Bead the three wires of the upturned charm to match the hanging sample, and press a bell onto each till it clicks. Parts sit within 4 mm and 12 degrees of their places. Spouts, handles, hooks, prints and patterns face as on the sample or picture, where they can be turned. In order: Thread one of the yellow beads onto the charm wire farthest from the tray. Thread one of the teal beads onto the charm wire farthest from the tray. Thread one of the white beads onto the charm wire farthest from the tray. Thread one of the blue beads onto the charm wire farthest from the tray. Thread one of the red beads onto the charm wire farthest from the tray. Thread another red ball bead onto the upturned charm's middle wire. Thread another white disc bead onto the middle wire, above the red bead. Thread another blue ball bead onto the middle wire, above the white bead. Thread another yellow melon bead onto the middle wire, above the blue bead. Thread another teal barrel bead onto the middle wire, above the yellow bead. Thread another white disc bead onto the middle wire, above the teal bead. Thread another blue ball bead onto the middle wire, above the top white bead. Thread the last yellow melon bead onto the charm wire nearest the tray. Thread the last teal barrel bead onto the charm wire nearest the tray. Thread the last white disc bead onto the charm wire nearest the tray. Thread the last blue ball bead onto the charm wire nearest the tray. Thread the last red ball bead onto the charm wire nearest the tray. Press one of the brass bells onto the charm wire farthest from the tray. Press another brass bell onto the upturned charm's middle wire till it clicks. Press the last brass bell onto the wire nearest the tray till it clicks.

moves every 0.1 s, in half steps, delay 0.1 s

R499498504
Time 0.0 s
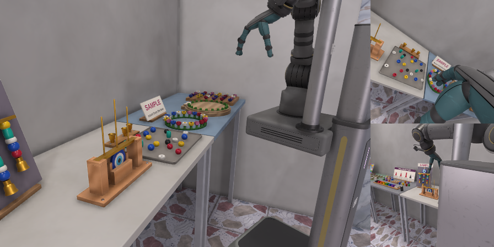C518 R546509440500600500430500571080t513490603i518589604m503590605e599472494

Rm500499500
Ri498500500m500484499
Ri496500500m500463488
Ri496500500m501454468
Ri497500500m502466463
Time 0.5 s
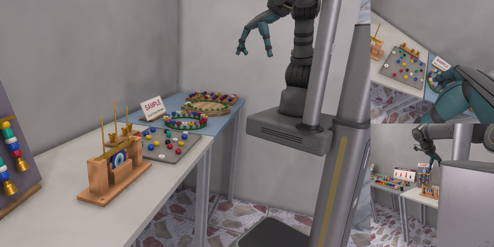C518 R546509440500600500430500571072t513490603i515589604m503561599e599472494

hold
hold
Rm500499494
hold
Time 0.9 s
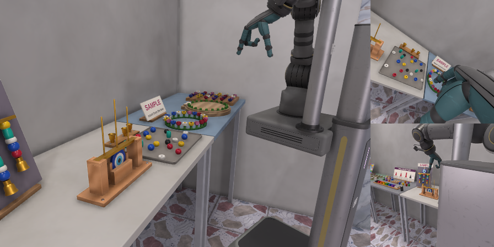C518 R546509440500600500430500571060t513489603i513589604m505537565e599472494

Rm500500497 B499503502
B497510506
R500500500 B494519512
B491529519
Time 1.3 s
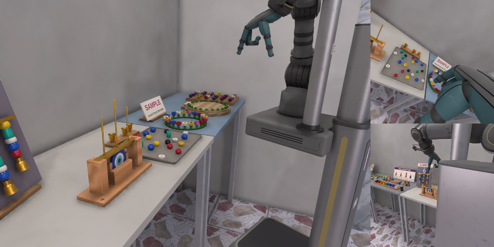C518 R546509435500600500429500570061t513489603i513589604m505537562e597472490

B488537525
B485545529
B483552533
B481557537
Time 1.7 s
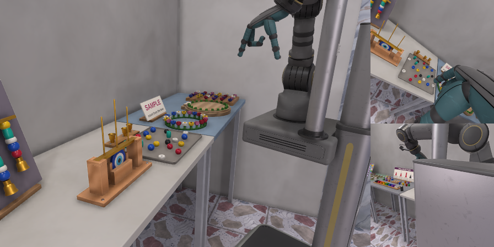C518 R543509411500600500423500564061t513489603i513589604m505537562e590472470

B479561540
B478564542
B478565543
B478565543
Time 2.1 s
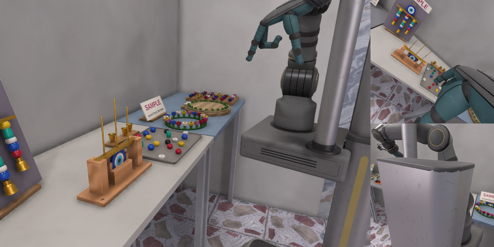C518 R543509379500600500416500555061t513489603i513589604m505537562e584472448

B479563541
B480560539
B481555536
B483549532
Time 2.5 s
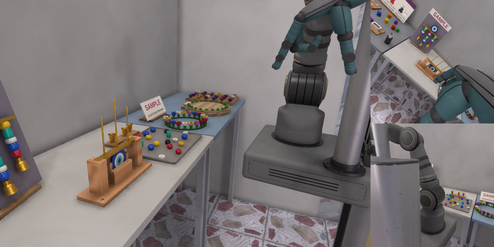C518 R547509341500600500410500543061t513489603i513589604m505537562e578472411

B486542528
B489534523
B492525517
B495516510
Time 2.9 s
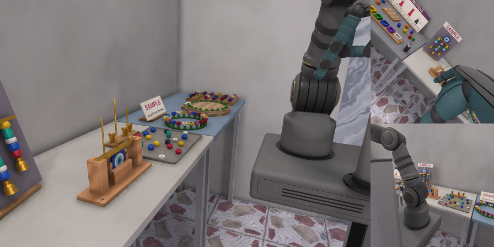C518 R551509322500600500407500537061t513489603i513589604m505537562e578471393

hold
hold
hold
hold
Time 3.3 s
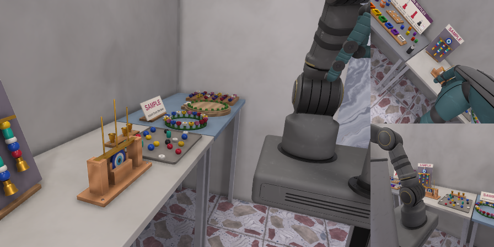C518 R552509320500600500407500536061t513489603i513589604m505537562e578471392

hold
R499502502
R499510504e500512500
R499522504e500526500
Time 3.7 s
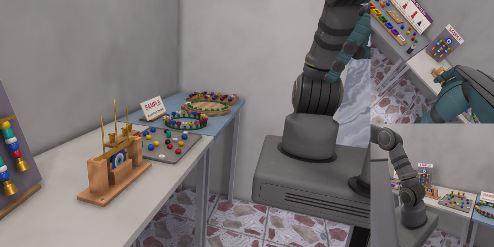C518 R552510320500600500407500536061t513489603i513589604m505537562e578472391

R498536503e500540500
R498548503e500546500
R498558503e499548502
R499554504e500548500
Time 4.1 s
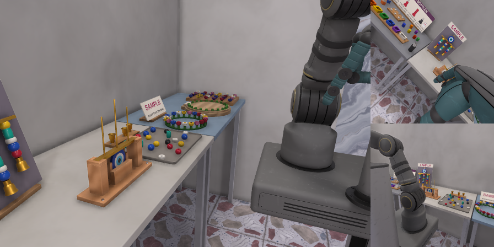C518 R552519320500600500407500536061t513489603i513589604m505537562e578480391

R499550504e500548500
R500548503e500548500
R499548502e500548500
R498544503e501548498
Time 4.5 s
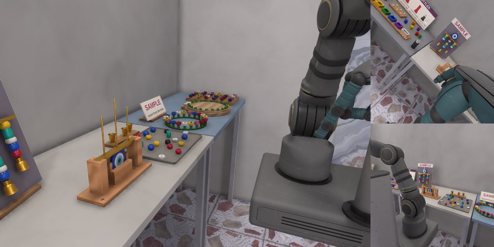C518 R552527320500600500407500536061t513489603i513589604m505537562e578487392

R498546503e500548500
R499546504e500548500
R499546502e500548500
R499544502e500548500
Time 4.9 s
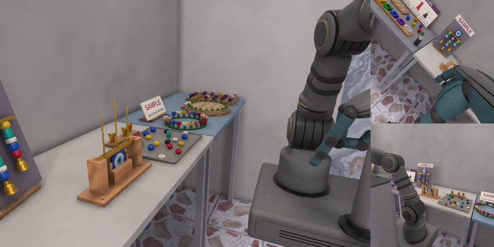C518 R552536320500600500407500536061t513489603i513589604m505537562e578496392

R498544503e500548500
R499546504e500548500
R499544504e500548500
R499538502e500548497
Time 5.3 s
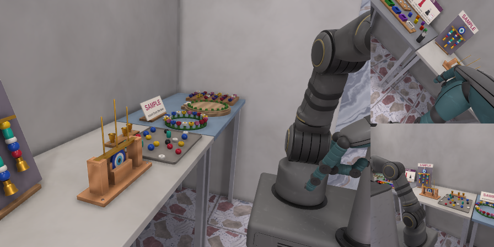C518 R552545320500600500407500536061t513489603i513589604m505537562e578505392

R499526502e500542497
hold
hold
hold
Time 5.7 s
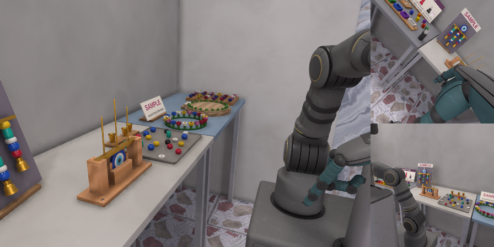C518 R552550320500600500407500536061t513489603i513589604m505537562e578513391

hold
hold
E494498
E476493
E446485
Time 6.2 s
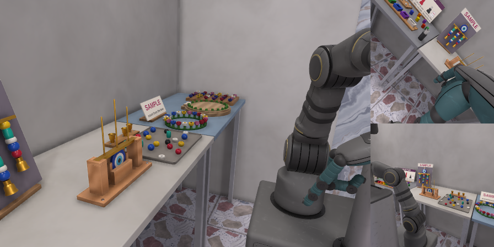C518 R552550320500600500407500536061t513489603i513589604m505537562e578513391

E413476
E383467
E362461
E352458
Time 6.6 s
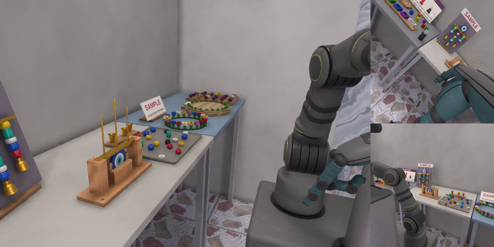C518 R552550320500600500407500536061t513489603i513589604m505537562e578513391

E354459
E367463
R498500502 E390470
E422478
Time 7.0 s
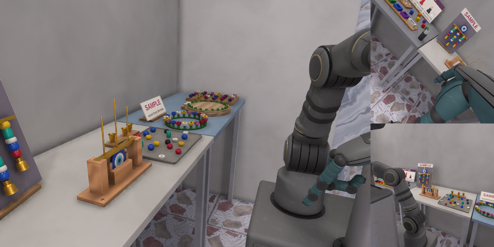C518 R552550320500600500407500536061t513489603i513589604m505537562e578513391

hold
hold
hold
hold
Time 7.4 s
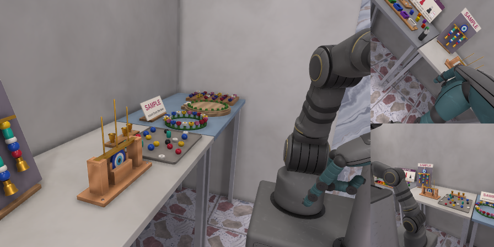C518 R552550320500600500407500536061t513489603i513589604m505537562e578513391

hold
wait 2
R488500525498504501500t500504501i500496501
R475500553497510502500t500510501i500491501
R460500584494518502500t500512501i500487501
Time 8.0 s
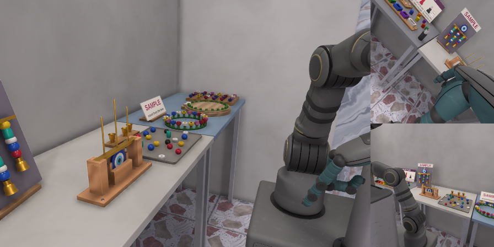C518 R551550321500600500407500537059t513490604i513588604m505537562e578512392

R453502603494522502500t500513500i500487500
R448506613494526502500t500512500i500488500
R446508617495530503500t500512500i500488500
R444510618493532504500t500505500i500495500
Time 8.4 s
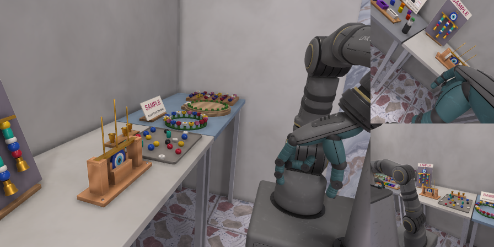C518 R542551341498600495414501551033t513508605i513569605m505537562e582508411

R444510618494532506500t501518497i501483497m500500498
R447512619494534506500t500502500i500497500m501500500
R448514618493536507500m500500501
R447514616493536507500t499497501m500500501
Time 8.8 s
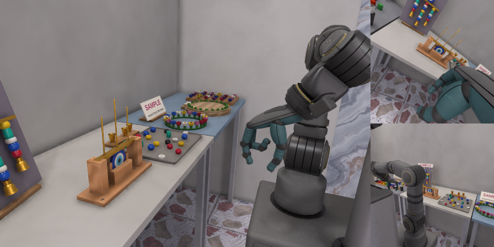C518 R531554363493599492427500568017t513518604i513559605m506537562e589508424

R446516617494536509500e525510541
R444516616496538508500t500501500e520510535
R447518616497538509500
R446518615497540509500
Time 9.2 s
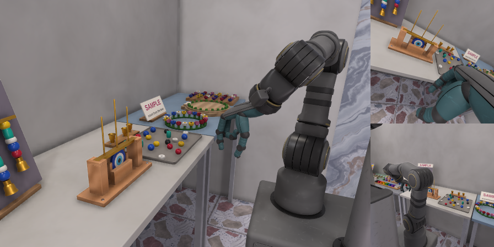C518 R521557385486598490446501584021t513516605i513562605m505537562e593510431

R447518616495540511500
R446520615496540512500
R448520613498540511500
R447520612499540510500
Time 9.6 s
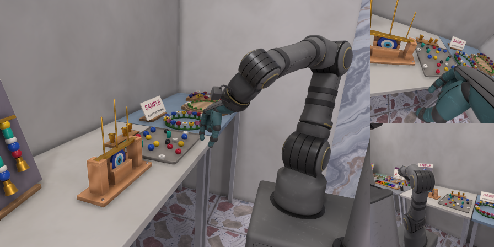C518 R510560407476597492469501595020t513516604i513562605m505537562e596511431

R445520613500540512500e482492483
R445522613500538512500
R445524613500538512500
R447524612500538512500
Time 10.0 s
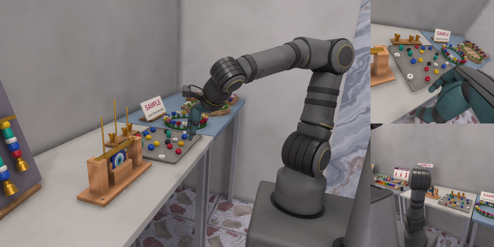C518 R500565428469595498495501600020t513516604i513562605m505537562e591509427

R445524613502538513500
R445524613503536512500
R444524611504534509500
R444526611504532509500
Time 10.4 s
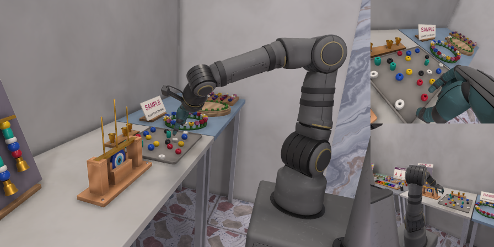C518 R490569450463593507519501598020t513516604i513562605m505537562e579508419

R444528611504532509500
R443530610504530509500
R443530607504528509500
R447532602506524508500
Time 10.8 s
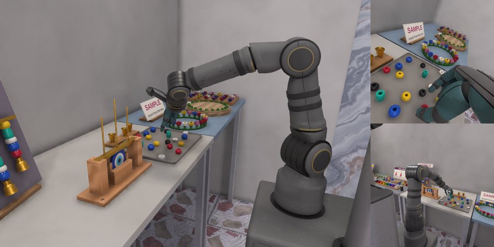C518 R480575471461590516539501592020t513516604i513562605m505537562e559512414

R452532591504520507500
R462530570503514505500
R473524549
R483516525501502502500
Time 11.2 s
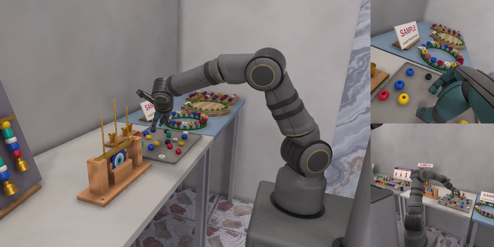C518 R472580487460589523550500586020t513516604i513562605m505537562e545520416

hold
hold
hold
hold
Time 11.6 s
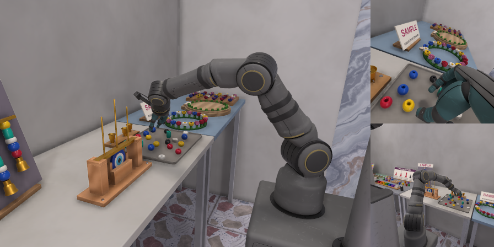C518 R471582489460588524551500586020t513516604i513562605m505537562e544521416

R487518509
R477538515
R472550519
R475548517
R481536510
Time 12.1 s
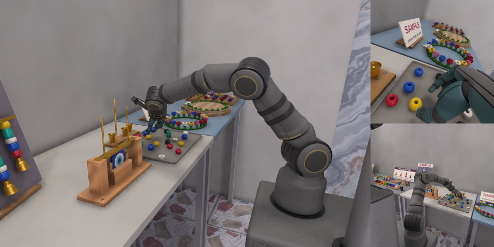C518 R467589492460588524551500586020t513516604i513562605m505537562e537526418

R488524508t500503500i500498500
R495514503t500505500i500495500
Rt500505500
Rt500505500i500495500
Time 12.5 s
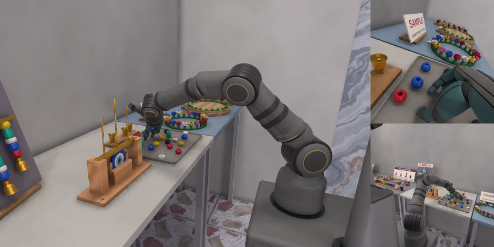C518 R465593493460588524551500586017t513518605i513560605m505537562e535528418

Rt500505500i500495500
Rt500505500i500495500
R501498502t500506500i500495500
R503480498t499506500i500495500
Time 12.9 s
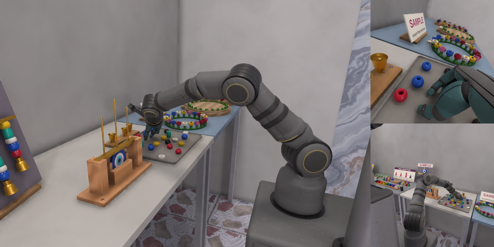C518 R464593493459588523551500586010t513522605i513553605m505537562e535528418

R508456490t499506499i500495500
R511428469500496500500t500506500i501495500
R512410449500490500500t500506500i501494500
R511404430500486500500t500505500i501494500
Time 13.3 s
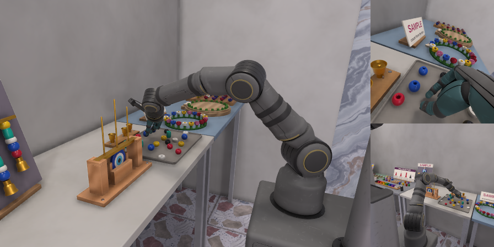C518 R466584489459588523549500587000t513529605i514548606m505537562e541522416

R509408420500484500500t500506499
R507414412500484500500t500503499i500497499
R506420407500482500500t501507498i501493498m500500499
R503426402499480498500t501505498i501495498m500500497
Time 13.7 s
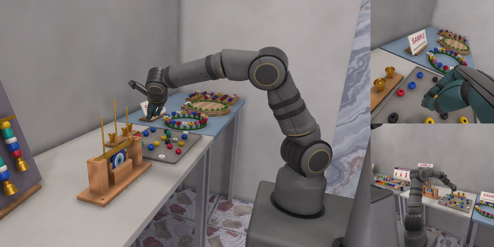C518 R467567473456588519540500592000t513533605i514542605m505537562e554514412

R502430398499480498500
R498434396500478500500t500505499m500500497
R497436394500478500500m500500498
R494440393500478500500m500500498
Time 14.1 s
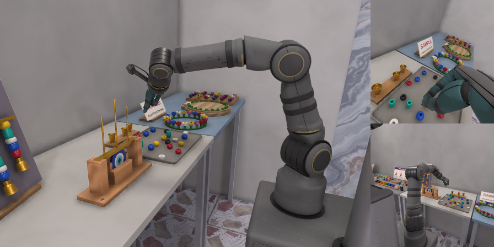C518 R468553453454588513526500596000t513534604i515542605m505537559e563511412

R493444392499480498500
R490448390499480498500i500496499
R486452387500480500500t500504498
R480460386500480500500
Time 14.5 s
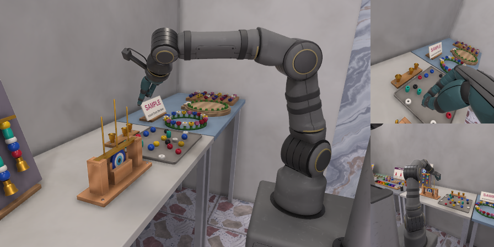C518 R466542432454588506513500599000t512534605i514543606m505537557e564511409

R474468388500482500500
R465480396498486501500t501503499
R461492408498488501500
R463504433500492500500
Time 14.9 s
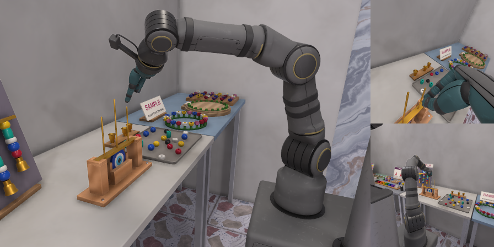C518 R461537411453588501502500600000t512534604i514542605m505537557e558514403

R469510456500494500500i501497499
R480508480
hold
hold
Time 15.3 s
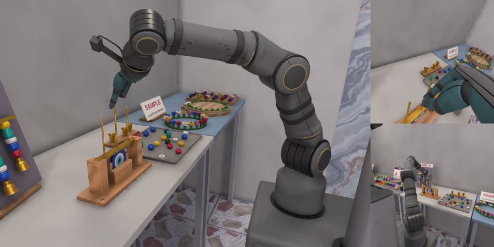C518 R456538402453588500499500600000t512533604i515542605m505537557e553517399

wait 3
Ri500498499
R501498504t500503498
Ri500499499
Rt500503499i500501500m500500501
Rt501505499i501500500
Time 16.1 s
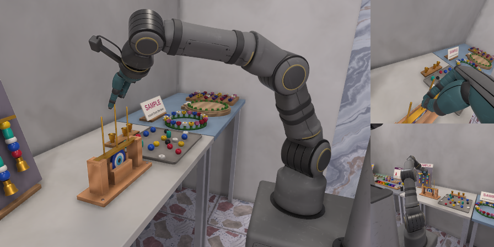C518 R456538403453588500499500600000t512532604i515541605m505537557e553517399

hold
Rm500500499
Rt500504499i500501500m500500499
Rt500503499m500500501
Rm500500501
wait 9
Ri500501500
hold
hold
hold
hold
Rt500503498
hold
Rt500504498
R502500506500502500500t500503499
R512506521500508500500t500498500i500506501m500500501
R522512541500516500500t500488501i498518503m500500503
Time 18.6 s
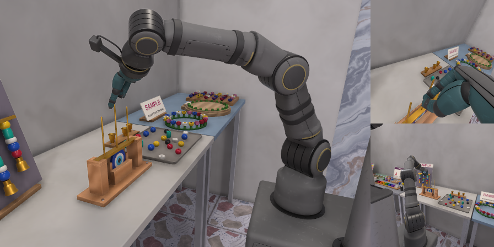C518 R456538403453588500499500600000t512532603i516541605m505537558e553517400

R538518554500526500500t500481500i499526502m500500504
R550522561500536500500t500484500i498521500
R555522562500540500500t500491500i499512498
R552522561500542500500t500498500i499504497
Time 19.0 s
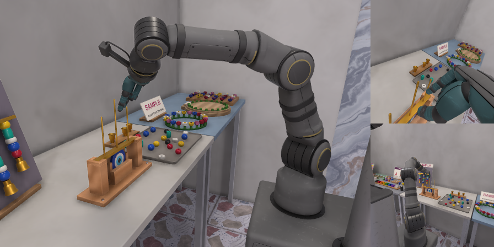C518 R463542413453588509518500598022t512515604i514562608m505537562e558514403

R549522556499542498500i499501498
R544522555499542498500
R539522556500540500500i500499500
R537524557500540500500t500501500
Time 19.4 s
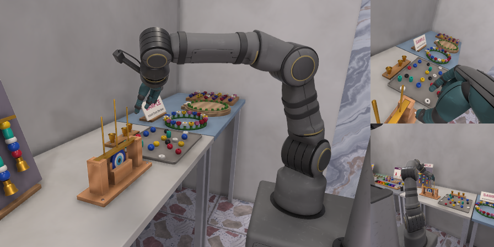C518 R472546423457588519541500591023t512514604i513564605m505537563e560513404

R533524557500542500500
R528524561499542498500
R522526562499540498500t501501501i500499500
R518528564499540498500
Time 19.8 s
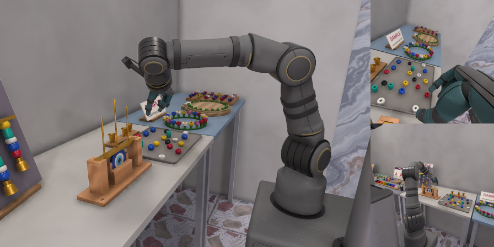C518 R479551435465588531566500575022t512515604i513564605m505537563e557514406

R512530566500540500500
R510532570502542499500t500501500e455524496
R505538573500542500500
R501540578500540500500
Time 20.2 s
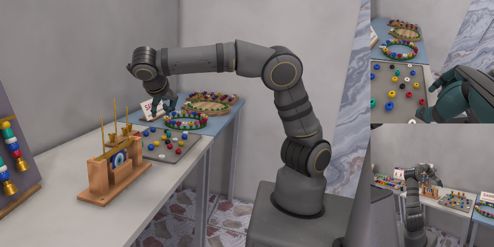C518 R481556447473588538582500557021t513516605i513563605m505537563e552516406

R496548589500534500500
R493554595500528500500
R494562600500516500500
R496566599
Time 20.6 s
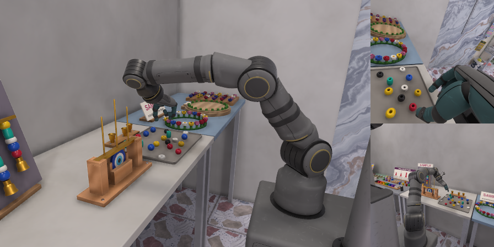C518 R481567465484588544594500535021t513516605i513563605m505537563e538525410

R501566588
R503562574
R507552558
R508538541
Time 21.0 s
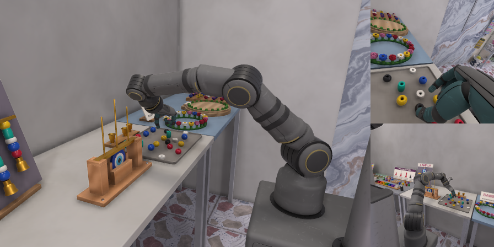C518 R481579481485589544594500534021t513516605i513563605m505537563e534530416

R505520523
hold
hold
R500500500
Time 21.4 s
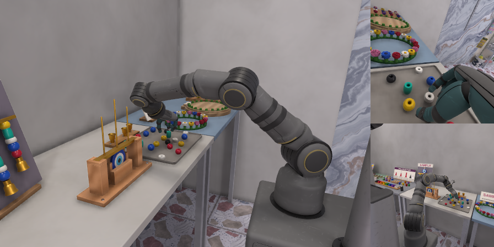C518 R482583485484588544594500534021t513516605i513563605m505537563e533530416

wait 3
R500500500
hold
hold
R494516513500502500500
R490530528
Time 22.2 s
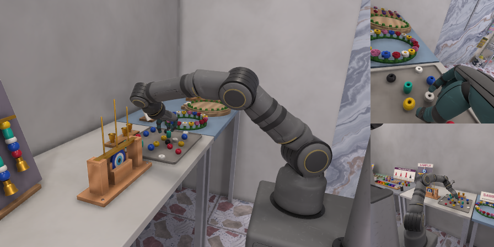C518 R482584485484588544594500533021t513516605i513563605m505537563e532531417

R489542534
R490540528
R493532519
R496522512t500503500i500497500
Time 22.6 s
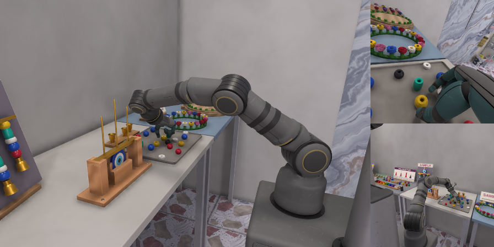C518 R480591490485588544594500533021t513516605i513563605m505537563e529535419

R497512507t500505500i500495500
Rt500506500i500495500
Rt500505500i500495500
Rt500506500i500495500
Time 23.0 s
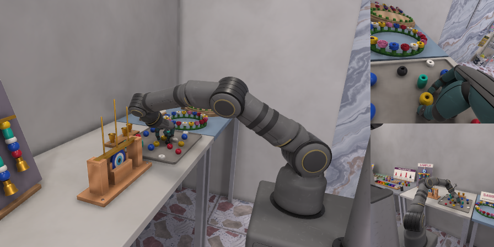C518 R479593491485588544594500533014t513520605i513558605m505537563e528537420

Rt500505500i500495500
R503496501t500506500i500494500
R502480496t500505499i500496499
R502460484500498500500t500508497i501492497m500500498
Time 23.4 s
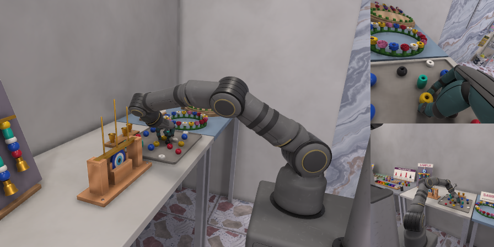C518 R479592491485588544594500533009t513524605i513555606m505537563e528536420

R499436465500490500500t500507498i501494498m500500497
R497420445500480500500t500505498i501495498
R496414428500470500500m500500497
R494418418500466500500
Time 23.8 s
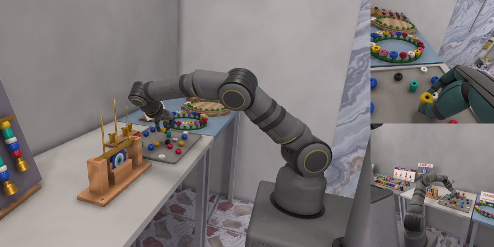C518 R479578482479588542590500544009t513524605i513554605m505537559e535528414

R489426411500462500500t500507498i500494498m500500497
R487434411499460498500t500508498i500493498
R487440411499460498500t501509498i501492498m500500497
R486446413500460500500t501510498i502491498
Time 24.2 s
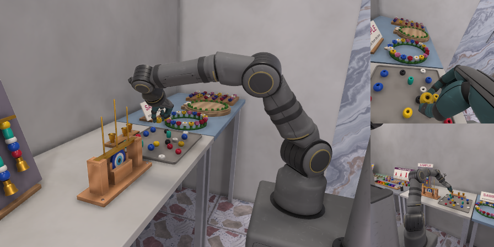C518 R476567467471588536578500563009t513524604i513554605m506537557e545520409

R486450413500460500500t501511497i502490497m500500498
R484452414500460500500m500501498
R482454414500460500500i501490497
R482456414500460500500t501507498i501493498
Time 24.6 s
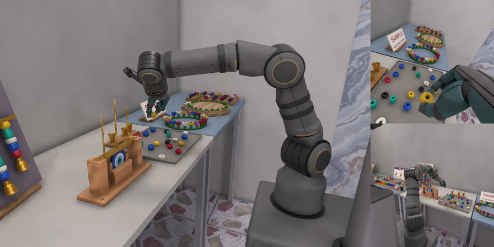C518 R473556447461588527556500583009t513524604i513554605m506538554e557514407

R481458412499460498500t500505499i500496499
R479458411499460498500m500500501
R476456408498458501500t501505499m500499502
R473456405498458501500
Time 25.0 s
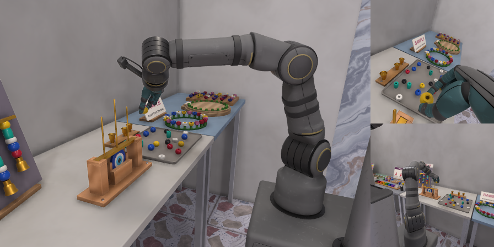C518 R469549432457588517535500594010t513524604i513554605m506538554e560512406

R469458403498460501500
R467460402500462500500
R462466410500468500500
R458474422500474500500m500500501
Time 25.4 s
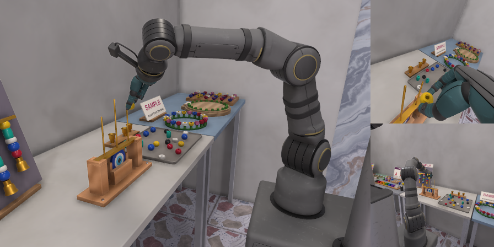C518 R463540411453588504507500600009t513524605i513554605m506537555e559513403

R459486445500484500500t500507498i501494499
R465494468498490501500t500508498i501493499m500501499
R478498488t500509498i501492498
Rt501505499i501495499
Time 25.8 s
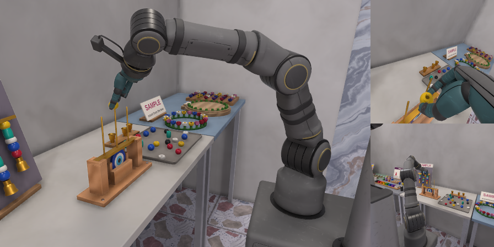C518 R456538402453588500500500600009t513524604i513555605m506537555e554517399

R498500501
Rm500500501
Rt500505499
hold
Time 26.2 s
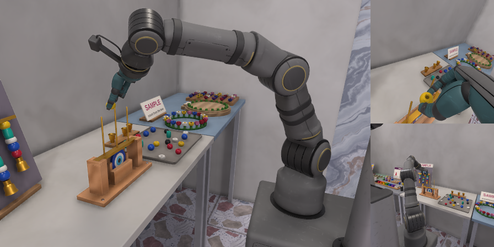C518 R456538402453588499499500600009t513524604i513555605m506538555e553517399

hold
R501498504
hold
hold
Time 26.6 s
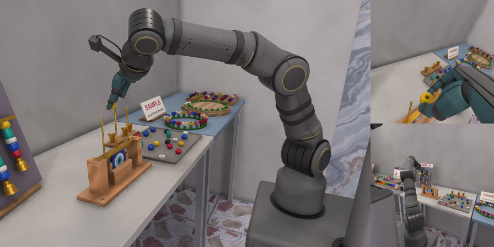C518 R456538402453588499499500600009t513524605i513555605m506538555e553517399

hold
R482504502
R467508500
R462518501
R474524500
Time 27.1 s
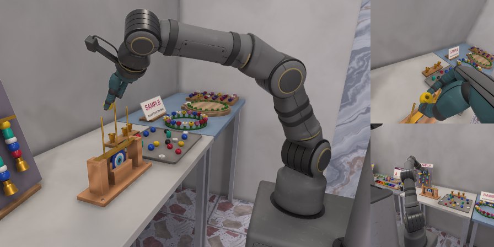C518 R452539402453588500499500600009t513524605i513555605m506538555e548521398

R487524502
R497524502
R499528503
R501540502
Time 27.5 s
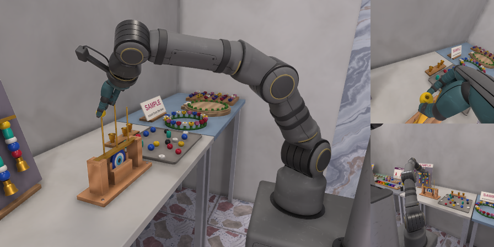C518 R449544402453588499499500600009t513524605i513555605m506538555e547521397

R499560503
R501576502
R501584502
R501580502
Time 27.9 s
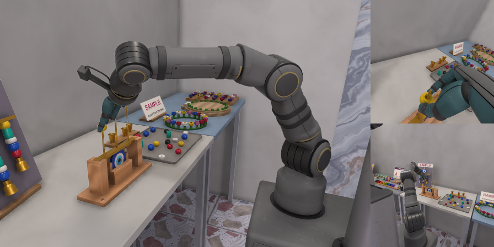C518 R449556402453588499499500600010t513524605i513555605m506538555e550520397

R499564503
R501544502t501504499i500496499
R502524503t500501500i500499500
R501510502t500499500i500501500
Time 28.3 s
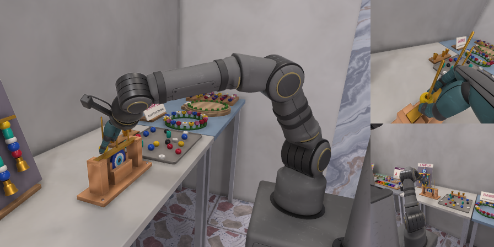C518 R449568402453588499499500600010t513524605i513555605m506538555e550520396

R499502503t500499500i500501500
R499500503t500498500i500502500
Rt500497500i500503500
Rt500496500i500504500
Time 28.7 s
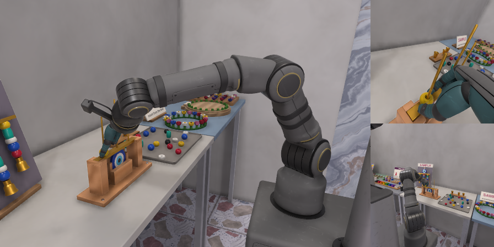C518 R449569402453588499499500600012t513522605i513556606m506538555e550520396

Rm500499503
R509496506m500499504
R527494511m500500505
R548486529m500500504
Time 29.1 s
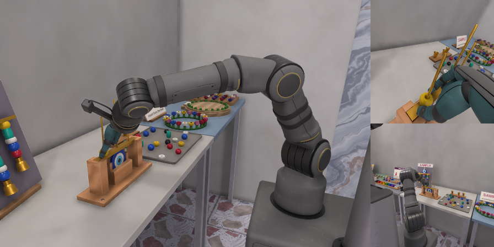C518 R450568403453588499499500600017t513518605i513560606m506537558e551519397

R563478552502504499500
R566474579502506499500
R558476596500510500500
R545482609499512498500m500500501
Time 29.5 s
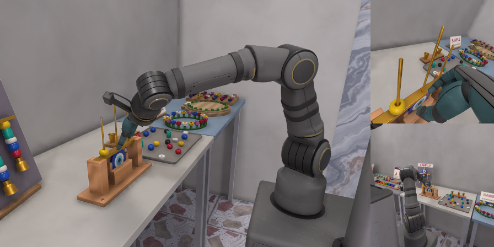C518 R462565413453588501502500600017t513518605i513560606m506537562e562512405

R533488615499514498500
R519496619500514500500
R509504619500514500500
R497512619500512500500
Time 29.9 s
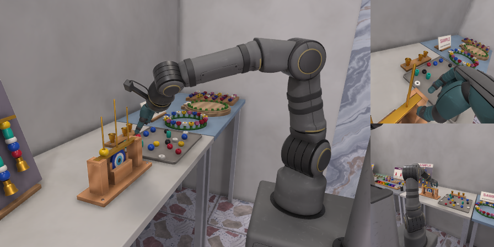C518 R467563435453588505510500599017t513518605i513560606m506537562e566510411

R486522617502512499500
R476532612502510499500
R468544605
R462554592
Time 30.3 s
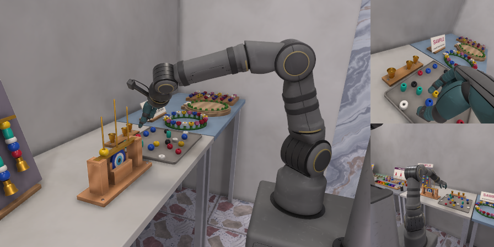C518 R464568456454589508518500598017t513518605i513560606m506537562e557513411

R457560574
R459558551
R465550530
R477536515
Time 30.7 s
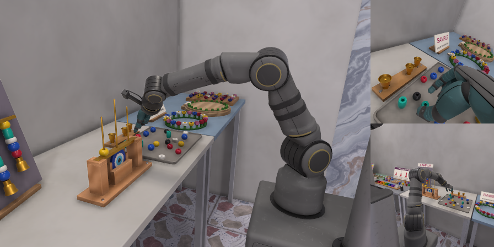C518 R458577469455589509518500598017t513518605i513560606m506537562e548518412

R487518506
hold
R500500500
hold
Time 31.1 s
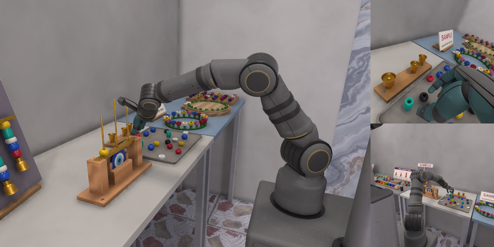C518 R454582471454588509518500598017t513518605i513560606m506537562e544520412

R498502501
R488514503
R473528506498502501500
R468538506
R471540507
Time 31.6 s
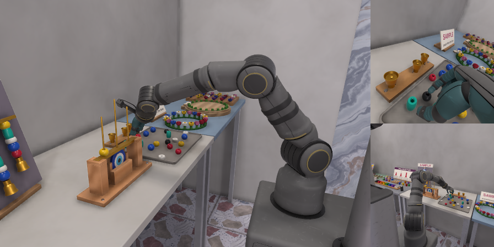C518 R451585471454588509518500598017t513518605i513560606m506537562e539524413

R479534504
R486524504t500503500i500497500
R494514502t500506500i500494500
Ri500494500
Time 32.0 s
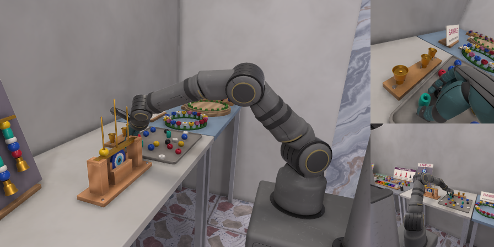C518 R448591472454588509519500598017t513519605i513560606m506537562e536527413

Rt500505500i500494500
Rt500504500i500494500
Rt500505500i501493500
R501498502t500503499i500496499
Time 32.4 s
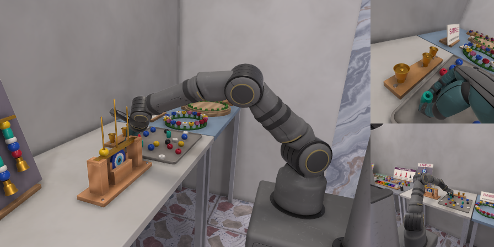C518 R447592472454588508519500598008t513524605i513553606m506537562e536528413

R506484498t500508498i501492497m500500498
R513464494t501512496i502489495m500500497
R527438480500498500500
R542422465500496500500t501513496i502488496m500500497
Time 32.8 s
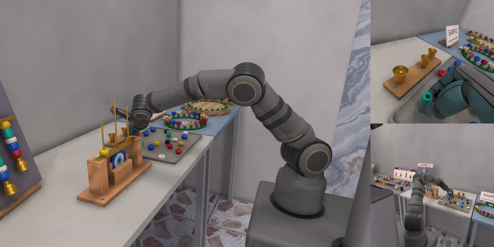C518 R449588471454588508518500598006t513525605i513551605m506537560e539524412

R552418449500496500500
R556422437500494500500m500500497
R555426428500494500500
R555430423499494498500
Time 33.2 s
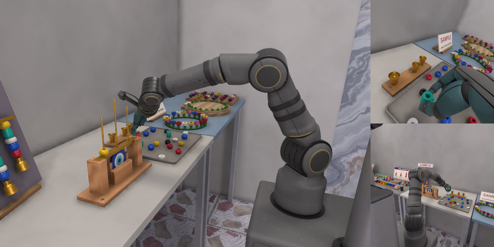C518 R457574462453588507516500599006t513526604i513552605m506537558e551516411

R549434418499494498500m500500497
R544436414499492498500
R536436409502492499500
R530438404502492499500m500501498
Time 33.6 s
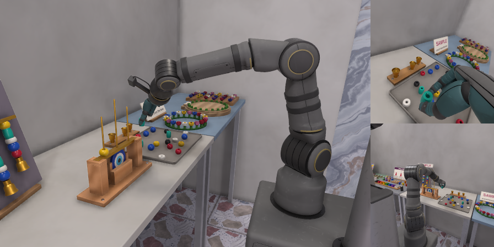C518 R468560445453588505510500599006t513526604i513551605m506537554e568509413

R518438400500492500500
R508440399499492498500
R492444400499492498500
R474448399500494500500
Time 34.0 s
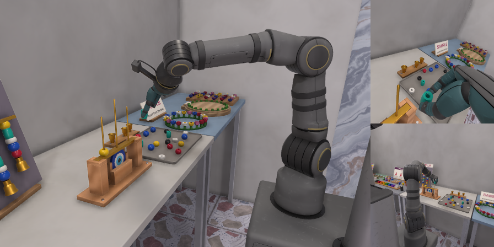C518 R471548425453588502505500600006t513526604i513551605m506538553e571509412

R454456405500494500500
R438462414500494500500
R427476433500494500500
R424488454498494501500
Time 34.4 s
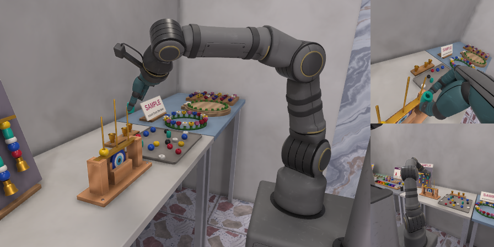C518 R462540408453588501501500600006t513526604i513551605m506538553e558514402

R433500475
R447504489
R469504497
hold
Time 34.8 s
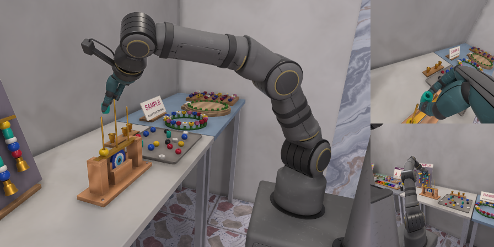C518 R450540402453588499499500600006t513526604i513551605m506538553e547521397

R497498502
hold
hold
R501508502
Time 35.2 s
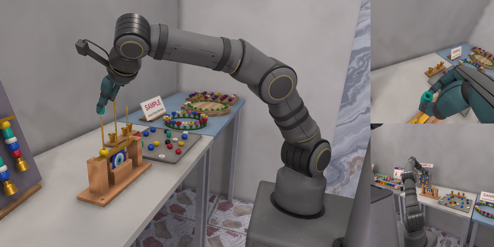C518 R449540402453588499499500600006t513526604i513551605m506538553e547522397

R501516502
R501522502
R499526503
R501544504
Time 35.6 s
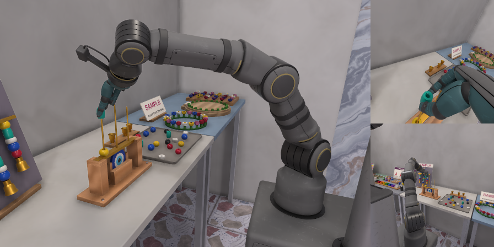C518 R449544402453588499499500600006t513526604i513551605m506538553e548521397

R501564504
R501576502
R501576502
R501560502
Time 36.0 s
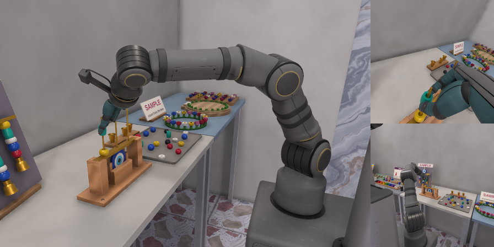C518 R449556402453588499499500600006t513526604i513551605m506538553e550520397

R501542502t501509498i501491498
R501524502t500503499i500497499
Rt500499500i500501500
R499502503t500499500
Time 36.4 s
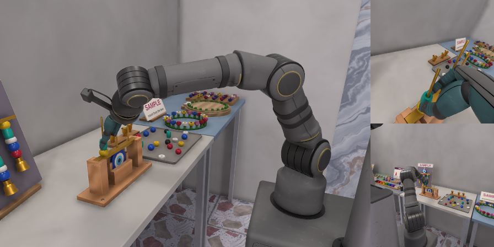C518 R450564402453588499499500600008t513525605i513553606m506538553e550520397

Rt500498500i500502500
Rt500498500i500502500
Rt500496500i500505500m500500502
Rt500497500i500504500m500499505
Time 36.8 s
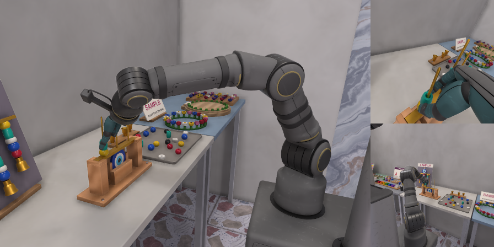C518 R449563402453588499499500600012t513522605i513556606m506538553e550520397

R512498504t500497500i500504500m500498506
R536496507t500495500i500505500m500499506
R563496523m499500505
R584498548502502499500
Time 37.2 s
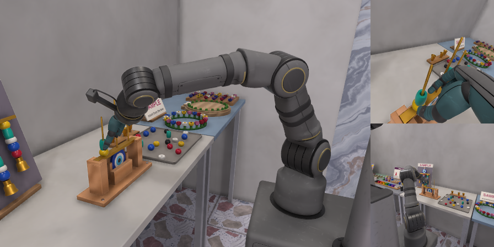C518 R453563403453588499499500600018t513518605i513561606m506536560e552518398

R589502573502506499500
R584506591499508498500m500500501
R573512603499508498500
R563514610499508498500
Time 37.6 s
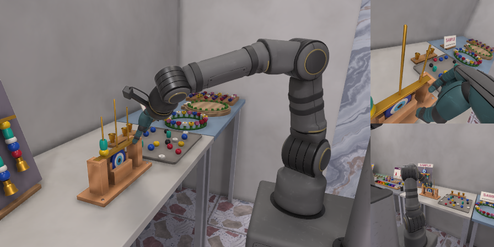C518 R471564419453588501503500600021t513516605i513562606m505536562e570509411

R554516615502508499500
R548518617502510499500
R546520618500510500500
R544522617500510500500
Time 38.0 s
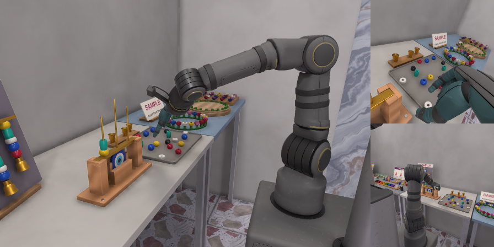C518 R480567438453588504507500600021t513516605i513562606m505536562e577508417

R542524618500508500500e526500528
R539526618502508499500e517502522
R538530616499508498500
R538534616500508500500
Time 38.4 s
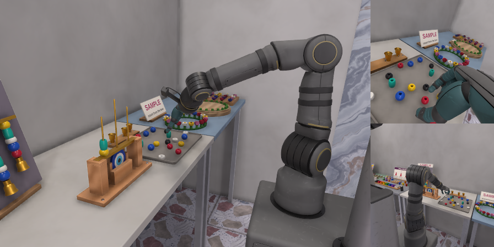C518 R488572461453588506513500599021t513516605i513562606m505536562e582508423

R539536611500508500500
R539538599
R534536581502504499500
R525532560
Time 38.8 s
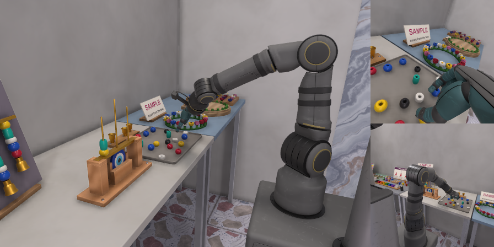C518 R495579481454588508517500599021t513516605i513562606m505536562e581508423

R517522537500502500500
R509512518500502500500
hold
hold
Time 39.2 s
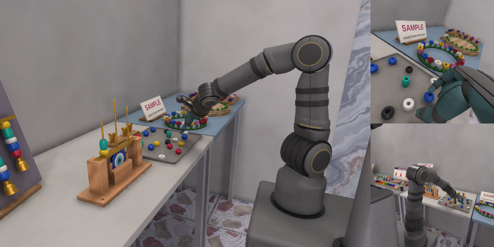C518 R498583487454588509518500598021t513516605i513562606m505536562e578508422

hold
hold
hold
R497500499
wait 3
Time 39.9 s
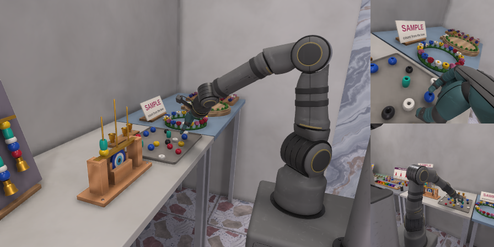C518 R498583487454588509518500598021t513516605i513562606m505536562e578508422

R485516503
R471532507
R465544509
R471542507
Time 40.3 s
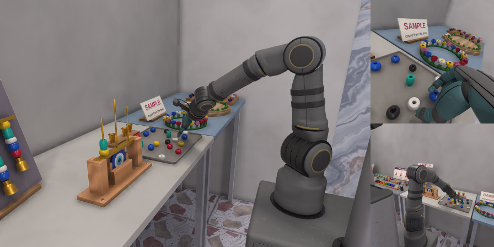C518 R495587488454588509518500598021t513516605i513562606m505536562e573509420

R481534503
R488524503
R494512502
Rt500504500i500496500
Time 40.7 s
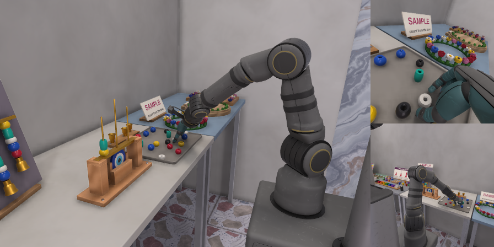C518 R491593488454588509518500598021t513516605i513562606m505536562e562511416

R498500501t500506500i500494500
R497500502t500506500i500494500
R498500501t500505500i500493500
Rt500505500i500493500
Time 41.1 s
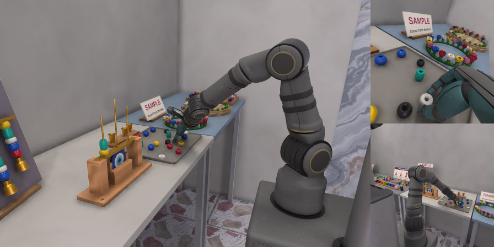C518 R491593488454588509518500598012t513522605i513556606m505536562e561511416

Rt500505500i500493500
R500496500t500504499i500495498
R502482492t500508498i501491497m500500498
R501460480t501511496i502488495m500500497
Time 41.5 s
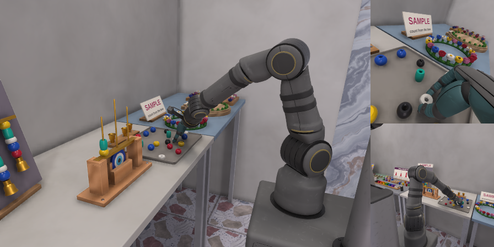C518 R491592488454588509518500598010t513522605i513553606m505536562e563511417

R495438456500498500500i502489496
R487426432500496500500t501513496i502488496m500500497
R479422413500494500500
R475424404500494500500m500500497
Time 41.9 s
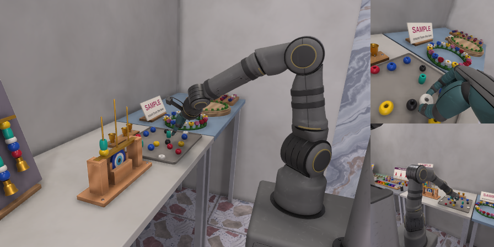C518 R489581479454588508517500599009t512523604i513552605m505537559e572509419

R472430399500494500500
R471434397498494501500
R468436397497494499500t502512497m500500498
R465438396499492498500
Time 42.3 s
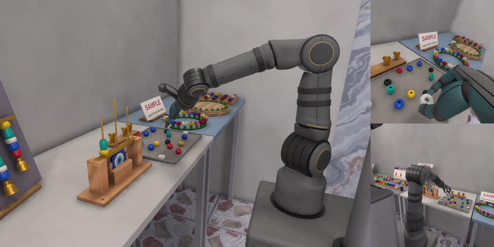C518 R484568459453588506513500599009t512523604i513552605m505537556e581508422

R462440396500492500500
R462442396500492500500i501488497m500501498
R460444395500492500500
R455446395500492500500
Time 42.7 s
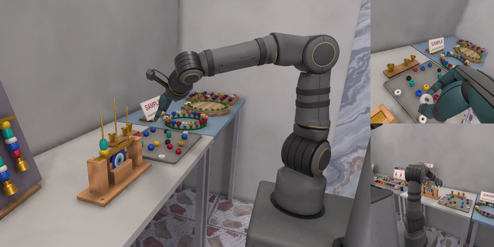C518 R476555436453588504507500600009t512523604i513553606m505537554e576508417

R452448398500492500500
R447450398498492501500
R441454400498492501500e440520434
R435460404500494500500
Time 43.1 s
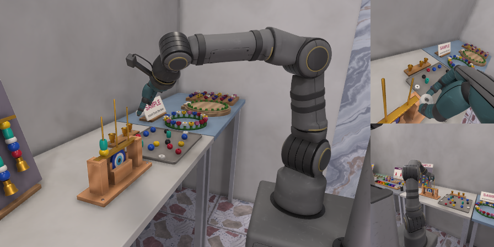C518 R467545417453588501502500600009t513523604i513553606m505538553e566510408

R429468418500494500500
R427482436
R434494462498496501500
R448502479
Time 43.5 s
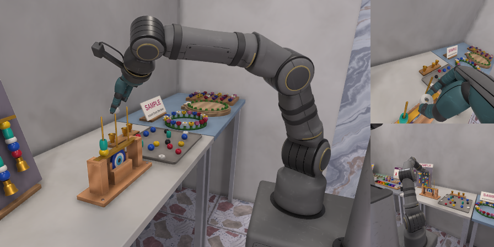C518 R455541404454589500500500600009t513523604i513553606m505538553e555517398

R471502495
R487500502
hold
R499498503
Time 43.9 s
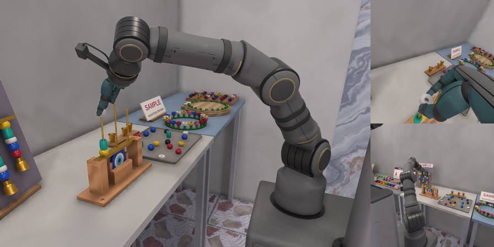C518 R449542402453589499499500600009t513523604i513553606m505538553e547522395

hold
R499502503
R498510504501500502500
R499520506
R501526504
R501540502
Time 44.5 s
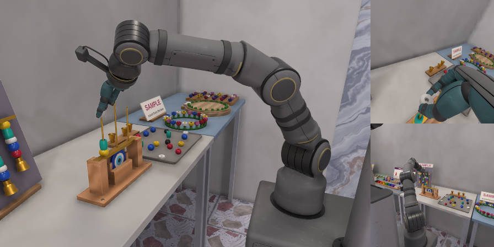C518 R449544402453588500499500600009t513523604i513553606m505538553e548521395

R501558502
R499566503
R499556503
R501536502t501506499i501494498
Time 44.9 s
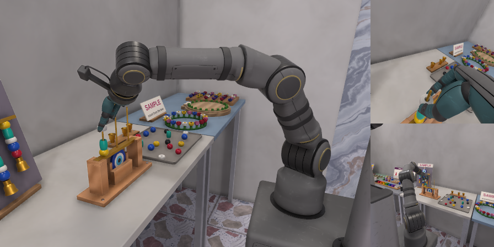C518 R449555402453588500499499600009t513523604i513553606m505538553e550521394

R501518502t501500500i500499500
Rt500499500i500501500
Rt500499500i500502500
Rt500498500i500502500
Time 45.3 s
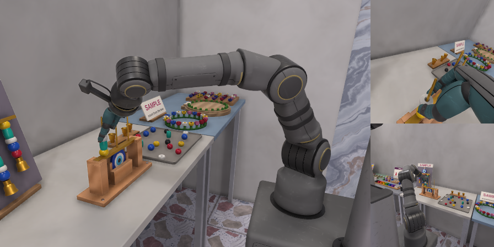C518 R449558402453588500499500600011t513521605i513554606m505538553e550520394

Rt500497500i500503500
Rt500495500i500506500m500500502
Rt500497500i500505499m500497504
Rt500500499m500498506
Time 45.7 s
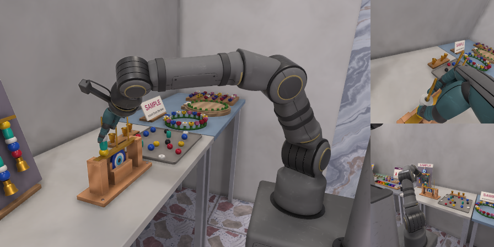C518 R449559402453588500499500600016t513518604i513558606m505538554e550521394

R502498503t500501500i500501500m500500506
hold
Rm500501503
hold
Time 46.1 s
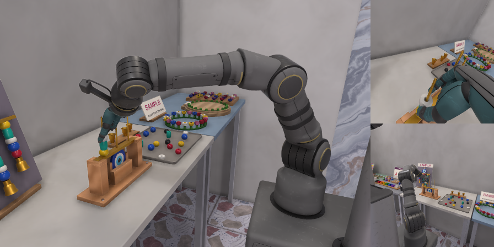C518 R449558402453588500499500600018t513518604i513561606m505536561e551520394

hold
R523496506t500497500i500502499
R548496514
R572496534499504498500t500498500i500502500
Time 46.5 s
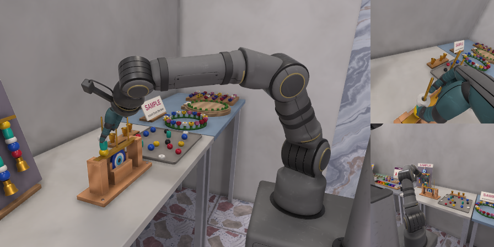C518 R453558403453588500499500600020t513516604i513562605m505536562e554518396

R580498555499508498500
R571504582500512500500
R554510601500514500500
R534514614499518498500
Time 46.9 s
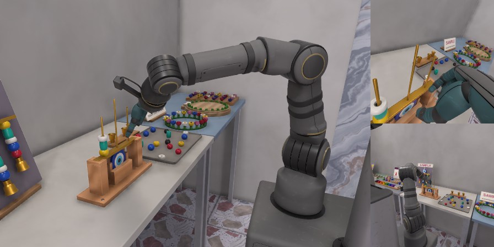C518 R465558414453588502504500600021t513516604i513563606m505537562e564512403

R518516618499518498500
R509518619500518500500
R504520619502518499500
R502522619502520499500
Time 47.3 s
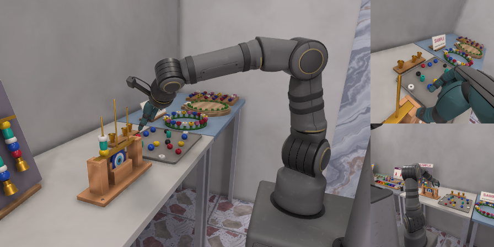C518 R469562436453588507515500599021t513516604i513563606m505537562e567510409

R499522618500520500500
R499524618500520500500
R500524620500520500500
R499526618500520500500
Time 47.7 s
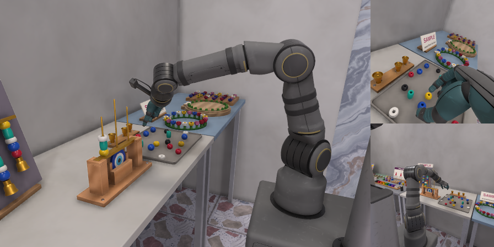C518 R469567462456588514530500595021t513516604i513563606m505537562e559512410

R500526617500518500500
R503528618501518502500
R506530618501518502500
R508534617501516502500
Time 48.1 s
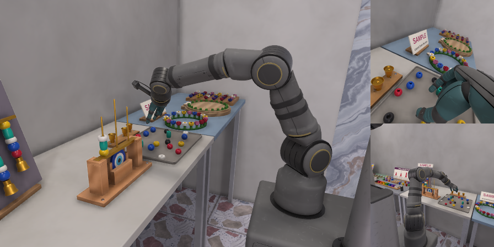C518 R469572484457588519541500591021t513516604i513563606m505537562e548517413

R510534613500514500500
R512536602500512500500
R513534589500510500500
R512530569501508502500
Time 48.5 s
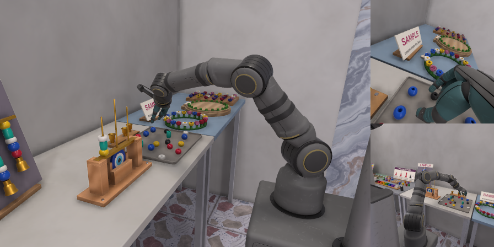C518 R471579504459589523549500587021t513516604i513563606m505537562e540524421

R509524549
R505516526
R502506511
R501500502500500500500
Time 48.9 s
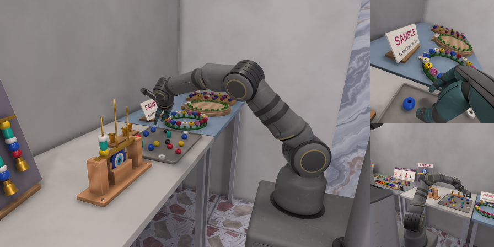C518 R473583511459588524551500586021t513516604i513563606m505537562e537526424

hold
hold
R488516508
R475532517
R470542520
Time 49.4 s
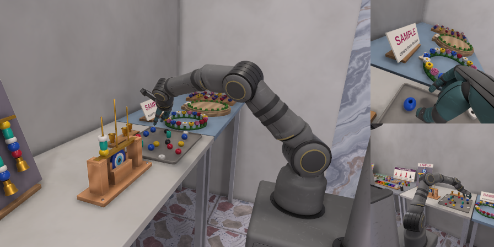C518 R471585512459588524551500586021t513516604i513563606m505537562e535529425

R475540517
R482532509
R490522507t500503500i500497500
R495512503t500506500i500494500
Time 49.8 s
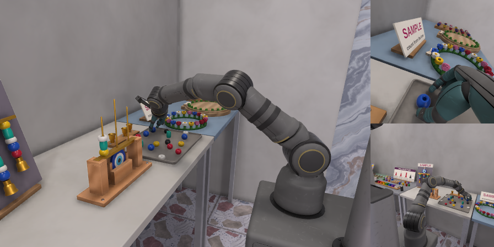C518 R467592514460588524551500586020t513516604i513563606m505537562e531534428

hold
Rt500505500i500494500
Rt500504500i500494500
Rt500504500i500494500
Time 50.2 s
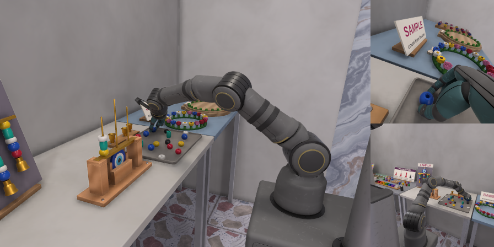C518 R467592514459588524551500586012t513522605i513556606m505537562e531534428

R500498500t500502499i500496499
R504482492t500507498i501493497m500500498
R507462478t501511497i502490496m500500497
R512440453500496500500
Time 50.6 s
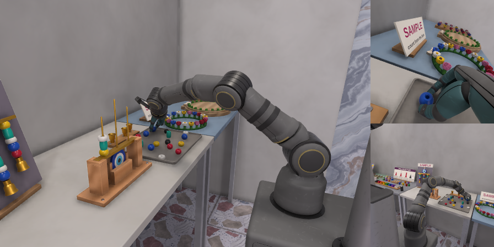C518 R467589513459588524551500586010t512522604i513554605m505537560e532532427

R515428428500492500500t501511497i501491498m500500497
R515426411500490500500
R516430401499488498500t502511497m500500497
R513436396499486498500
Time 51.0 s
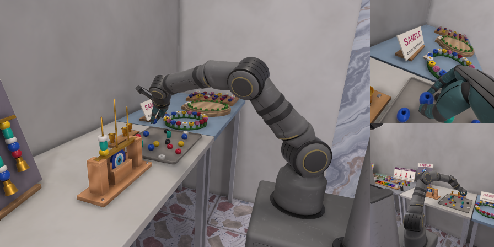C518 R470576497458588521545500589009t512523604i513555605m505537557e542521417

R512438391500486500500
R509440391500486500500i501489497m500500498
R509442391499484498500
R508446389499484498500
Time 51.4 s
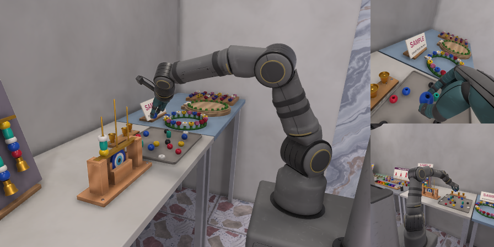C518 R472564476456588517536500593009t513524604i513555605m506537555e556513412

R507448387499482498500t501510498i502490497m500501498
R505448387500482500500
R502448386500482500500
R497450387500482500500
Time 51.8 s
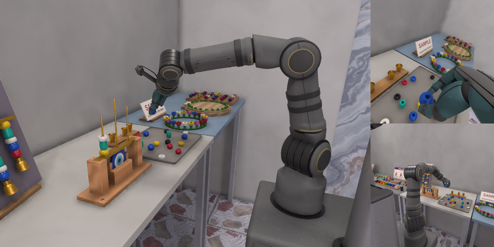C518 R473555454454588512525500597010t513523604i513554605m506538553e568509413

R495452386499484498500
R492454386499484498500
R487458386500484500500
R480460386500484500500
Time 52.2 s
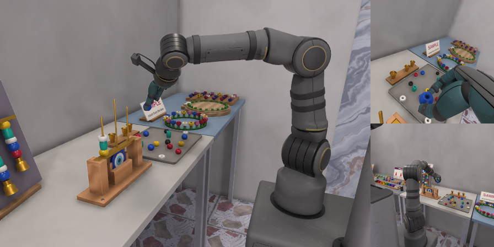C518 R472547435454588508516500599010t513523604i513554605m506538553e570509412

R471464387500484500500
R456470390499484498500
R443476399498486501500
R430488419498488501500
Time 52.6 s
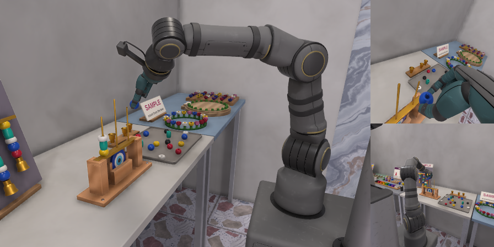C518 R466540413454588503505499600010t513523604i513554605m506538553e565511406

R424500442498490501500
R430508470500492500500
R443510487
R467506498
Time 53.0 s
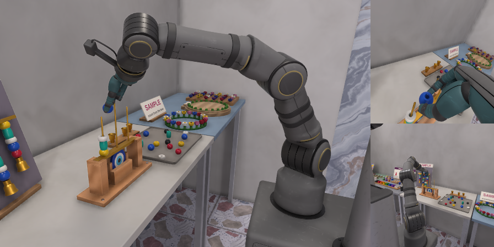C518 R451541402454589500499499600010t513523604i513554605m506538553e549521396

hold
hold
hold
hold
hold
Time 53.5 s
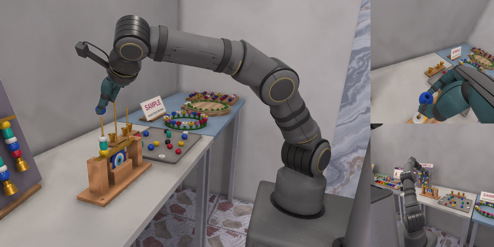C518 R450541402453588500499500600010t513523604i513554605m506538553e547522396

R501506502
R500514500
R501522502
R501526502
R502540503
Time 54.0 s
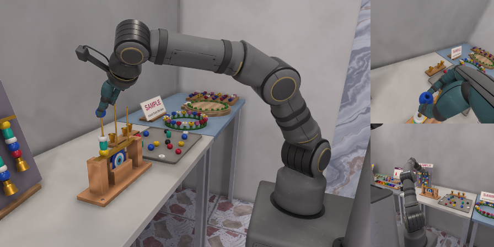C518 R450544402453588500499499600010t513523604i513554605m506538553e548521396

R501552504
R499550503
R499538503t502508498i501493498
R501522502t500503499i500498499
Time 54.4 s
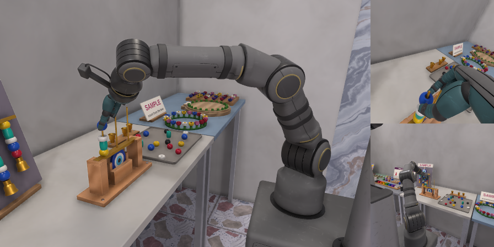C518 R450553402453588500499500600010t513523604i513554605m506538553e550520395

Rt500499500i500501500
Rt500499500i500501500
Rt500498500i500501500
R499500503t500498500i500502500
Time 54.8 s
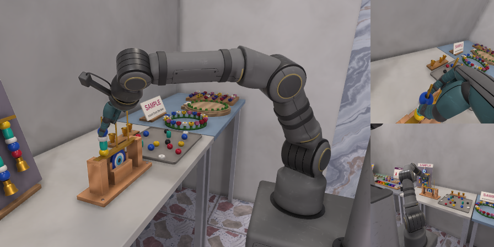C518 R450555402453588500499500600013t513522604i513556605m506538553e550520395

Rt500496500i500503500
Rt500497500i500503500m500500501
R512498504i500503500m500499505
R532496508m500500505
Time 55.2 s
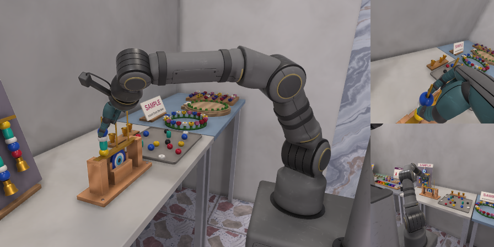C518 R450555402453588500499500600017t512518604i513559605m506538554e551520395

R554498524498504501500m500500505
R570504548498512501500i500501500m500500505
R572514573499520498500
R561522592501526497500
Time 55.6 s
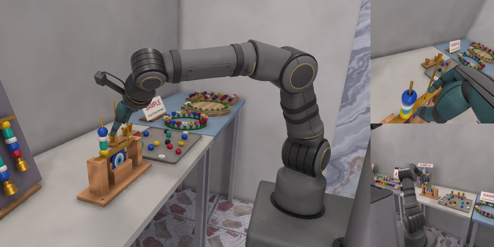C518 R460555408452588501503500600018t512518604i513561605m506537560e561513401

R548530602501532497500m500500501
R543534606500534500500
R542536607500536500500
R542538604500538500500
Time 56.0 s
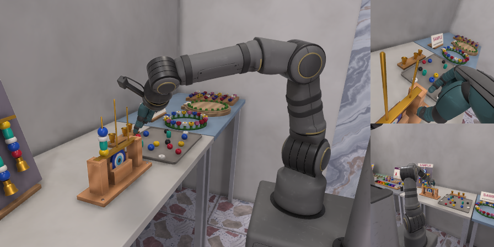C518 R470561427454588511524500597019t512518604i513561605m506537562e565511407

R544540600500538500500e498500504
R549542597500536500500
R554546593502536499500
R556550592501534497500
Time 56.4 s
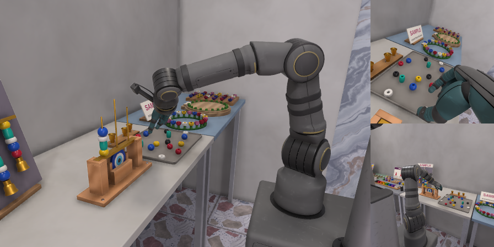C518 R477568444457588520544501590019t512518604i513561605m506537562e564511408

R555550584499530498500
R551548574500524500500
R541544559500518500500
R531538544500512500500
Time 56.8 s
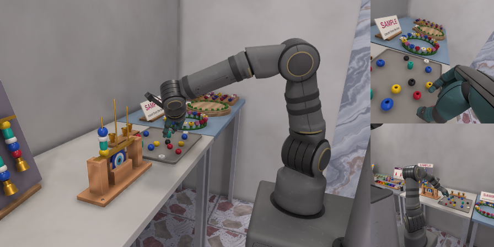C518 R489579462463588529562500579019t512518604i513561605m506537562e563511409

R519526528
R509512513
hold
hold
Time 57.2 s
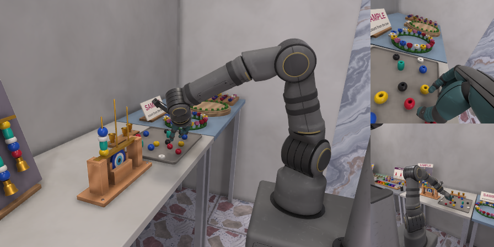C518 R492583466464588530565500576019t512518604i513561605m506537562e562511410

hold
R491516511
R480532520
R474542522
R474540519
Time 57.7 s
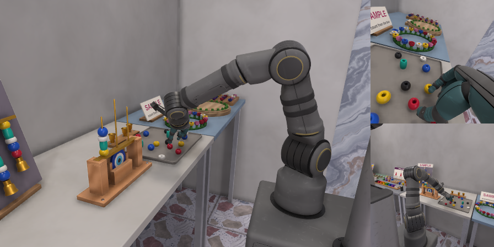C518 R490587469464588530565500576019t512518604i513561605m506537562e559513408

R483532514
R492522510t501503500i500498500
R496512505t501505500i500495500
Rt500505500
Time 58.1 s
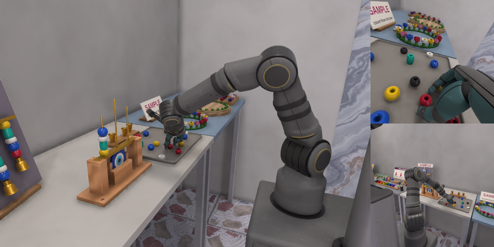C518 R487593471464588530565500576015t513520604i513560605m506537562e552516406

Rt500504500i500495500
Rt500504500i500495500
Ri500495500
R500496500t500504500i500495500
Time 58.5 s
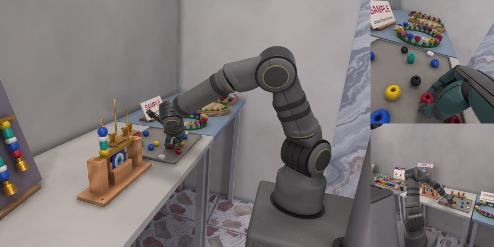C518 R487593471464588530565500576009t513524605i513554606m506537562e551516406

R501482494t500503499i500497499
R501460483t500507498i501493498m500500498
R495436460500494500500t501510496i502490496m500500497
R489422440500486500500t501510497
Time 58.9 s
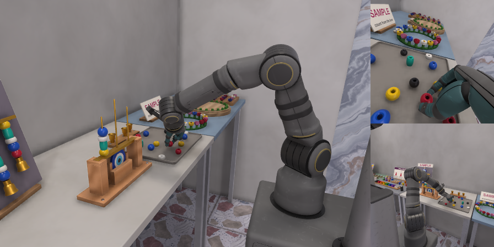C518 R487586467464588530564500577007t513525604i513553605m506537560e556514407

R483416423500480500500t501511497i502489497m500500497
R478418416500476500500i501490497
R475422411500472500500m500500497
R471426409500470500500
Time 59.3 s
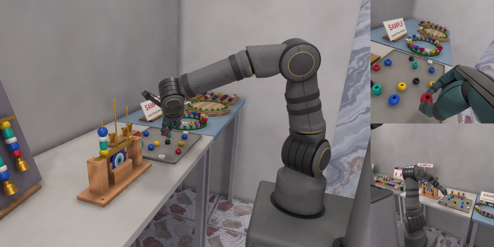C518 R483571451459588524551500586007t513525604i513553605m506537557e566510410

R468428408500470500500
R466430408500468500500m500500498
R463432407500468500500
R460434407500468500500
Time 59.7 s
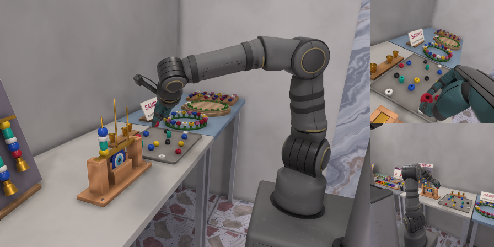C518 R476557433455588515533500595007t513525604i513553605m506537555e568510409

R456438407500468500500m500501498
R449440409500470500500
R442444411500470500500
R434452414500472500500
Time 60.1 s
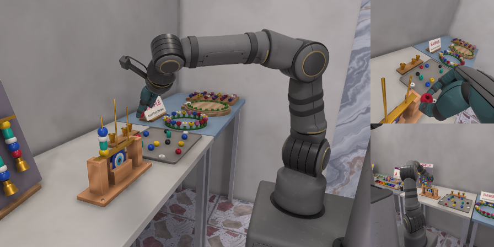C518 R467546415454588506513500599007t513525604i513553605m506538553e564512404

R427466429498476501500
R425480444498482501500
R433492467498488501500
R447502485500492500500
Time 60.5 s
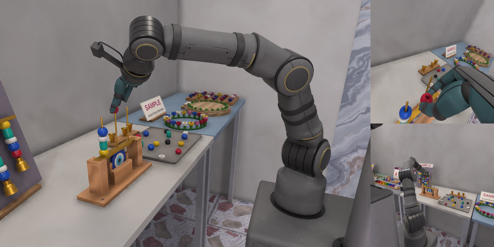C518 R453541403454589500500500600007t513525604i513553605m506538553e551519396

R470502498
hold
R499498503
hold
hold
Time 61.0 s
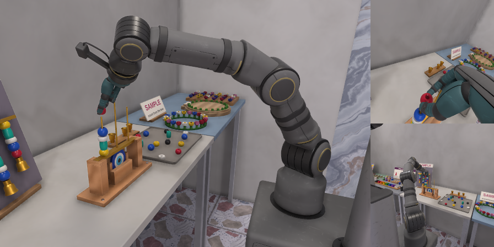C518 R450541402454589500499500600007t513525604i513553605m506538553e547522396

R498508501
R498516501
R498524501
R501528502498500501500
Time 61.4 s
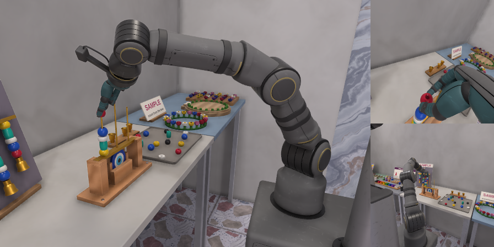C518 R449543402453588500499500600007t513525604i513553605m506538553e548522395

R501532502
R501532502t500508498i501492498
R499522503t500503499i500497499
R499510503t500499500i500501500
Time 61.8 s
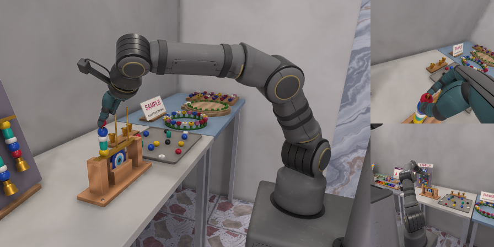C518 R449550402453588499499500600008t513525604i513553605m506538553e550521395

Rt500499500i500501500
Rt500498500i500502500
Rt500498500i500502500
Rt500497500i500503500
Ri500503500m500499502
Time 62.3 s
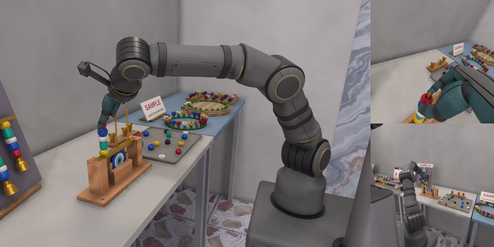C518 R449550402453588499499500600013t513522604i513556605m506538553e550521395

R512498504t500496500i500505500m500499505
R533498507t500496500
R558500522500502500500m500500505
R576508543500506500500m500500505
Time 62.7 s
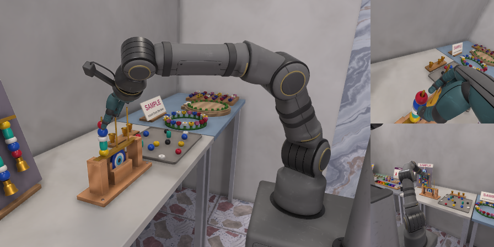C518 R455550403453588499499500600018t513518604i513561605m506537558e555517397

R581518564500512500500
R574530580500514500500
R565538591502518499500
R560542595501518497500
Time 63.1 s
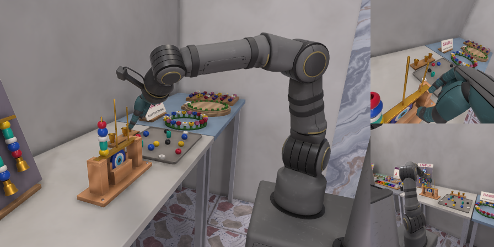C518 R467554415452588503506500600019t513517604i513561605m506537562e565511405

R558544596501520497500
R560546595499520498500
R563550588500518500500
R566552586500518500500
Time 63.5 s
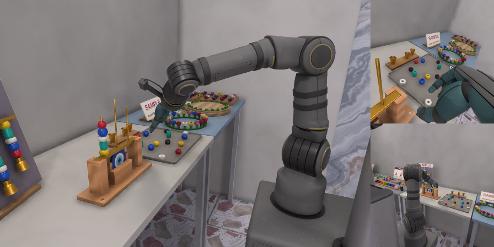C518 R480564435454588509519500598019t513517604i513561605m506537562e575508416

R568554582500518500500
R569554579500518500500e536502543
R566554571500516500500e531504540
R560554561501514497500e525504531
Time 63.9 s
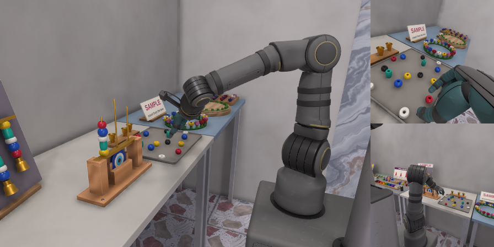C518 R492573448454588514529500596019t513517604i513561605m506537562e581508422

R550548551501510497500e519504518
R537540538
R524526525500504500500
R510514512
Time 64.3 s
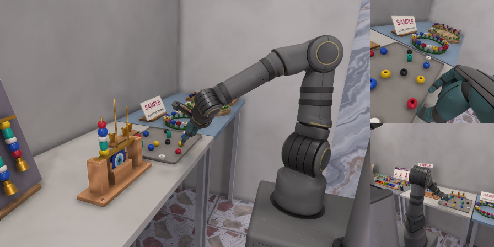C518 R501582458456588516535500594019t513517604i513561605m506537562e586509427

R502504503
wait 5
R498500501
hold
hold
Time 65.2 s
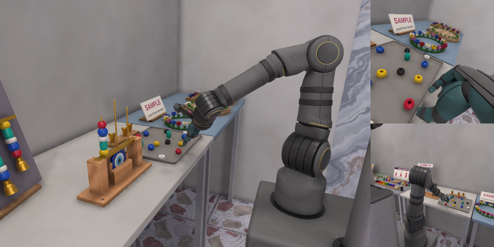C518 R502583458456588517535500594019t513517604i513561605m506537562e585509427

hold
R486516504
R473532510
R467542512
R472540511
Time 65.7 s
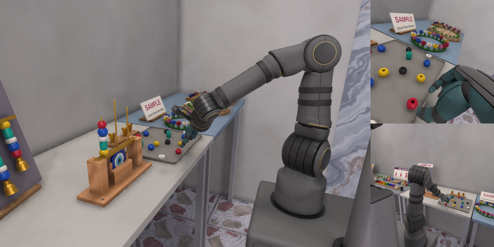C518 R498587459456588517535500594019t513517604i513561605m506537562e579508421

R479532509
R489522505t500502500i500497500
R495512503t500505500i500495500
Ri500495500
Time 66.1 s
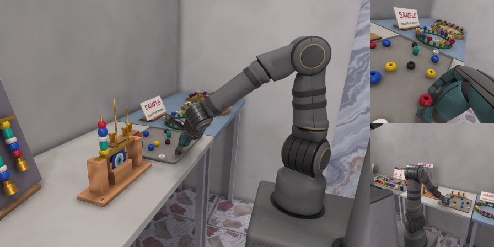C518 R495592460456588517535500594018t513518604i513561605m506537562e573509416

R498502501t500504500i500495500
Rt500503500i500495500
Rt500503500i500495500
R500496500t500503500i501494500
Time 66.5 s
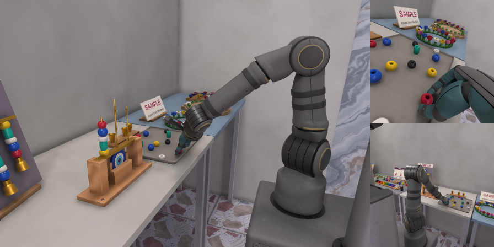C518 R495593460456588517535500594010t513523604i513554606m506537562e572509416

R502478499t500501500i500497499
R498454494500498500500t500506499i501494498m500500499
R487426484500494500500t501510497i502491496m500500497
R474406472500492500500t501511497
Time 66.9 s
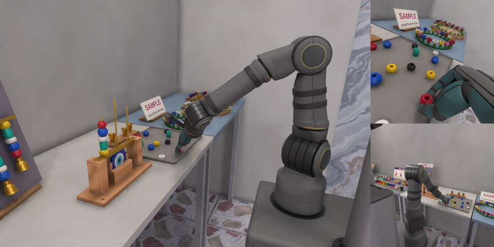C518 R495587459456588517535500594009t513523605i513552605m506537561e577508420

R459400460500488500500t501512497i501490497m500500497
R448402453500486500500m500500497
R440408446500482500500
R437412441500482500500m500500497
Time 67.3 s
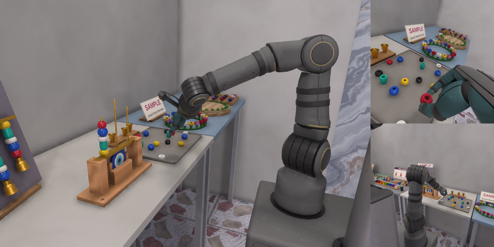C518 R487569451455588513527500596007t513524604i513552605m506537557e578508420

R437414436500480500500
R435418435500482500500
R437422429500482500500m500500498
R439424425500482500500
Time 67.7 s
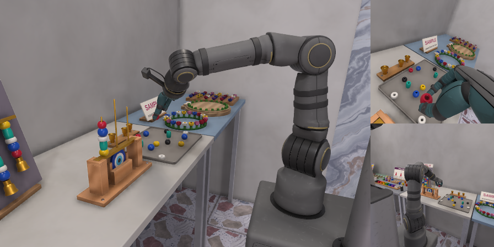C518 R475553439454588507515500599007t513524604i513552605m506537555e572509413

R441426421498482501500
R442428423498482501500e453518447
R444438426499484503500
R447448434501488502500
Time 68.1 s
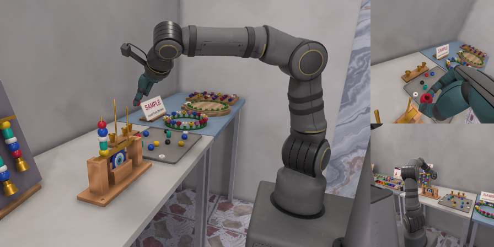C518 R465540426454589502505500600007t513524604i513552605m506537553e565511407

R453468454
R460484471500496500500
R475496488
R489498498
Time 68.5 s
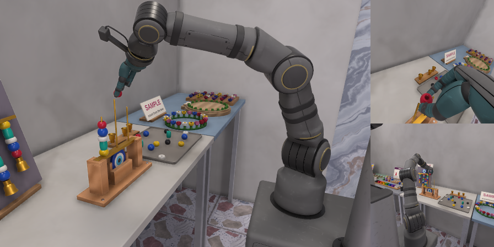C518 R455533415454589500499500600007t513524604i513552605m506537553e553517399

hold
hold
hold
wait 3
R502500503
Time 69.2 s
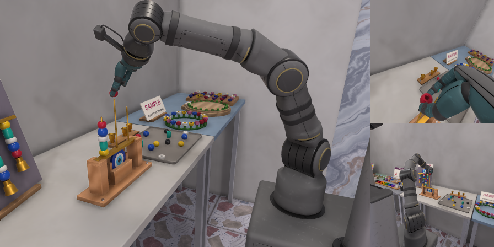C518 R454533415453588500499500600007t513524604i513552605m506537553e553517399

hold
hold
hold
R499508503
R498516501
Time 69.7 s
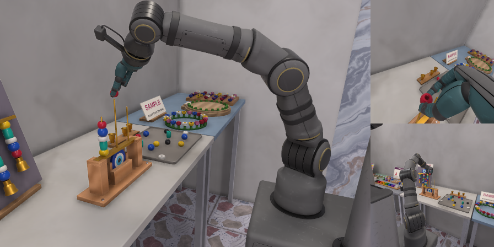C518 R455534415453588500499500600007t513524604i513552605m506537553e554517399

R499524503
R499532503
R501554502
R501574502
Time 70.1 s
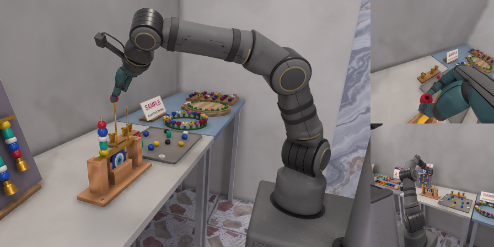C518 R454539415453588500499500600007t513524604i513552605m506537553e555516399

R499588503
R499592503
R501590502
R501584502
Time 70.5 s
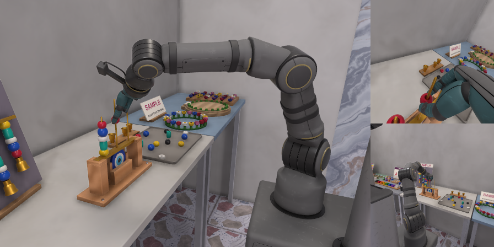C518 R454556415453588500499500600007t513524604i513552605m506537553e557516398

R501568502
R499548503t501508498i501492498
R501526502t500503499i500497499
R501512502t500499500i500501500
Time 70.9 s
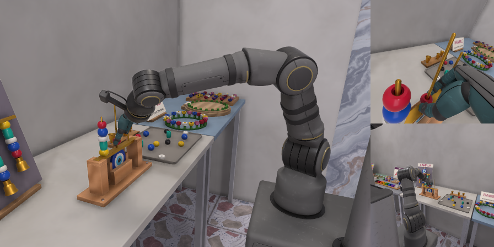C518 R454567415453588500499500600008t513524604i513552605m506537553e556516397

Rt500499500i500501500
Rt500498500i500502500
Rt500498500i500502500
Rt500496500i500503500
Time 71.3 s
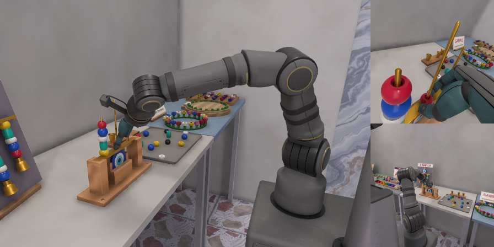C518 R455569415453588500499500600010t513522604i513554605m506537553e556516397

Rt500498500i500504500m500500502
R509496503t500496500i500505500m500500505
R529490507t500496500i500506500m500499506
R545482518500492500500i500504500m499500505
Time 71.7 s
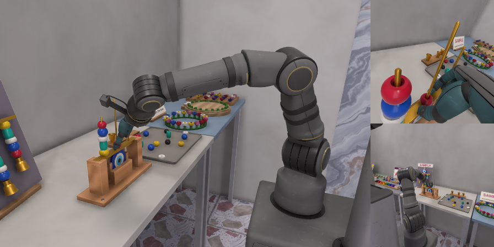C518 R456568415453588500499500600017t513519604i513559605m506537557e558515398

R555474533500480500500m499500504
R551474545500470500500
R541480552500462500500
R532488556500460500500m500500501
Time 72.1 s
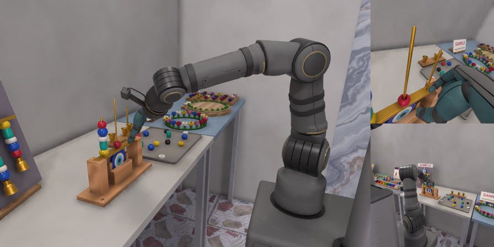C518 R465564421453588493485500599021t512516604i513563605m505537561e571509411

R525496556499460498500
R521504553499460498500
R520512552500460500500
R519516550500462500500e537506557
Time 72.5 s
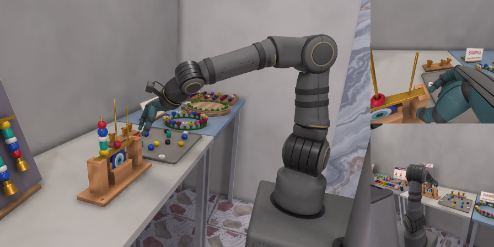C518 R469563429457588482462500593021t512516604i513563605m505536562e579508421

R517520548500462500500
R515522545500460500500
R515524545500460500500
R516526542500460500500
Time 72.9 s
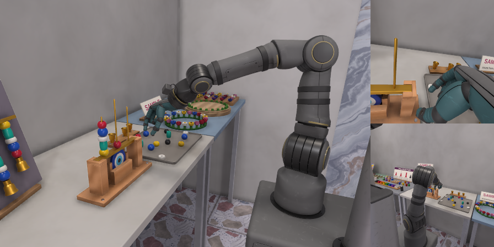C518 R474567439463588471437500578021t513516604i513563605m505536562e586510435

R516530542500460500500
R518532541500460500500
R519534543500460500500
R520538544500460500500
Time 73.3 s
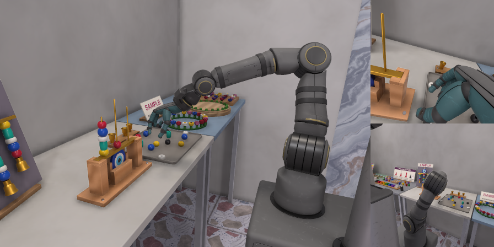C518 R477573446472588462419500559021t513516604i513563605m505536562e590519452

R522542545499460498500
R523542542502466499500
R523536538502478499500
R518524527500488500500e514540529
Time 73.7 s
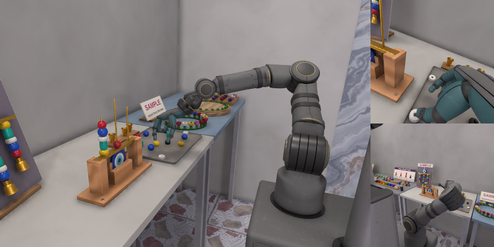C518 R482581454482588457407500538021t513516604i513563605m505536562e594533467

R509512513e507522514
Re502510506
hold
hold
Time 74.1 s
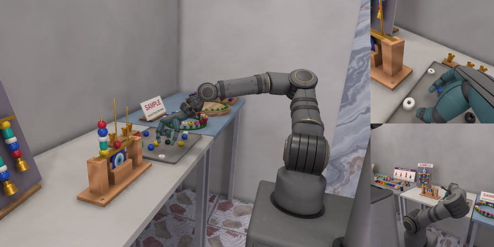C518 R483583457483588456406500535021t513516604i513563605m505536562e595536469

R498498501
hold
R496508493
R491522479
R487536470
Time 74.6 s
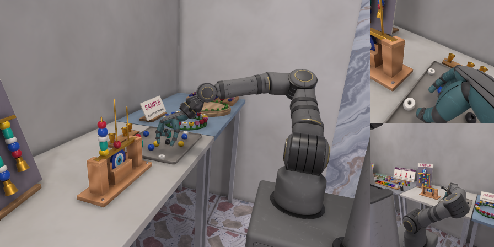C518 R483585455483588456406500535021t513516604i513563605m505536562e594535468

R487540470
R490538478
R495530484502500499500
R497518492
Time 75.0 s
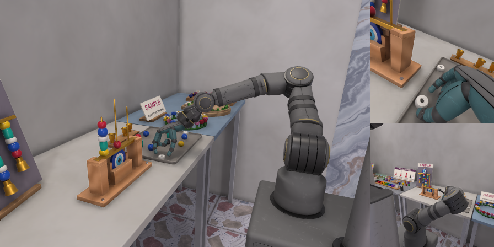C518 R481592451484588456406500535021t513516604i513563605m505536562e590533467

R498508497
Rt500505500i500495500
R499500498
Rt500505500i500494500
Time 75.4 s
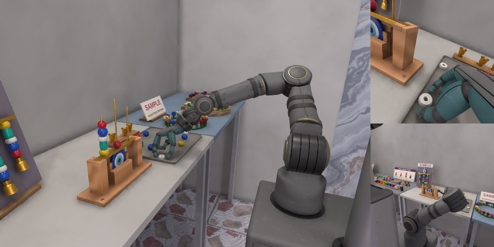C518 R481593450484588456406500535016t513519604i513559606m505536562e589532467

Rt500504500i500494500
Rt500504500i500494500
Rt500504500i500494500
R498490501t500501500i500498499
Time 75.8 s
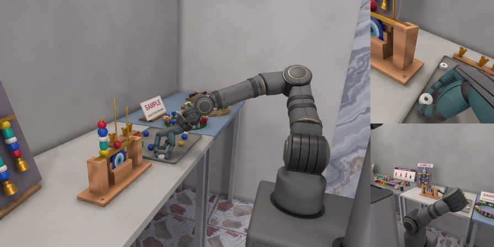C518 R481593450484588456406500535010t513522605i513554606m505536562e589532467

R498470501t501504499i501494498m500500499
R495444496500508500500t501509498i502490497m500500497
R490422485500520500500t501511497i502489497e506456458
R485412474500532500500i501490497m500500497
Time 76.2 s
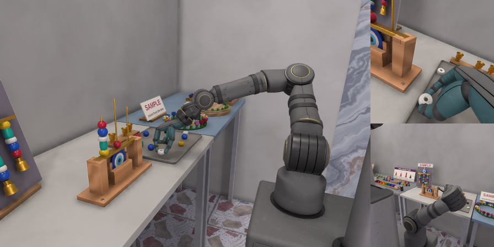C518 R480584449481589457408500540009t513523605i514552605m505537560e590528463

R482416466500538500500t501512497i501490497m500500497
R481424464500540500500
R481432464498540501500m500500497
R480436465498540501500
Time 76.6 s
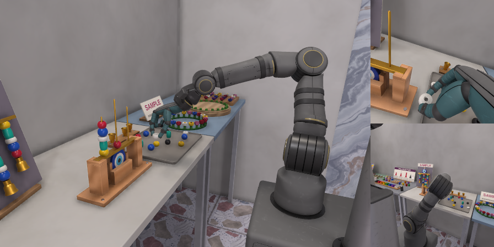C518 R476569443471588463421500562009t513523604i513552605m505537557e589515446

R480440465500540500500
R479442464500542500500m500500498
R479444464500542500500
R479444464500542500500
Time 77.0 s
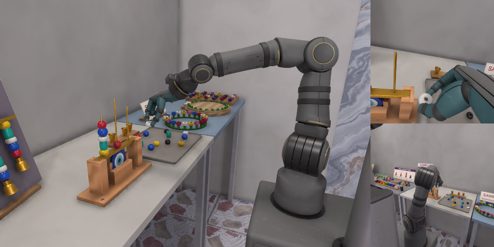C518 R472558436462588472441500581009t513523604i513552605m505537554e585510431

R477442462500540500500m500501499
R475442462500540500500
R474444460501540502500
R470444458501542502500
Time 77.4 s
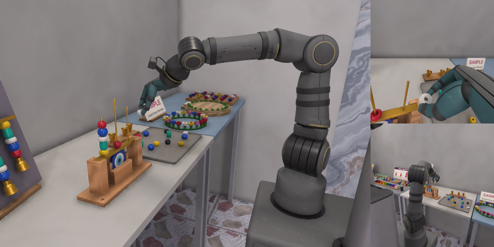C518 R467547429456588483464500593009t513523604i513552605m505538553e578508420

R469442456500542500500
R464442452500540500500
R457446449500536500500
R454462451500528500500
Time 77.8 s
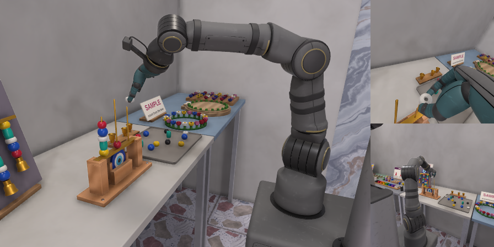C518 R461536420454589496490500600009t513523604i513552605m505538553e564512405

R456480462498518501500
R469492478499508503500
R485496491
hold
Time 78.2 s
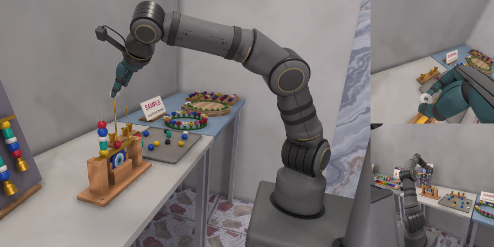C518 R455534415453588499499500600009t513523604i513552605m505538553e554517399

R499498503500500500500
hold
hold
R502506503e504500492
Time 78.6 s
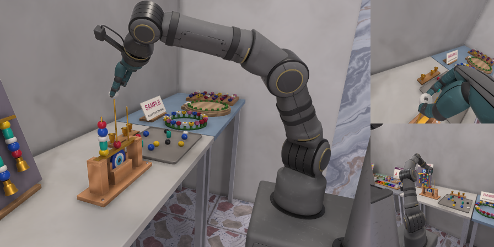C518 R454534415453588499499500600009t513523604i513552605m505538553e553518398

R502514503e509498492
R501522502
R501526504
R499544503
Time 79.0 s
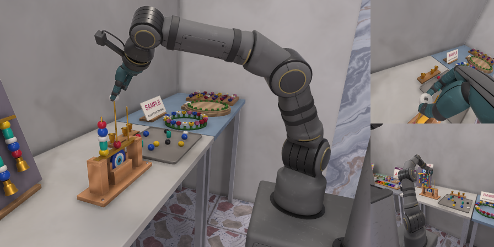C518 R454537415453588500499500600009t513523604i513552605m505538553e554517397

R501562502
R501578502
R501584502
R499582503
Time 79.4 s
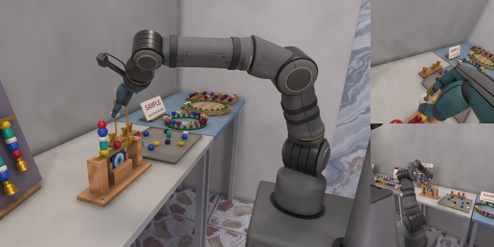C518 R455549415453588500499500600009t513523604i513552605m505538553e557516397

R499576503
R499560503
R501542502t500509498i501492498
R501524502t500503499i500497499
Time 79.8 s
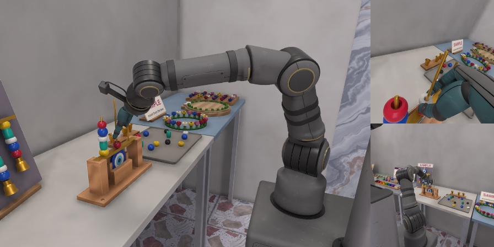C518 R454563415453588500499500600009t513523604i513553605m505538553e557517395

Rt500499500i500501500
Rt500498500i500501500
R501500502t500498500i500502500
Rt500498500i500502500
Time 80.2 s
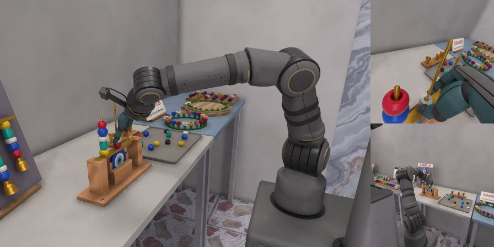C518 R454564415453588500499500600012t513521604i513555606m505538553e557517395

Rt500496500i500505500m500500501
Rt500497500m500501503
R509498503i500504500m500500505
R529496507t500497500i500504500m500500505
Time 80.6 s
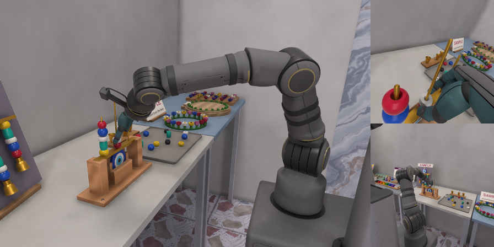C518 R455565415453588500499500600018t512518604i513559606m505538555e557517395

R554494520500502500500m500500504
R577496540500504500500m500499504
R583502565500506500500m500499503
R572508587499508498500m500499502
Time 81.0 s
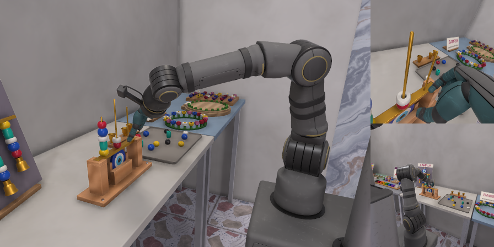C518 R468564421453588501501500600021t512516604i513563606m505537561e568510405

R551512603499510498500
R532514613500512500500
R516516619500514500500
R505516621502514499500
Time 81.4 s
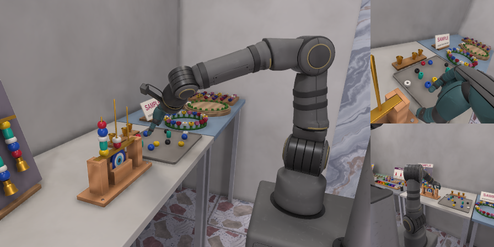C518 R475566439453588503507500600021t512516604i513563606m505536562e574508415

R495518620502512499500
R487520619500512500500
R482522617500512500500
R479524617500512500500
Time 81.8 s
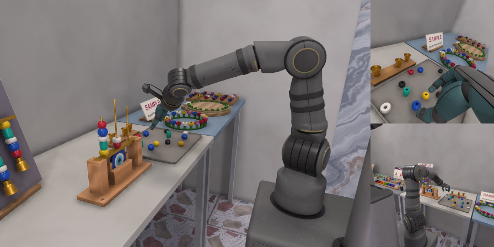C518 R473570464454588507516500599021t512516604i513563606m505536562e565511410

R476526616500512500500
R476530616501512502500
R479536610501510502500
R483538598500508500500
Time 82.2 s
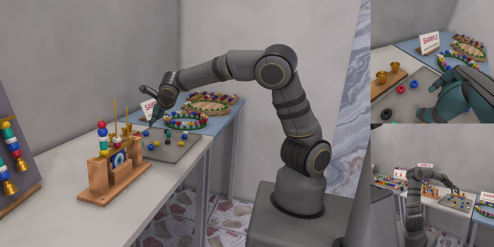C518 R469576486455588511524500597021t512516604i513563606m505536562e549517411

R489536581500506500500
R493530562
R498522540
R500512519
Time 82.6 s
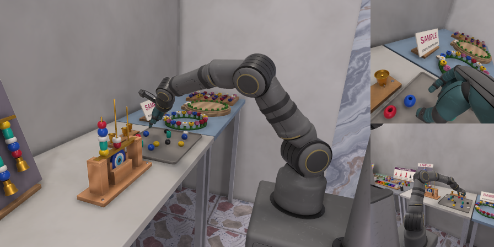C518 R468582498455589513527500596021t512516604i513563606m505536562e542522416

hold
R501500502
hold
R498500501
R486514504
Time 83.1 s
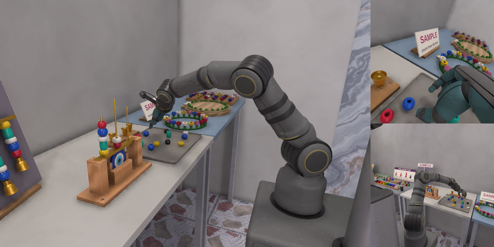C518 R468583500455588513526500596021t512516604i513563606m505536562e541523418

R474530508
R469540511
R469540508
R478532507
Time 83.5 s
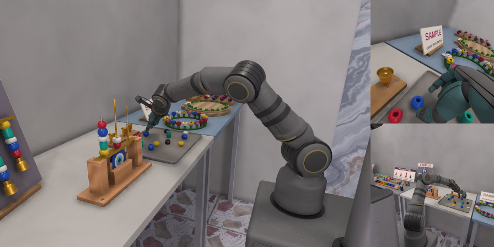C518 R463589501455589513527500596021t512516604i513563606m505536562e536528420

R486524504t500502500i500497500
R495512503t500505500i500494500
R498506501i500494500
Rt500505500i500494500
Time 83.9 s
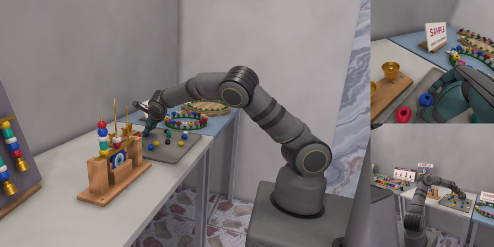C518 R461592502455588513526500596015t512519604i513558606m505536562e533530420

Rt500504500i500494500
Rt500504500i500493500
R500498500t500502500i500496499
R502484496t501506498i501493497m500500499
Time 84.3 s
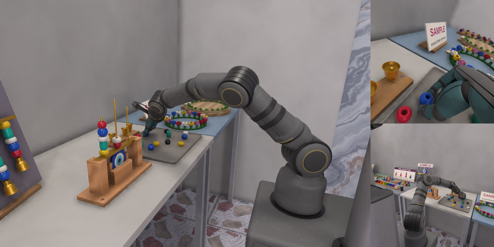C518 R461592502455588513526500596011t512521605i513554606m505536562e533530420

R505464485t501511497i502490496m500500497
R506440465t501512497
R501424444500496500500t501512497i501490497m500500497
R499416426500494500500m500500497
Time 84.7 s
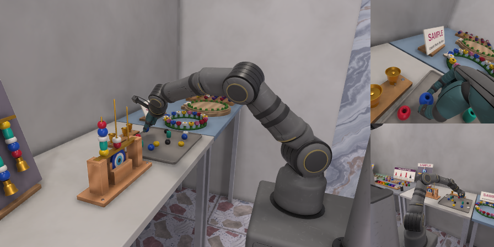C518 R461583496455588512526500597010t512522604i513553605m505537559e538525416

R495418417500492500500
R494422411500490500500m500500497
R493426409500490500500
R493426406500490500500
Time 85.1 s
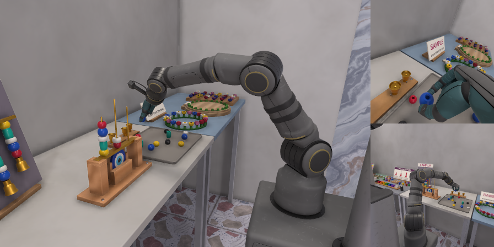C518 R460569481454588510521499598010t512522604i513553605m505537556e545520412

R492428405499490498500m500500498
R491430403497488499500
R489432404498488501500
R489434404500488500500m500501499
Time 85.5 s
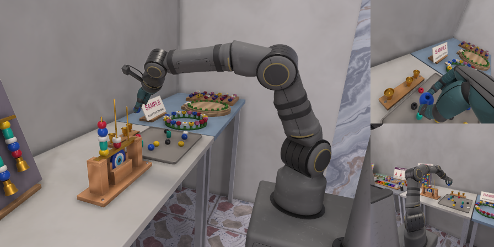C518 R459556463453588506514500599010t512522604i513553605m506537554e553515408

R490436401500490500500
R489438400500490500500
R491440398500490500500
R489442397499490498500
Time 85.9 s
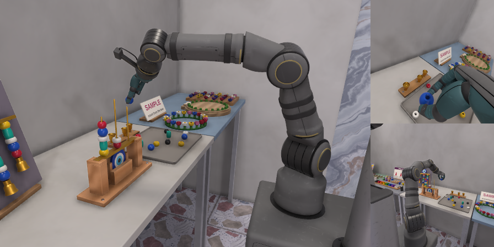C518 R457544443453588503507500600010t512522604i513553605m506538553e557514405

R489446397499490498500
R489456404500490500500
R491468413
R493484431500496500500
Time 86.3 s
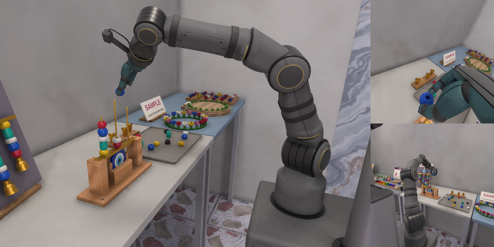C518 R455533422453588501500499600010t512522604i513553605m506538553e555516400

R495494448
R498500472
hold
hold
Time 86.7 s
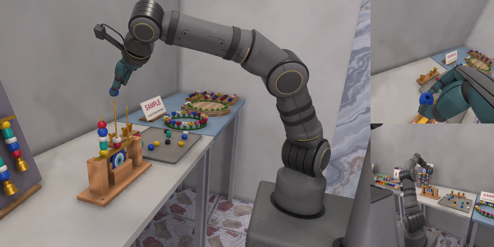C518 R454533415453588500499499600010t512522604i513553605m506538553e553518398

R499500503
hold
R499504503
R499512503
R499520503
R499528503
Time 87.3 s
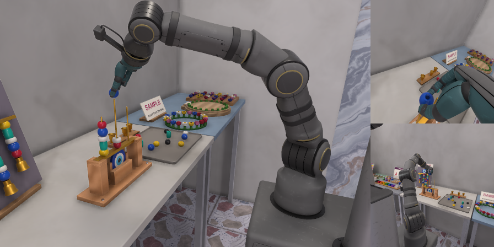C518 R454534415453588500499500600010t512522604i513553605m506538553e554517398

R499542503
R499566503
R499586503
R499594503
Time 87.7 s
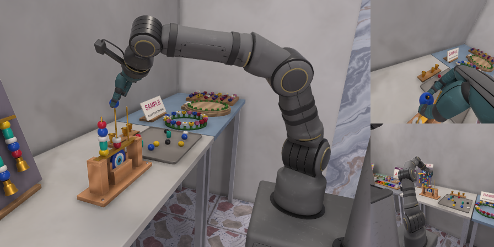C518 R454542415453588500499500600010t512522604i513553605m506538553e555517397

R501586502
R501566502
R501542502t501506499i501495499
R499522503t500501500i500499500
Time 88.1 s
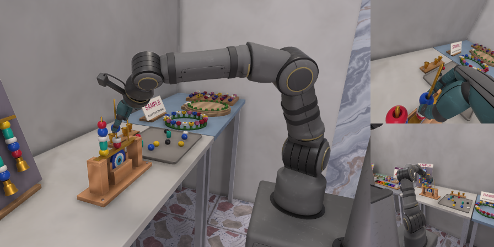C518 R454559415453588500499499600010t512522604i513553605m506538553e557516396

Rt500499500i500501500
Rt500498500i500501500
Rt500498500i500502500
Rt500498500i500502500
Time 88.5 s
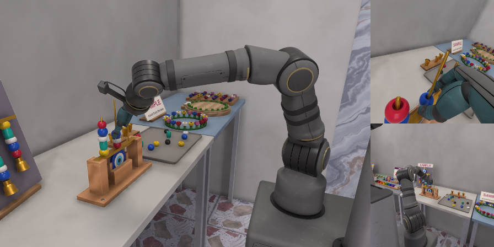C518 R454561415453588500499500600014t512520604i513555605m506538553e557517396

Rt500497500i500503500
R504498502t501500500m500499504
R519498504t501497500i500506500m500500505
R540496510m500500505
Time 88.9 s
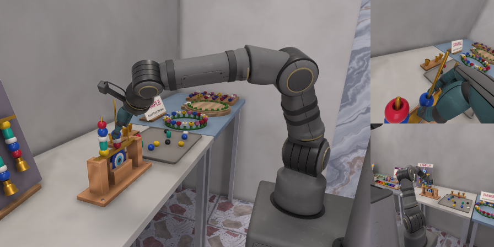C518 R454561415453588500499500600017t512518604i513558605m506537555e558516397

R563498530498508501500t500498500m500500505
R576502553498516501500m500499504
R574510576499526498500
R564516590499534498500m500500502
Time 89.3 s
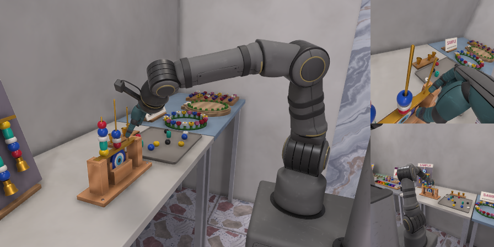C518 R466561421452588502506500600021t513516604i513563605m506537561e567510405

R554522596499538498500
R549526597500540500500
R550528594502540499500e499500503
R549528590502540499500
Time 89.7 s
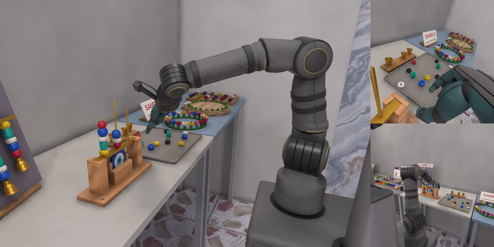C518 R477565440455588513530501595021t513516604i513563605m506537563e569510409

R553530585500540500500
R558534584500540500500
R562540584499540498500
R564542580499538498500
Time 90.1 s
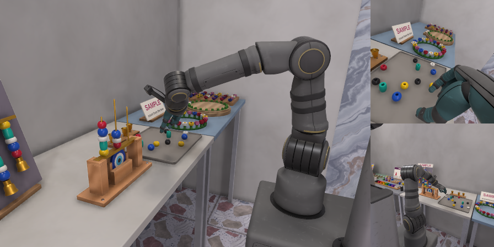C518 R486571454459588524551501586021t513516604i513563605m506537563e569510410

R561544570500532500500
R554542560502526499500
R544538548502516499500
R530530535500510500500
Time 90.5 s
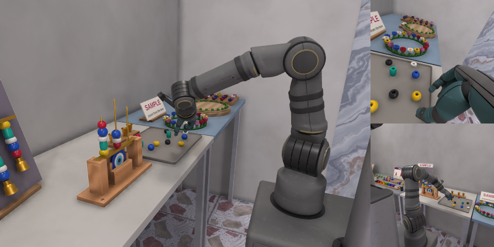C518 R499580469466588533570500572021t513516604i513563605m506537563e566510410

R516518521
R507506510
hold
hold
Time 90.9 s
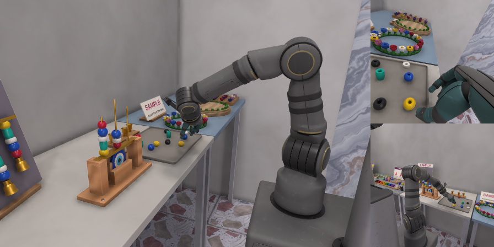C518 R502583473467588533572501570021t513516604i513563605m506537563e566510410

hold
hold
hold
R497500499
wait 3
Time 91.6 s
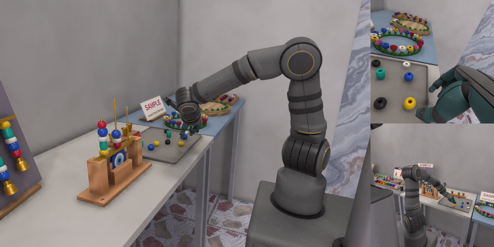C518 R502583473467588533571501570021t513516604i513563605m506537563e566510410

R491516511
R481532522
R476542525
R479540523
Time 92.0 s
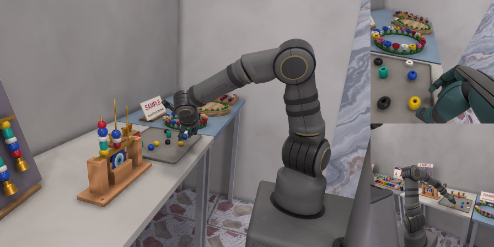C518 R499587475467588533571500570021t513516604i513563605m506537563e562512407

R487532516
R492524510t500503500i500497500
R496514505t500505500i500494500
Rt500505500
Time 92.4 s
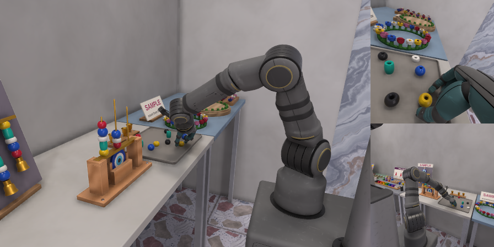C518 R497593478467588533571500570017t513518604i513560606m506537563e553516404

Rt500504500i500494500
Rt500504500i500494500
Rt500504500i500494500
R500496500t499500500i500497500
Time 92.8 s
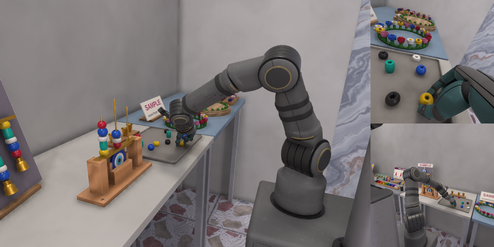C518 R497593478467588533571501570011t513522605i513554606m506537563e553516404

R499480496t500504499i501495498m500500499
R498456489499498498500t501509498i502491497m500500497
R487428477500492500500t502512497i502490497
R473410463500484500500t501512497m500500497
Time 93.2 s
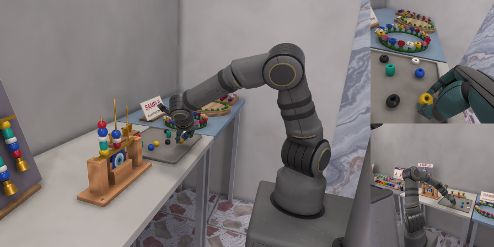C518 R496586475466588532570500571009t513523605i513552605m506537560e558513406

R460406450500476500500t501512497i501490497m500500497
R452408441500472500500i501489497
R446414433500470500500m500500497
R444420429500468500500
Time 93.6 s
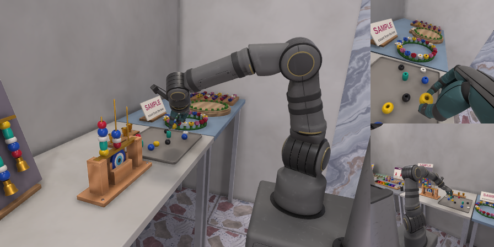C518 R487568464461588526557501582009t513523604i513553606m506537557e566510409

R442424426500466500500
R442428423500464500500m500500498
R443430418500464500500
R445432416500464500500
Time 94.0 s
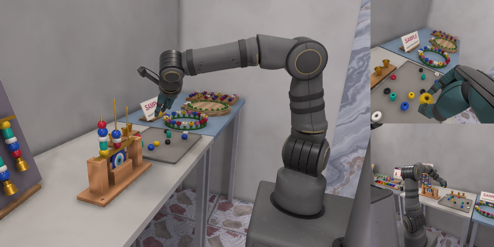C518 R478556451457588518539500592009t513523604i513553606m506537555e567510409

R446434414500464500500t502511497m500501498
R447436413500464500500
R449438409500466500500
R449442409498470501500
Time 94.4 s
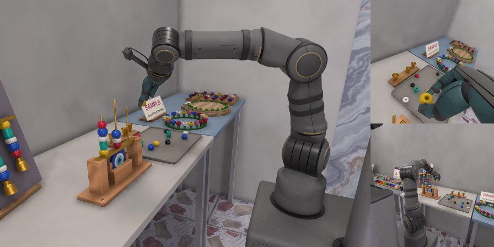C518 R467543434454589508517500599009t513523604i513553606m506538553e565511406

R451450415498474501500
R453460428498480501500
R456476448500486500500
R462488468
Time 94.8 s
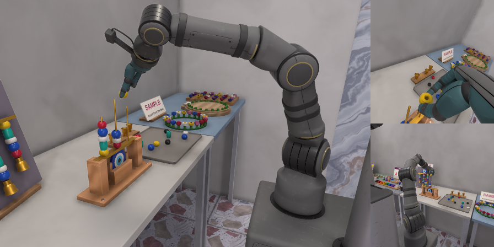C518 R457534417454589500500500600009t513523604i513553606m506538553e556516399

R477498487501496502500
R491500497
hold
R499498503498500501500
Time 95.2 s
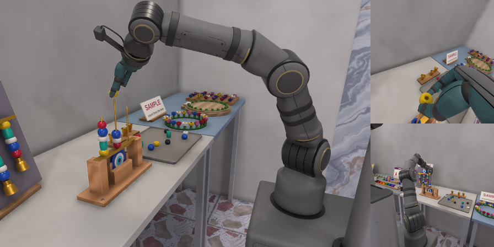C518 R454534414453588500499500600009t513523604i513553606m506538553e553518398

hold
hold
R499508503
R501516504
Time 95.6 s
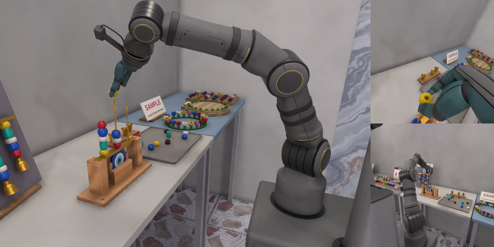C518 R454534415453588499499500600009t513523604i513553606m506538553e553518398

R502522503
R502526503
R501544502
R499562503e512496490
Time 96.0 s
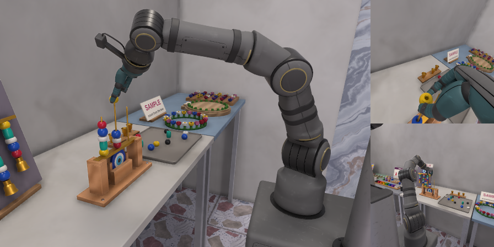C518 R454539415453588499499500600009t513523604i513553606m506538553e555517398

R499576503
R501576502
R501562502
R501542502t500508498i501492498
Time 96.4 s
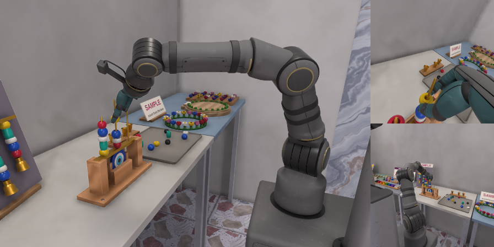C518 R454553415453588499499500600009t513523604i513553606m506538553e557516396

R499522503t500503499i500497499
R499510503t500499500i500501500
Rt500499500i500501500
Rt500498500i500502500
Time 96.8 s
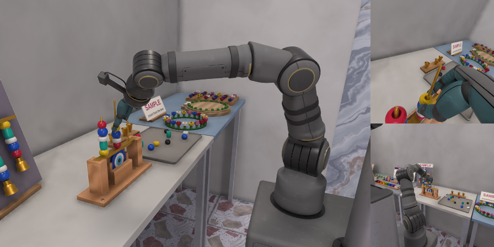C518 R454556415453588499499500600012t513522604i513554606m506538553e557516396

R501500502t500498500i500502500
Rt500495500i500506500m500500501
Rt500497500m500499505
Rt500499500
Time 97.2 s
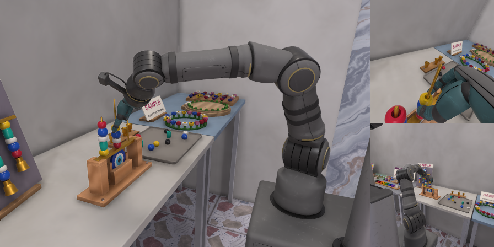C518 R454557415453588499499500600018t513518604i513559606m506538554e557516396

Rm500500505
Rm499500505
hold
hold
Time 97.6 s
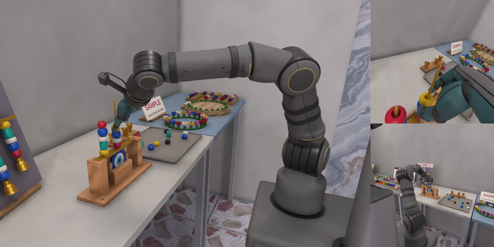C518 R454557415453588499499500600018t513518604i513561606m505537561e557516396

R519492507m500500501
R539490515m500500501
R559494538500506500500
R566506560499510498500
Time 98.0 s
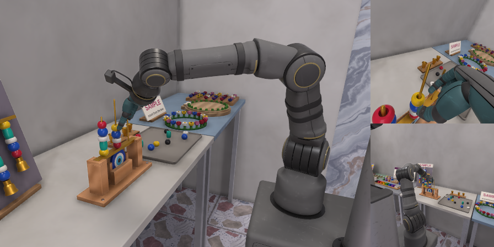C518 R459555416453588499499500600018t513518604i513561606m505537562e561514398

R559518583499516498500
R544530596499518498500
R524538602502520499500
R509542604502522499500
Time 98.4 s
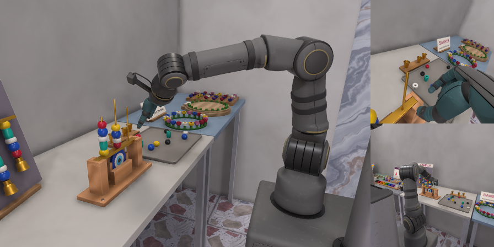C518 R469560434453588504511501599018t513518604i513561606m505537562e569510408

R498546602502522499500
R491550602500524500500
R487554600500522500500
R484556596500520500500
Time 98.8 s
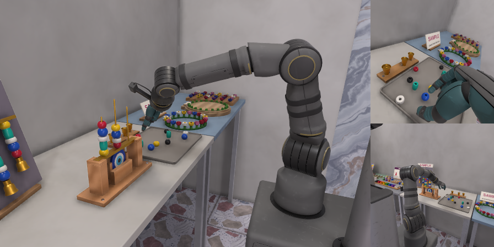C518 R468570454455588512526500597018t513518604i513561606m505537562e559513404

R488554587500516500500
R493550574500514500500
R499542556
R502532539501504502500
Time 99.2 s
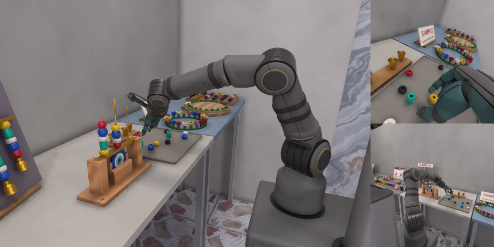C518 R467579467456589516534500594018t513518604i513561606m505537562e551517403

R503518522
hold
hold
R500500500
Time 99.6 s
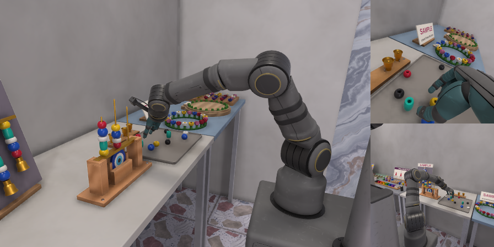C518 R467582471456588516535500594018t513518604i513561606m505537562e547519404

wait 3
R500500500
hold
R500500500
hold
hold
R486514507
R473530510
R468542514
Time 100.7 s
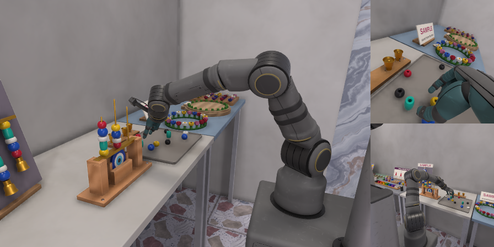C518 R466583471456588516535500594018t513518604i513561606m505537562e547520404

R472542511
R479532509
R489524505t500503500i500495499
R495512503t500505500i500493499
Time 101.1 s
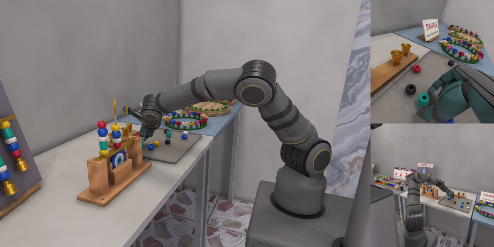C518 R461590473456588516535500594018t513518604i513561606m505537562e540525404

Ri500494500
Rt500504500i500496500
Rt499504500i500495500
Rt499504500i500495500
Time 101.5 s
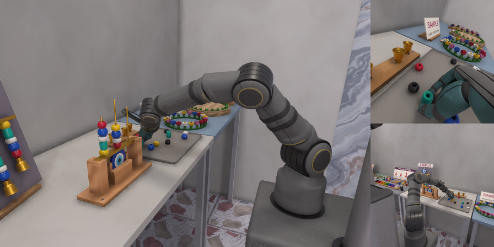C518 R460592473456588516535500594009t513523604i513554605m505537562e539526404

R501496502t500501500i500499500
R503480498t501504498i501495498
R507456493t501509497i501491497m500500497
R508426480500496500500t501511497i502490497
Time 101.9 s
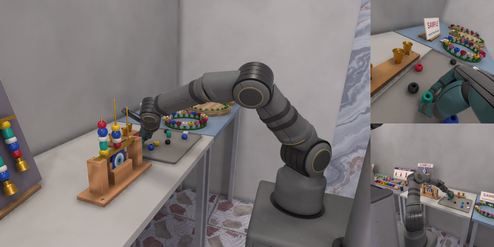C518 R460591473456588516535500594008t513524605i513553605m505537562e539526404

R507404467499492498500
R504394452499488498500m500500497
R499394441500486500500i501490497
R495400431500484500500m500500497
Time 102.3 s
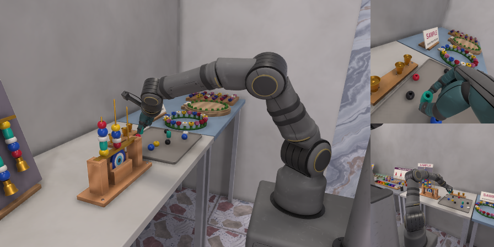C518 R461575467456589514530500595006t513525604i514552605m505537559e547519404

R494406425500482500500
R490408420500480500500m500500498
R488412417500480500500
R485416412498482501500m500500498
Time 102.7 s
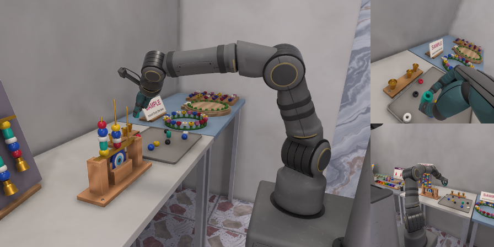C518 R460554451454588508517500598006t513525604i513552605m505537555e557514404

R484420410498482501500
R483426406500482500500
R483432406499484498500m500501498
R484444407499486498500
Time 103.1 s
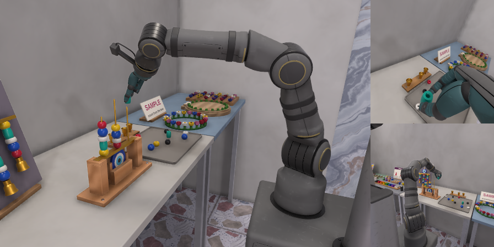C518 R457539433453588503506500600006t513525604i513552605m505537554e556515402

R485460416500488500500
R490480430
R493494449500496500500
R497500473
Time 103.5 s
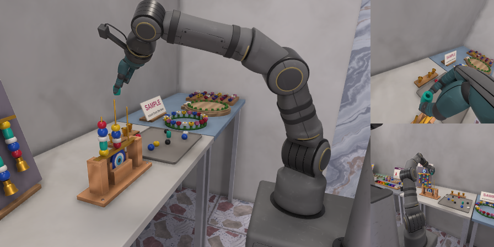C518 R455532418453588500500500600007t513525604i513552605m505538552e554517399

R499500491
R500500500498500501500
R499500503
hold
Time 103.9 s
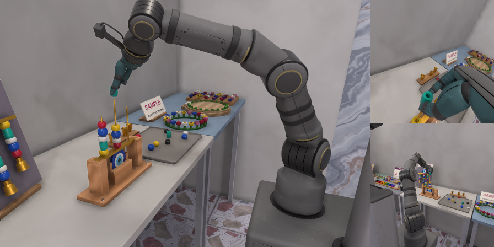C518 R455532415453588499499500600007t513525604i513552605m505538552e553518398

R499504503
R499512503
R499522503
R499532503
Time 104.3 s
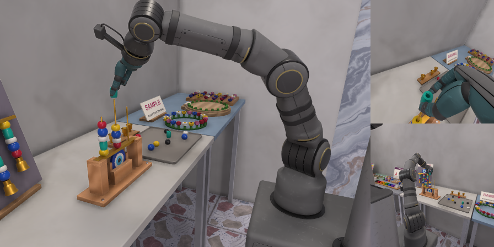C518 R454533415453588499499500600007t513525604i513552605m505538552e553518398

R501546502
R501568502
R501574502
R499564503
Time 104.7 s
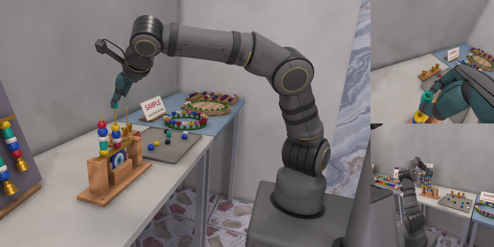C518 R454544415453588499499500600007t513525604i513552605m505538552e556516398

R499540503t501505499i501495499
R501520502t501500500i500499500
Rt500499500i500501500
Rt500498500i500501500
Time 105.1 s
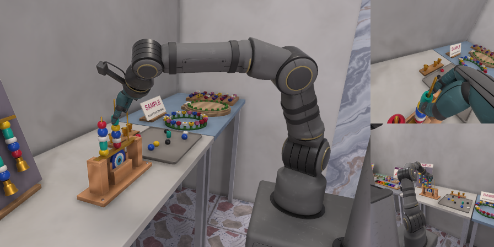C518 R454551415453588499499500600008t514524604i513553606m505538552e557516397

Ri500502500
Rt500497500i500503500
hold
Ri500503500m500499504
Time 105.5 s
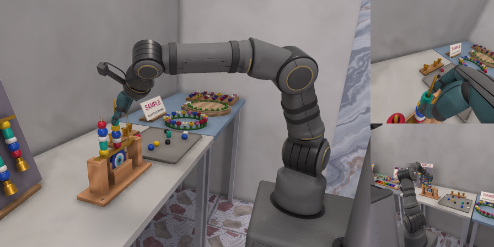C518 R454551415453588499499500600011t514522604i513555606m505538552e557516397

Rt499500500m500499505
R499500503t499500500m500500505
Rm500500504
Rm500501503
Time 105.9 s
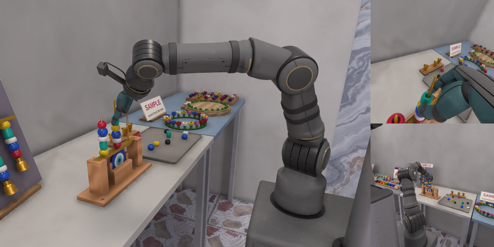C518 R454552415453588499499500600014t513521604i513558606m505537557e557516397

Rm500500502
Rm500500502
hold
R505498504t500498500i500502500m500500502
R522496507t500495500i500505500
R543498515
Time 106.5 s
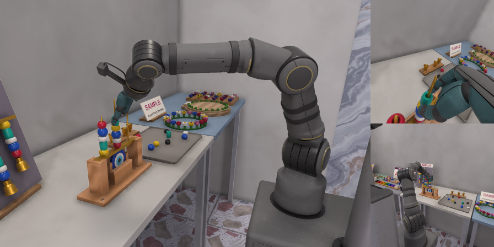C518 R455551415453588499499500600015t513520604i513559606m505537561e558515398

R563504538t500497500m500499501
R568514563500498500500
R546524580500486500500
R519530583500474500500
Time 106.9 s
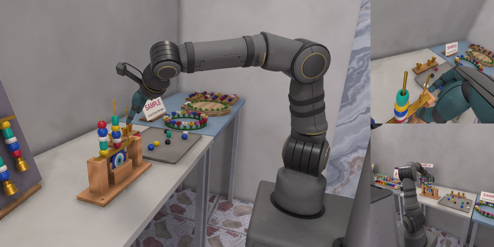C518 R465552421453588499498500600021t513516604i513563606m505536562e567510406

R496530577501464497500
R486528569499460498500
R481528563499458498500
R481528555500458500500
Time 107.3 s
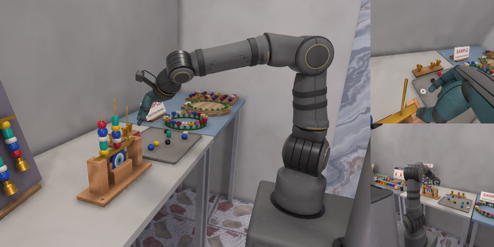C518 R466558435455589489478500597021t513516604i513563606m505536563e573508415

R481528551500458500500
R481528551500458500500
R481528551500458500500
R480528549501458502500
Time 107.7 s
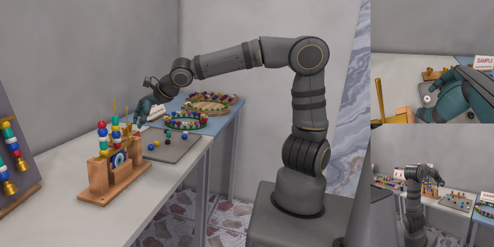C518 R462564445461589476449501586021t513516604i513563606m505536563e569509415

R480530549499458503500
R481532548498458501500
R484538549498458501500
R484540549499458503500
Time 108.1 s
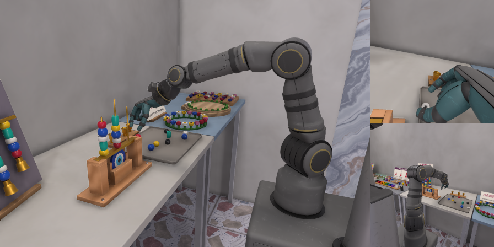C518 R459570453467589467430501572021t513516604i513563606m505536563e562511417

R486544552499458503500
R489548553499460503500
R492546546501470502500
R495538537501482502500
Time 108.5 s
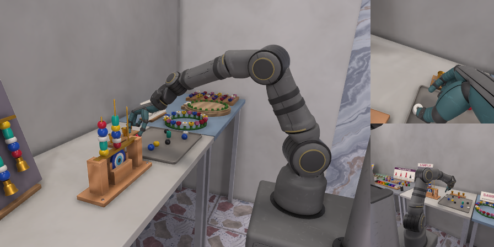C518 R457578462477588459414501551021t513516604i513563606m505536563e551516425

R500522522500492500500
hold
R501502502
hold
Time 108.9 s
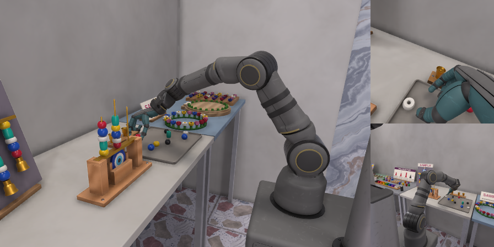C518 R456583467480588457410500543021t513516604i513563606m505536563e547520429

hold
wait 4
R494514487
R486530476e488506489
R484542468
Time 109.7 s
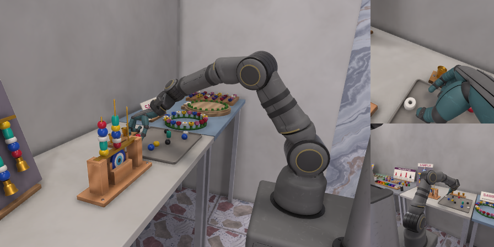C518 R455586465480588457410500543021t513516604i513563606m505536563e546520428

R485540474
R492534481
R495524489
hold
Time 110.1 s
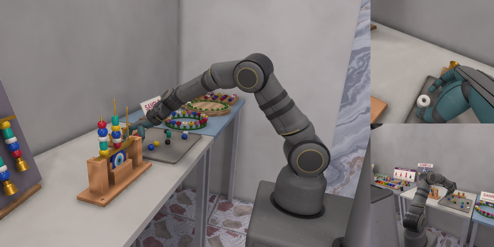C518 R453592461480588457410500543021t513516604i513563606m505536563e544521427

R500506500t500504500i499496500
R500502500t500506500i499494500
R499500498i500494500
Rt500505500i500492499
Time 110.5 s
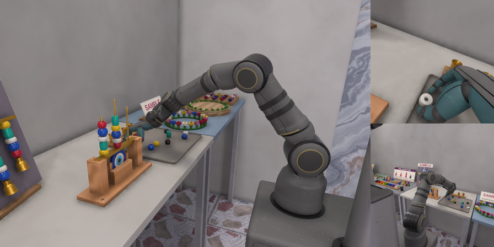C518 R453593461480588458410500543014t513521604i512560606m505536562e544522427

R500500500500498500500t500504500i500492499
R501500502t500504500i500493500
R501496502t500501500i500499500
R502478503t500505498i501495498m500500499
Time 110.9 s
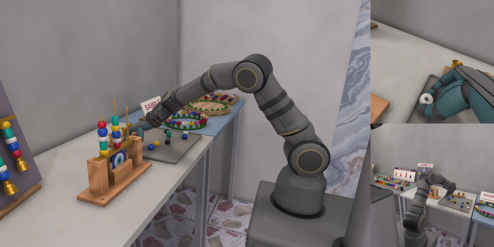C518 R453593461480588457410500543010t513523605i512554606m505536562e544522427

R499454503500504500500t501509497i502491497m500500497
R498422497500516500500
R494400487500528500500t500505499i500496499m500500497
R492394474500536500500t500503499m500500497
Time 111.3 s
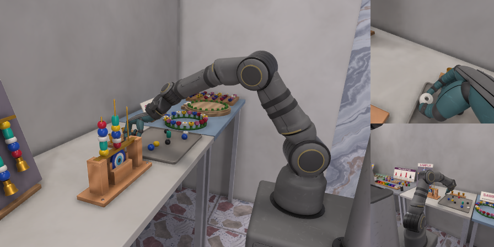C518 R453580460476588459414500551008t513524604i513554605m505536559e548518424

R491402465500542500500i500496499
R493414457500544500500m500500498
R495422453500544500500t500505499m500501498
R497428452500544500500t500506499i501495499e524492446
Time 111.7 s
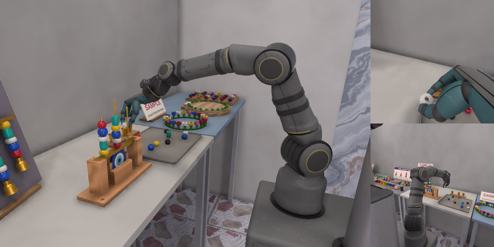C518 R451563452466588467431500572009t513523604i513554605m505537556e556513415

R500432450500544500500t500505499i501496499e518498443
R501434444500544500500t500505499i501494498
R505436442500544500500t501506499i501493498m500500499
R507438438500544500500t501508498i501492498m500500498
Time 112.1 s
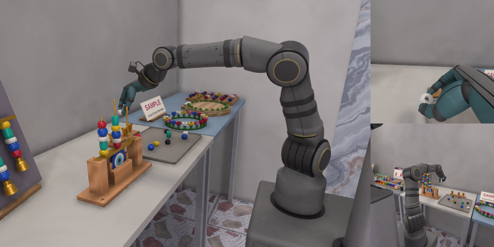C518 R451551443459588478454500589009t513523604i513553605m505537555e559514404

R511438433500544500500t501509498i501492498
R515440428500542500500t501510497i501491497m500500498
R517442424500542500500
R517448420500540500500t501511497i502490497
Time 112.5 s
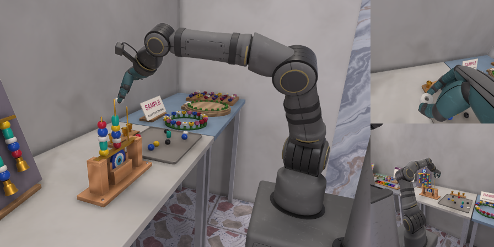C518 R454539430454588491480500598009t513524604i513553605m505537553e558517394

R513458417500536500500
R503476428499524498500
R496494447499514498500
R494502473t500508498i500491497
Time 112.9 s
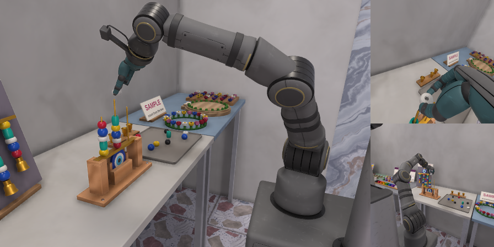C518 R455533416453588499498500600008t513524604i514553605m505537553e553522388

R496502491t501505499i500495499
Rt500504499i500496499m500500501
Rm500500502
hold
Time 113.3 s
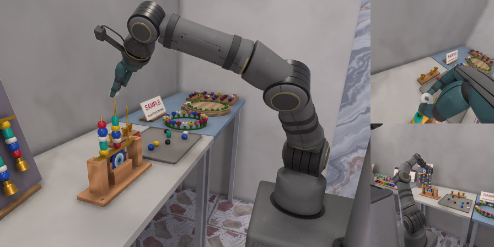C518 R455533415453588500499500600009t513524604i513554605m505537554e552523387

Rm500500502
hold
R501498504
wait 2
R499500503
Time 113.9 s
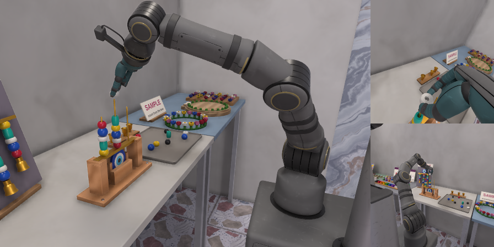C518 R455533415453588500499500600009t513524604i513554605m505537555e552523387

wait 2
R499506503
R498514501
R498520501
R501524502
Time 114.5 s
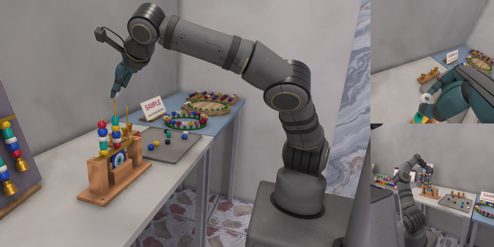C518 R454535415453588499499500600009t513524604i513554605m505537555e552523387

R501534502
R502546503
R499546503
R499536503t500503499i500496499
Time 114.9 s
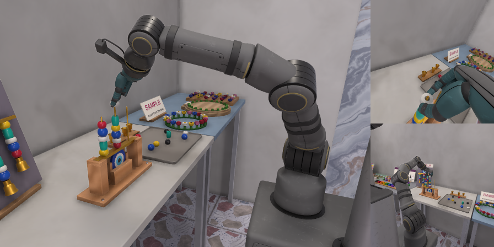C518 R454542415453588500499500600009t513524604i513554605m505537555e555523384

R499522503t500501500i500499500
R501510502t500499500i500501500
Rt500499500i500501500
Rt500498500i500502500
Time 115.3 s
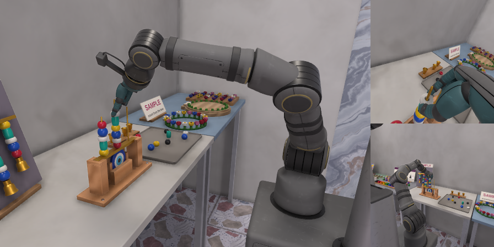C518 R454546415453588500499500600011t513522604i513555605m506537555e556523384

Rt500498500i500503500
Rt500497500i500504500
Rm500499503
R512498504t500495500i500505500m500500505
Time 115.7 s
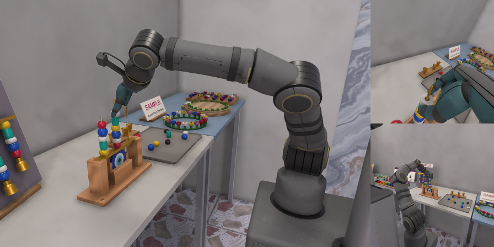C518 R454546415453588500499500600015t513520604i513559605m505537556e556523384

R533498507m500500505
R562500521500504500500
R584508540500512500500m500500502e573476495
R591516562499522498500
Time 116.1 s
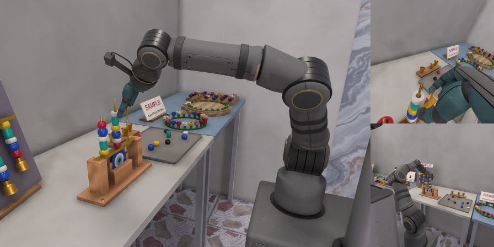C518 R462546417453588500500500600021t513516604i513563605m505537561e565519383

R586526580499528498500
R576532594500530500500
R568536599500532500500
R560538602500534500500
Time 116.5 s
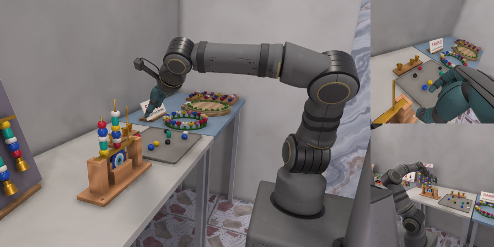C518 R478552432453588508517501599021t513516604i513563605m505537562e573518382

R552542605501536497500
R549546607501536497500e470502505
R546546606502536499500e464502511
R545548605500536500500
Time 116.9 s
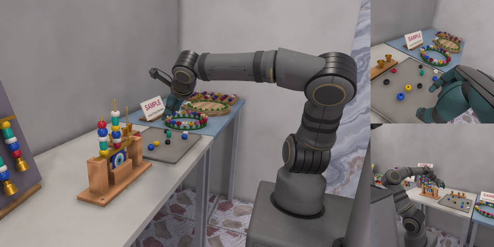C518 R487559449456588517536500593021t513516604i513563605m505537562e570519382

R542550604500536500500
R542554604500534500500
R541556602500532500500
R541558595500528500500
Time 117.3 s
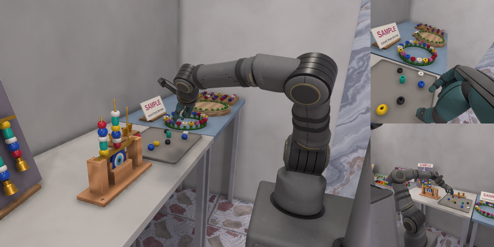C518 R496570472462588527559501581021t513516604i513563605m505537562e558520387

R537556586500524500500
R533550569502518499500
R527542552502510499500
R518528531500504500500
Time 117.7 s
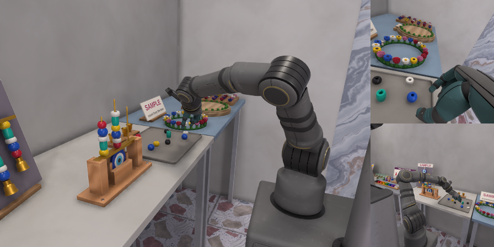C518 R503579486467589532570500572021t513516604i513563605m505537562e550522392

R508514516
hold
hold
hold
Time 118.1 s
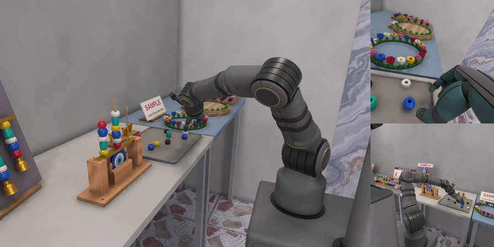C518 R505583490467589533571500570021t513516604i513563605m505537562e548522393

hold
hold
R500500500
hold
R500500500
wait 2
R489514512
R480530520
R476542525
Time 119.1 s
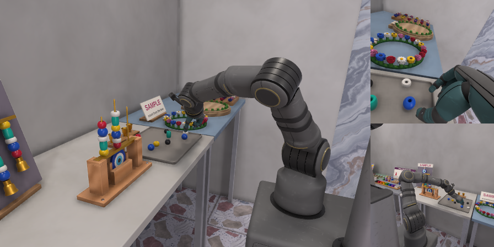C518 R504584491467589533571500570021t513516604i513563605m505537562e545524395

R479542523
R485534517
R492522510t500502500i500497500
R496512505t500504500i500495500
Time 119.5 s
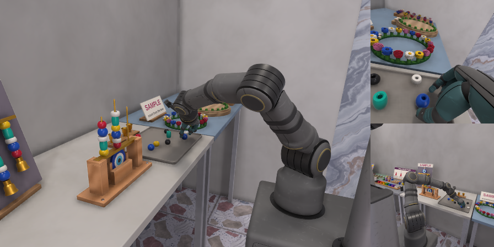C518 R500592495467589533571500570021t513516604i513563605m505537562e540527398

Ri500495500
Rt500504500i500495500
Ri500495500
Rt500503500i500495500
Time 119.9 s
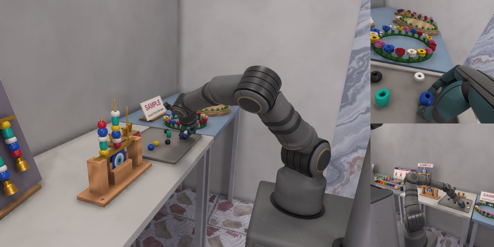C518 R500593495467589533571500570014t513520604i513557605m506537562e540527398

R500496500t500503500i500494500
R496482493t500499500i500498499
R491462482t500504499i501495498
R476440463501494502500t501509498i502492497m500500497e533478485
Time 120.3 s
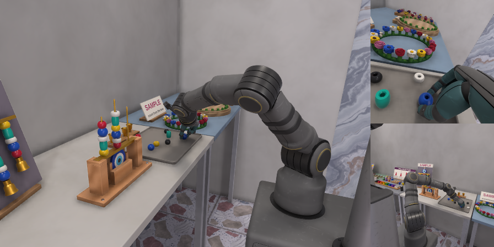C518 R500592495467589533571500570012t513520604i513554606m506537562e540527397

R462426446500488500500t501512497i502491497
R452420431500480500500i501492498
R448422424500476500500i501491498m500500497
R446426421500474500500t501510498
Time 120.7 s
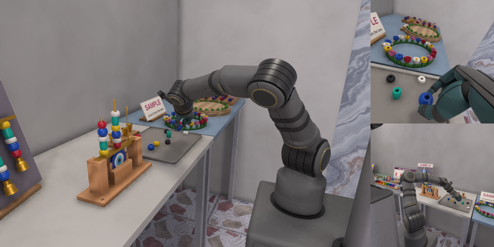C518 R493579485465588531566500575010t513522604i514553605m506537559e547523394

R446430418500472500500m500500497
R447432415500470500500
R447434413500468500500m500500498
R449434412500468500500
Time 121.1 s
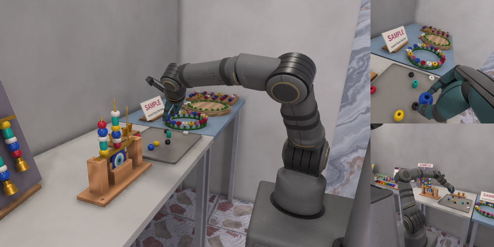C518 R482563467459588523549500587010t513522604i513553605m506537556e557519390

R451436410500468500500m500500498
R454438408500468500500
R454438408500468500500
R456438407498468501500m500501499
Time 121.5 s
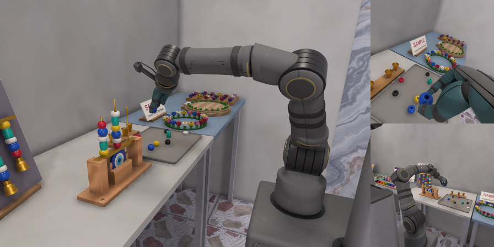C518 R472551449455588514529499596010t513522604i513553605m506537554e562517390

R456440404498470501500
R458442403500472500500
R456444404500474500500
R456452412500478500500
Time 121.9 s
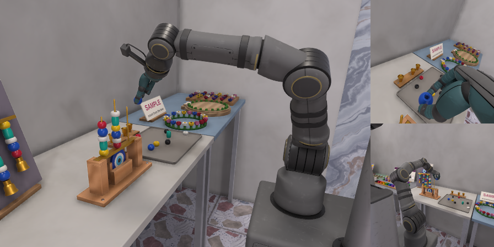C518 R465541432453588506513500599011t513522604i513553605m506538553e562517389

R459460424498482501500
R461474444497488499500
R465486465498492501500
R477496487500496500500
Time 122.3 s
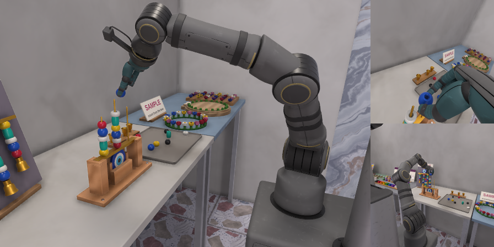C518 R457533417453588500500500600011t513522604i513553605m506538553e555520389

R491500497
R498500501
hold
hold
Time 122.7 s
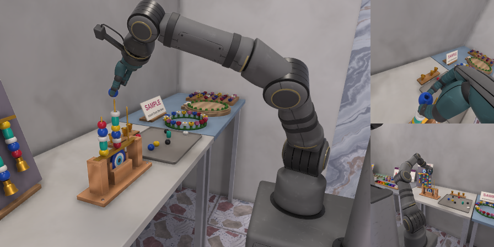C518 R454533414453588500499500600011t513522604i513553605m506538553e552522389

R501508504
R502518503
R502528503
R501534502
R499538503
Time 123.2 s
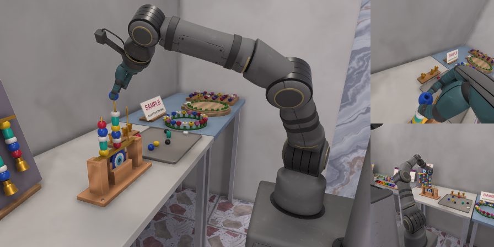C518 R455537415453588499499500600011t513522604i513553605m506538553e554522388

R499536503t501507498i500493498
R499526503t500502499i500498499
Rt500499500i500501500
Rt500499500i501501500
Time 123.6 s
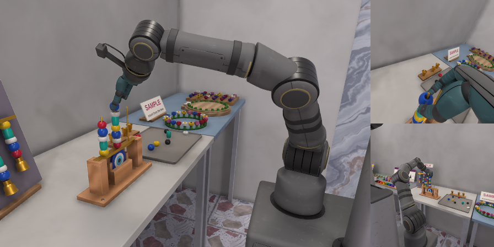C518 R454543415453588500499500600012t513521604i513553605m506538553e555522386

R501500502t500498500i501502500
Rt500498500i500502500
Rt500496500i500504500
Rt500498500i500505500m500499503
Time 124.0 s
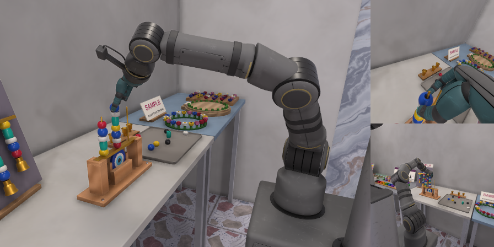C518 R455543415453588500499500600015t513519604i513556605m506538553e556522386

R511498505t500497500i500506500m500500505
R533498510i499504500m500500505
R554506527500508500500m500500505
R566520553500520500500m500499504
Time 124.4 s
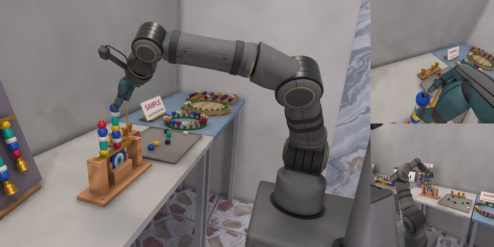C518 R457543415453588500499500600021t513516604i513562605m506537557e558520386

R558536574500534500500m500499503
R543546584499540498500
R529550584499544498500
R520550581500544500500m499500501
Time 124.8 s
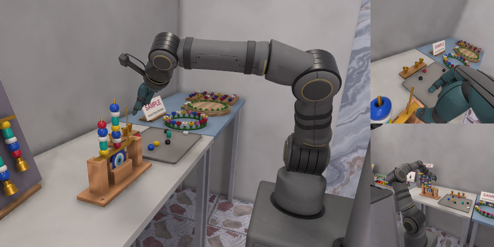C518 R468550429454588509520500598021t513516604i513562605m506536562e563519386

R516550578500544500500
R513548575500544500500
R513548575500544500500
R514552572500542500500
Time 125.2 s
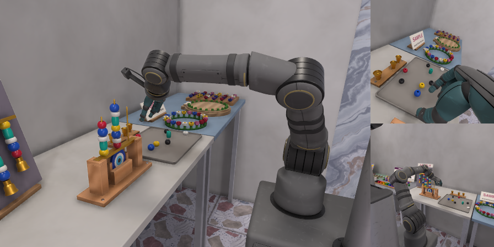C518 R471559444458588522548501588021t513516604i513562605m505536562e553524385

R517554573500542500500
R521558575499542498500
R522562574499542498500
R521564572500538500500
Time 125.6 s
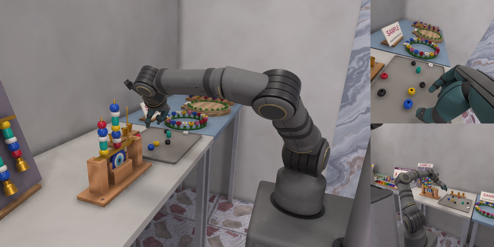C518 R475570458466588532570500571021t513516604i513562605m505536562e542530387

R517562563500532500500
R509552549500520500500
R502538532500510500500
hold
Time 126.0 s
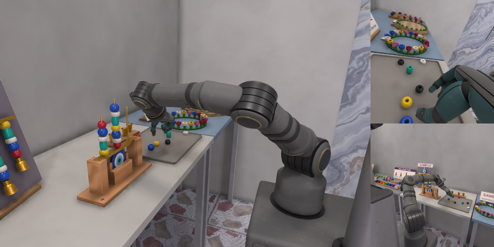C518 R478581469473589538582500557021t513516604i513562605m505536562e535536391

R502506506
hold
hold
R492514513
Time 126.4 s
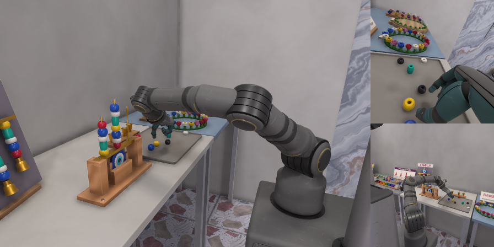C518 R478583471474588538582500557021t513516604i513562605m505536562e534536392

R484530523
R481542529
R483540525
R489532519
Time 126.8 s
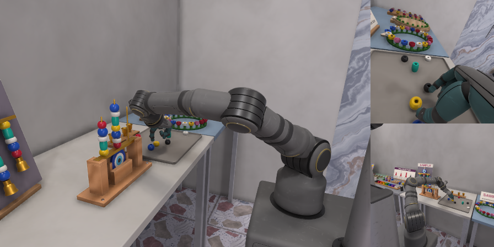C518 R475589474474588538582500557021t513516604i513562605m505536562e530540395

R493522512
R497512507
Rt500502500i500497500
Rt500504500i500495500
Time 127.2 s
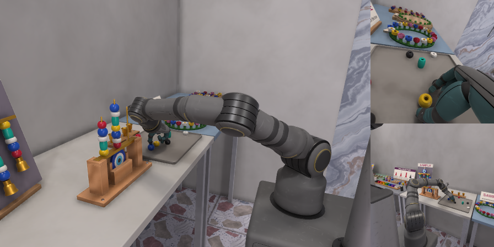C518 R474593476473588538582500557021t513516604i513562605m505536562e529542396

R499500503i500495500
Rt500504500i500495500
R500500500t500503501i500495500
Rt500503501i500495500
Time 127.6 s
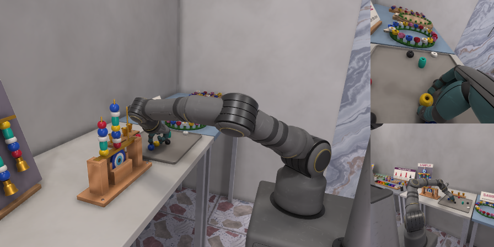C518 R474593476473588538582500557014t513520604i513557606m505536562e529542396

R502496499t500504500i500494500
R502478496t500506500i501494500
R503456491500498500500t500503499i500497499
R504434481500486500500t500507498i501493497m500500499
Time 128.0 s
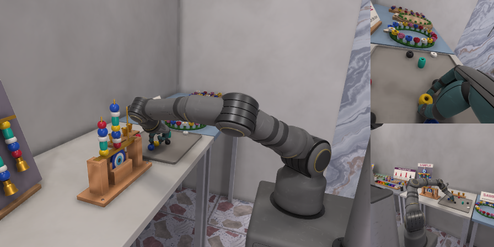C518 R474590476473588538582500557010t513522605i513553606m505536562e530540395

R505424475500472500500t501511497i502489496m501500497
R504426469500464500500t501512497
R501432468500460500500t501512497m500500497
R497440466500460500500m500500497
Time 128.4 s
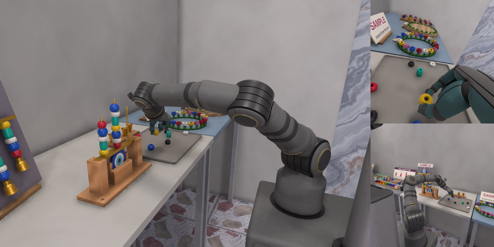C518 R474577470467588533571500570009t513523605i514552605m506536560e540530391

R497444466500458500500i501489497
R496448464500458500500
R494450466500458500500m500500497
R493454464500460500500
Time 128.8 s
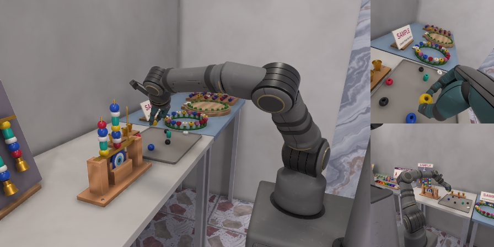C518 R473566463459588523549500587008t513523605i513552606m506537557e552522390

R492454462500460500500
R490454459500460500500m500501498
R489454457500458500500
R485452452500458500500
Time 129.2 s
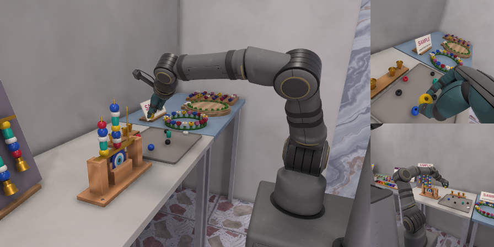C518 R471557455454588511524500597009t513523605i513552606m506537554e562516393

R483448444500460500500
R477442432500472500500
R470440419500482500500
R464448416
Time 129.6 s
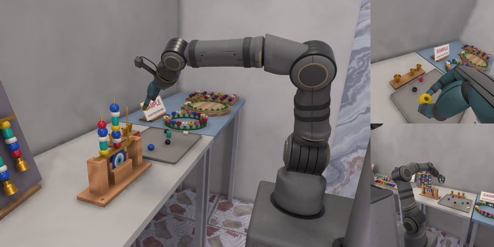C518 R468547443453588501501500600009t513523605i513552606m506538553e567513395

R462460424
R464480442
R469496460
R480502480
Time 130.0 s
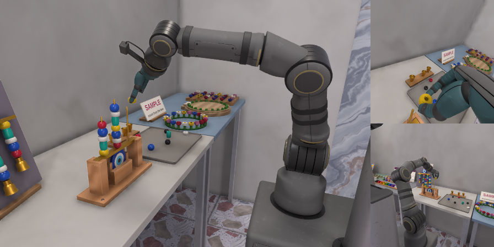C518 R461541429453588500499499600009t513523605i513552606m506538553e561517391

hold
R498500501
hold
hold
R501506504498500501500
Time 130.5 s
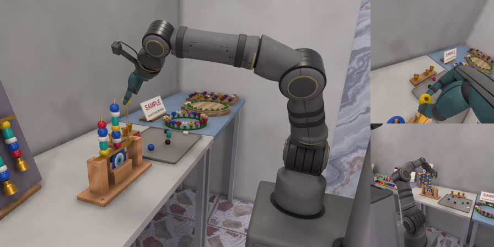C518 R459541427453588500499500600009t513523605i513552606m506538553e560517391

R501516504
R501524504
R501532504t502512497m500500499
R501554504
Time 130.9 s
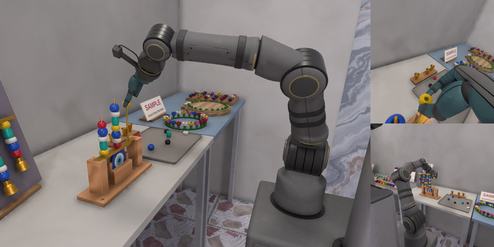C518 R459544427453588499499500600009t513523605i513552606m506538553e561517390

R501576502
R500590500
R500590500
R499572503
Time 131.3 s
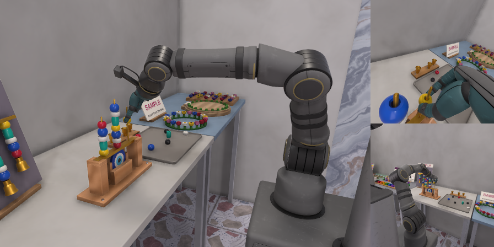C518 R459559427453588499499500600009t514523605i513552606m506538552e561519387

R499552503t501509498i501492497
R501528502t500503499i500497499
R501514502t500499500i500501500
Rt500499500i500501500
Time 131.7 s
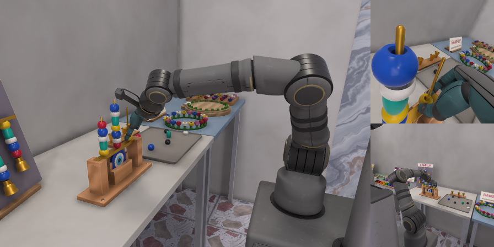C518 R459568427453588499499500600009t513523605i513552606m506538552e561520385

Rt500498500i500502500
Rt500498500i500502500
Rt500495500i500507500m500500502
Rt500496500m500499505
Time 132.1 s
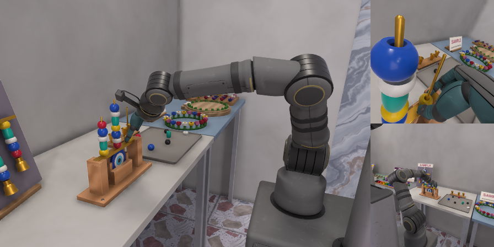C518 R459568427453588499499500600015t513519605i513556606m506538553e561520385

R511496505m500498506
R533494510t499500500m500499506
R554492531499504498500m500500505
R568490560499514498500
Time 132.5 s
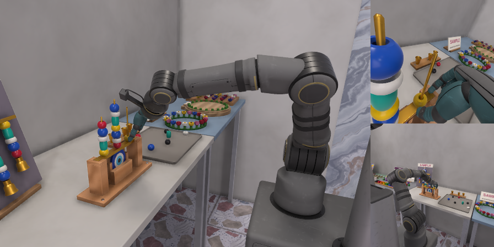C518 R463568429452588499499500600019t513517605i513561606m506536560e563519386

R566492589500526500500t500501500
R554494608500534500500
R541500617502538499500
R534506621501540497500
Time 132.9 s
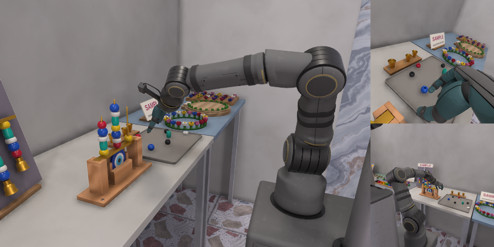C518 R475566448454588509519500598018t513518605i513561606m506536562e566516388

R530514619500542500500m500500501
R529520620500542500500
R529530617500542500500
R533538615502540499500
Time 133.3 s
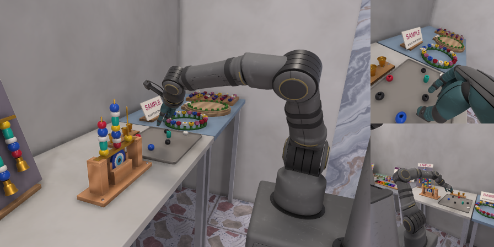C518 R481570471458588521545501589018t513518605i513561606m506536563e554519392

R533544605500536500500
R531546594500530500500
R527544578500522500500
R522538559500514500500
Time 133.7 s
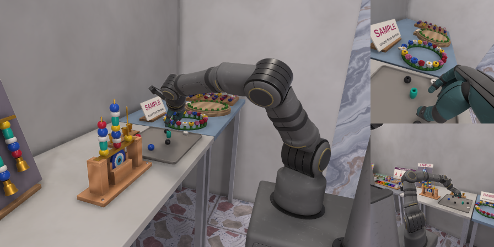C518 R487579490464589529562500578018t513518605i513561606m506536563e543524398

R518526538
R509512518
hold
hold
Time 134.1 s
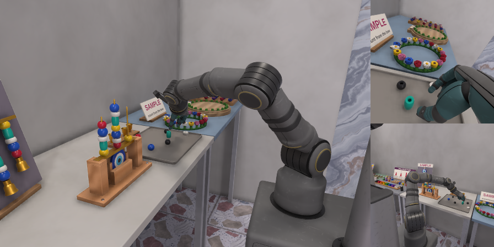C518 R489582495464589530565500576018t513518605i513561606m506536563e540526400

R488514510
R478530522
R473542525
R477542520
R485534514
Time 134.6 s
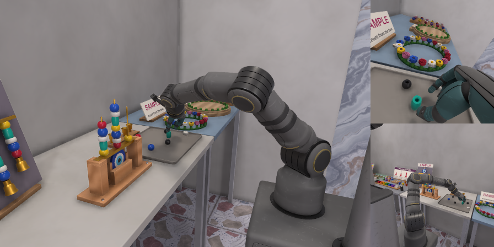C518 R486588498464589530565500576018t513518605i513561606m506536563e535530404

R491522508501502502500t500503500i499496500
R496512505t500506500i499494500
Ri500494500
R499502503t500505500i501493500
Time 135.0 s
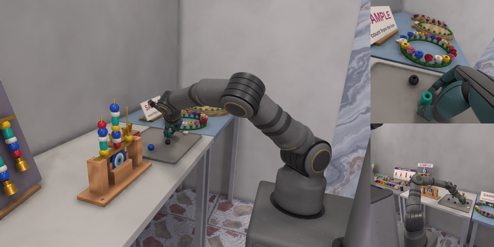C518 R484592499464588531565500576012t513522605i512557606m506536563e533532404

Rt500505500i501493500
Rt500505500i501493500
R500496500t500503499i500496499
R500482493t501507498i501492497m500500498
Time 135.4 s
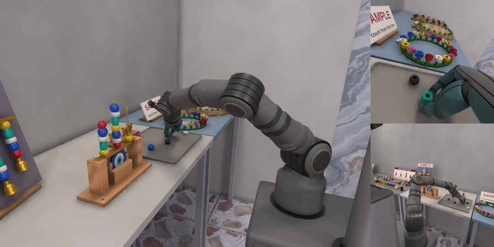C518 R484592499464588531565500576007t513525605i513552607m506536563e533532404

R499462484500498500500t501511496i502489495m500500497
R496440464500492500500t501512496i502489496
R488424446500486500500t501513496i502488496m500500497
R481418431500480500500m500500497
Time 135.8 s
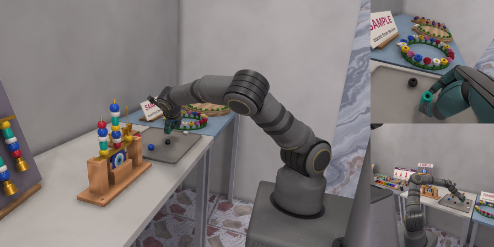C518 R483586496463588530564500577006t513525604i514551605m506536560e536529402

R475420423500476500500
R472424418499474498500t502512497m500500497
R471428416499470498500
R470430414500468500500
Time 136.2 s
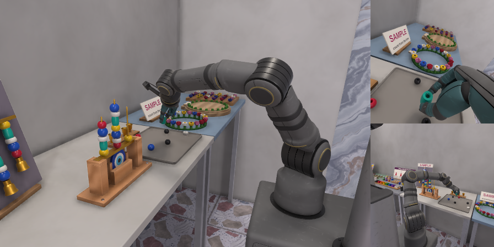C518 R479571482460588524552500586006t512525604i514551605m506536557e547522397

R467432414500468500500m500500498
R466434412500468500500
R465436410500468500500
R467438409500468500500m500501499
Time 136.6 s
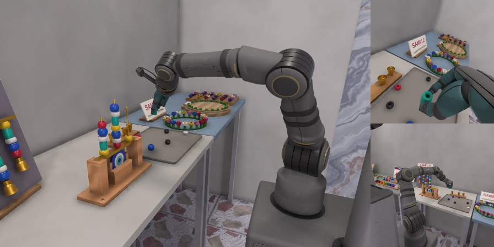C518 R473557464456588516533500594006t513525604i514551605m506537554e556517394

R466442408500468500500
R463446407500470500500
R463450407499472498500
R466460412497478499500
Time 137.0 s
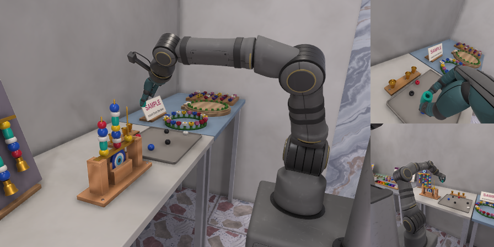C518 R466546446453588506512499599006t513525604i514551605m506537553e562515394

R470470422498482501500
R475486437498488501500
R482496454
R490502478500498500500
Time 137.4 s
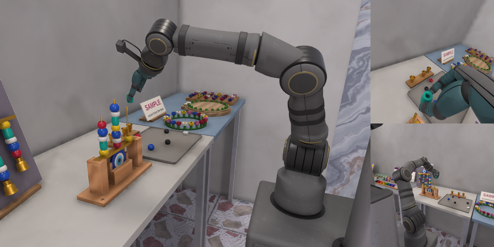C518 R460540429453588500500500600006t513525604i514551605m506537553e560517392

hold
hold
hold
hold
hold
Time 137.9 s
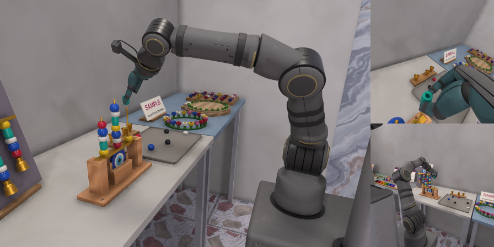C518 R459540427453588500499500600006t513525604i514551605m506537553e560517392

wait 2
R502508503
R502516503
R502522503
R499526503t503512497i501489497m500500499
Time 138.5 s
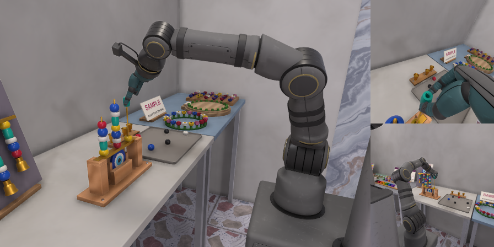C518 R459542427453588500499500600006t513525604i514551605m506537553e560517391

R499544503
R499564503
R501578502
R501578502
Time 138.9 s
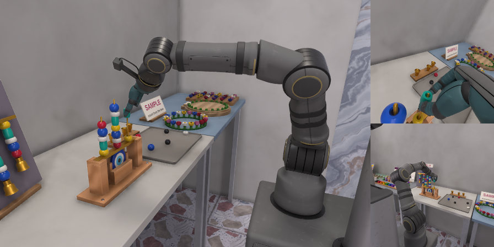C518 R459552428453588500499500600006t514525605i513551606m506537552e561517390

R501562502
R499544503t500509497i501491497
R499524503t500503499i500497499
R499512503t500499500i500501500
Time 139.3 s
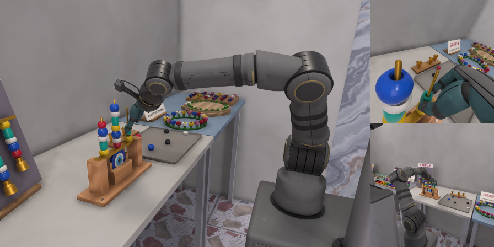C518 R459563428453588500499500600007t514525605i513552606m506537552e561519387

hold
Rt501498500i500502500
Ri500502500
Rt500495500i500507500m500500502
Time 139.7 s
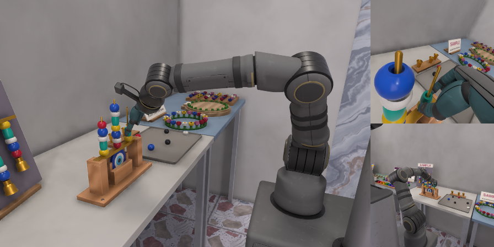C518 R459564428453588500499500600010t514523605i513554606m506537552e561519387

Rt499496500i500505500
R512498504m500498506
R534494509t499496500i500505500m500499506
R553496522500508500500m499500506
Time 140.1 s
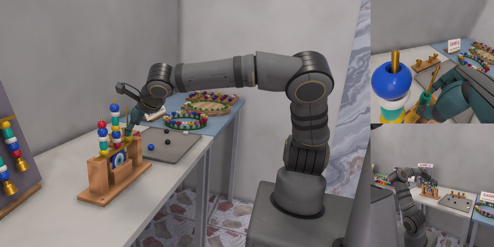C518 R461564428453588500499500600016t514519605i513559606m506536557e562519387

R561498541500522500500m499501504
R553502556500534500500
R543504562499542498500
R530506564499544498500
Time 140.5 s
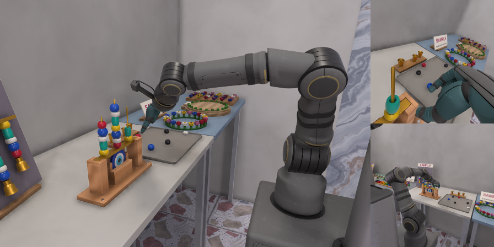C518 R472564437454588508518500598021t513516605i513563606m505537562e567517386

R522506562500544500500
R518508560500542500500
R516508557500542500500
R516510557500542500500
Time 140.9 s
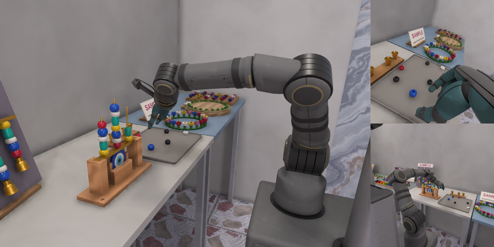C518 R476565449458588521545500589021t513516605i513563606m505537562e559521385

R515510555500542500500
R514510553500542500500
R512508552500542500500
R512510552500542500500
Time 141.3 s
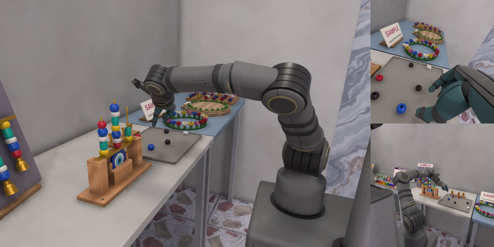C518 R479567458464588530565500576021t513516605i513563606m505537562e551524386

R514510553500542500500
R515512552500542500500
R517512551500542500500
R517512551500542500500
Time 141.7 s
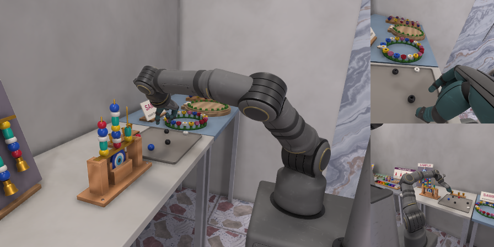C518 R482569469475588540585500552021t513516605i513563606m505537562e538531392

R517512551500542500500
R518514553500542500500
R520516552500542500500
R522518552500542500500
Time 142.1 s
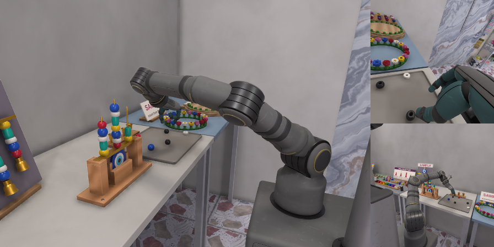C518 R486572479488588545597500526021t513516605i513563606m505537562e530537402

R524518554500542500500
R525520556500542500500
R527522556500542500500
R530526557500542500500
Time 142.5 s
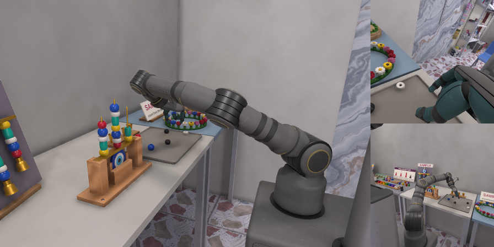C518 R491576489501588547600500498021t513516605i513563606m505537562e524544415

R532532560500542500500
R530532557500534500500
R527530549500524500500
R519522533500512500500
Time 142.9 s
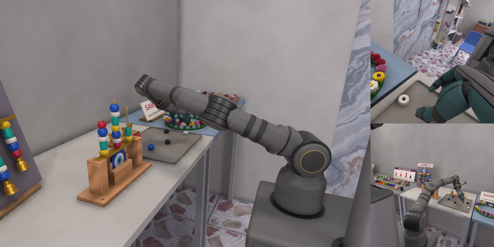C518 R497582499512588546597500475021t513516605i513563606m505537562e522550429

hold
hold
hold
hold
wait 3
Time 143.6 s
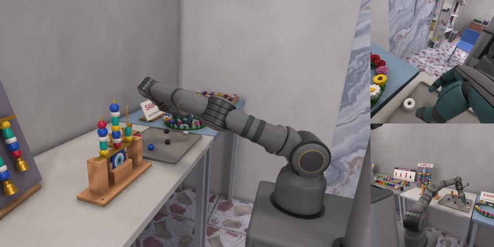C518 R498583501513588545596500474021t513516605i513563606m505537562e523551431

hold
R504514514
R506530527
R508542533
R507542529
R506534520
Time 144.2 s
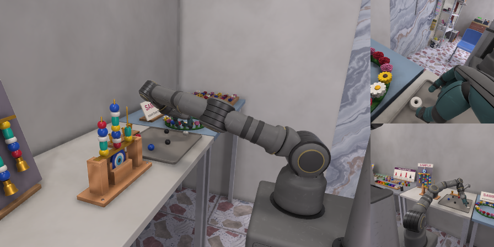C518 R499589506513588545596500473021t513516605i513563606m505537562e522554434

R504524514
hold
Rt500504500i500494500
R501502502t500507500i500492500
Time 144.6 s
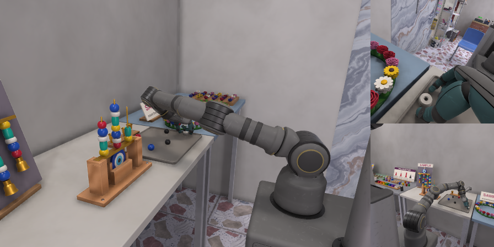C518 R500593508513588545596500473021t513516605i513563606m505537562e522555435

Ri500492499
Rt499506499i500491499
R500498500t499505500
Rt499501500i500498500
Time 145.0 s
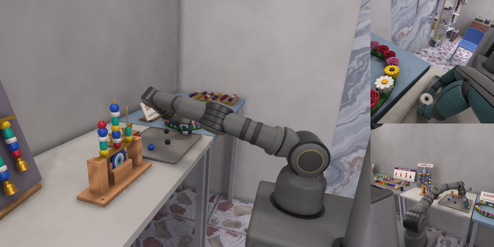C518 R500593508513588546596500474011t513522605i513554606m505537562e522556435

R499496498t500504499i501496499
R496482491t501509497i502492497m500500498
R491462479498498501500t501507498i501494498m500500497
R484442461498486501500t500505499i500496499
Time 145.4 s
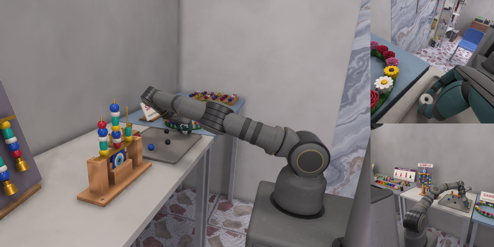C518 R499591507513588545596500474009t513523604i514553605m505537561e522554434

R475432444500472500500t500504499m500500497
R472434435500462500500
R472440435500458500500m500500498
R474448438500458500500
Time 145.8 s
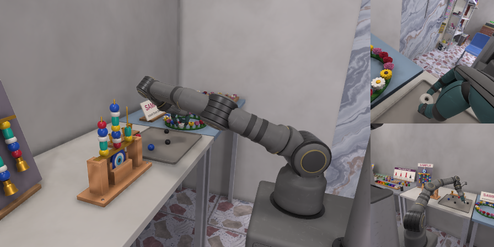C518 R495581498505588546599500488010t513523604i513553605m505537558e523547424

R475452440500458500500
R475456444500458500500
R475458447500456500500
R475462447502456499500
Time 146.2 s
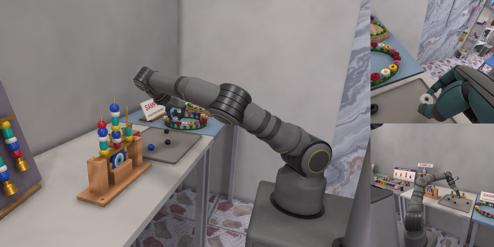C518 R489570485490588546598501520010t513523604i513553605m505537557e530536405

R476462449502458499500
R476464449500458500500
R477464451500458500500
R477466451499458498500e545472463
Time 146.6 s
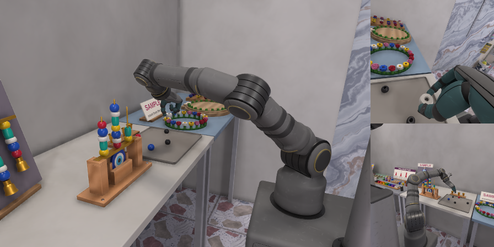C518 R484563475478588542588500547010t513523604i513553605m505537557e538529397

R477468451499458498500e544474469
R475468452500456500500e547472474
R474468450498456501500
R474468450500458500500
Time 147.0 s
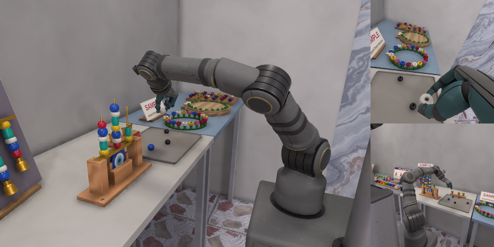C518 R479557465467588534571500570010t513523604i513553605m505537557e547524391

R474468450500458500500
R473468448500458500500
R472468447498456501500
R469468446498456501500
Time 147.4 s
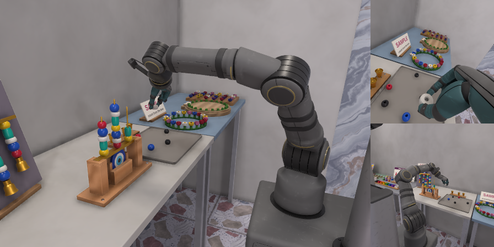C518 R474551455459588523549500587010t513523604i513553605m505537557e555519391

R470466443500458500500
R467468438500458500500
R463468433500458500500
R462472432500458500500
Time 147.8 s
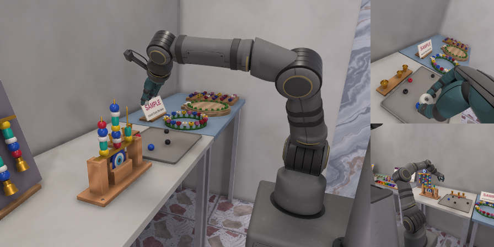C518 R468545444455588512526500597010t513523604i513553605m505537557e560517392

R461476430500462500500
R468488440498472501500
R475496454498484501500
R485502474
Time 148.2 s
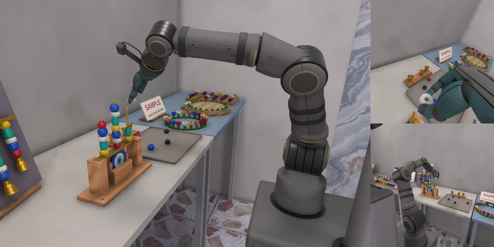C518 R461541431453588501502500600010t513523604i513553605m505537557e561516393

hold
hold
hold
Rt501504499
hold
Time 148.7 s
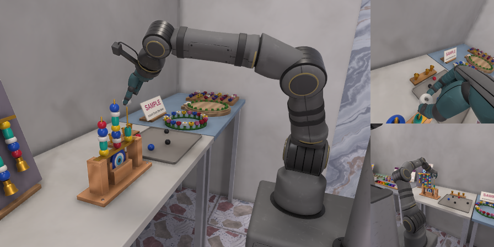C518 R459541427453588499499500600010t513523604i513553605m505537557e561516392

R501498504
hold
hold
R499500503
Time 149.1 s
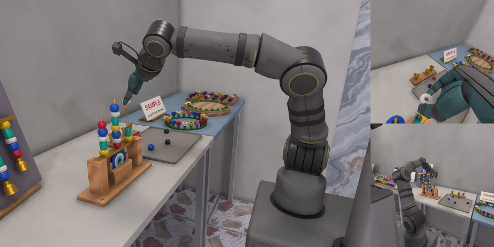C518 R459541427453588499499500600010t514522604i513553605m505537557e561516392

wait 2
R499508503
R499516503
R499524503
R499530503500498500500
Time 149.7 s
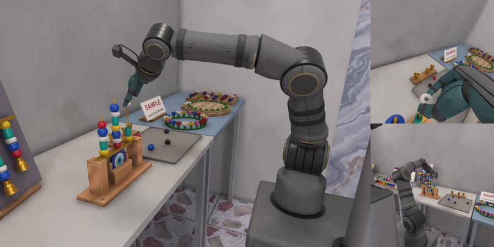C518 R459544427453588499499500600010t514522604i513553605m505537557e561516392

R499550503
R499566503
R501564502
R501548502t500503500i500497499
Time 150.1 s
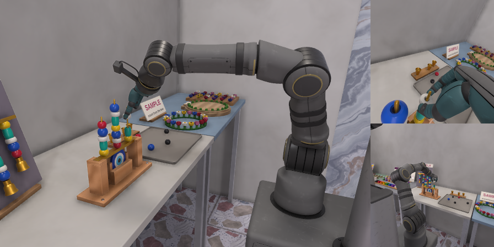C518 R459555427453588499498500600010t514522604i513553605m505537557e562517390

R501526502t500501500i500499500
R501512502t500499500i500501500
Ri500502500
R499500503t500498500i500502500
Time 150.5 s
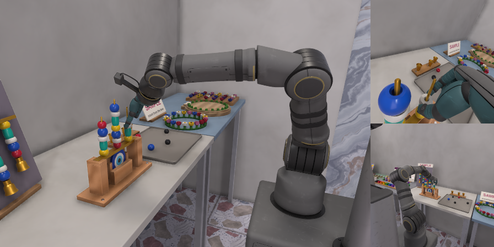C518 R459558427453588499498500600012t514521605i513554606m505537557e562517389

Rt500497500i500503500
Rt500496500i500505500m500500501
Rt500499500m500500502
R512498504t500498500i500505500m500501503
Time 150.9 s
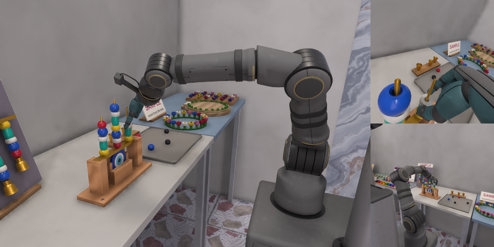C518 R459558428453588499498500600017t513518605i513558606m505537557e562517389

R533498507t500497500i500504500m500500502
R555504521500502500500m500500502
R570516548500504500500m500500502
R563532574500512500500m500500503
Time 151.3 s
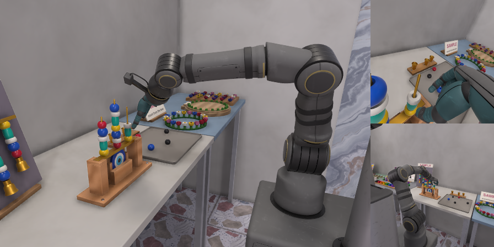C518 R468559431453588500499500600022t513516605i513563606m505537560e570514391

R544546593500522500500
R524556602499532498500
R512564602501538497500
R509566594502538499500
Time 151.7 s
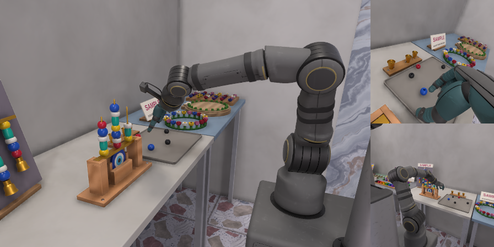C518 R474569450454588508517500598022t513515605i513563606m505537563e566515391

R511566582500534500500
R512558566500524500500
R511546550500514500500
R508530531
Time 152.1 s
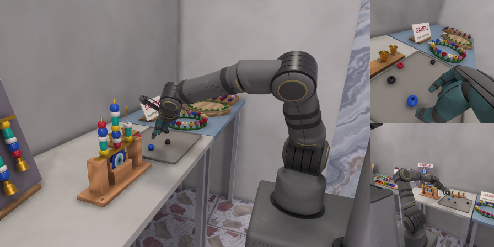C518 R476580462456588516533500594022t513515605i513563606m505537563e556519390

R505514516
R503504505
hold
hold
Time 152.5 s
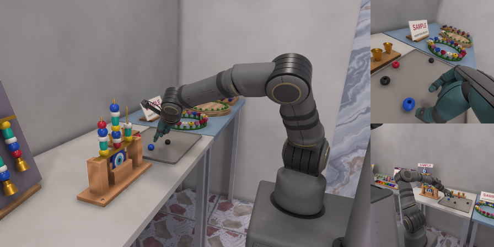C518 R477583465456588516535500594022t513515605i513563606m505537563e554520391

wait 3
R497500499
hold
R500500500
hold
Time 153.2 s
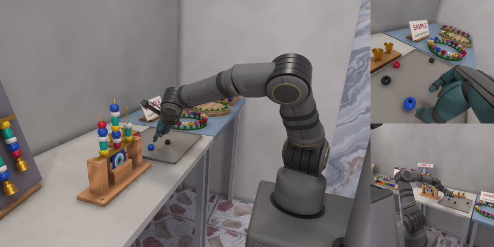C518 R477583464456588516535500594022t513515605i513563606m505537563e554520391

hold
R486514507
R474530512
R468542514
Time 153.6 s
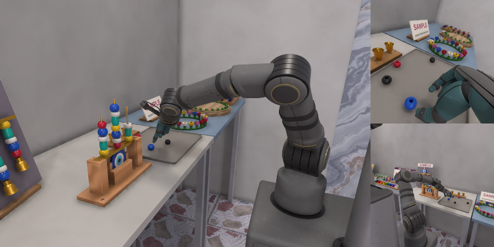C518 R475585465456588516535500594022t513515605i513563606m505537563e551522391

R473542513
R482534509
R489522505t500503500i500497500
R495512503t500505500i500494500
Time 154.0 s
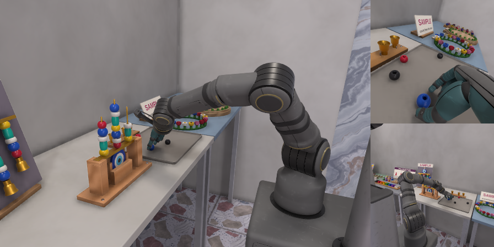C518 R471591467456588516535500594022t513515605i513563606m505537563e546525391

hold
Rt499505500i499494500
Rt499504500i500494500
Rt499504500i500494500
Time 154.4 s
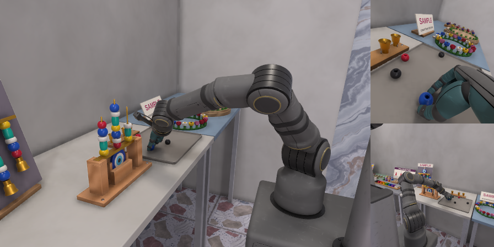C518 R470592467456588516535500594012t513521605i513556606m505537563e544526391

R500496500t500500499i500497500
R502482499t501504499i501494498m500500499
R504460495t501509498i501491497m500500497
R507430488500496500500t501512497i502489496
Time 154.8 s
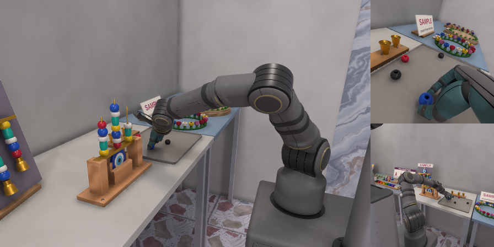C518 R471589467456588516535500594011t513521604i513553605m505537561e546525391

R505408478500492500500t501512497i501491497m500500497
R500396467500486500500t501513497i502490497m500500497
R494396458500482500500t501512497
R489398450500478500500m500500497
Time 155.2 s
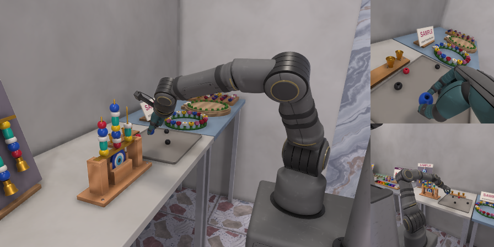C518 R471571460455588513527500596010t513522604i513553605m505537558e556518393

R483404442500478500500
R477408436500478500500
R472412432500478500500m500500498
R472418428500478500500
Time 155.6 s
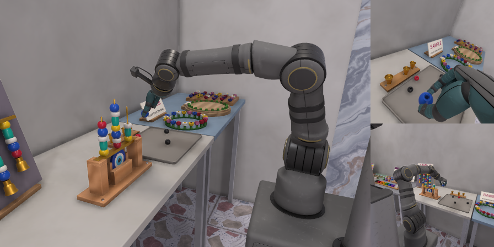C518 R467553448453588506513500599010t513522604i514553605m505537555e563514396

R468428423500480500500
R469442424498484501500m500501498
R472460428499486498500
R479480442
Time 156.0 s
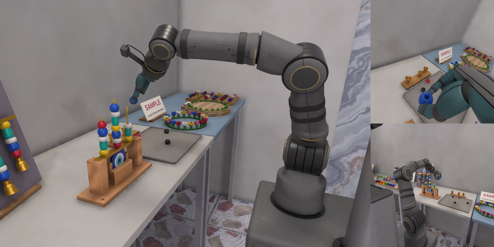C518 R461541433453588501501500600010t513522604i514553605m505538553e562515395

R484496458500496500500
R492504477
R496502491498498501500
hold
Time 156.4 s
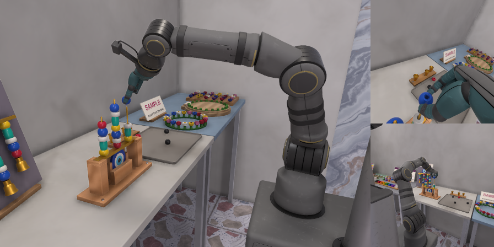C518 R459541427453588500499500600010t513522604i514553605m505538553e561516393

hold
hold
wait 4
R502508503
R502516503t502512497
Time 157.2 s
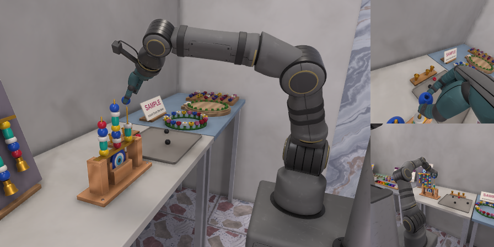C518 R459541427453588499499500600010t513522604i514553605m505538553e561516393

R501522504
R499526503
R499540503
R499552503
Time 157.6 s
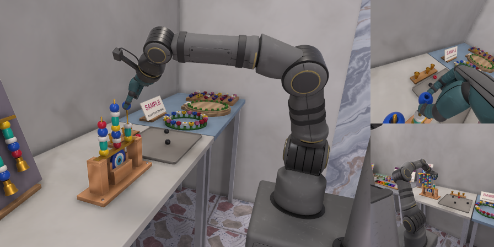C518 R459545428453588499499500600010t513522604i514553605m505538553e561516393

R501552504
R502540503t501509498i500492498
R501522502t500503499i500497499
R499510503t500499500i501500500
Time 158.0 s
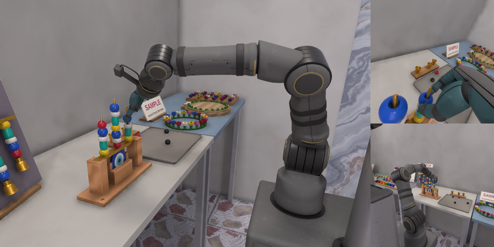C518 R460555428453588499499500600011t514522604i513553605m505538553e562516391

Rt500499500i501501500
Rt500498500i500502500
Rt500498500i500502500
Rt500496500i500504500
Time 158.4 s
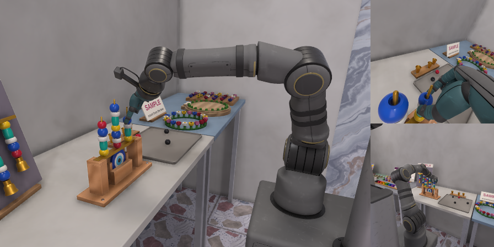C518 R459555428453588499499500600014t513520604i514555605m505538553e562516391

Rt500498500i500505500m500499502
R511498502t500498500i500505500m500499505
R533496507i499503500
R554500524500502500500m500500505
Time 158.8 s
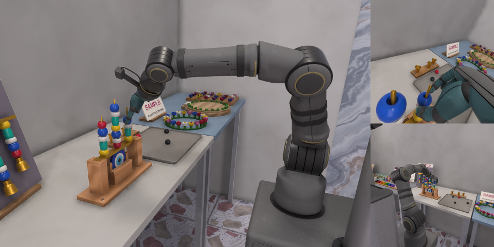C518 R462555428453588499499500600019t513517604i513561606m505537557e565515392

R563508556500506500500m500500505
R552520586500510500500m500499504
R527530607502514499500
R502536616502516499500m500500501
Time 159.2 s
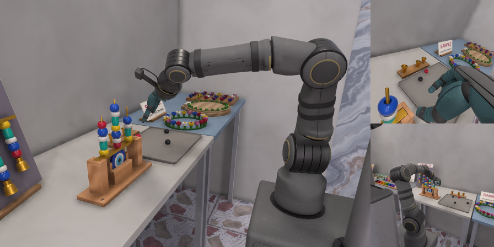C518 R471558442453588502504500600019t513517604i513561606m505536562e571512397

R483538619502516499500
R473542619500516500500
R469546616500516500500
R468550615500516500500
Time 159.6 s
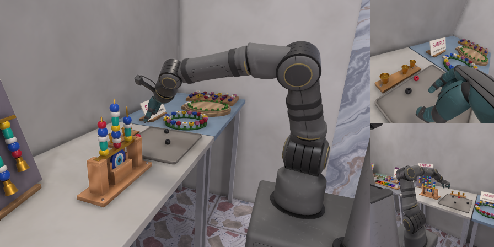C518 R467566464454588507515500599019t513517604i513561606m505537562e557515400

R468554612500516500500
R472556607498514501500
R477558596498512501500
R486554581501508502500
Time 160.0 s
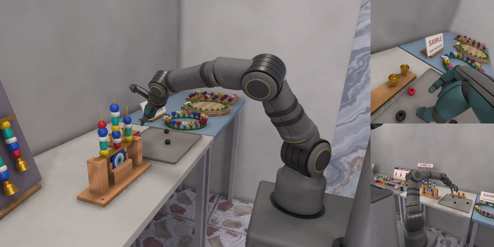C518 R463575482455589511524500597019t513517604i513561606m505537562e544521404

R492546560501506502500
R496532538
R499516520
hold
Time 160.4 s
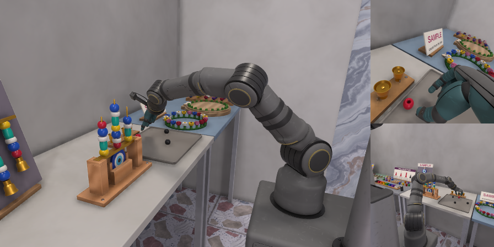C518 R461583493455588513527500596019t513517604i513561606m505537562e536527411

hold
R500498500
hold
hold
R500498500
R499498498
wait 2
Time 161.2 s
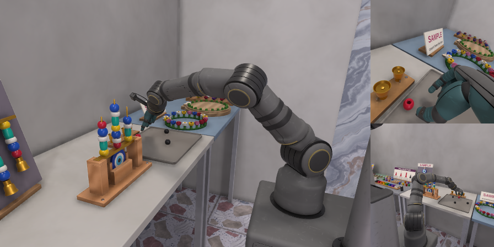C518 R461583493455588513527500596019t513517604i513561606m505537562e536527411

hold
R486514504
R472530509
R467542512
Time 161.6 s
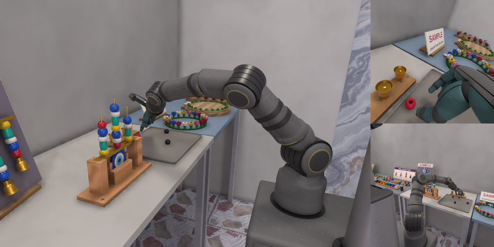C518 R458585493455588513527500596019t513517604i513561606m505537562e534530412

R472542509
R480534506
R488524503t500503500i500496500
R495512503t500505500i500494500
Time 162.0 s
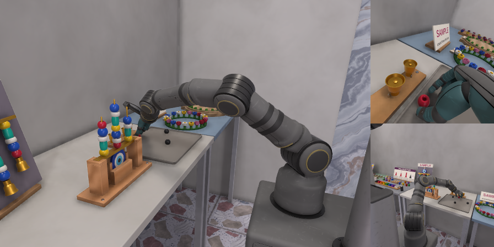C518 R454592494455588513527500596019t513517604i513561606m505537562e530534413

R499506503i500494500
Rt499504500i500494500
Rt499504500i500494500
R500498500t500504500i501494500
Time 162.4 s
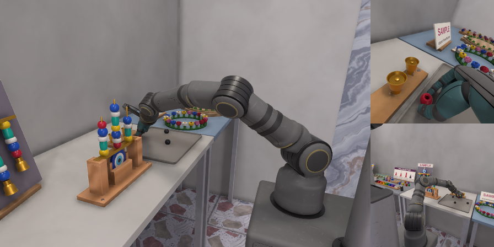C518 R454593495455588513527500596010t513522604i513554606m505537562e529535414

R500494500t500501500i500497499
R503478498t501504499i501494498m500500499
R509454492t501509497i501491496m500500497
R512426475500496500500t501512497i502490497
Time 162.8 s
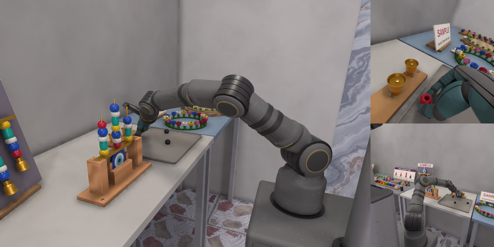C518 R454589494455588513527500596009t513523605i513551605m505537561e530533413

R515406457499492498500m500500497
R514400438499490498500m500500497
R512402427500490500500i501489497
R510410417500488500500m500500497
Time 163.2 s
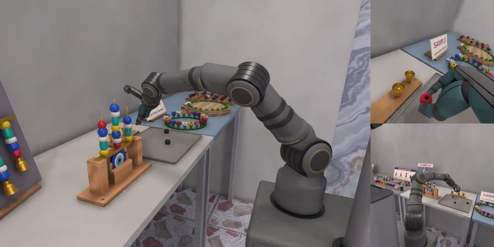C518 R457571483454588510521500598008t513524604i514551605m505537557e540524408

R507416409500486500500
R506424403500486500500
R503428400500486500500m500500498
R502432398499486498500
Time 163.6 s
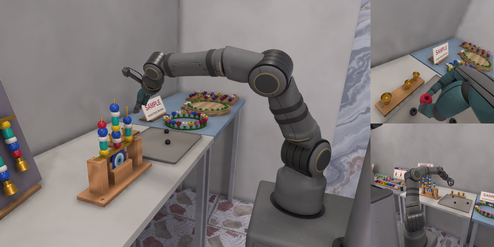C518 R458556465453588506512499599008t513523604i513551606m505537555e551517403

R503436395499486498500
R503442392500486500500m500501498
R502446391500488500500
R502458398498490501500
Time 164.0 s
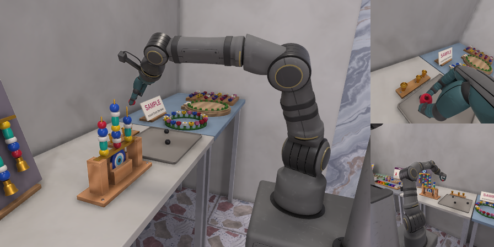C518 R459544444453588502503499600008t513523604i513551606m505538553e558514400

R503470407497492499500
R502486427499494498500
R503498446
R500504471500498500500
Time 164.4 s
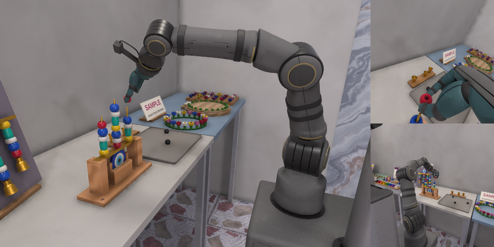C518 R459541430453588500500500600008t513523604i513551606m505538552e561514398

hold
hold
hold
hold
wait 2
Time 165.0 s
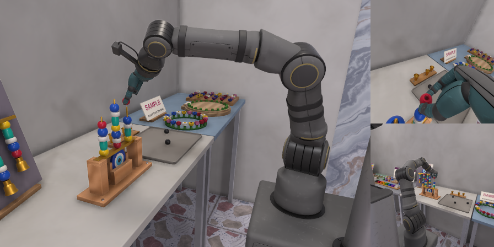C518 R459541427453588500499500600008t513523604i513551606m505538552e561514398

R499500503
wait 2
R501508504
R501518504
R501526504
R501528502
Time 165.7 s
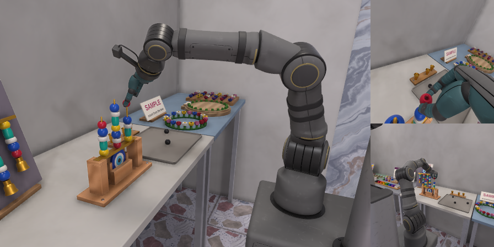C518 R459544428453588500499500600008t513523604i513551606m505538552e562514398

R499532503
R499534503t500508498i501492498
R499524503t500503499i500497499
R501512502t500499500i500501500
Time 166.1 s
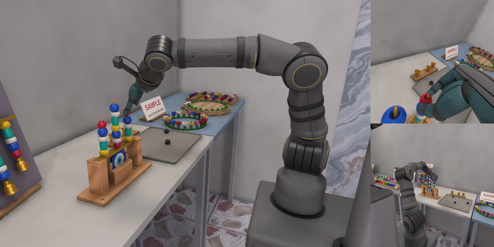C518 R459550428453588500499500600009t513523604i513551606m505538552e562514397

Rt500499500i500501500
Rt500498500i500502500
Rt500498500i500502500
Rt500495500i500506500m500500501
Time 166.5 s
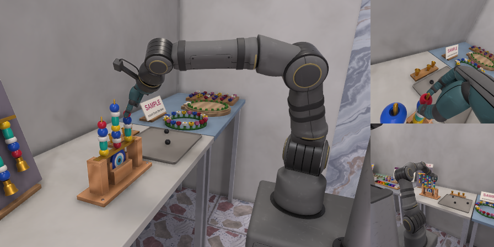C518 R459550428453588500499500600012t513521604i513554606m505538552e562514397

Rt500497500m500500502
R509498503m500499506
R530496506t500494500i500507499m500500505
R548498514t500496500m500500505
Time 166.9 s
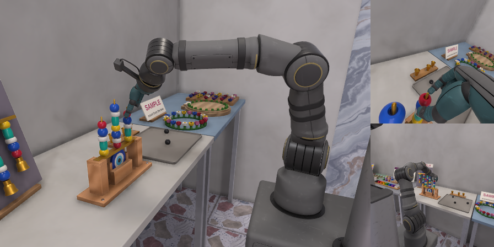C518 R460550428453588500499500600018t513518604i513559606m506537556e563514397

R553504530m500500504
R550512544i500502500m500499504
R535520556499498498500
R503530574499496498500
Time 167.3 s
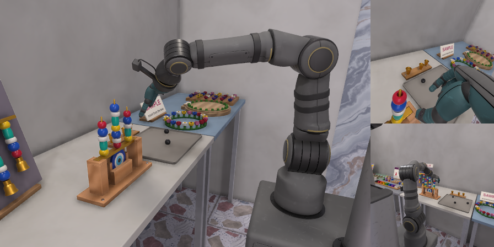C518 R471552435453588499498500600024t512514604i513565605m505537562e574508414

R471534591
R447536597501498502500
R432540597501496502500
R426544594
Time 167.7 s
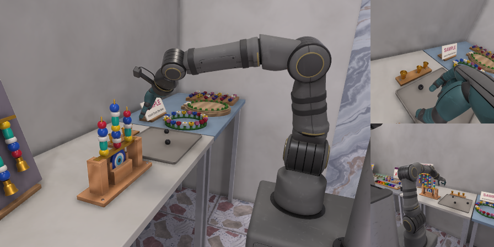C518 R463559452453588498496500600024t513514604i513565605m505536562e563512403

R423546591500496500500
R423550587500496500500
R428552583500496500500
R438552577
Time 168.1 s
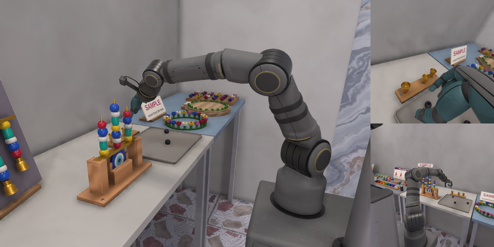C518 R449567468454589497494500600024t513514604i513565605m505536562e544521407

R453550567498496501500
R466544551
R480532535
R490518518
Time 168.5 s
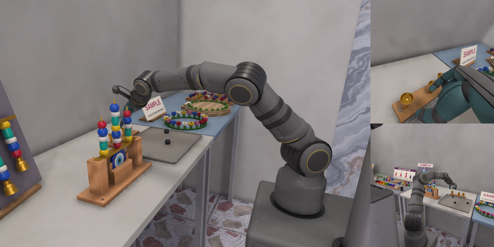C518 R442576478454589496492501600024t513514604i513565605m505536562e535528414

R498506508501500502500
hold
hold
hold
hold
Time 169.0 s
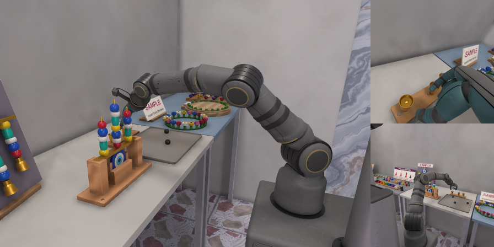C518 R441577479453588496492500600024t513514604i513565605m505536562e535528414

R500500500
hold
hold
R500498500
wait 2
R484518501
R468536499
R460548498
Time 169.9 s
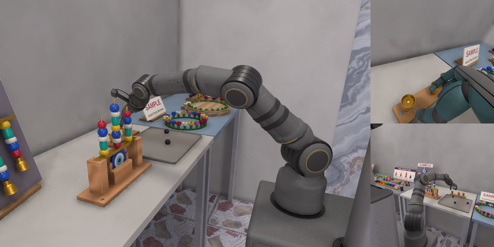C518 R439579478453588496492500600024t513514604i513565605m505536562e532531415

R466546499
R476538499
R486526500t500503500i500498500
R493514500t500505500i500496500
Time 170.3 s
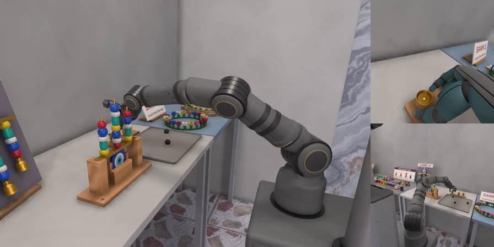C518 R434587478454589496492500600024t513514604i513565605m505536562e528536416

R497506502t500505500i500496500
Rt500505500i500496500
Rt500504500i500496500
Rt500504500i500496500
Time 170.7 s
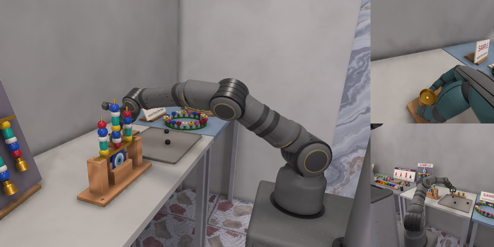C518 R433588478453588496492500600015t513520605i513559605m505536562e527537416

R502496499t500504500i500496500
R504480495t500505500i500496500
R504458488i500496500
R502434467t500501500i500499500
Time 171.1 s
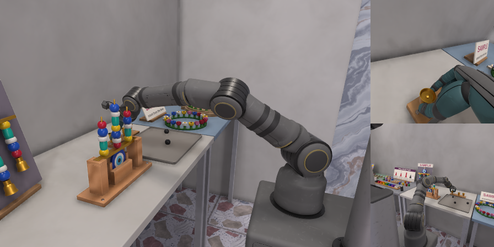C518 R433585477453588496492500600010t513524605i513556606m506536562e528536416

R500416445500502500500t501511497i502489497m500500499
R499410426t502521492i503479492m500500497
R500412416500502500500t503528487i504473487
R505416410500502500500t503527488i505474488m500500497
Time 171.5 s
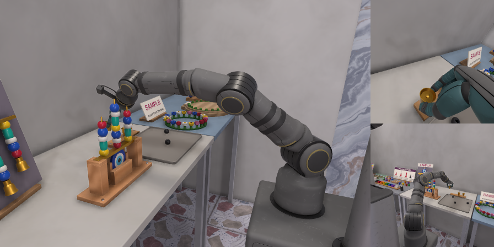C518 R433569465453588497493500600007t513526604i513554605m506537560e532531410

R508420406500504500500t503527488i505472487m500500497
R514424405
R517428405m500500497
R522432402499502498500
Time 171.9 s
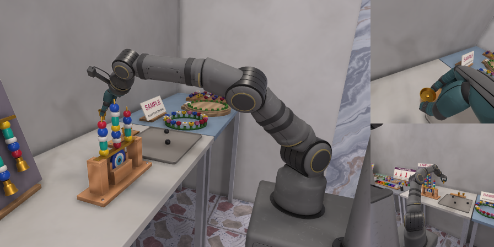C518 R435554446453588498495500600006t513526604i513554605m506537557e537528404

R524434403499504498500
R530436401m500500498
R532440400500504500500
R537444399
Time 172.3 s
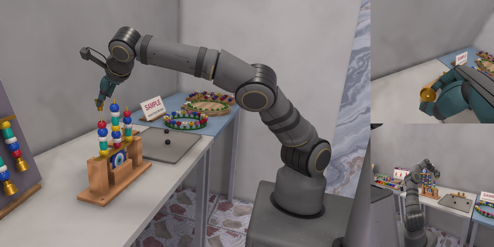C518 R441542427453588499497500600006t513526604i513554605m506537554e541526398

R539450400m500501499
R539460407500502500500
R536470416
R529486435
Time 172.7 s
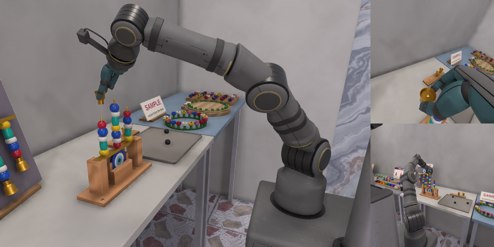C518 R447534411453588500498499600007t513526604i513554605m506538553e543525394

R520496454
R511502476
hold
R501500502
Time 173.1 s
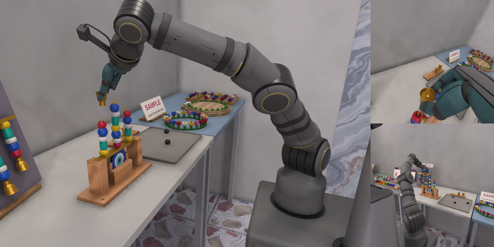C518 R451534402453588500499499600007t513526604i513554605m506538553e546525390

hold
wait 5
R497510502
R494520502
R494526502
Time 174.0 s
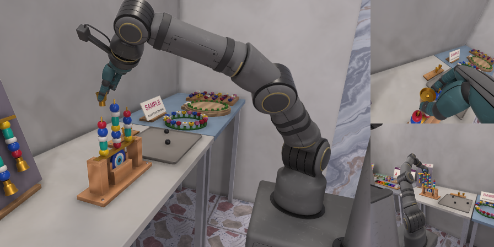C518 R450534402453588500499500600007t513526604i513554605m506538553e546525390

R497526502
R498522501
R501520502
R501516502
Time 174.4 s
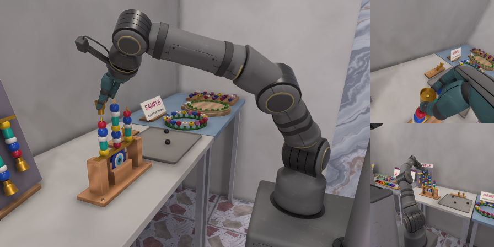C518 R449539402453588500499500600007t513526604i513554605m506538553e547525389

R501512502
hold
hold
hold
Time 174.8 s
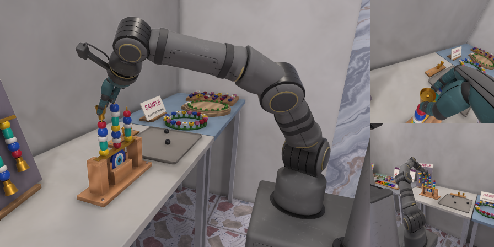C518 R450542402453588500499500600007t513526604i513554605m506538553e549524389

R499504503
R499510503
R499512503
R501512502
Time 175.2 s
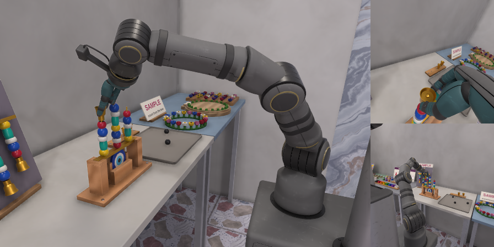C518 R450543402453588500499500600007t513526604i513554605m506538553e549524388

R499514503
R499514503
R498514504
hold
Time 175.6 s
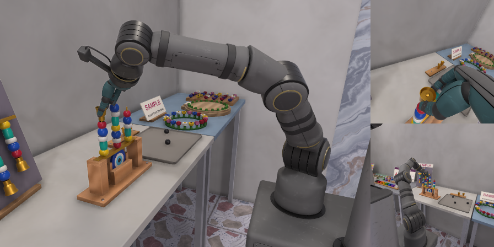C518 R450543402452588500498499600007t514526604i514554605m506538553e550524388

hold
R497516502
hold
R497516502
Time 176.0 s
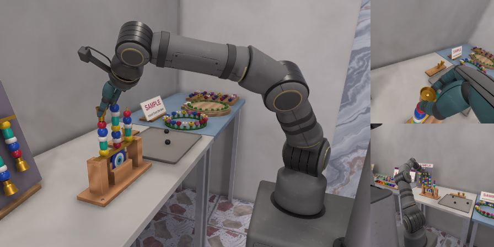C518 R450543402452588500498499600007t515526604i514554605m506538553e550524388

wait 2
R497506502
R497498502
R497494502
R498494504
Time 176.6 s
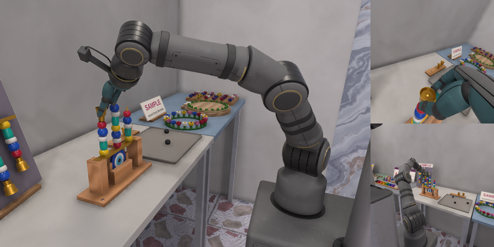C518 R450543402453588500498499600007t514526604i514554605m506538553e549524388

R499494503
hold
hold
hold
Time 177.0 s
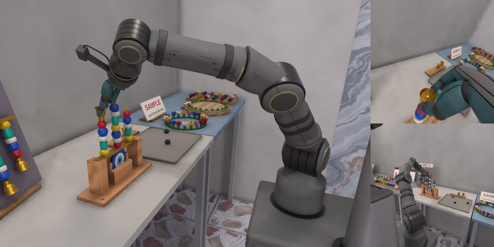C518 R450542402453588500499500600007t513526604i513554605m506538553e549524389

R501500502
R501504502t502522492i503479492
Rt501508498i501493498
R501500504t500499500i500501500
R499500503t500499500
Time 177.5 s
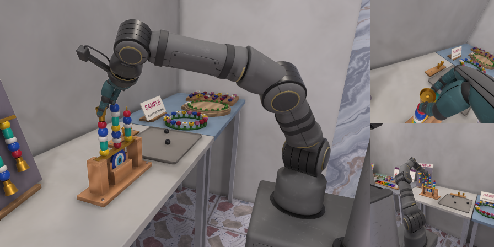C518 R450543402453588500499499600009t513524605i513555605m506538553e549524388

R502498503t500501500
R515484505t500501500i501500500
R531466511t500498499i500504500
R555448529498496501500t500490499i500512500m500499504
R569444550498492501500t501488499i500510500m500500505e576446536
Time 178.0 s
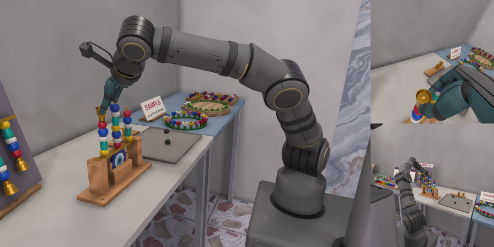C518 R453539403453588500498500600013t513522604i513558605m506538553e554520390

R564462580500488500500t500493500i500505500m500500505
R550488601499484498500t500498500m500500505
R530516614501482497500
R515532617499482498500t500501500m500500503
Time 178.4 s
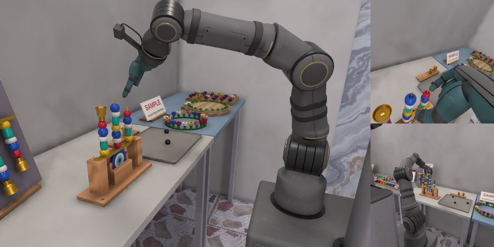C518 R465533418453588495490500599026t513513604i513565605m506537560e569510404

R500542617500482500500
R493546617500480500500
R487550614500480500500
R482552610500480500500
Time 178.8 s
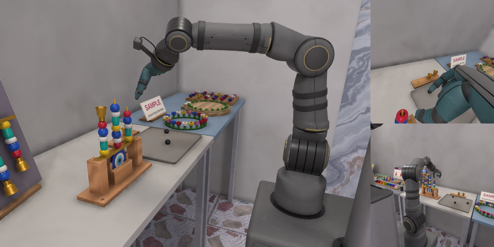C518 R465541440455588489477501597025t513513604i513565605m506537562e572509414

R478552608500480500500
R473554609500478500500
R469556609501480502500
R466558609501480502500
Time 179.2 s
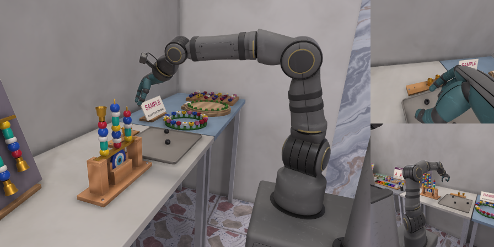C518 R461551460457589482464501593025t513513604i513565605m506537562e562511412

R465558607500480500500
R465560607498480501500
R464562605498482501500
R463562601499484503500
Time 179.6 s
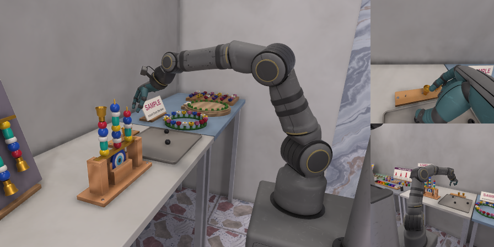C518 R455562480460589477452501588025t513513604i513565605m506537562e548518422

R467560591499486503500
R472554581498488501500
R480546564498490501500
R486534545
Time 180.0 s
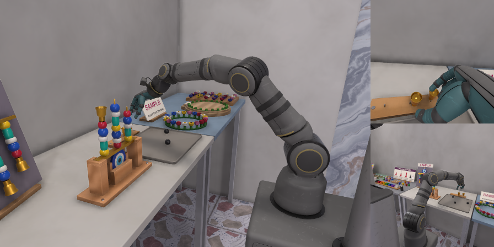C518 R449573497462589474445501583025t513513604i513565605m506537562e539528435

R494520523
hold
hold
hold
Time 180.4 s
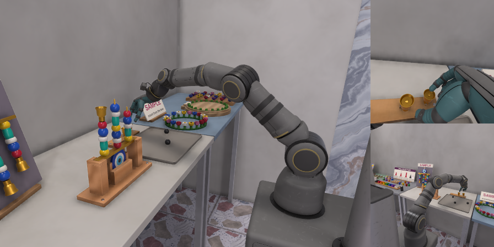C518 R448577501462588473443501582025t513513604i513565605m506537562e538530438

hold
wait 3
R486516490
R472534483
R466548477
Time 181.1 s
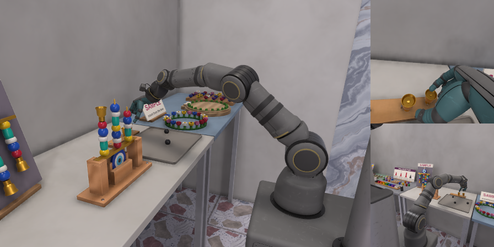C518 R445579499461588473443501582025t513513604i513565605m506537562e537532438

R471546481
R478538485
R487526492t500502500i500498500
R495514496t500505500i500495500
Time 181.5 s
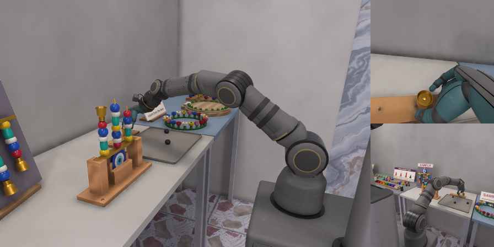C518 R441587496462588473443501582025t513514604i513565605m506537562e534534437

R499506498
Rt500504500i500496500
Rt500503500i500496500
Rt500503500i500496500
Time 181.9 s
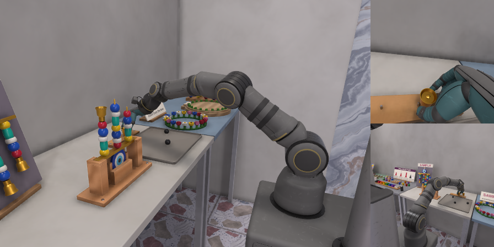C518 R441588496461588473443500582017t513519604i513559605m506537562e534535437

R501496502t500503500i500496500
R503480498t500503500i500496500
R508460490t500503500i500496500
R512438471500504500500t499504500i500496500
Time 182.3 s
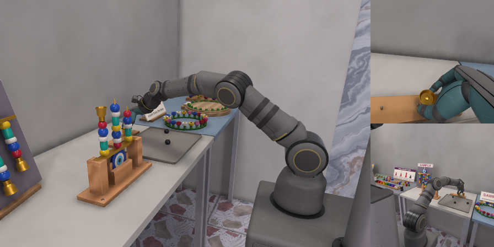C518 R441585495461588473444500583012t513522604i513555605m506537562e534533436

R515422450500510500500t500504499i501495499
R517414431500514500500t501515496i502485495m500500498
R518414421500518500500t503525490i504476489m500500497
R519418416500520500500t503527489i505474488e532460417
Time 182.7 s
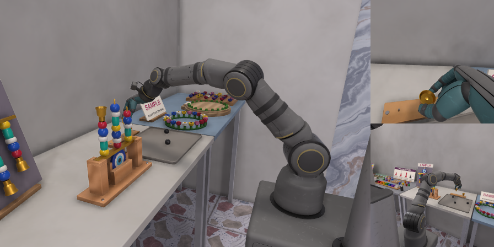C518 R444570484459588476450500587008t513524604i513553605m506537560e540524425

R517420412502522499500t503528488i505473487m500500497
R516422408502522499500t503527489
R516424408500522500500m500500497
R516426408499524498500
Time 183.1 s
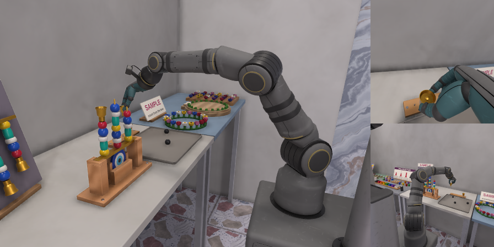C518 R447555467456588483463500593008t513524604i513553605m506537557e547519410

R515428406499524498500
R514428402502524499500m500500498
R514430402502524499500
R516432401500524500500
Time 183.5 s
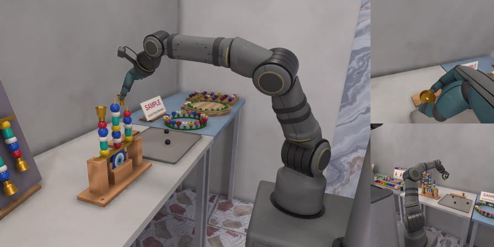C518 R450541449454588490478500598008t513524604i513553605m506537555e551518400

R515436399499522498500m500500498
R516440396499520498500
R514444397502518499500
R514454405500516500500
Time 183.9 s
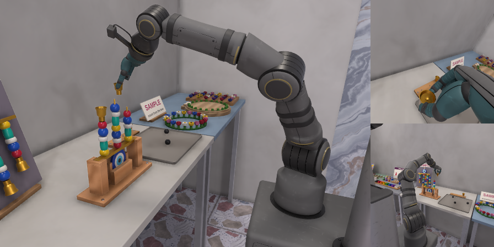C518 R453531432453588495491500600008t513524604i513553605m506537553e552519395

R513466415499514498500
R510482431499508498500
R507496450
R504502473
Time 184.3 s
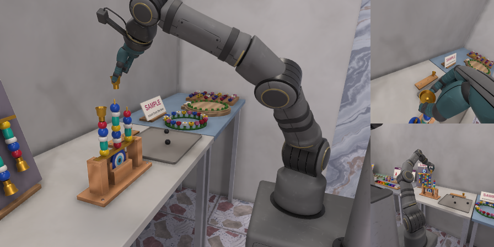C518 R455525416453588499499500600008t513524604i513553605m506537553e549523391

R502502492500500500500
R500500500
hold
hold
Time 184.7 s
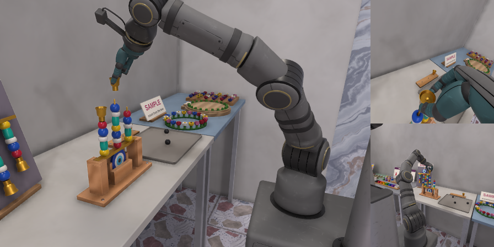C518 R455526414453588499499500600008t513524604i513553605m506537553e549523390

hold
hold
R500500507
hold
hold
R501498502
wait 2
R497512502
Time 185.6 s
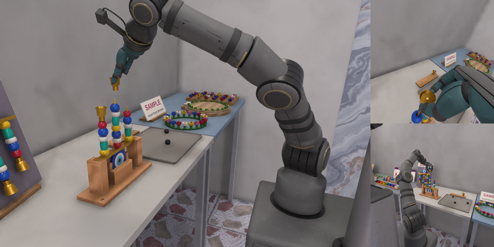C518 R456525415453588499499500600008t513524604i513553605m506537553e549523390

R492524503
R492528503
R497526502
R501522502
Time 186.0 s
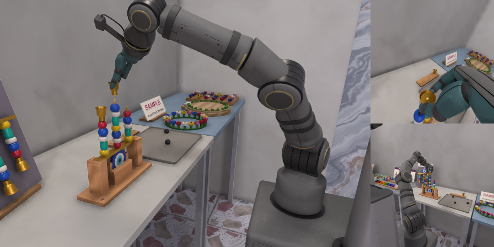C518 R454530415453588499499500600008t513524604i513553605m506537553e551523389

R501516502
R501508502
hold
hold
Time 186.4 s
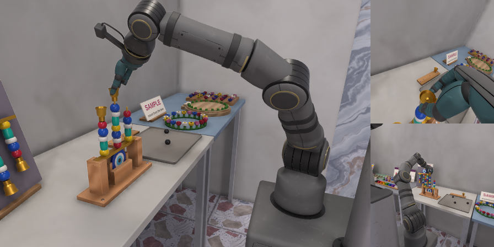C518 R455533415453588499499500600008t513524604i513553605m506537553e552523388

R499500503
hold
R499502503
R501508502
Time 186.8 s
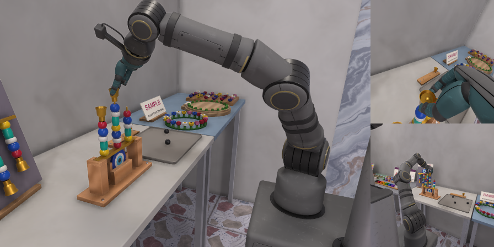C518 R454533415453588499499500600008t513524604i513553605m506537553e552523388

R501512502
R501512502
R499514503
R498516501
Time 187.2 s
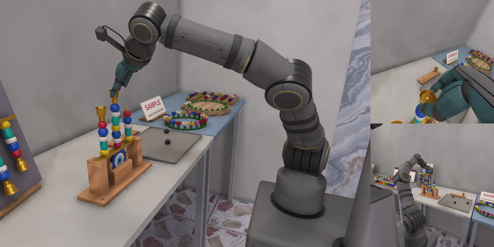C518 R455534415452588499499500600008t514524604i513552605m506537553e553522387

R497516502
hold
hold
R497506502
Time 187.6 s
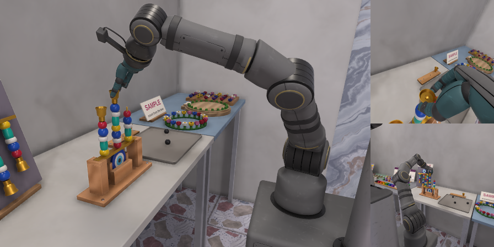C518 R455534415452588499498500600008t515524604i513552605m506537553e553522387

R498498501
R497494502
R498492501
hold
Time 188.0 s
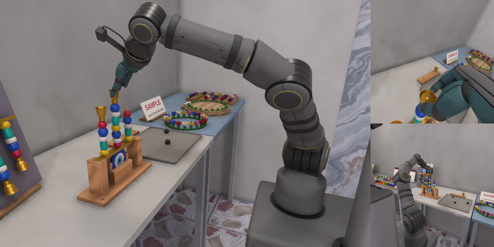C518 R455534415453588499499500600008t514524604i513552605m506537553e553523387

hold
hold
R501498502
R501502502t502521492i504480492
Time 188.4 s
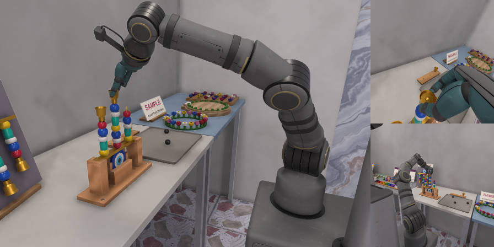C518 R454534415453588500499500600008t513524604i513552605m506537553e552523387

R502500503t500507498i501493498
Rt499499500i498500500
Rt498499500i495501500
R504498502
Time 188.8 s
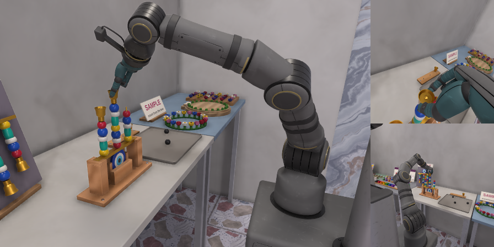C518 R455534415453588499499500600011t513522604i514554605m506537553e552523387

R523498506t500500499i500501500e522492490
R546500515t500497499i500504499e551480490
R567506540t500491500i500510500m500501503
R571518568t500492500m500499506
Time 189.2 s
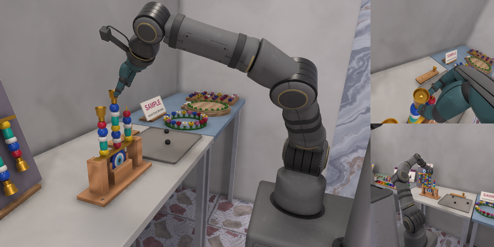C518 R460534416453588499498500600014t513520604i513557605m506537553e561519386

R559532593m499498506
R537542607499498498500t500499500m499499506
R515546614i500501500
R502546619502498499500
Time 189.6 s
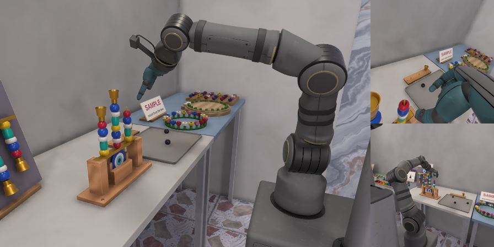C518 R470540433453588498498501600024t513513604i513564605m505536561e570514392

R489544618502498499500
R483544616500498500500
R476546616500498500500
R472546614
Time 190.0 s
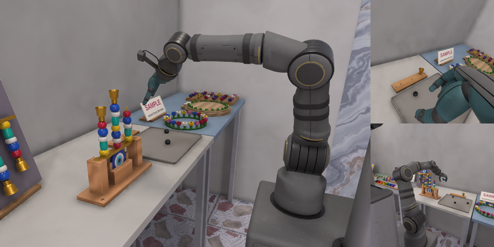C518 R468548453454589498496500600024t513514604i513565605m505536562e566512398

R467546613501498502500
R464546610501496502500
R463548611
R460552610
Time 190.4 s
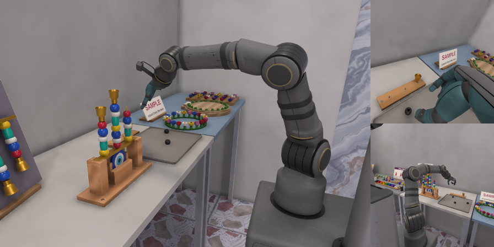C518 R462557476454589498494500600024t513514604i513565605m505536562e551517408

R460556610498498501500
R461558607
R467556599
R472554585500498500500
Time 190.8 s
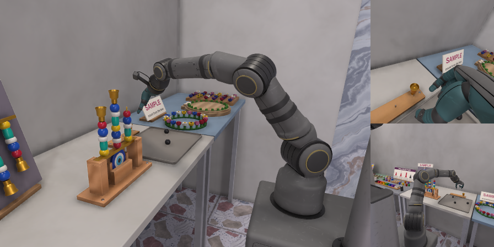C518 R455568497454589497493500600024t513514604i513565605m505536562e538526421

R481546565
R488538547
R495522525
R499510510499500503500
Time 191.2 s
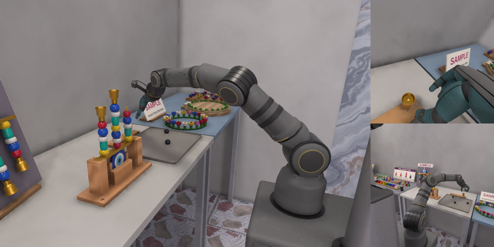C518 R452575508454589496493500600024t513514604i513565605m505536562e534531429

hold
hold
hold
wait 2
R499498498
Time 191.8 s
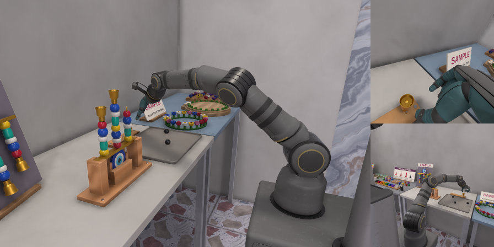C518 R451577509453588496493500600024t513514604i513565605m505536562e534532430

hold
hold
hold
R486518500
R468534499
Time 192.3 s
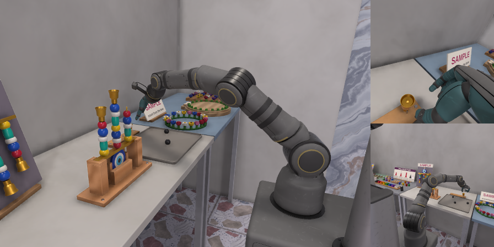C518 R451576508453588496493500600024t513514604i513565605m505536562e534532429

R461548499
R466548499
R476538499
R486526500t500502501i500497500
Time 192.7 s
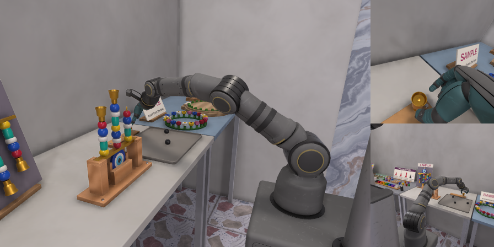C518 R445584508453588496493500600024t513514604i513565605m505536562e529538431

R493514500t500505501i500495500
R497506499t500505500i500495500
Rt500505500i500495500
Rt500505500i500495500
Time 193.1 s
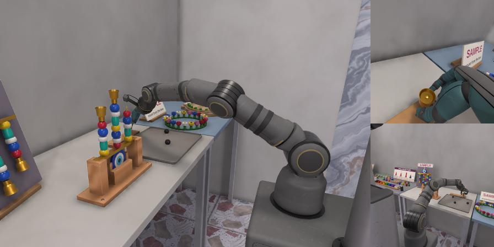C518 R443588508453588496493500600018t513518605i513560605m505536562e528541432

Ri500495500
R500496500t500505500i500494500
R504480495t499505500i500494500
R509458485t500501500i500498500
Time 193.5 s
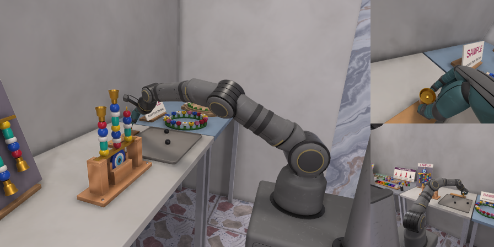C518 R443588508453588496493500600010t513522605i513555606m505536562e528540432

R516434463t501511497i502488496m500500499
R521420438t503522492i504478491m500500498
R522414421502502499500t503529487i505473486m500500497
R523416411
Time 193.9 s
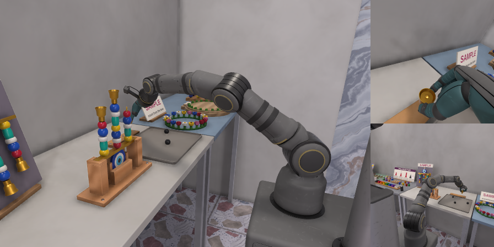C518 R446575499453588496493500600007t513524604i516553606m505536560e533531423

R522420406t504528488i502472486m500500497
R522424402499504498500t506528488
R521428400m500500497
R519430399499504498500e544472443
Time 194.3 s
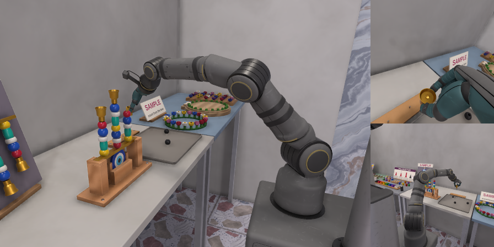C518 R449562484453588497494500600007t511525604i514552605m505536557e540524414

R521430397e544476447
R522432395500504500500t506529488m500500498
R521434393
R521436393500504500500
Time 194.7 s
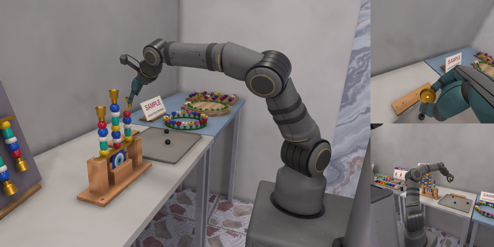C518 R453549464453588498496500600007t512525604i514552605m505536555e548519404

R519440391m500501499
R519444391
R518454397500502500500
R518466407
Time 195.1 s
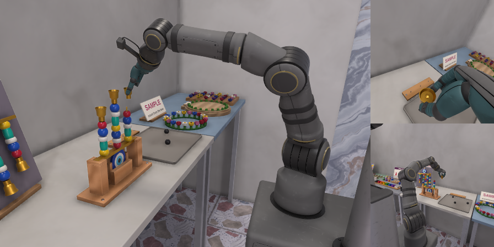C518 R458537441453588499498500600007t513525604i514553605m505537553e557516396

R514482426
R510494446
R507500471
hold
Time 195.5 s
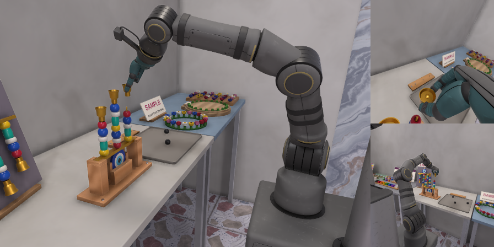C518 R460533429453588499498500600007t513525604i514553605m505537553e560516393

R500500500499500498500
hold
hold
hold
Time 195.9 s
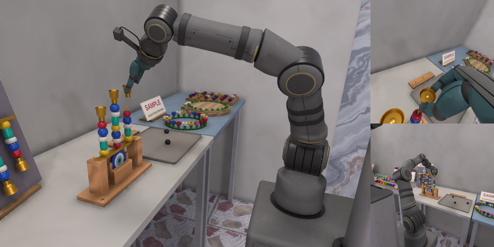C518 R460534427453588499498500600007t513525604i514553605m505537553e560516393

hold
Rt506529487m500501499
R501500504
hold
hold
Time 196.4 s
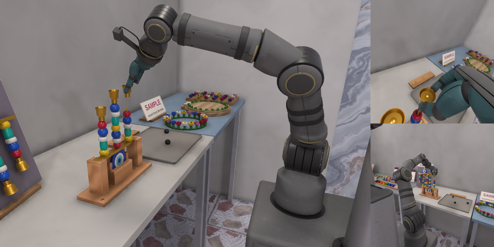C518 R461534427453588499498500600008t515525604i513553605m505538552e560516393

R499498503
hold
hold
R499512503t501528488
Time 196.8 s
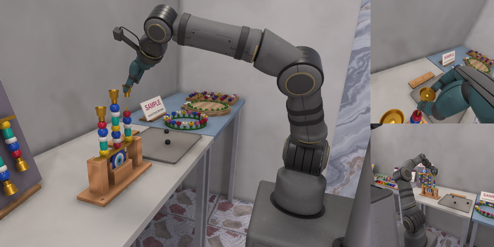C518 R460534427453588499498500600008t516525604i513553605m505538552e560516393

R497522502
R497528502
R497528502
R499524503
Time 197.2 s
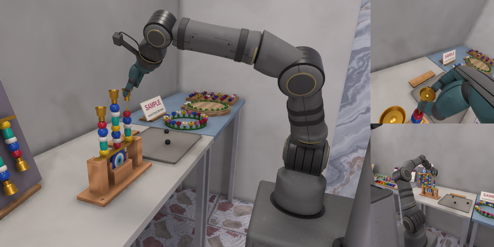C518 R460538427453588499498500600008t516525604i513553605m505538552e560516392

R499520503
R501516502
R500512500
hold
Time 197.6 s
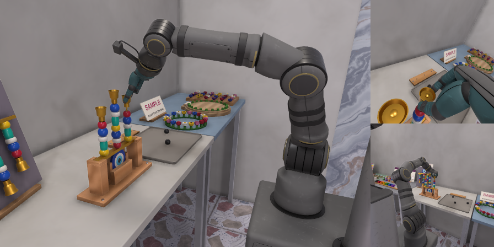C518 R460541427453588499499500600008t516525604i513553605m505538552e561516391

hold
R499500503
Rt500528488
hold
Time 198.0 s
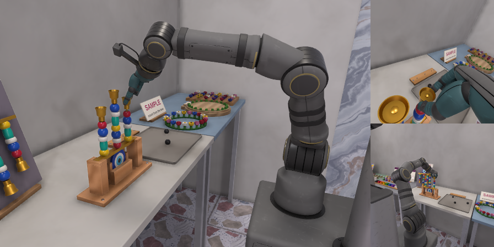C518 R460542427453588499499500600008t516525604i513553605m505538552e561516391

R501502502
R501508502
R499512503
R499512503
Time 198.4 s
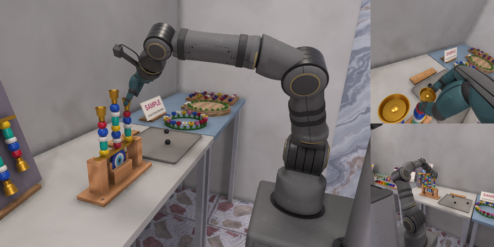C518 R460543427453588499498500600008t515525604i513553605m505538552e561516391

R499516503
R499518503
R499518503
hold
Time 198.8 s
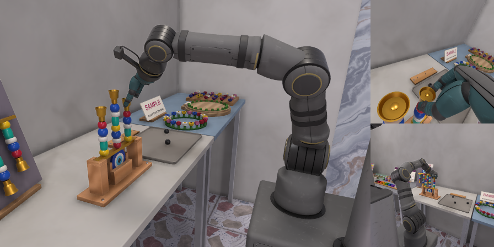C518 R460544427453588499498500600008t516525604i514552605m505538552e561516391

hold
R498506504499502498500
R498498504
R498494504
R499494503
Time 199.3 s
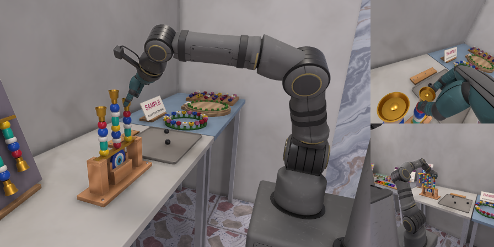C518 R460543427453588499499500600008t516525604i514552605m505538552e561517391

R499494503
hold
hold
Rt503529487
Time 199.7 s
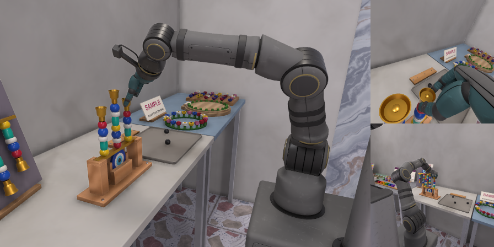C518 R460543427453588500499500600008t514525604i513553605m505538552e561517391

hold
R502498503
R502502503
Rt501515495i502485495
Rt499500500i500500501
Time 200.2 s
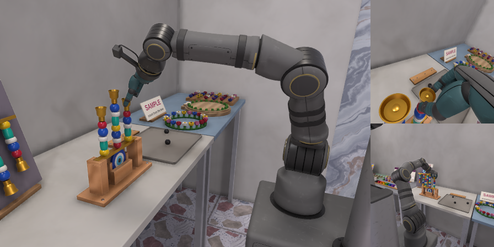C518 R460543427453588500499500600008t514525604i513553605m505538552e561517391

Rt500499500i500501500
Rt500499500i500501500
R511498502t500499499i500502499
R528492503t500498500i500503500
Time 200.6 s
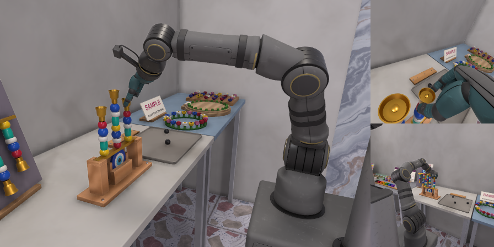C518 R460543427453588499499500600012t514522604i513555606m505538552e562516391

R554486510t499496500i500505500m500500501e555480511
R575486520t499491500i500510500m500499504e579474518
R590490534t499487500i500513500m500500505e590480513
R595498550t499490500m500500505
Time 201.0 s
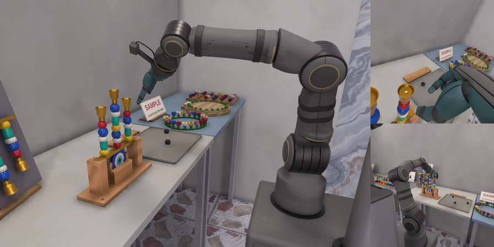C518 R473541430453588499499500600025t513514604i513565606m505538556e575512394

R591504558m500500505
R582508563m500499504e561508479
R566510560m500499503e546506489
R549510552m500499502e533502500
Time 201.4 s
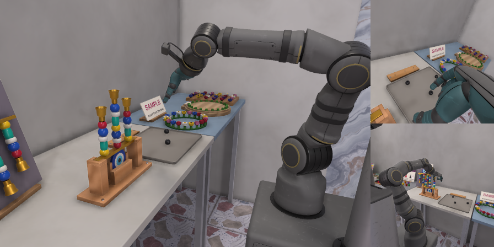C518 R489542441453588499499500600033t513508604i513570606m505537561e587513391

R530508535e522500505
R515504519
hold
hold
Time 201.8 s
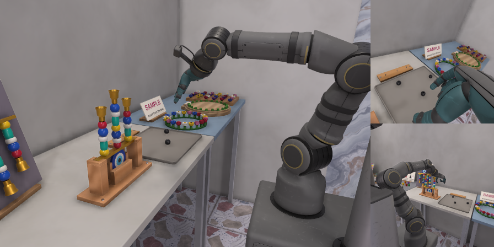C518 R493543446453588499499500600033t513508604i513570606m505536562e590513391

hold
R498500501
hold
R497500499
hold
R498500501
hold
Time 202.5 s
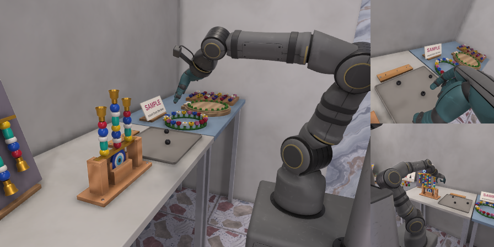C518 R492543445453588499499500600033t513508604i513570606m505536562e590513391

hold
hold
hold
hold
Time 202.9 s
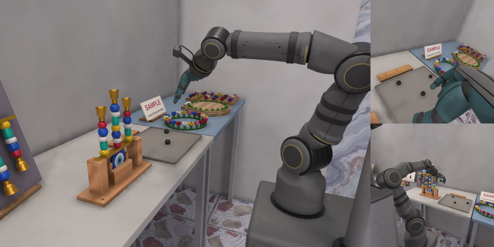C518 R492543445453588499499500600033t513508604i513570606m505536562e590513391

hold
hold
hold
hold
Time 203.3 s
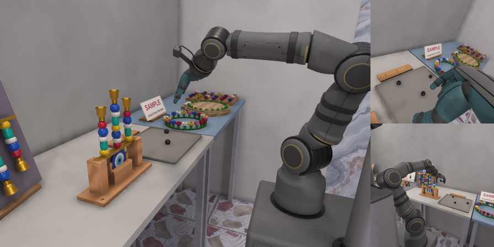C518 R492543445453588499499500600033t513508604i513570606m505536562e590513391

done
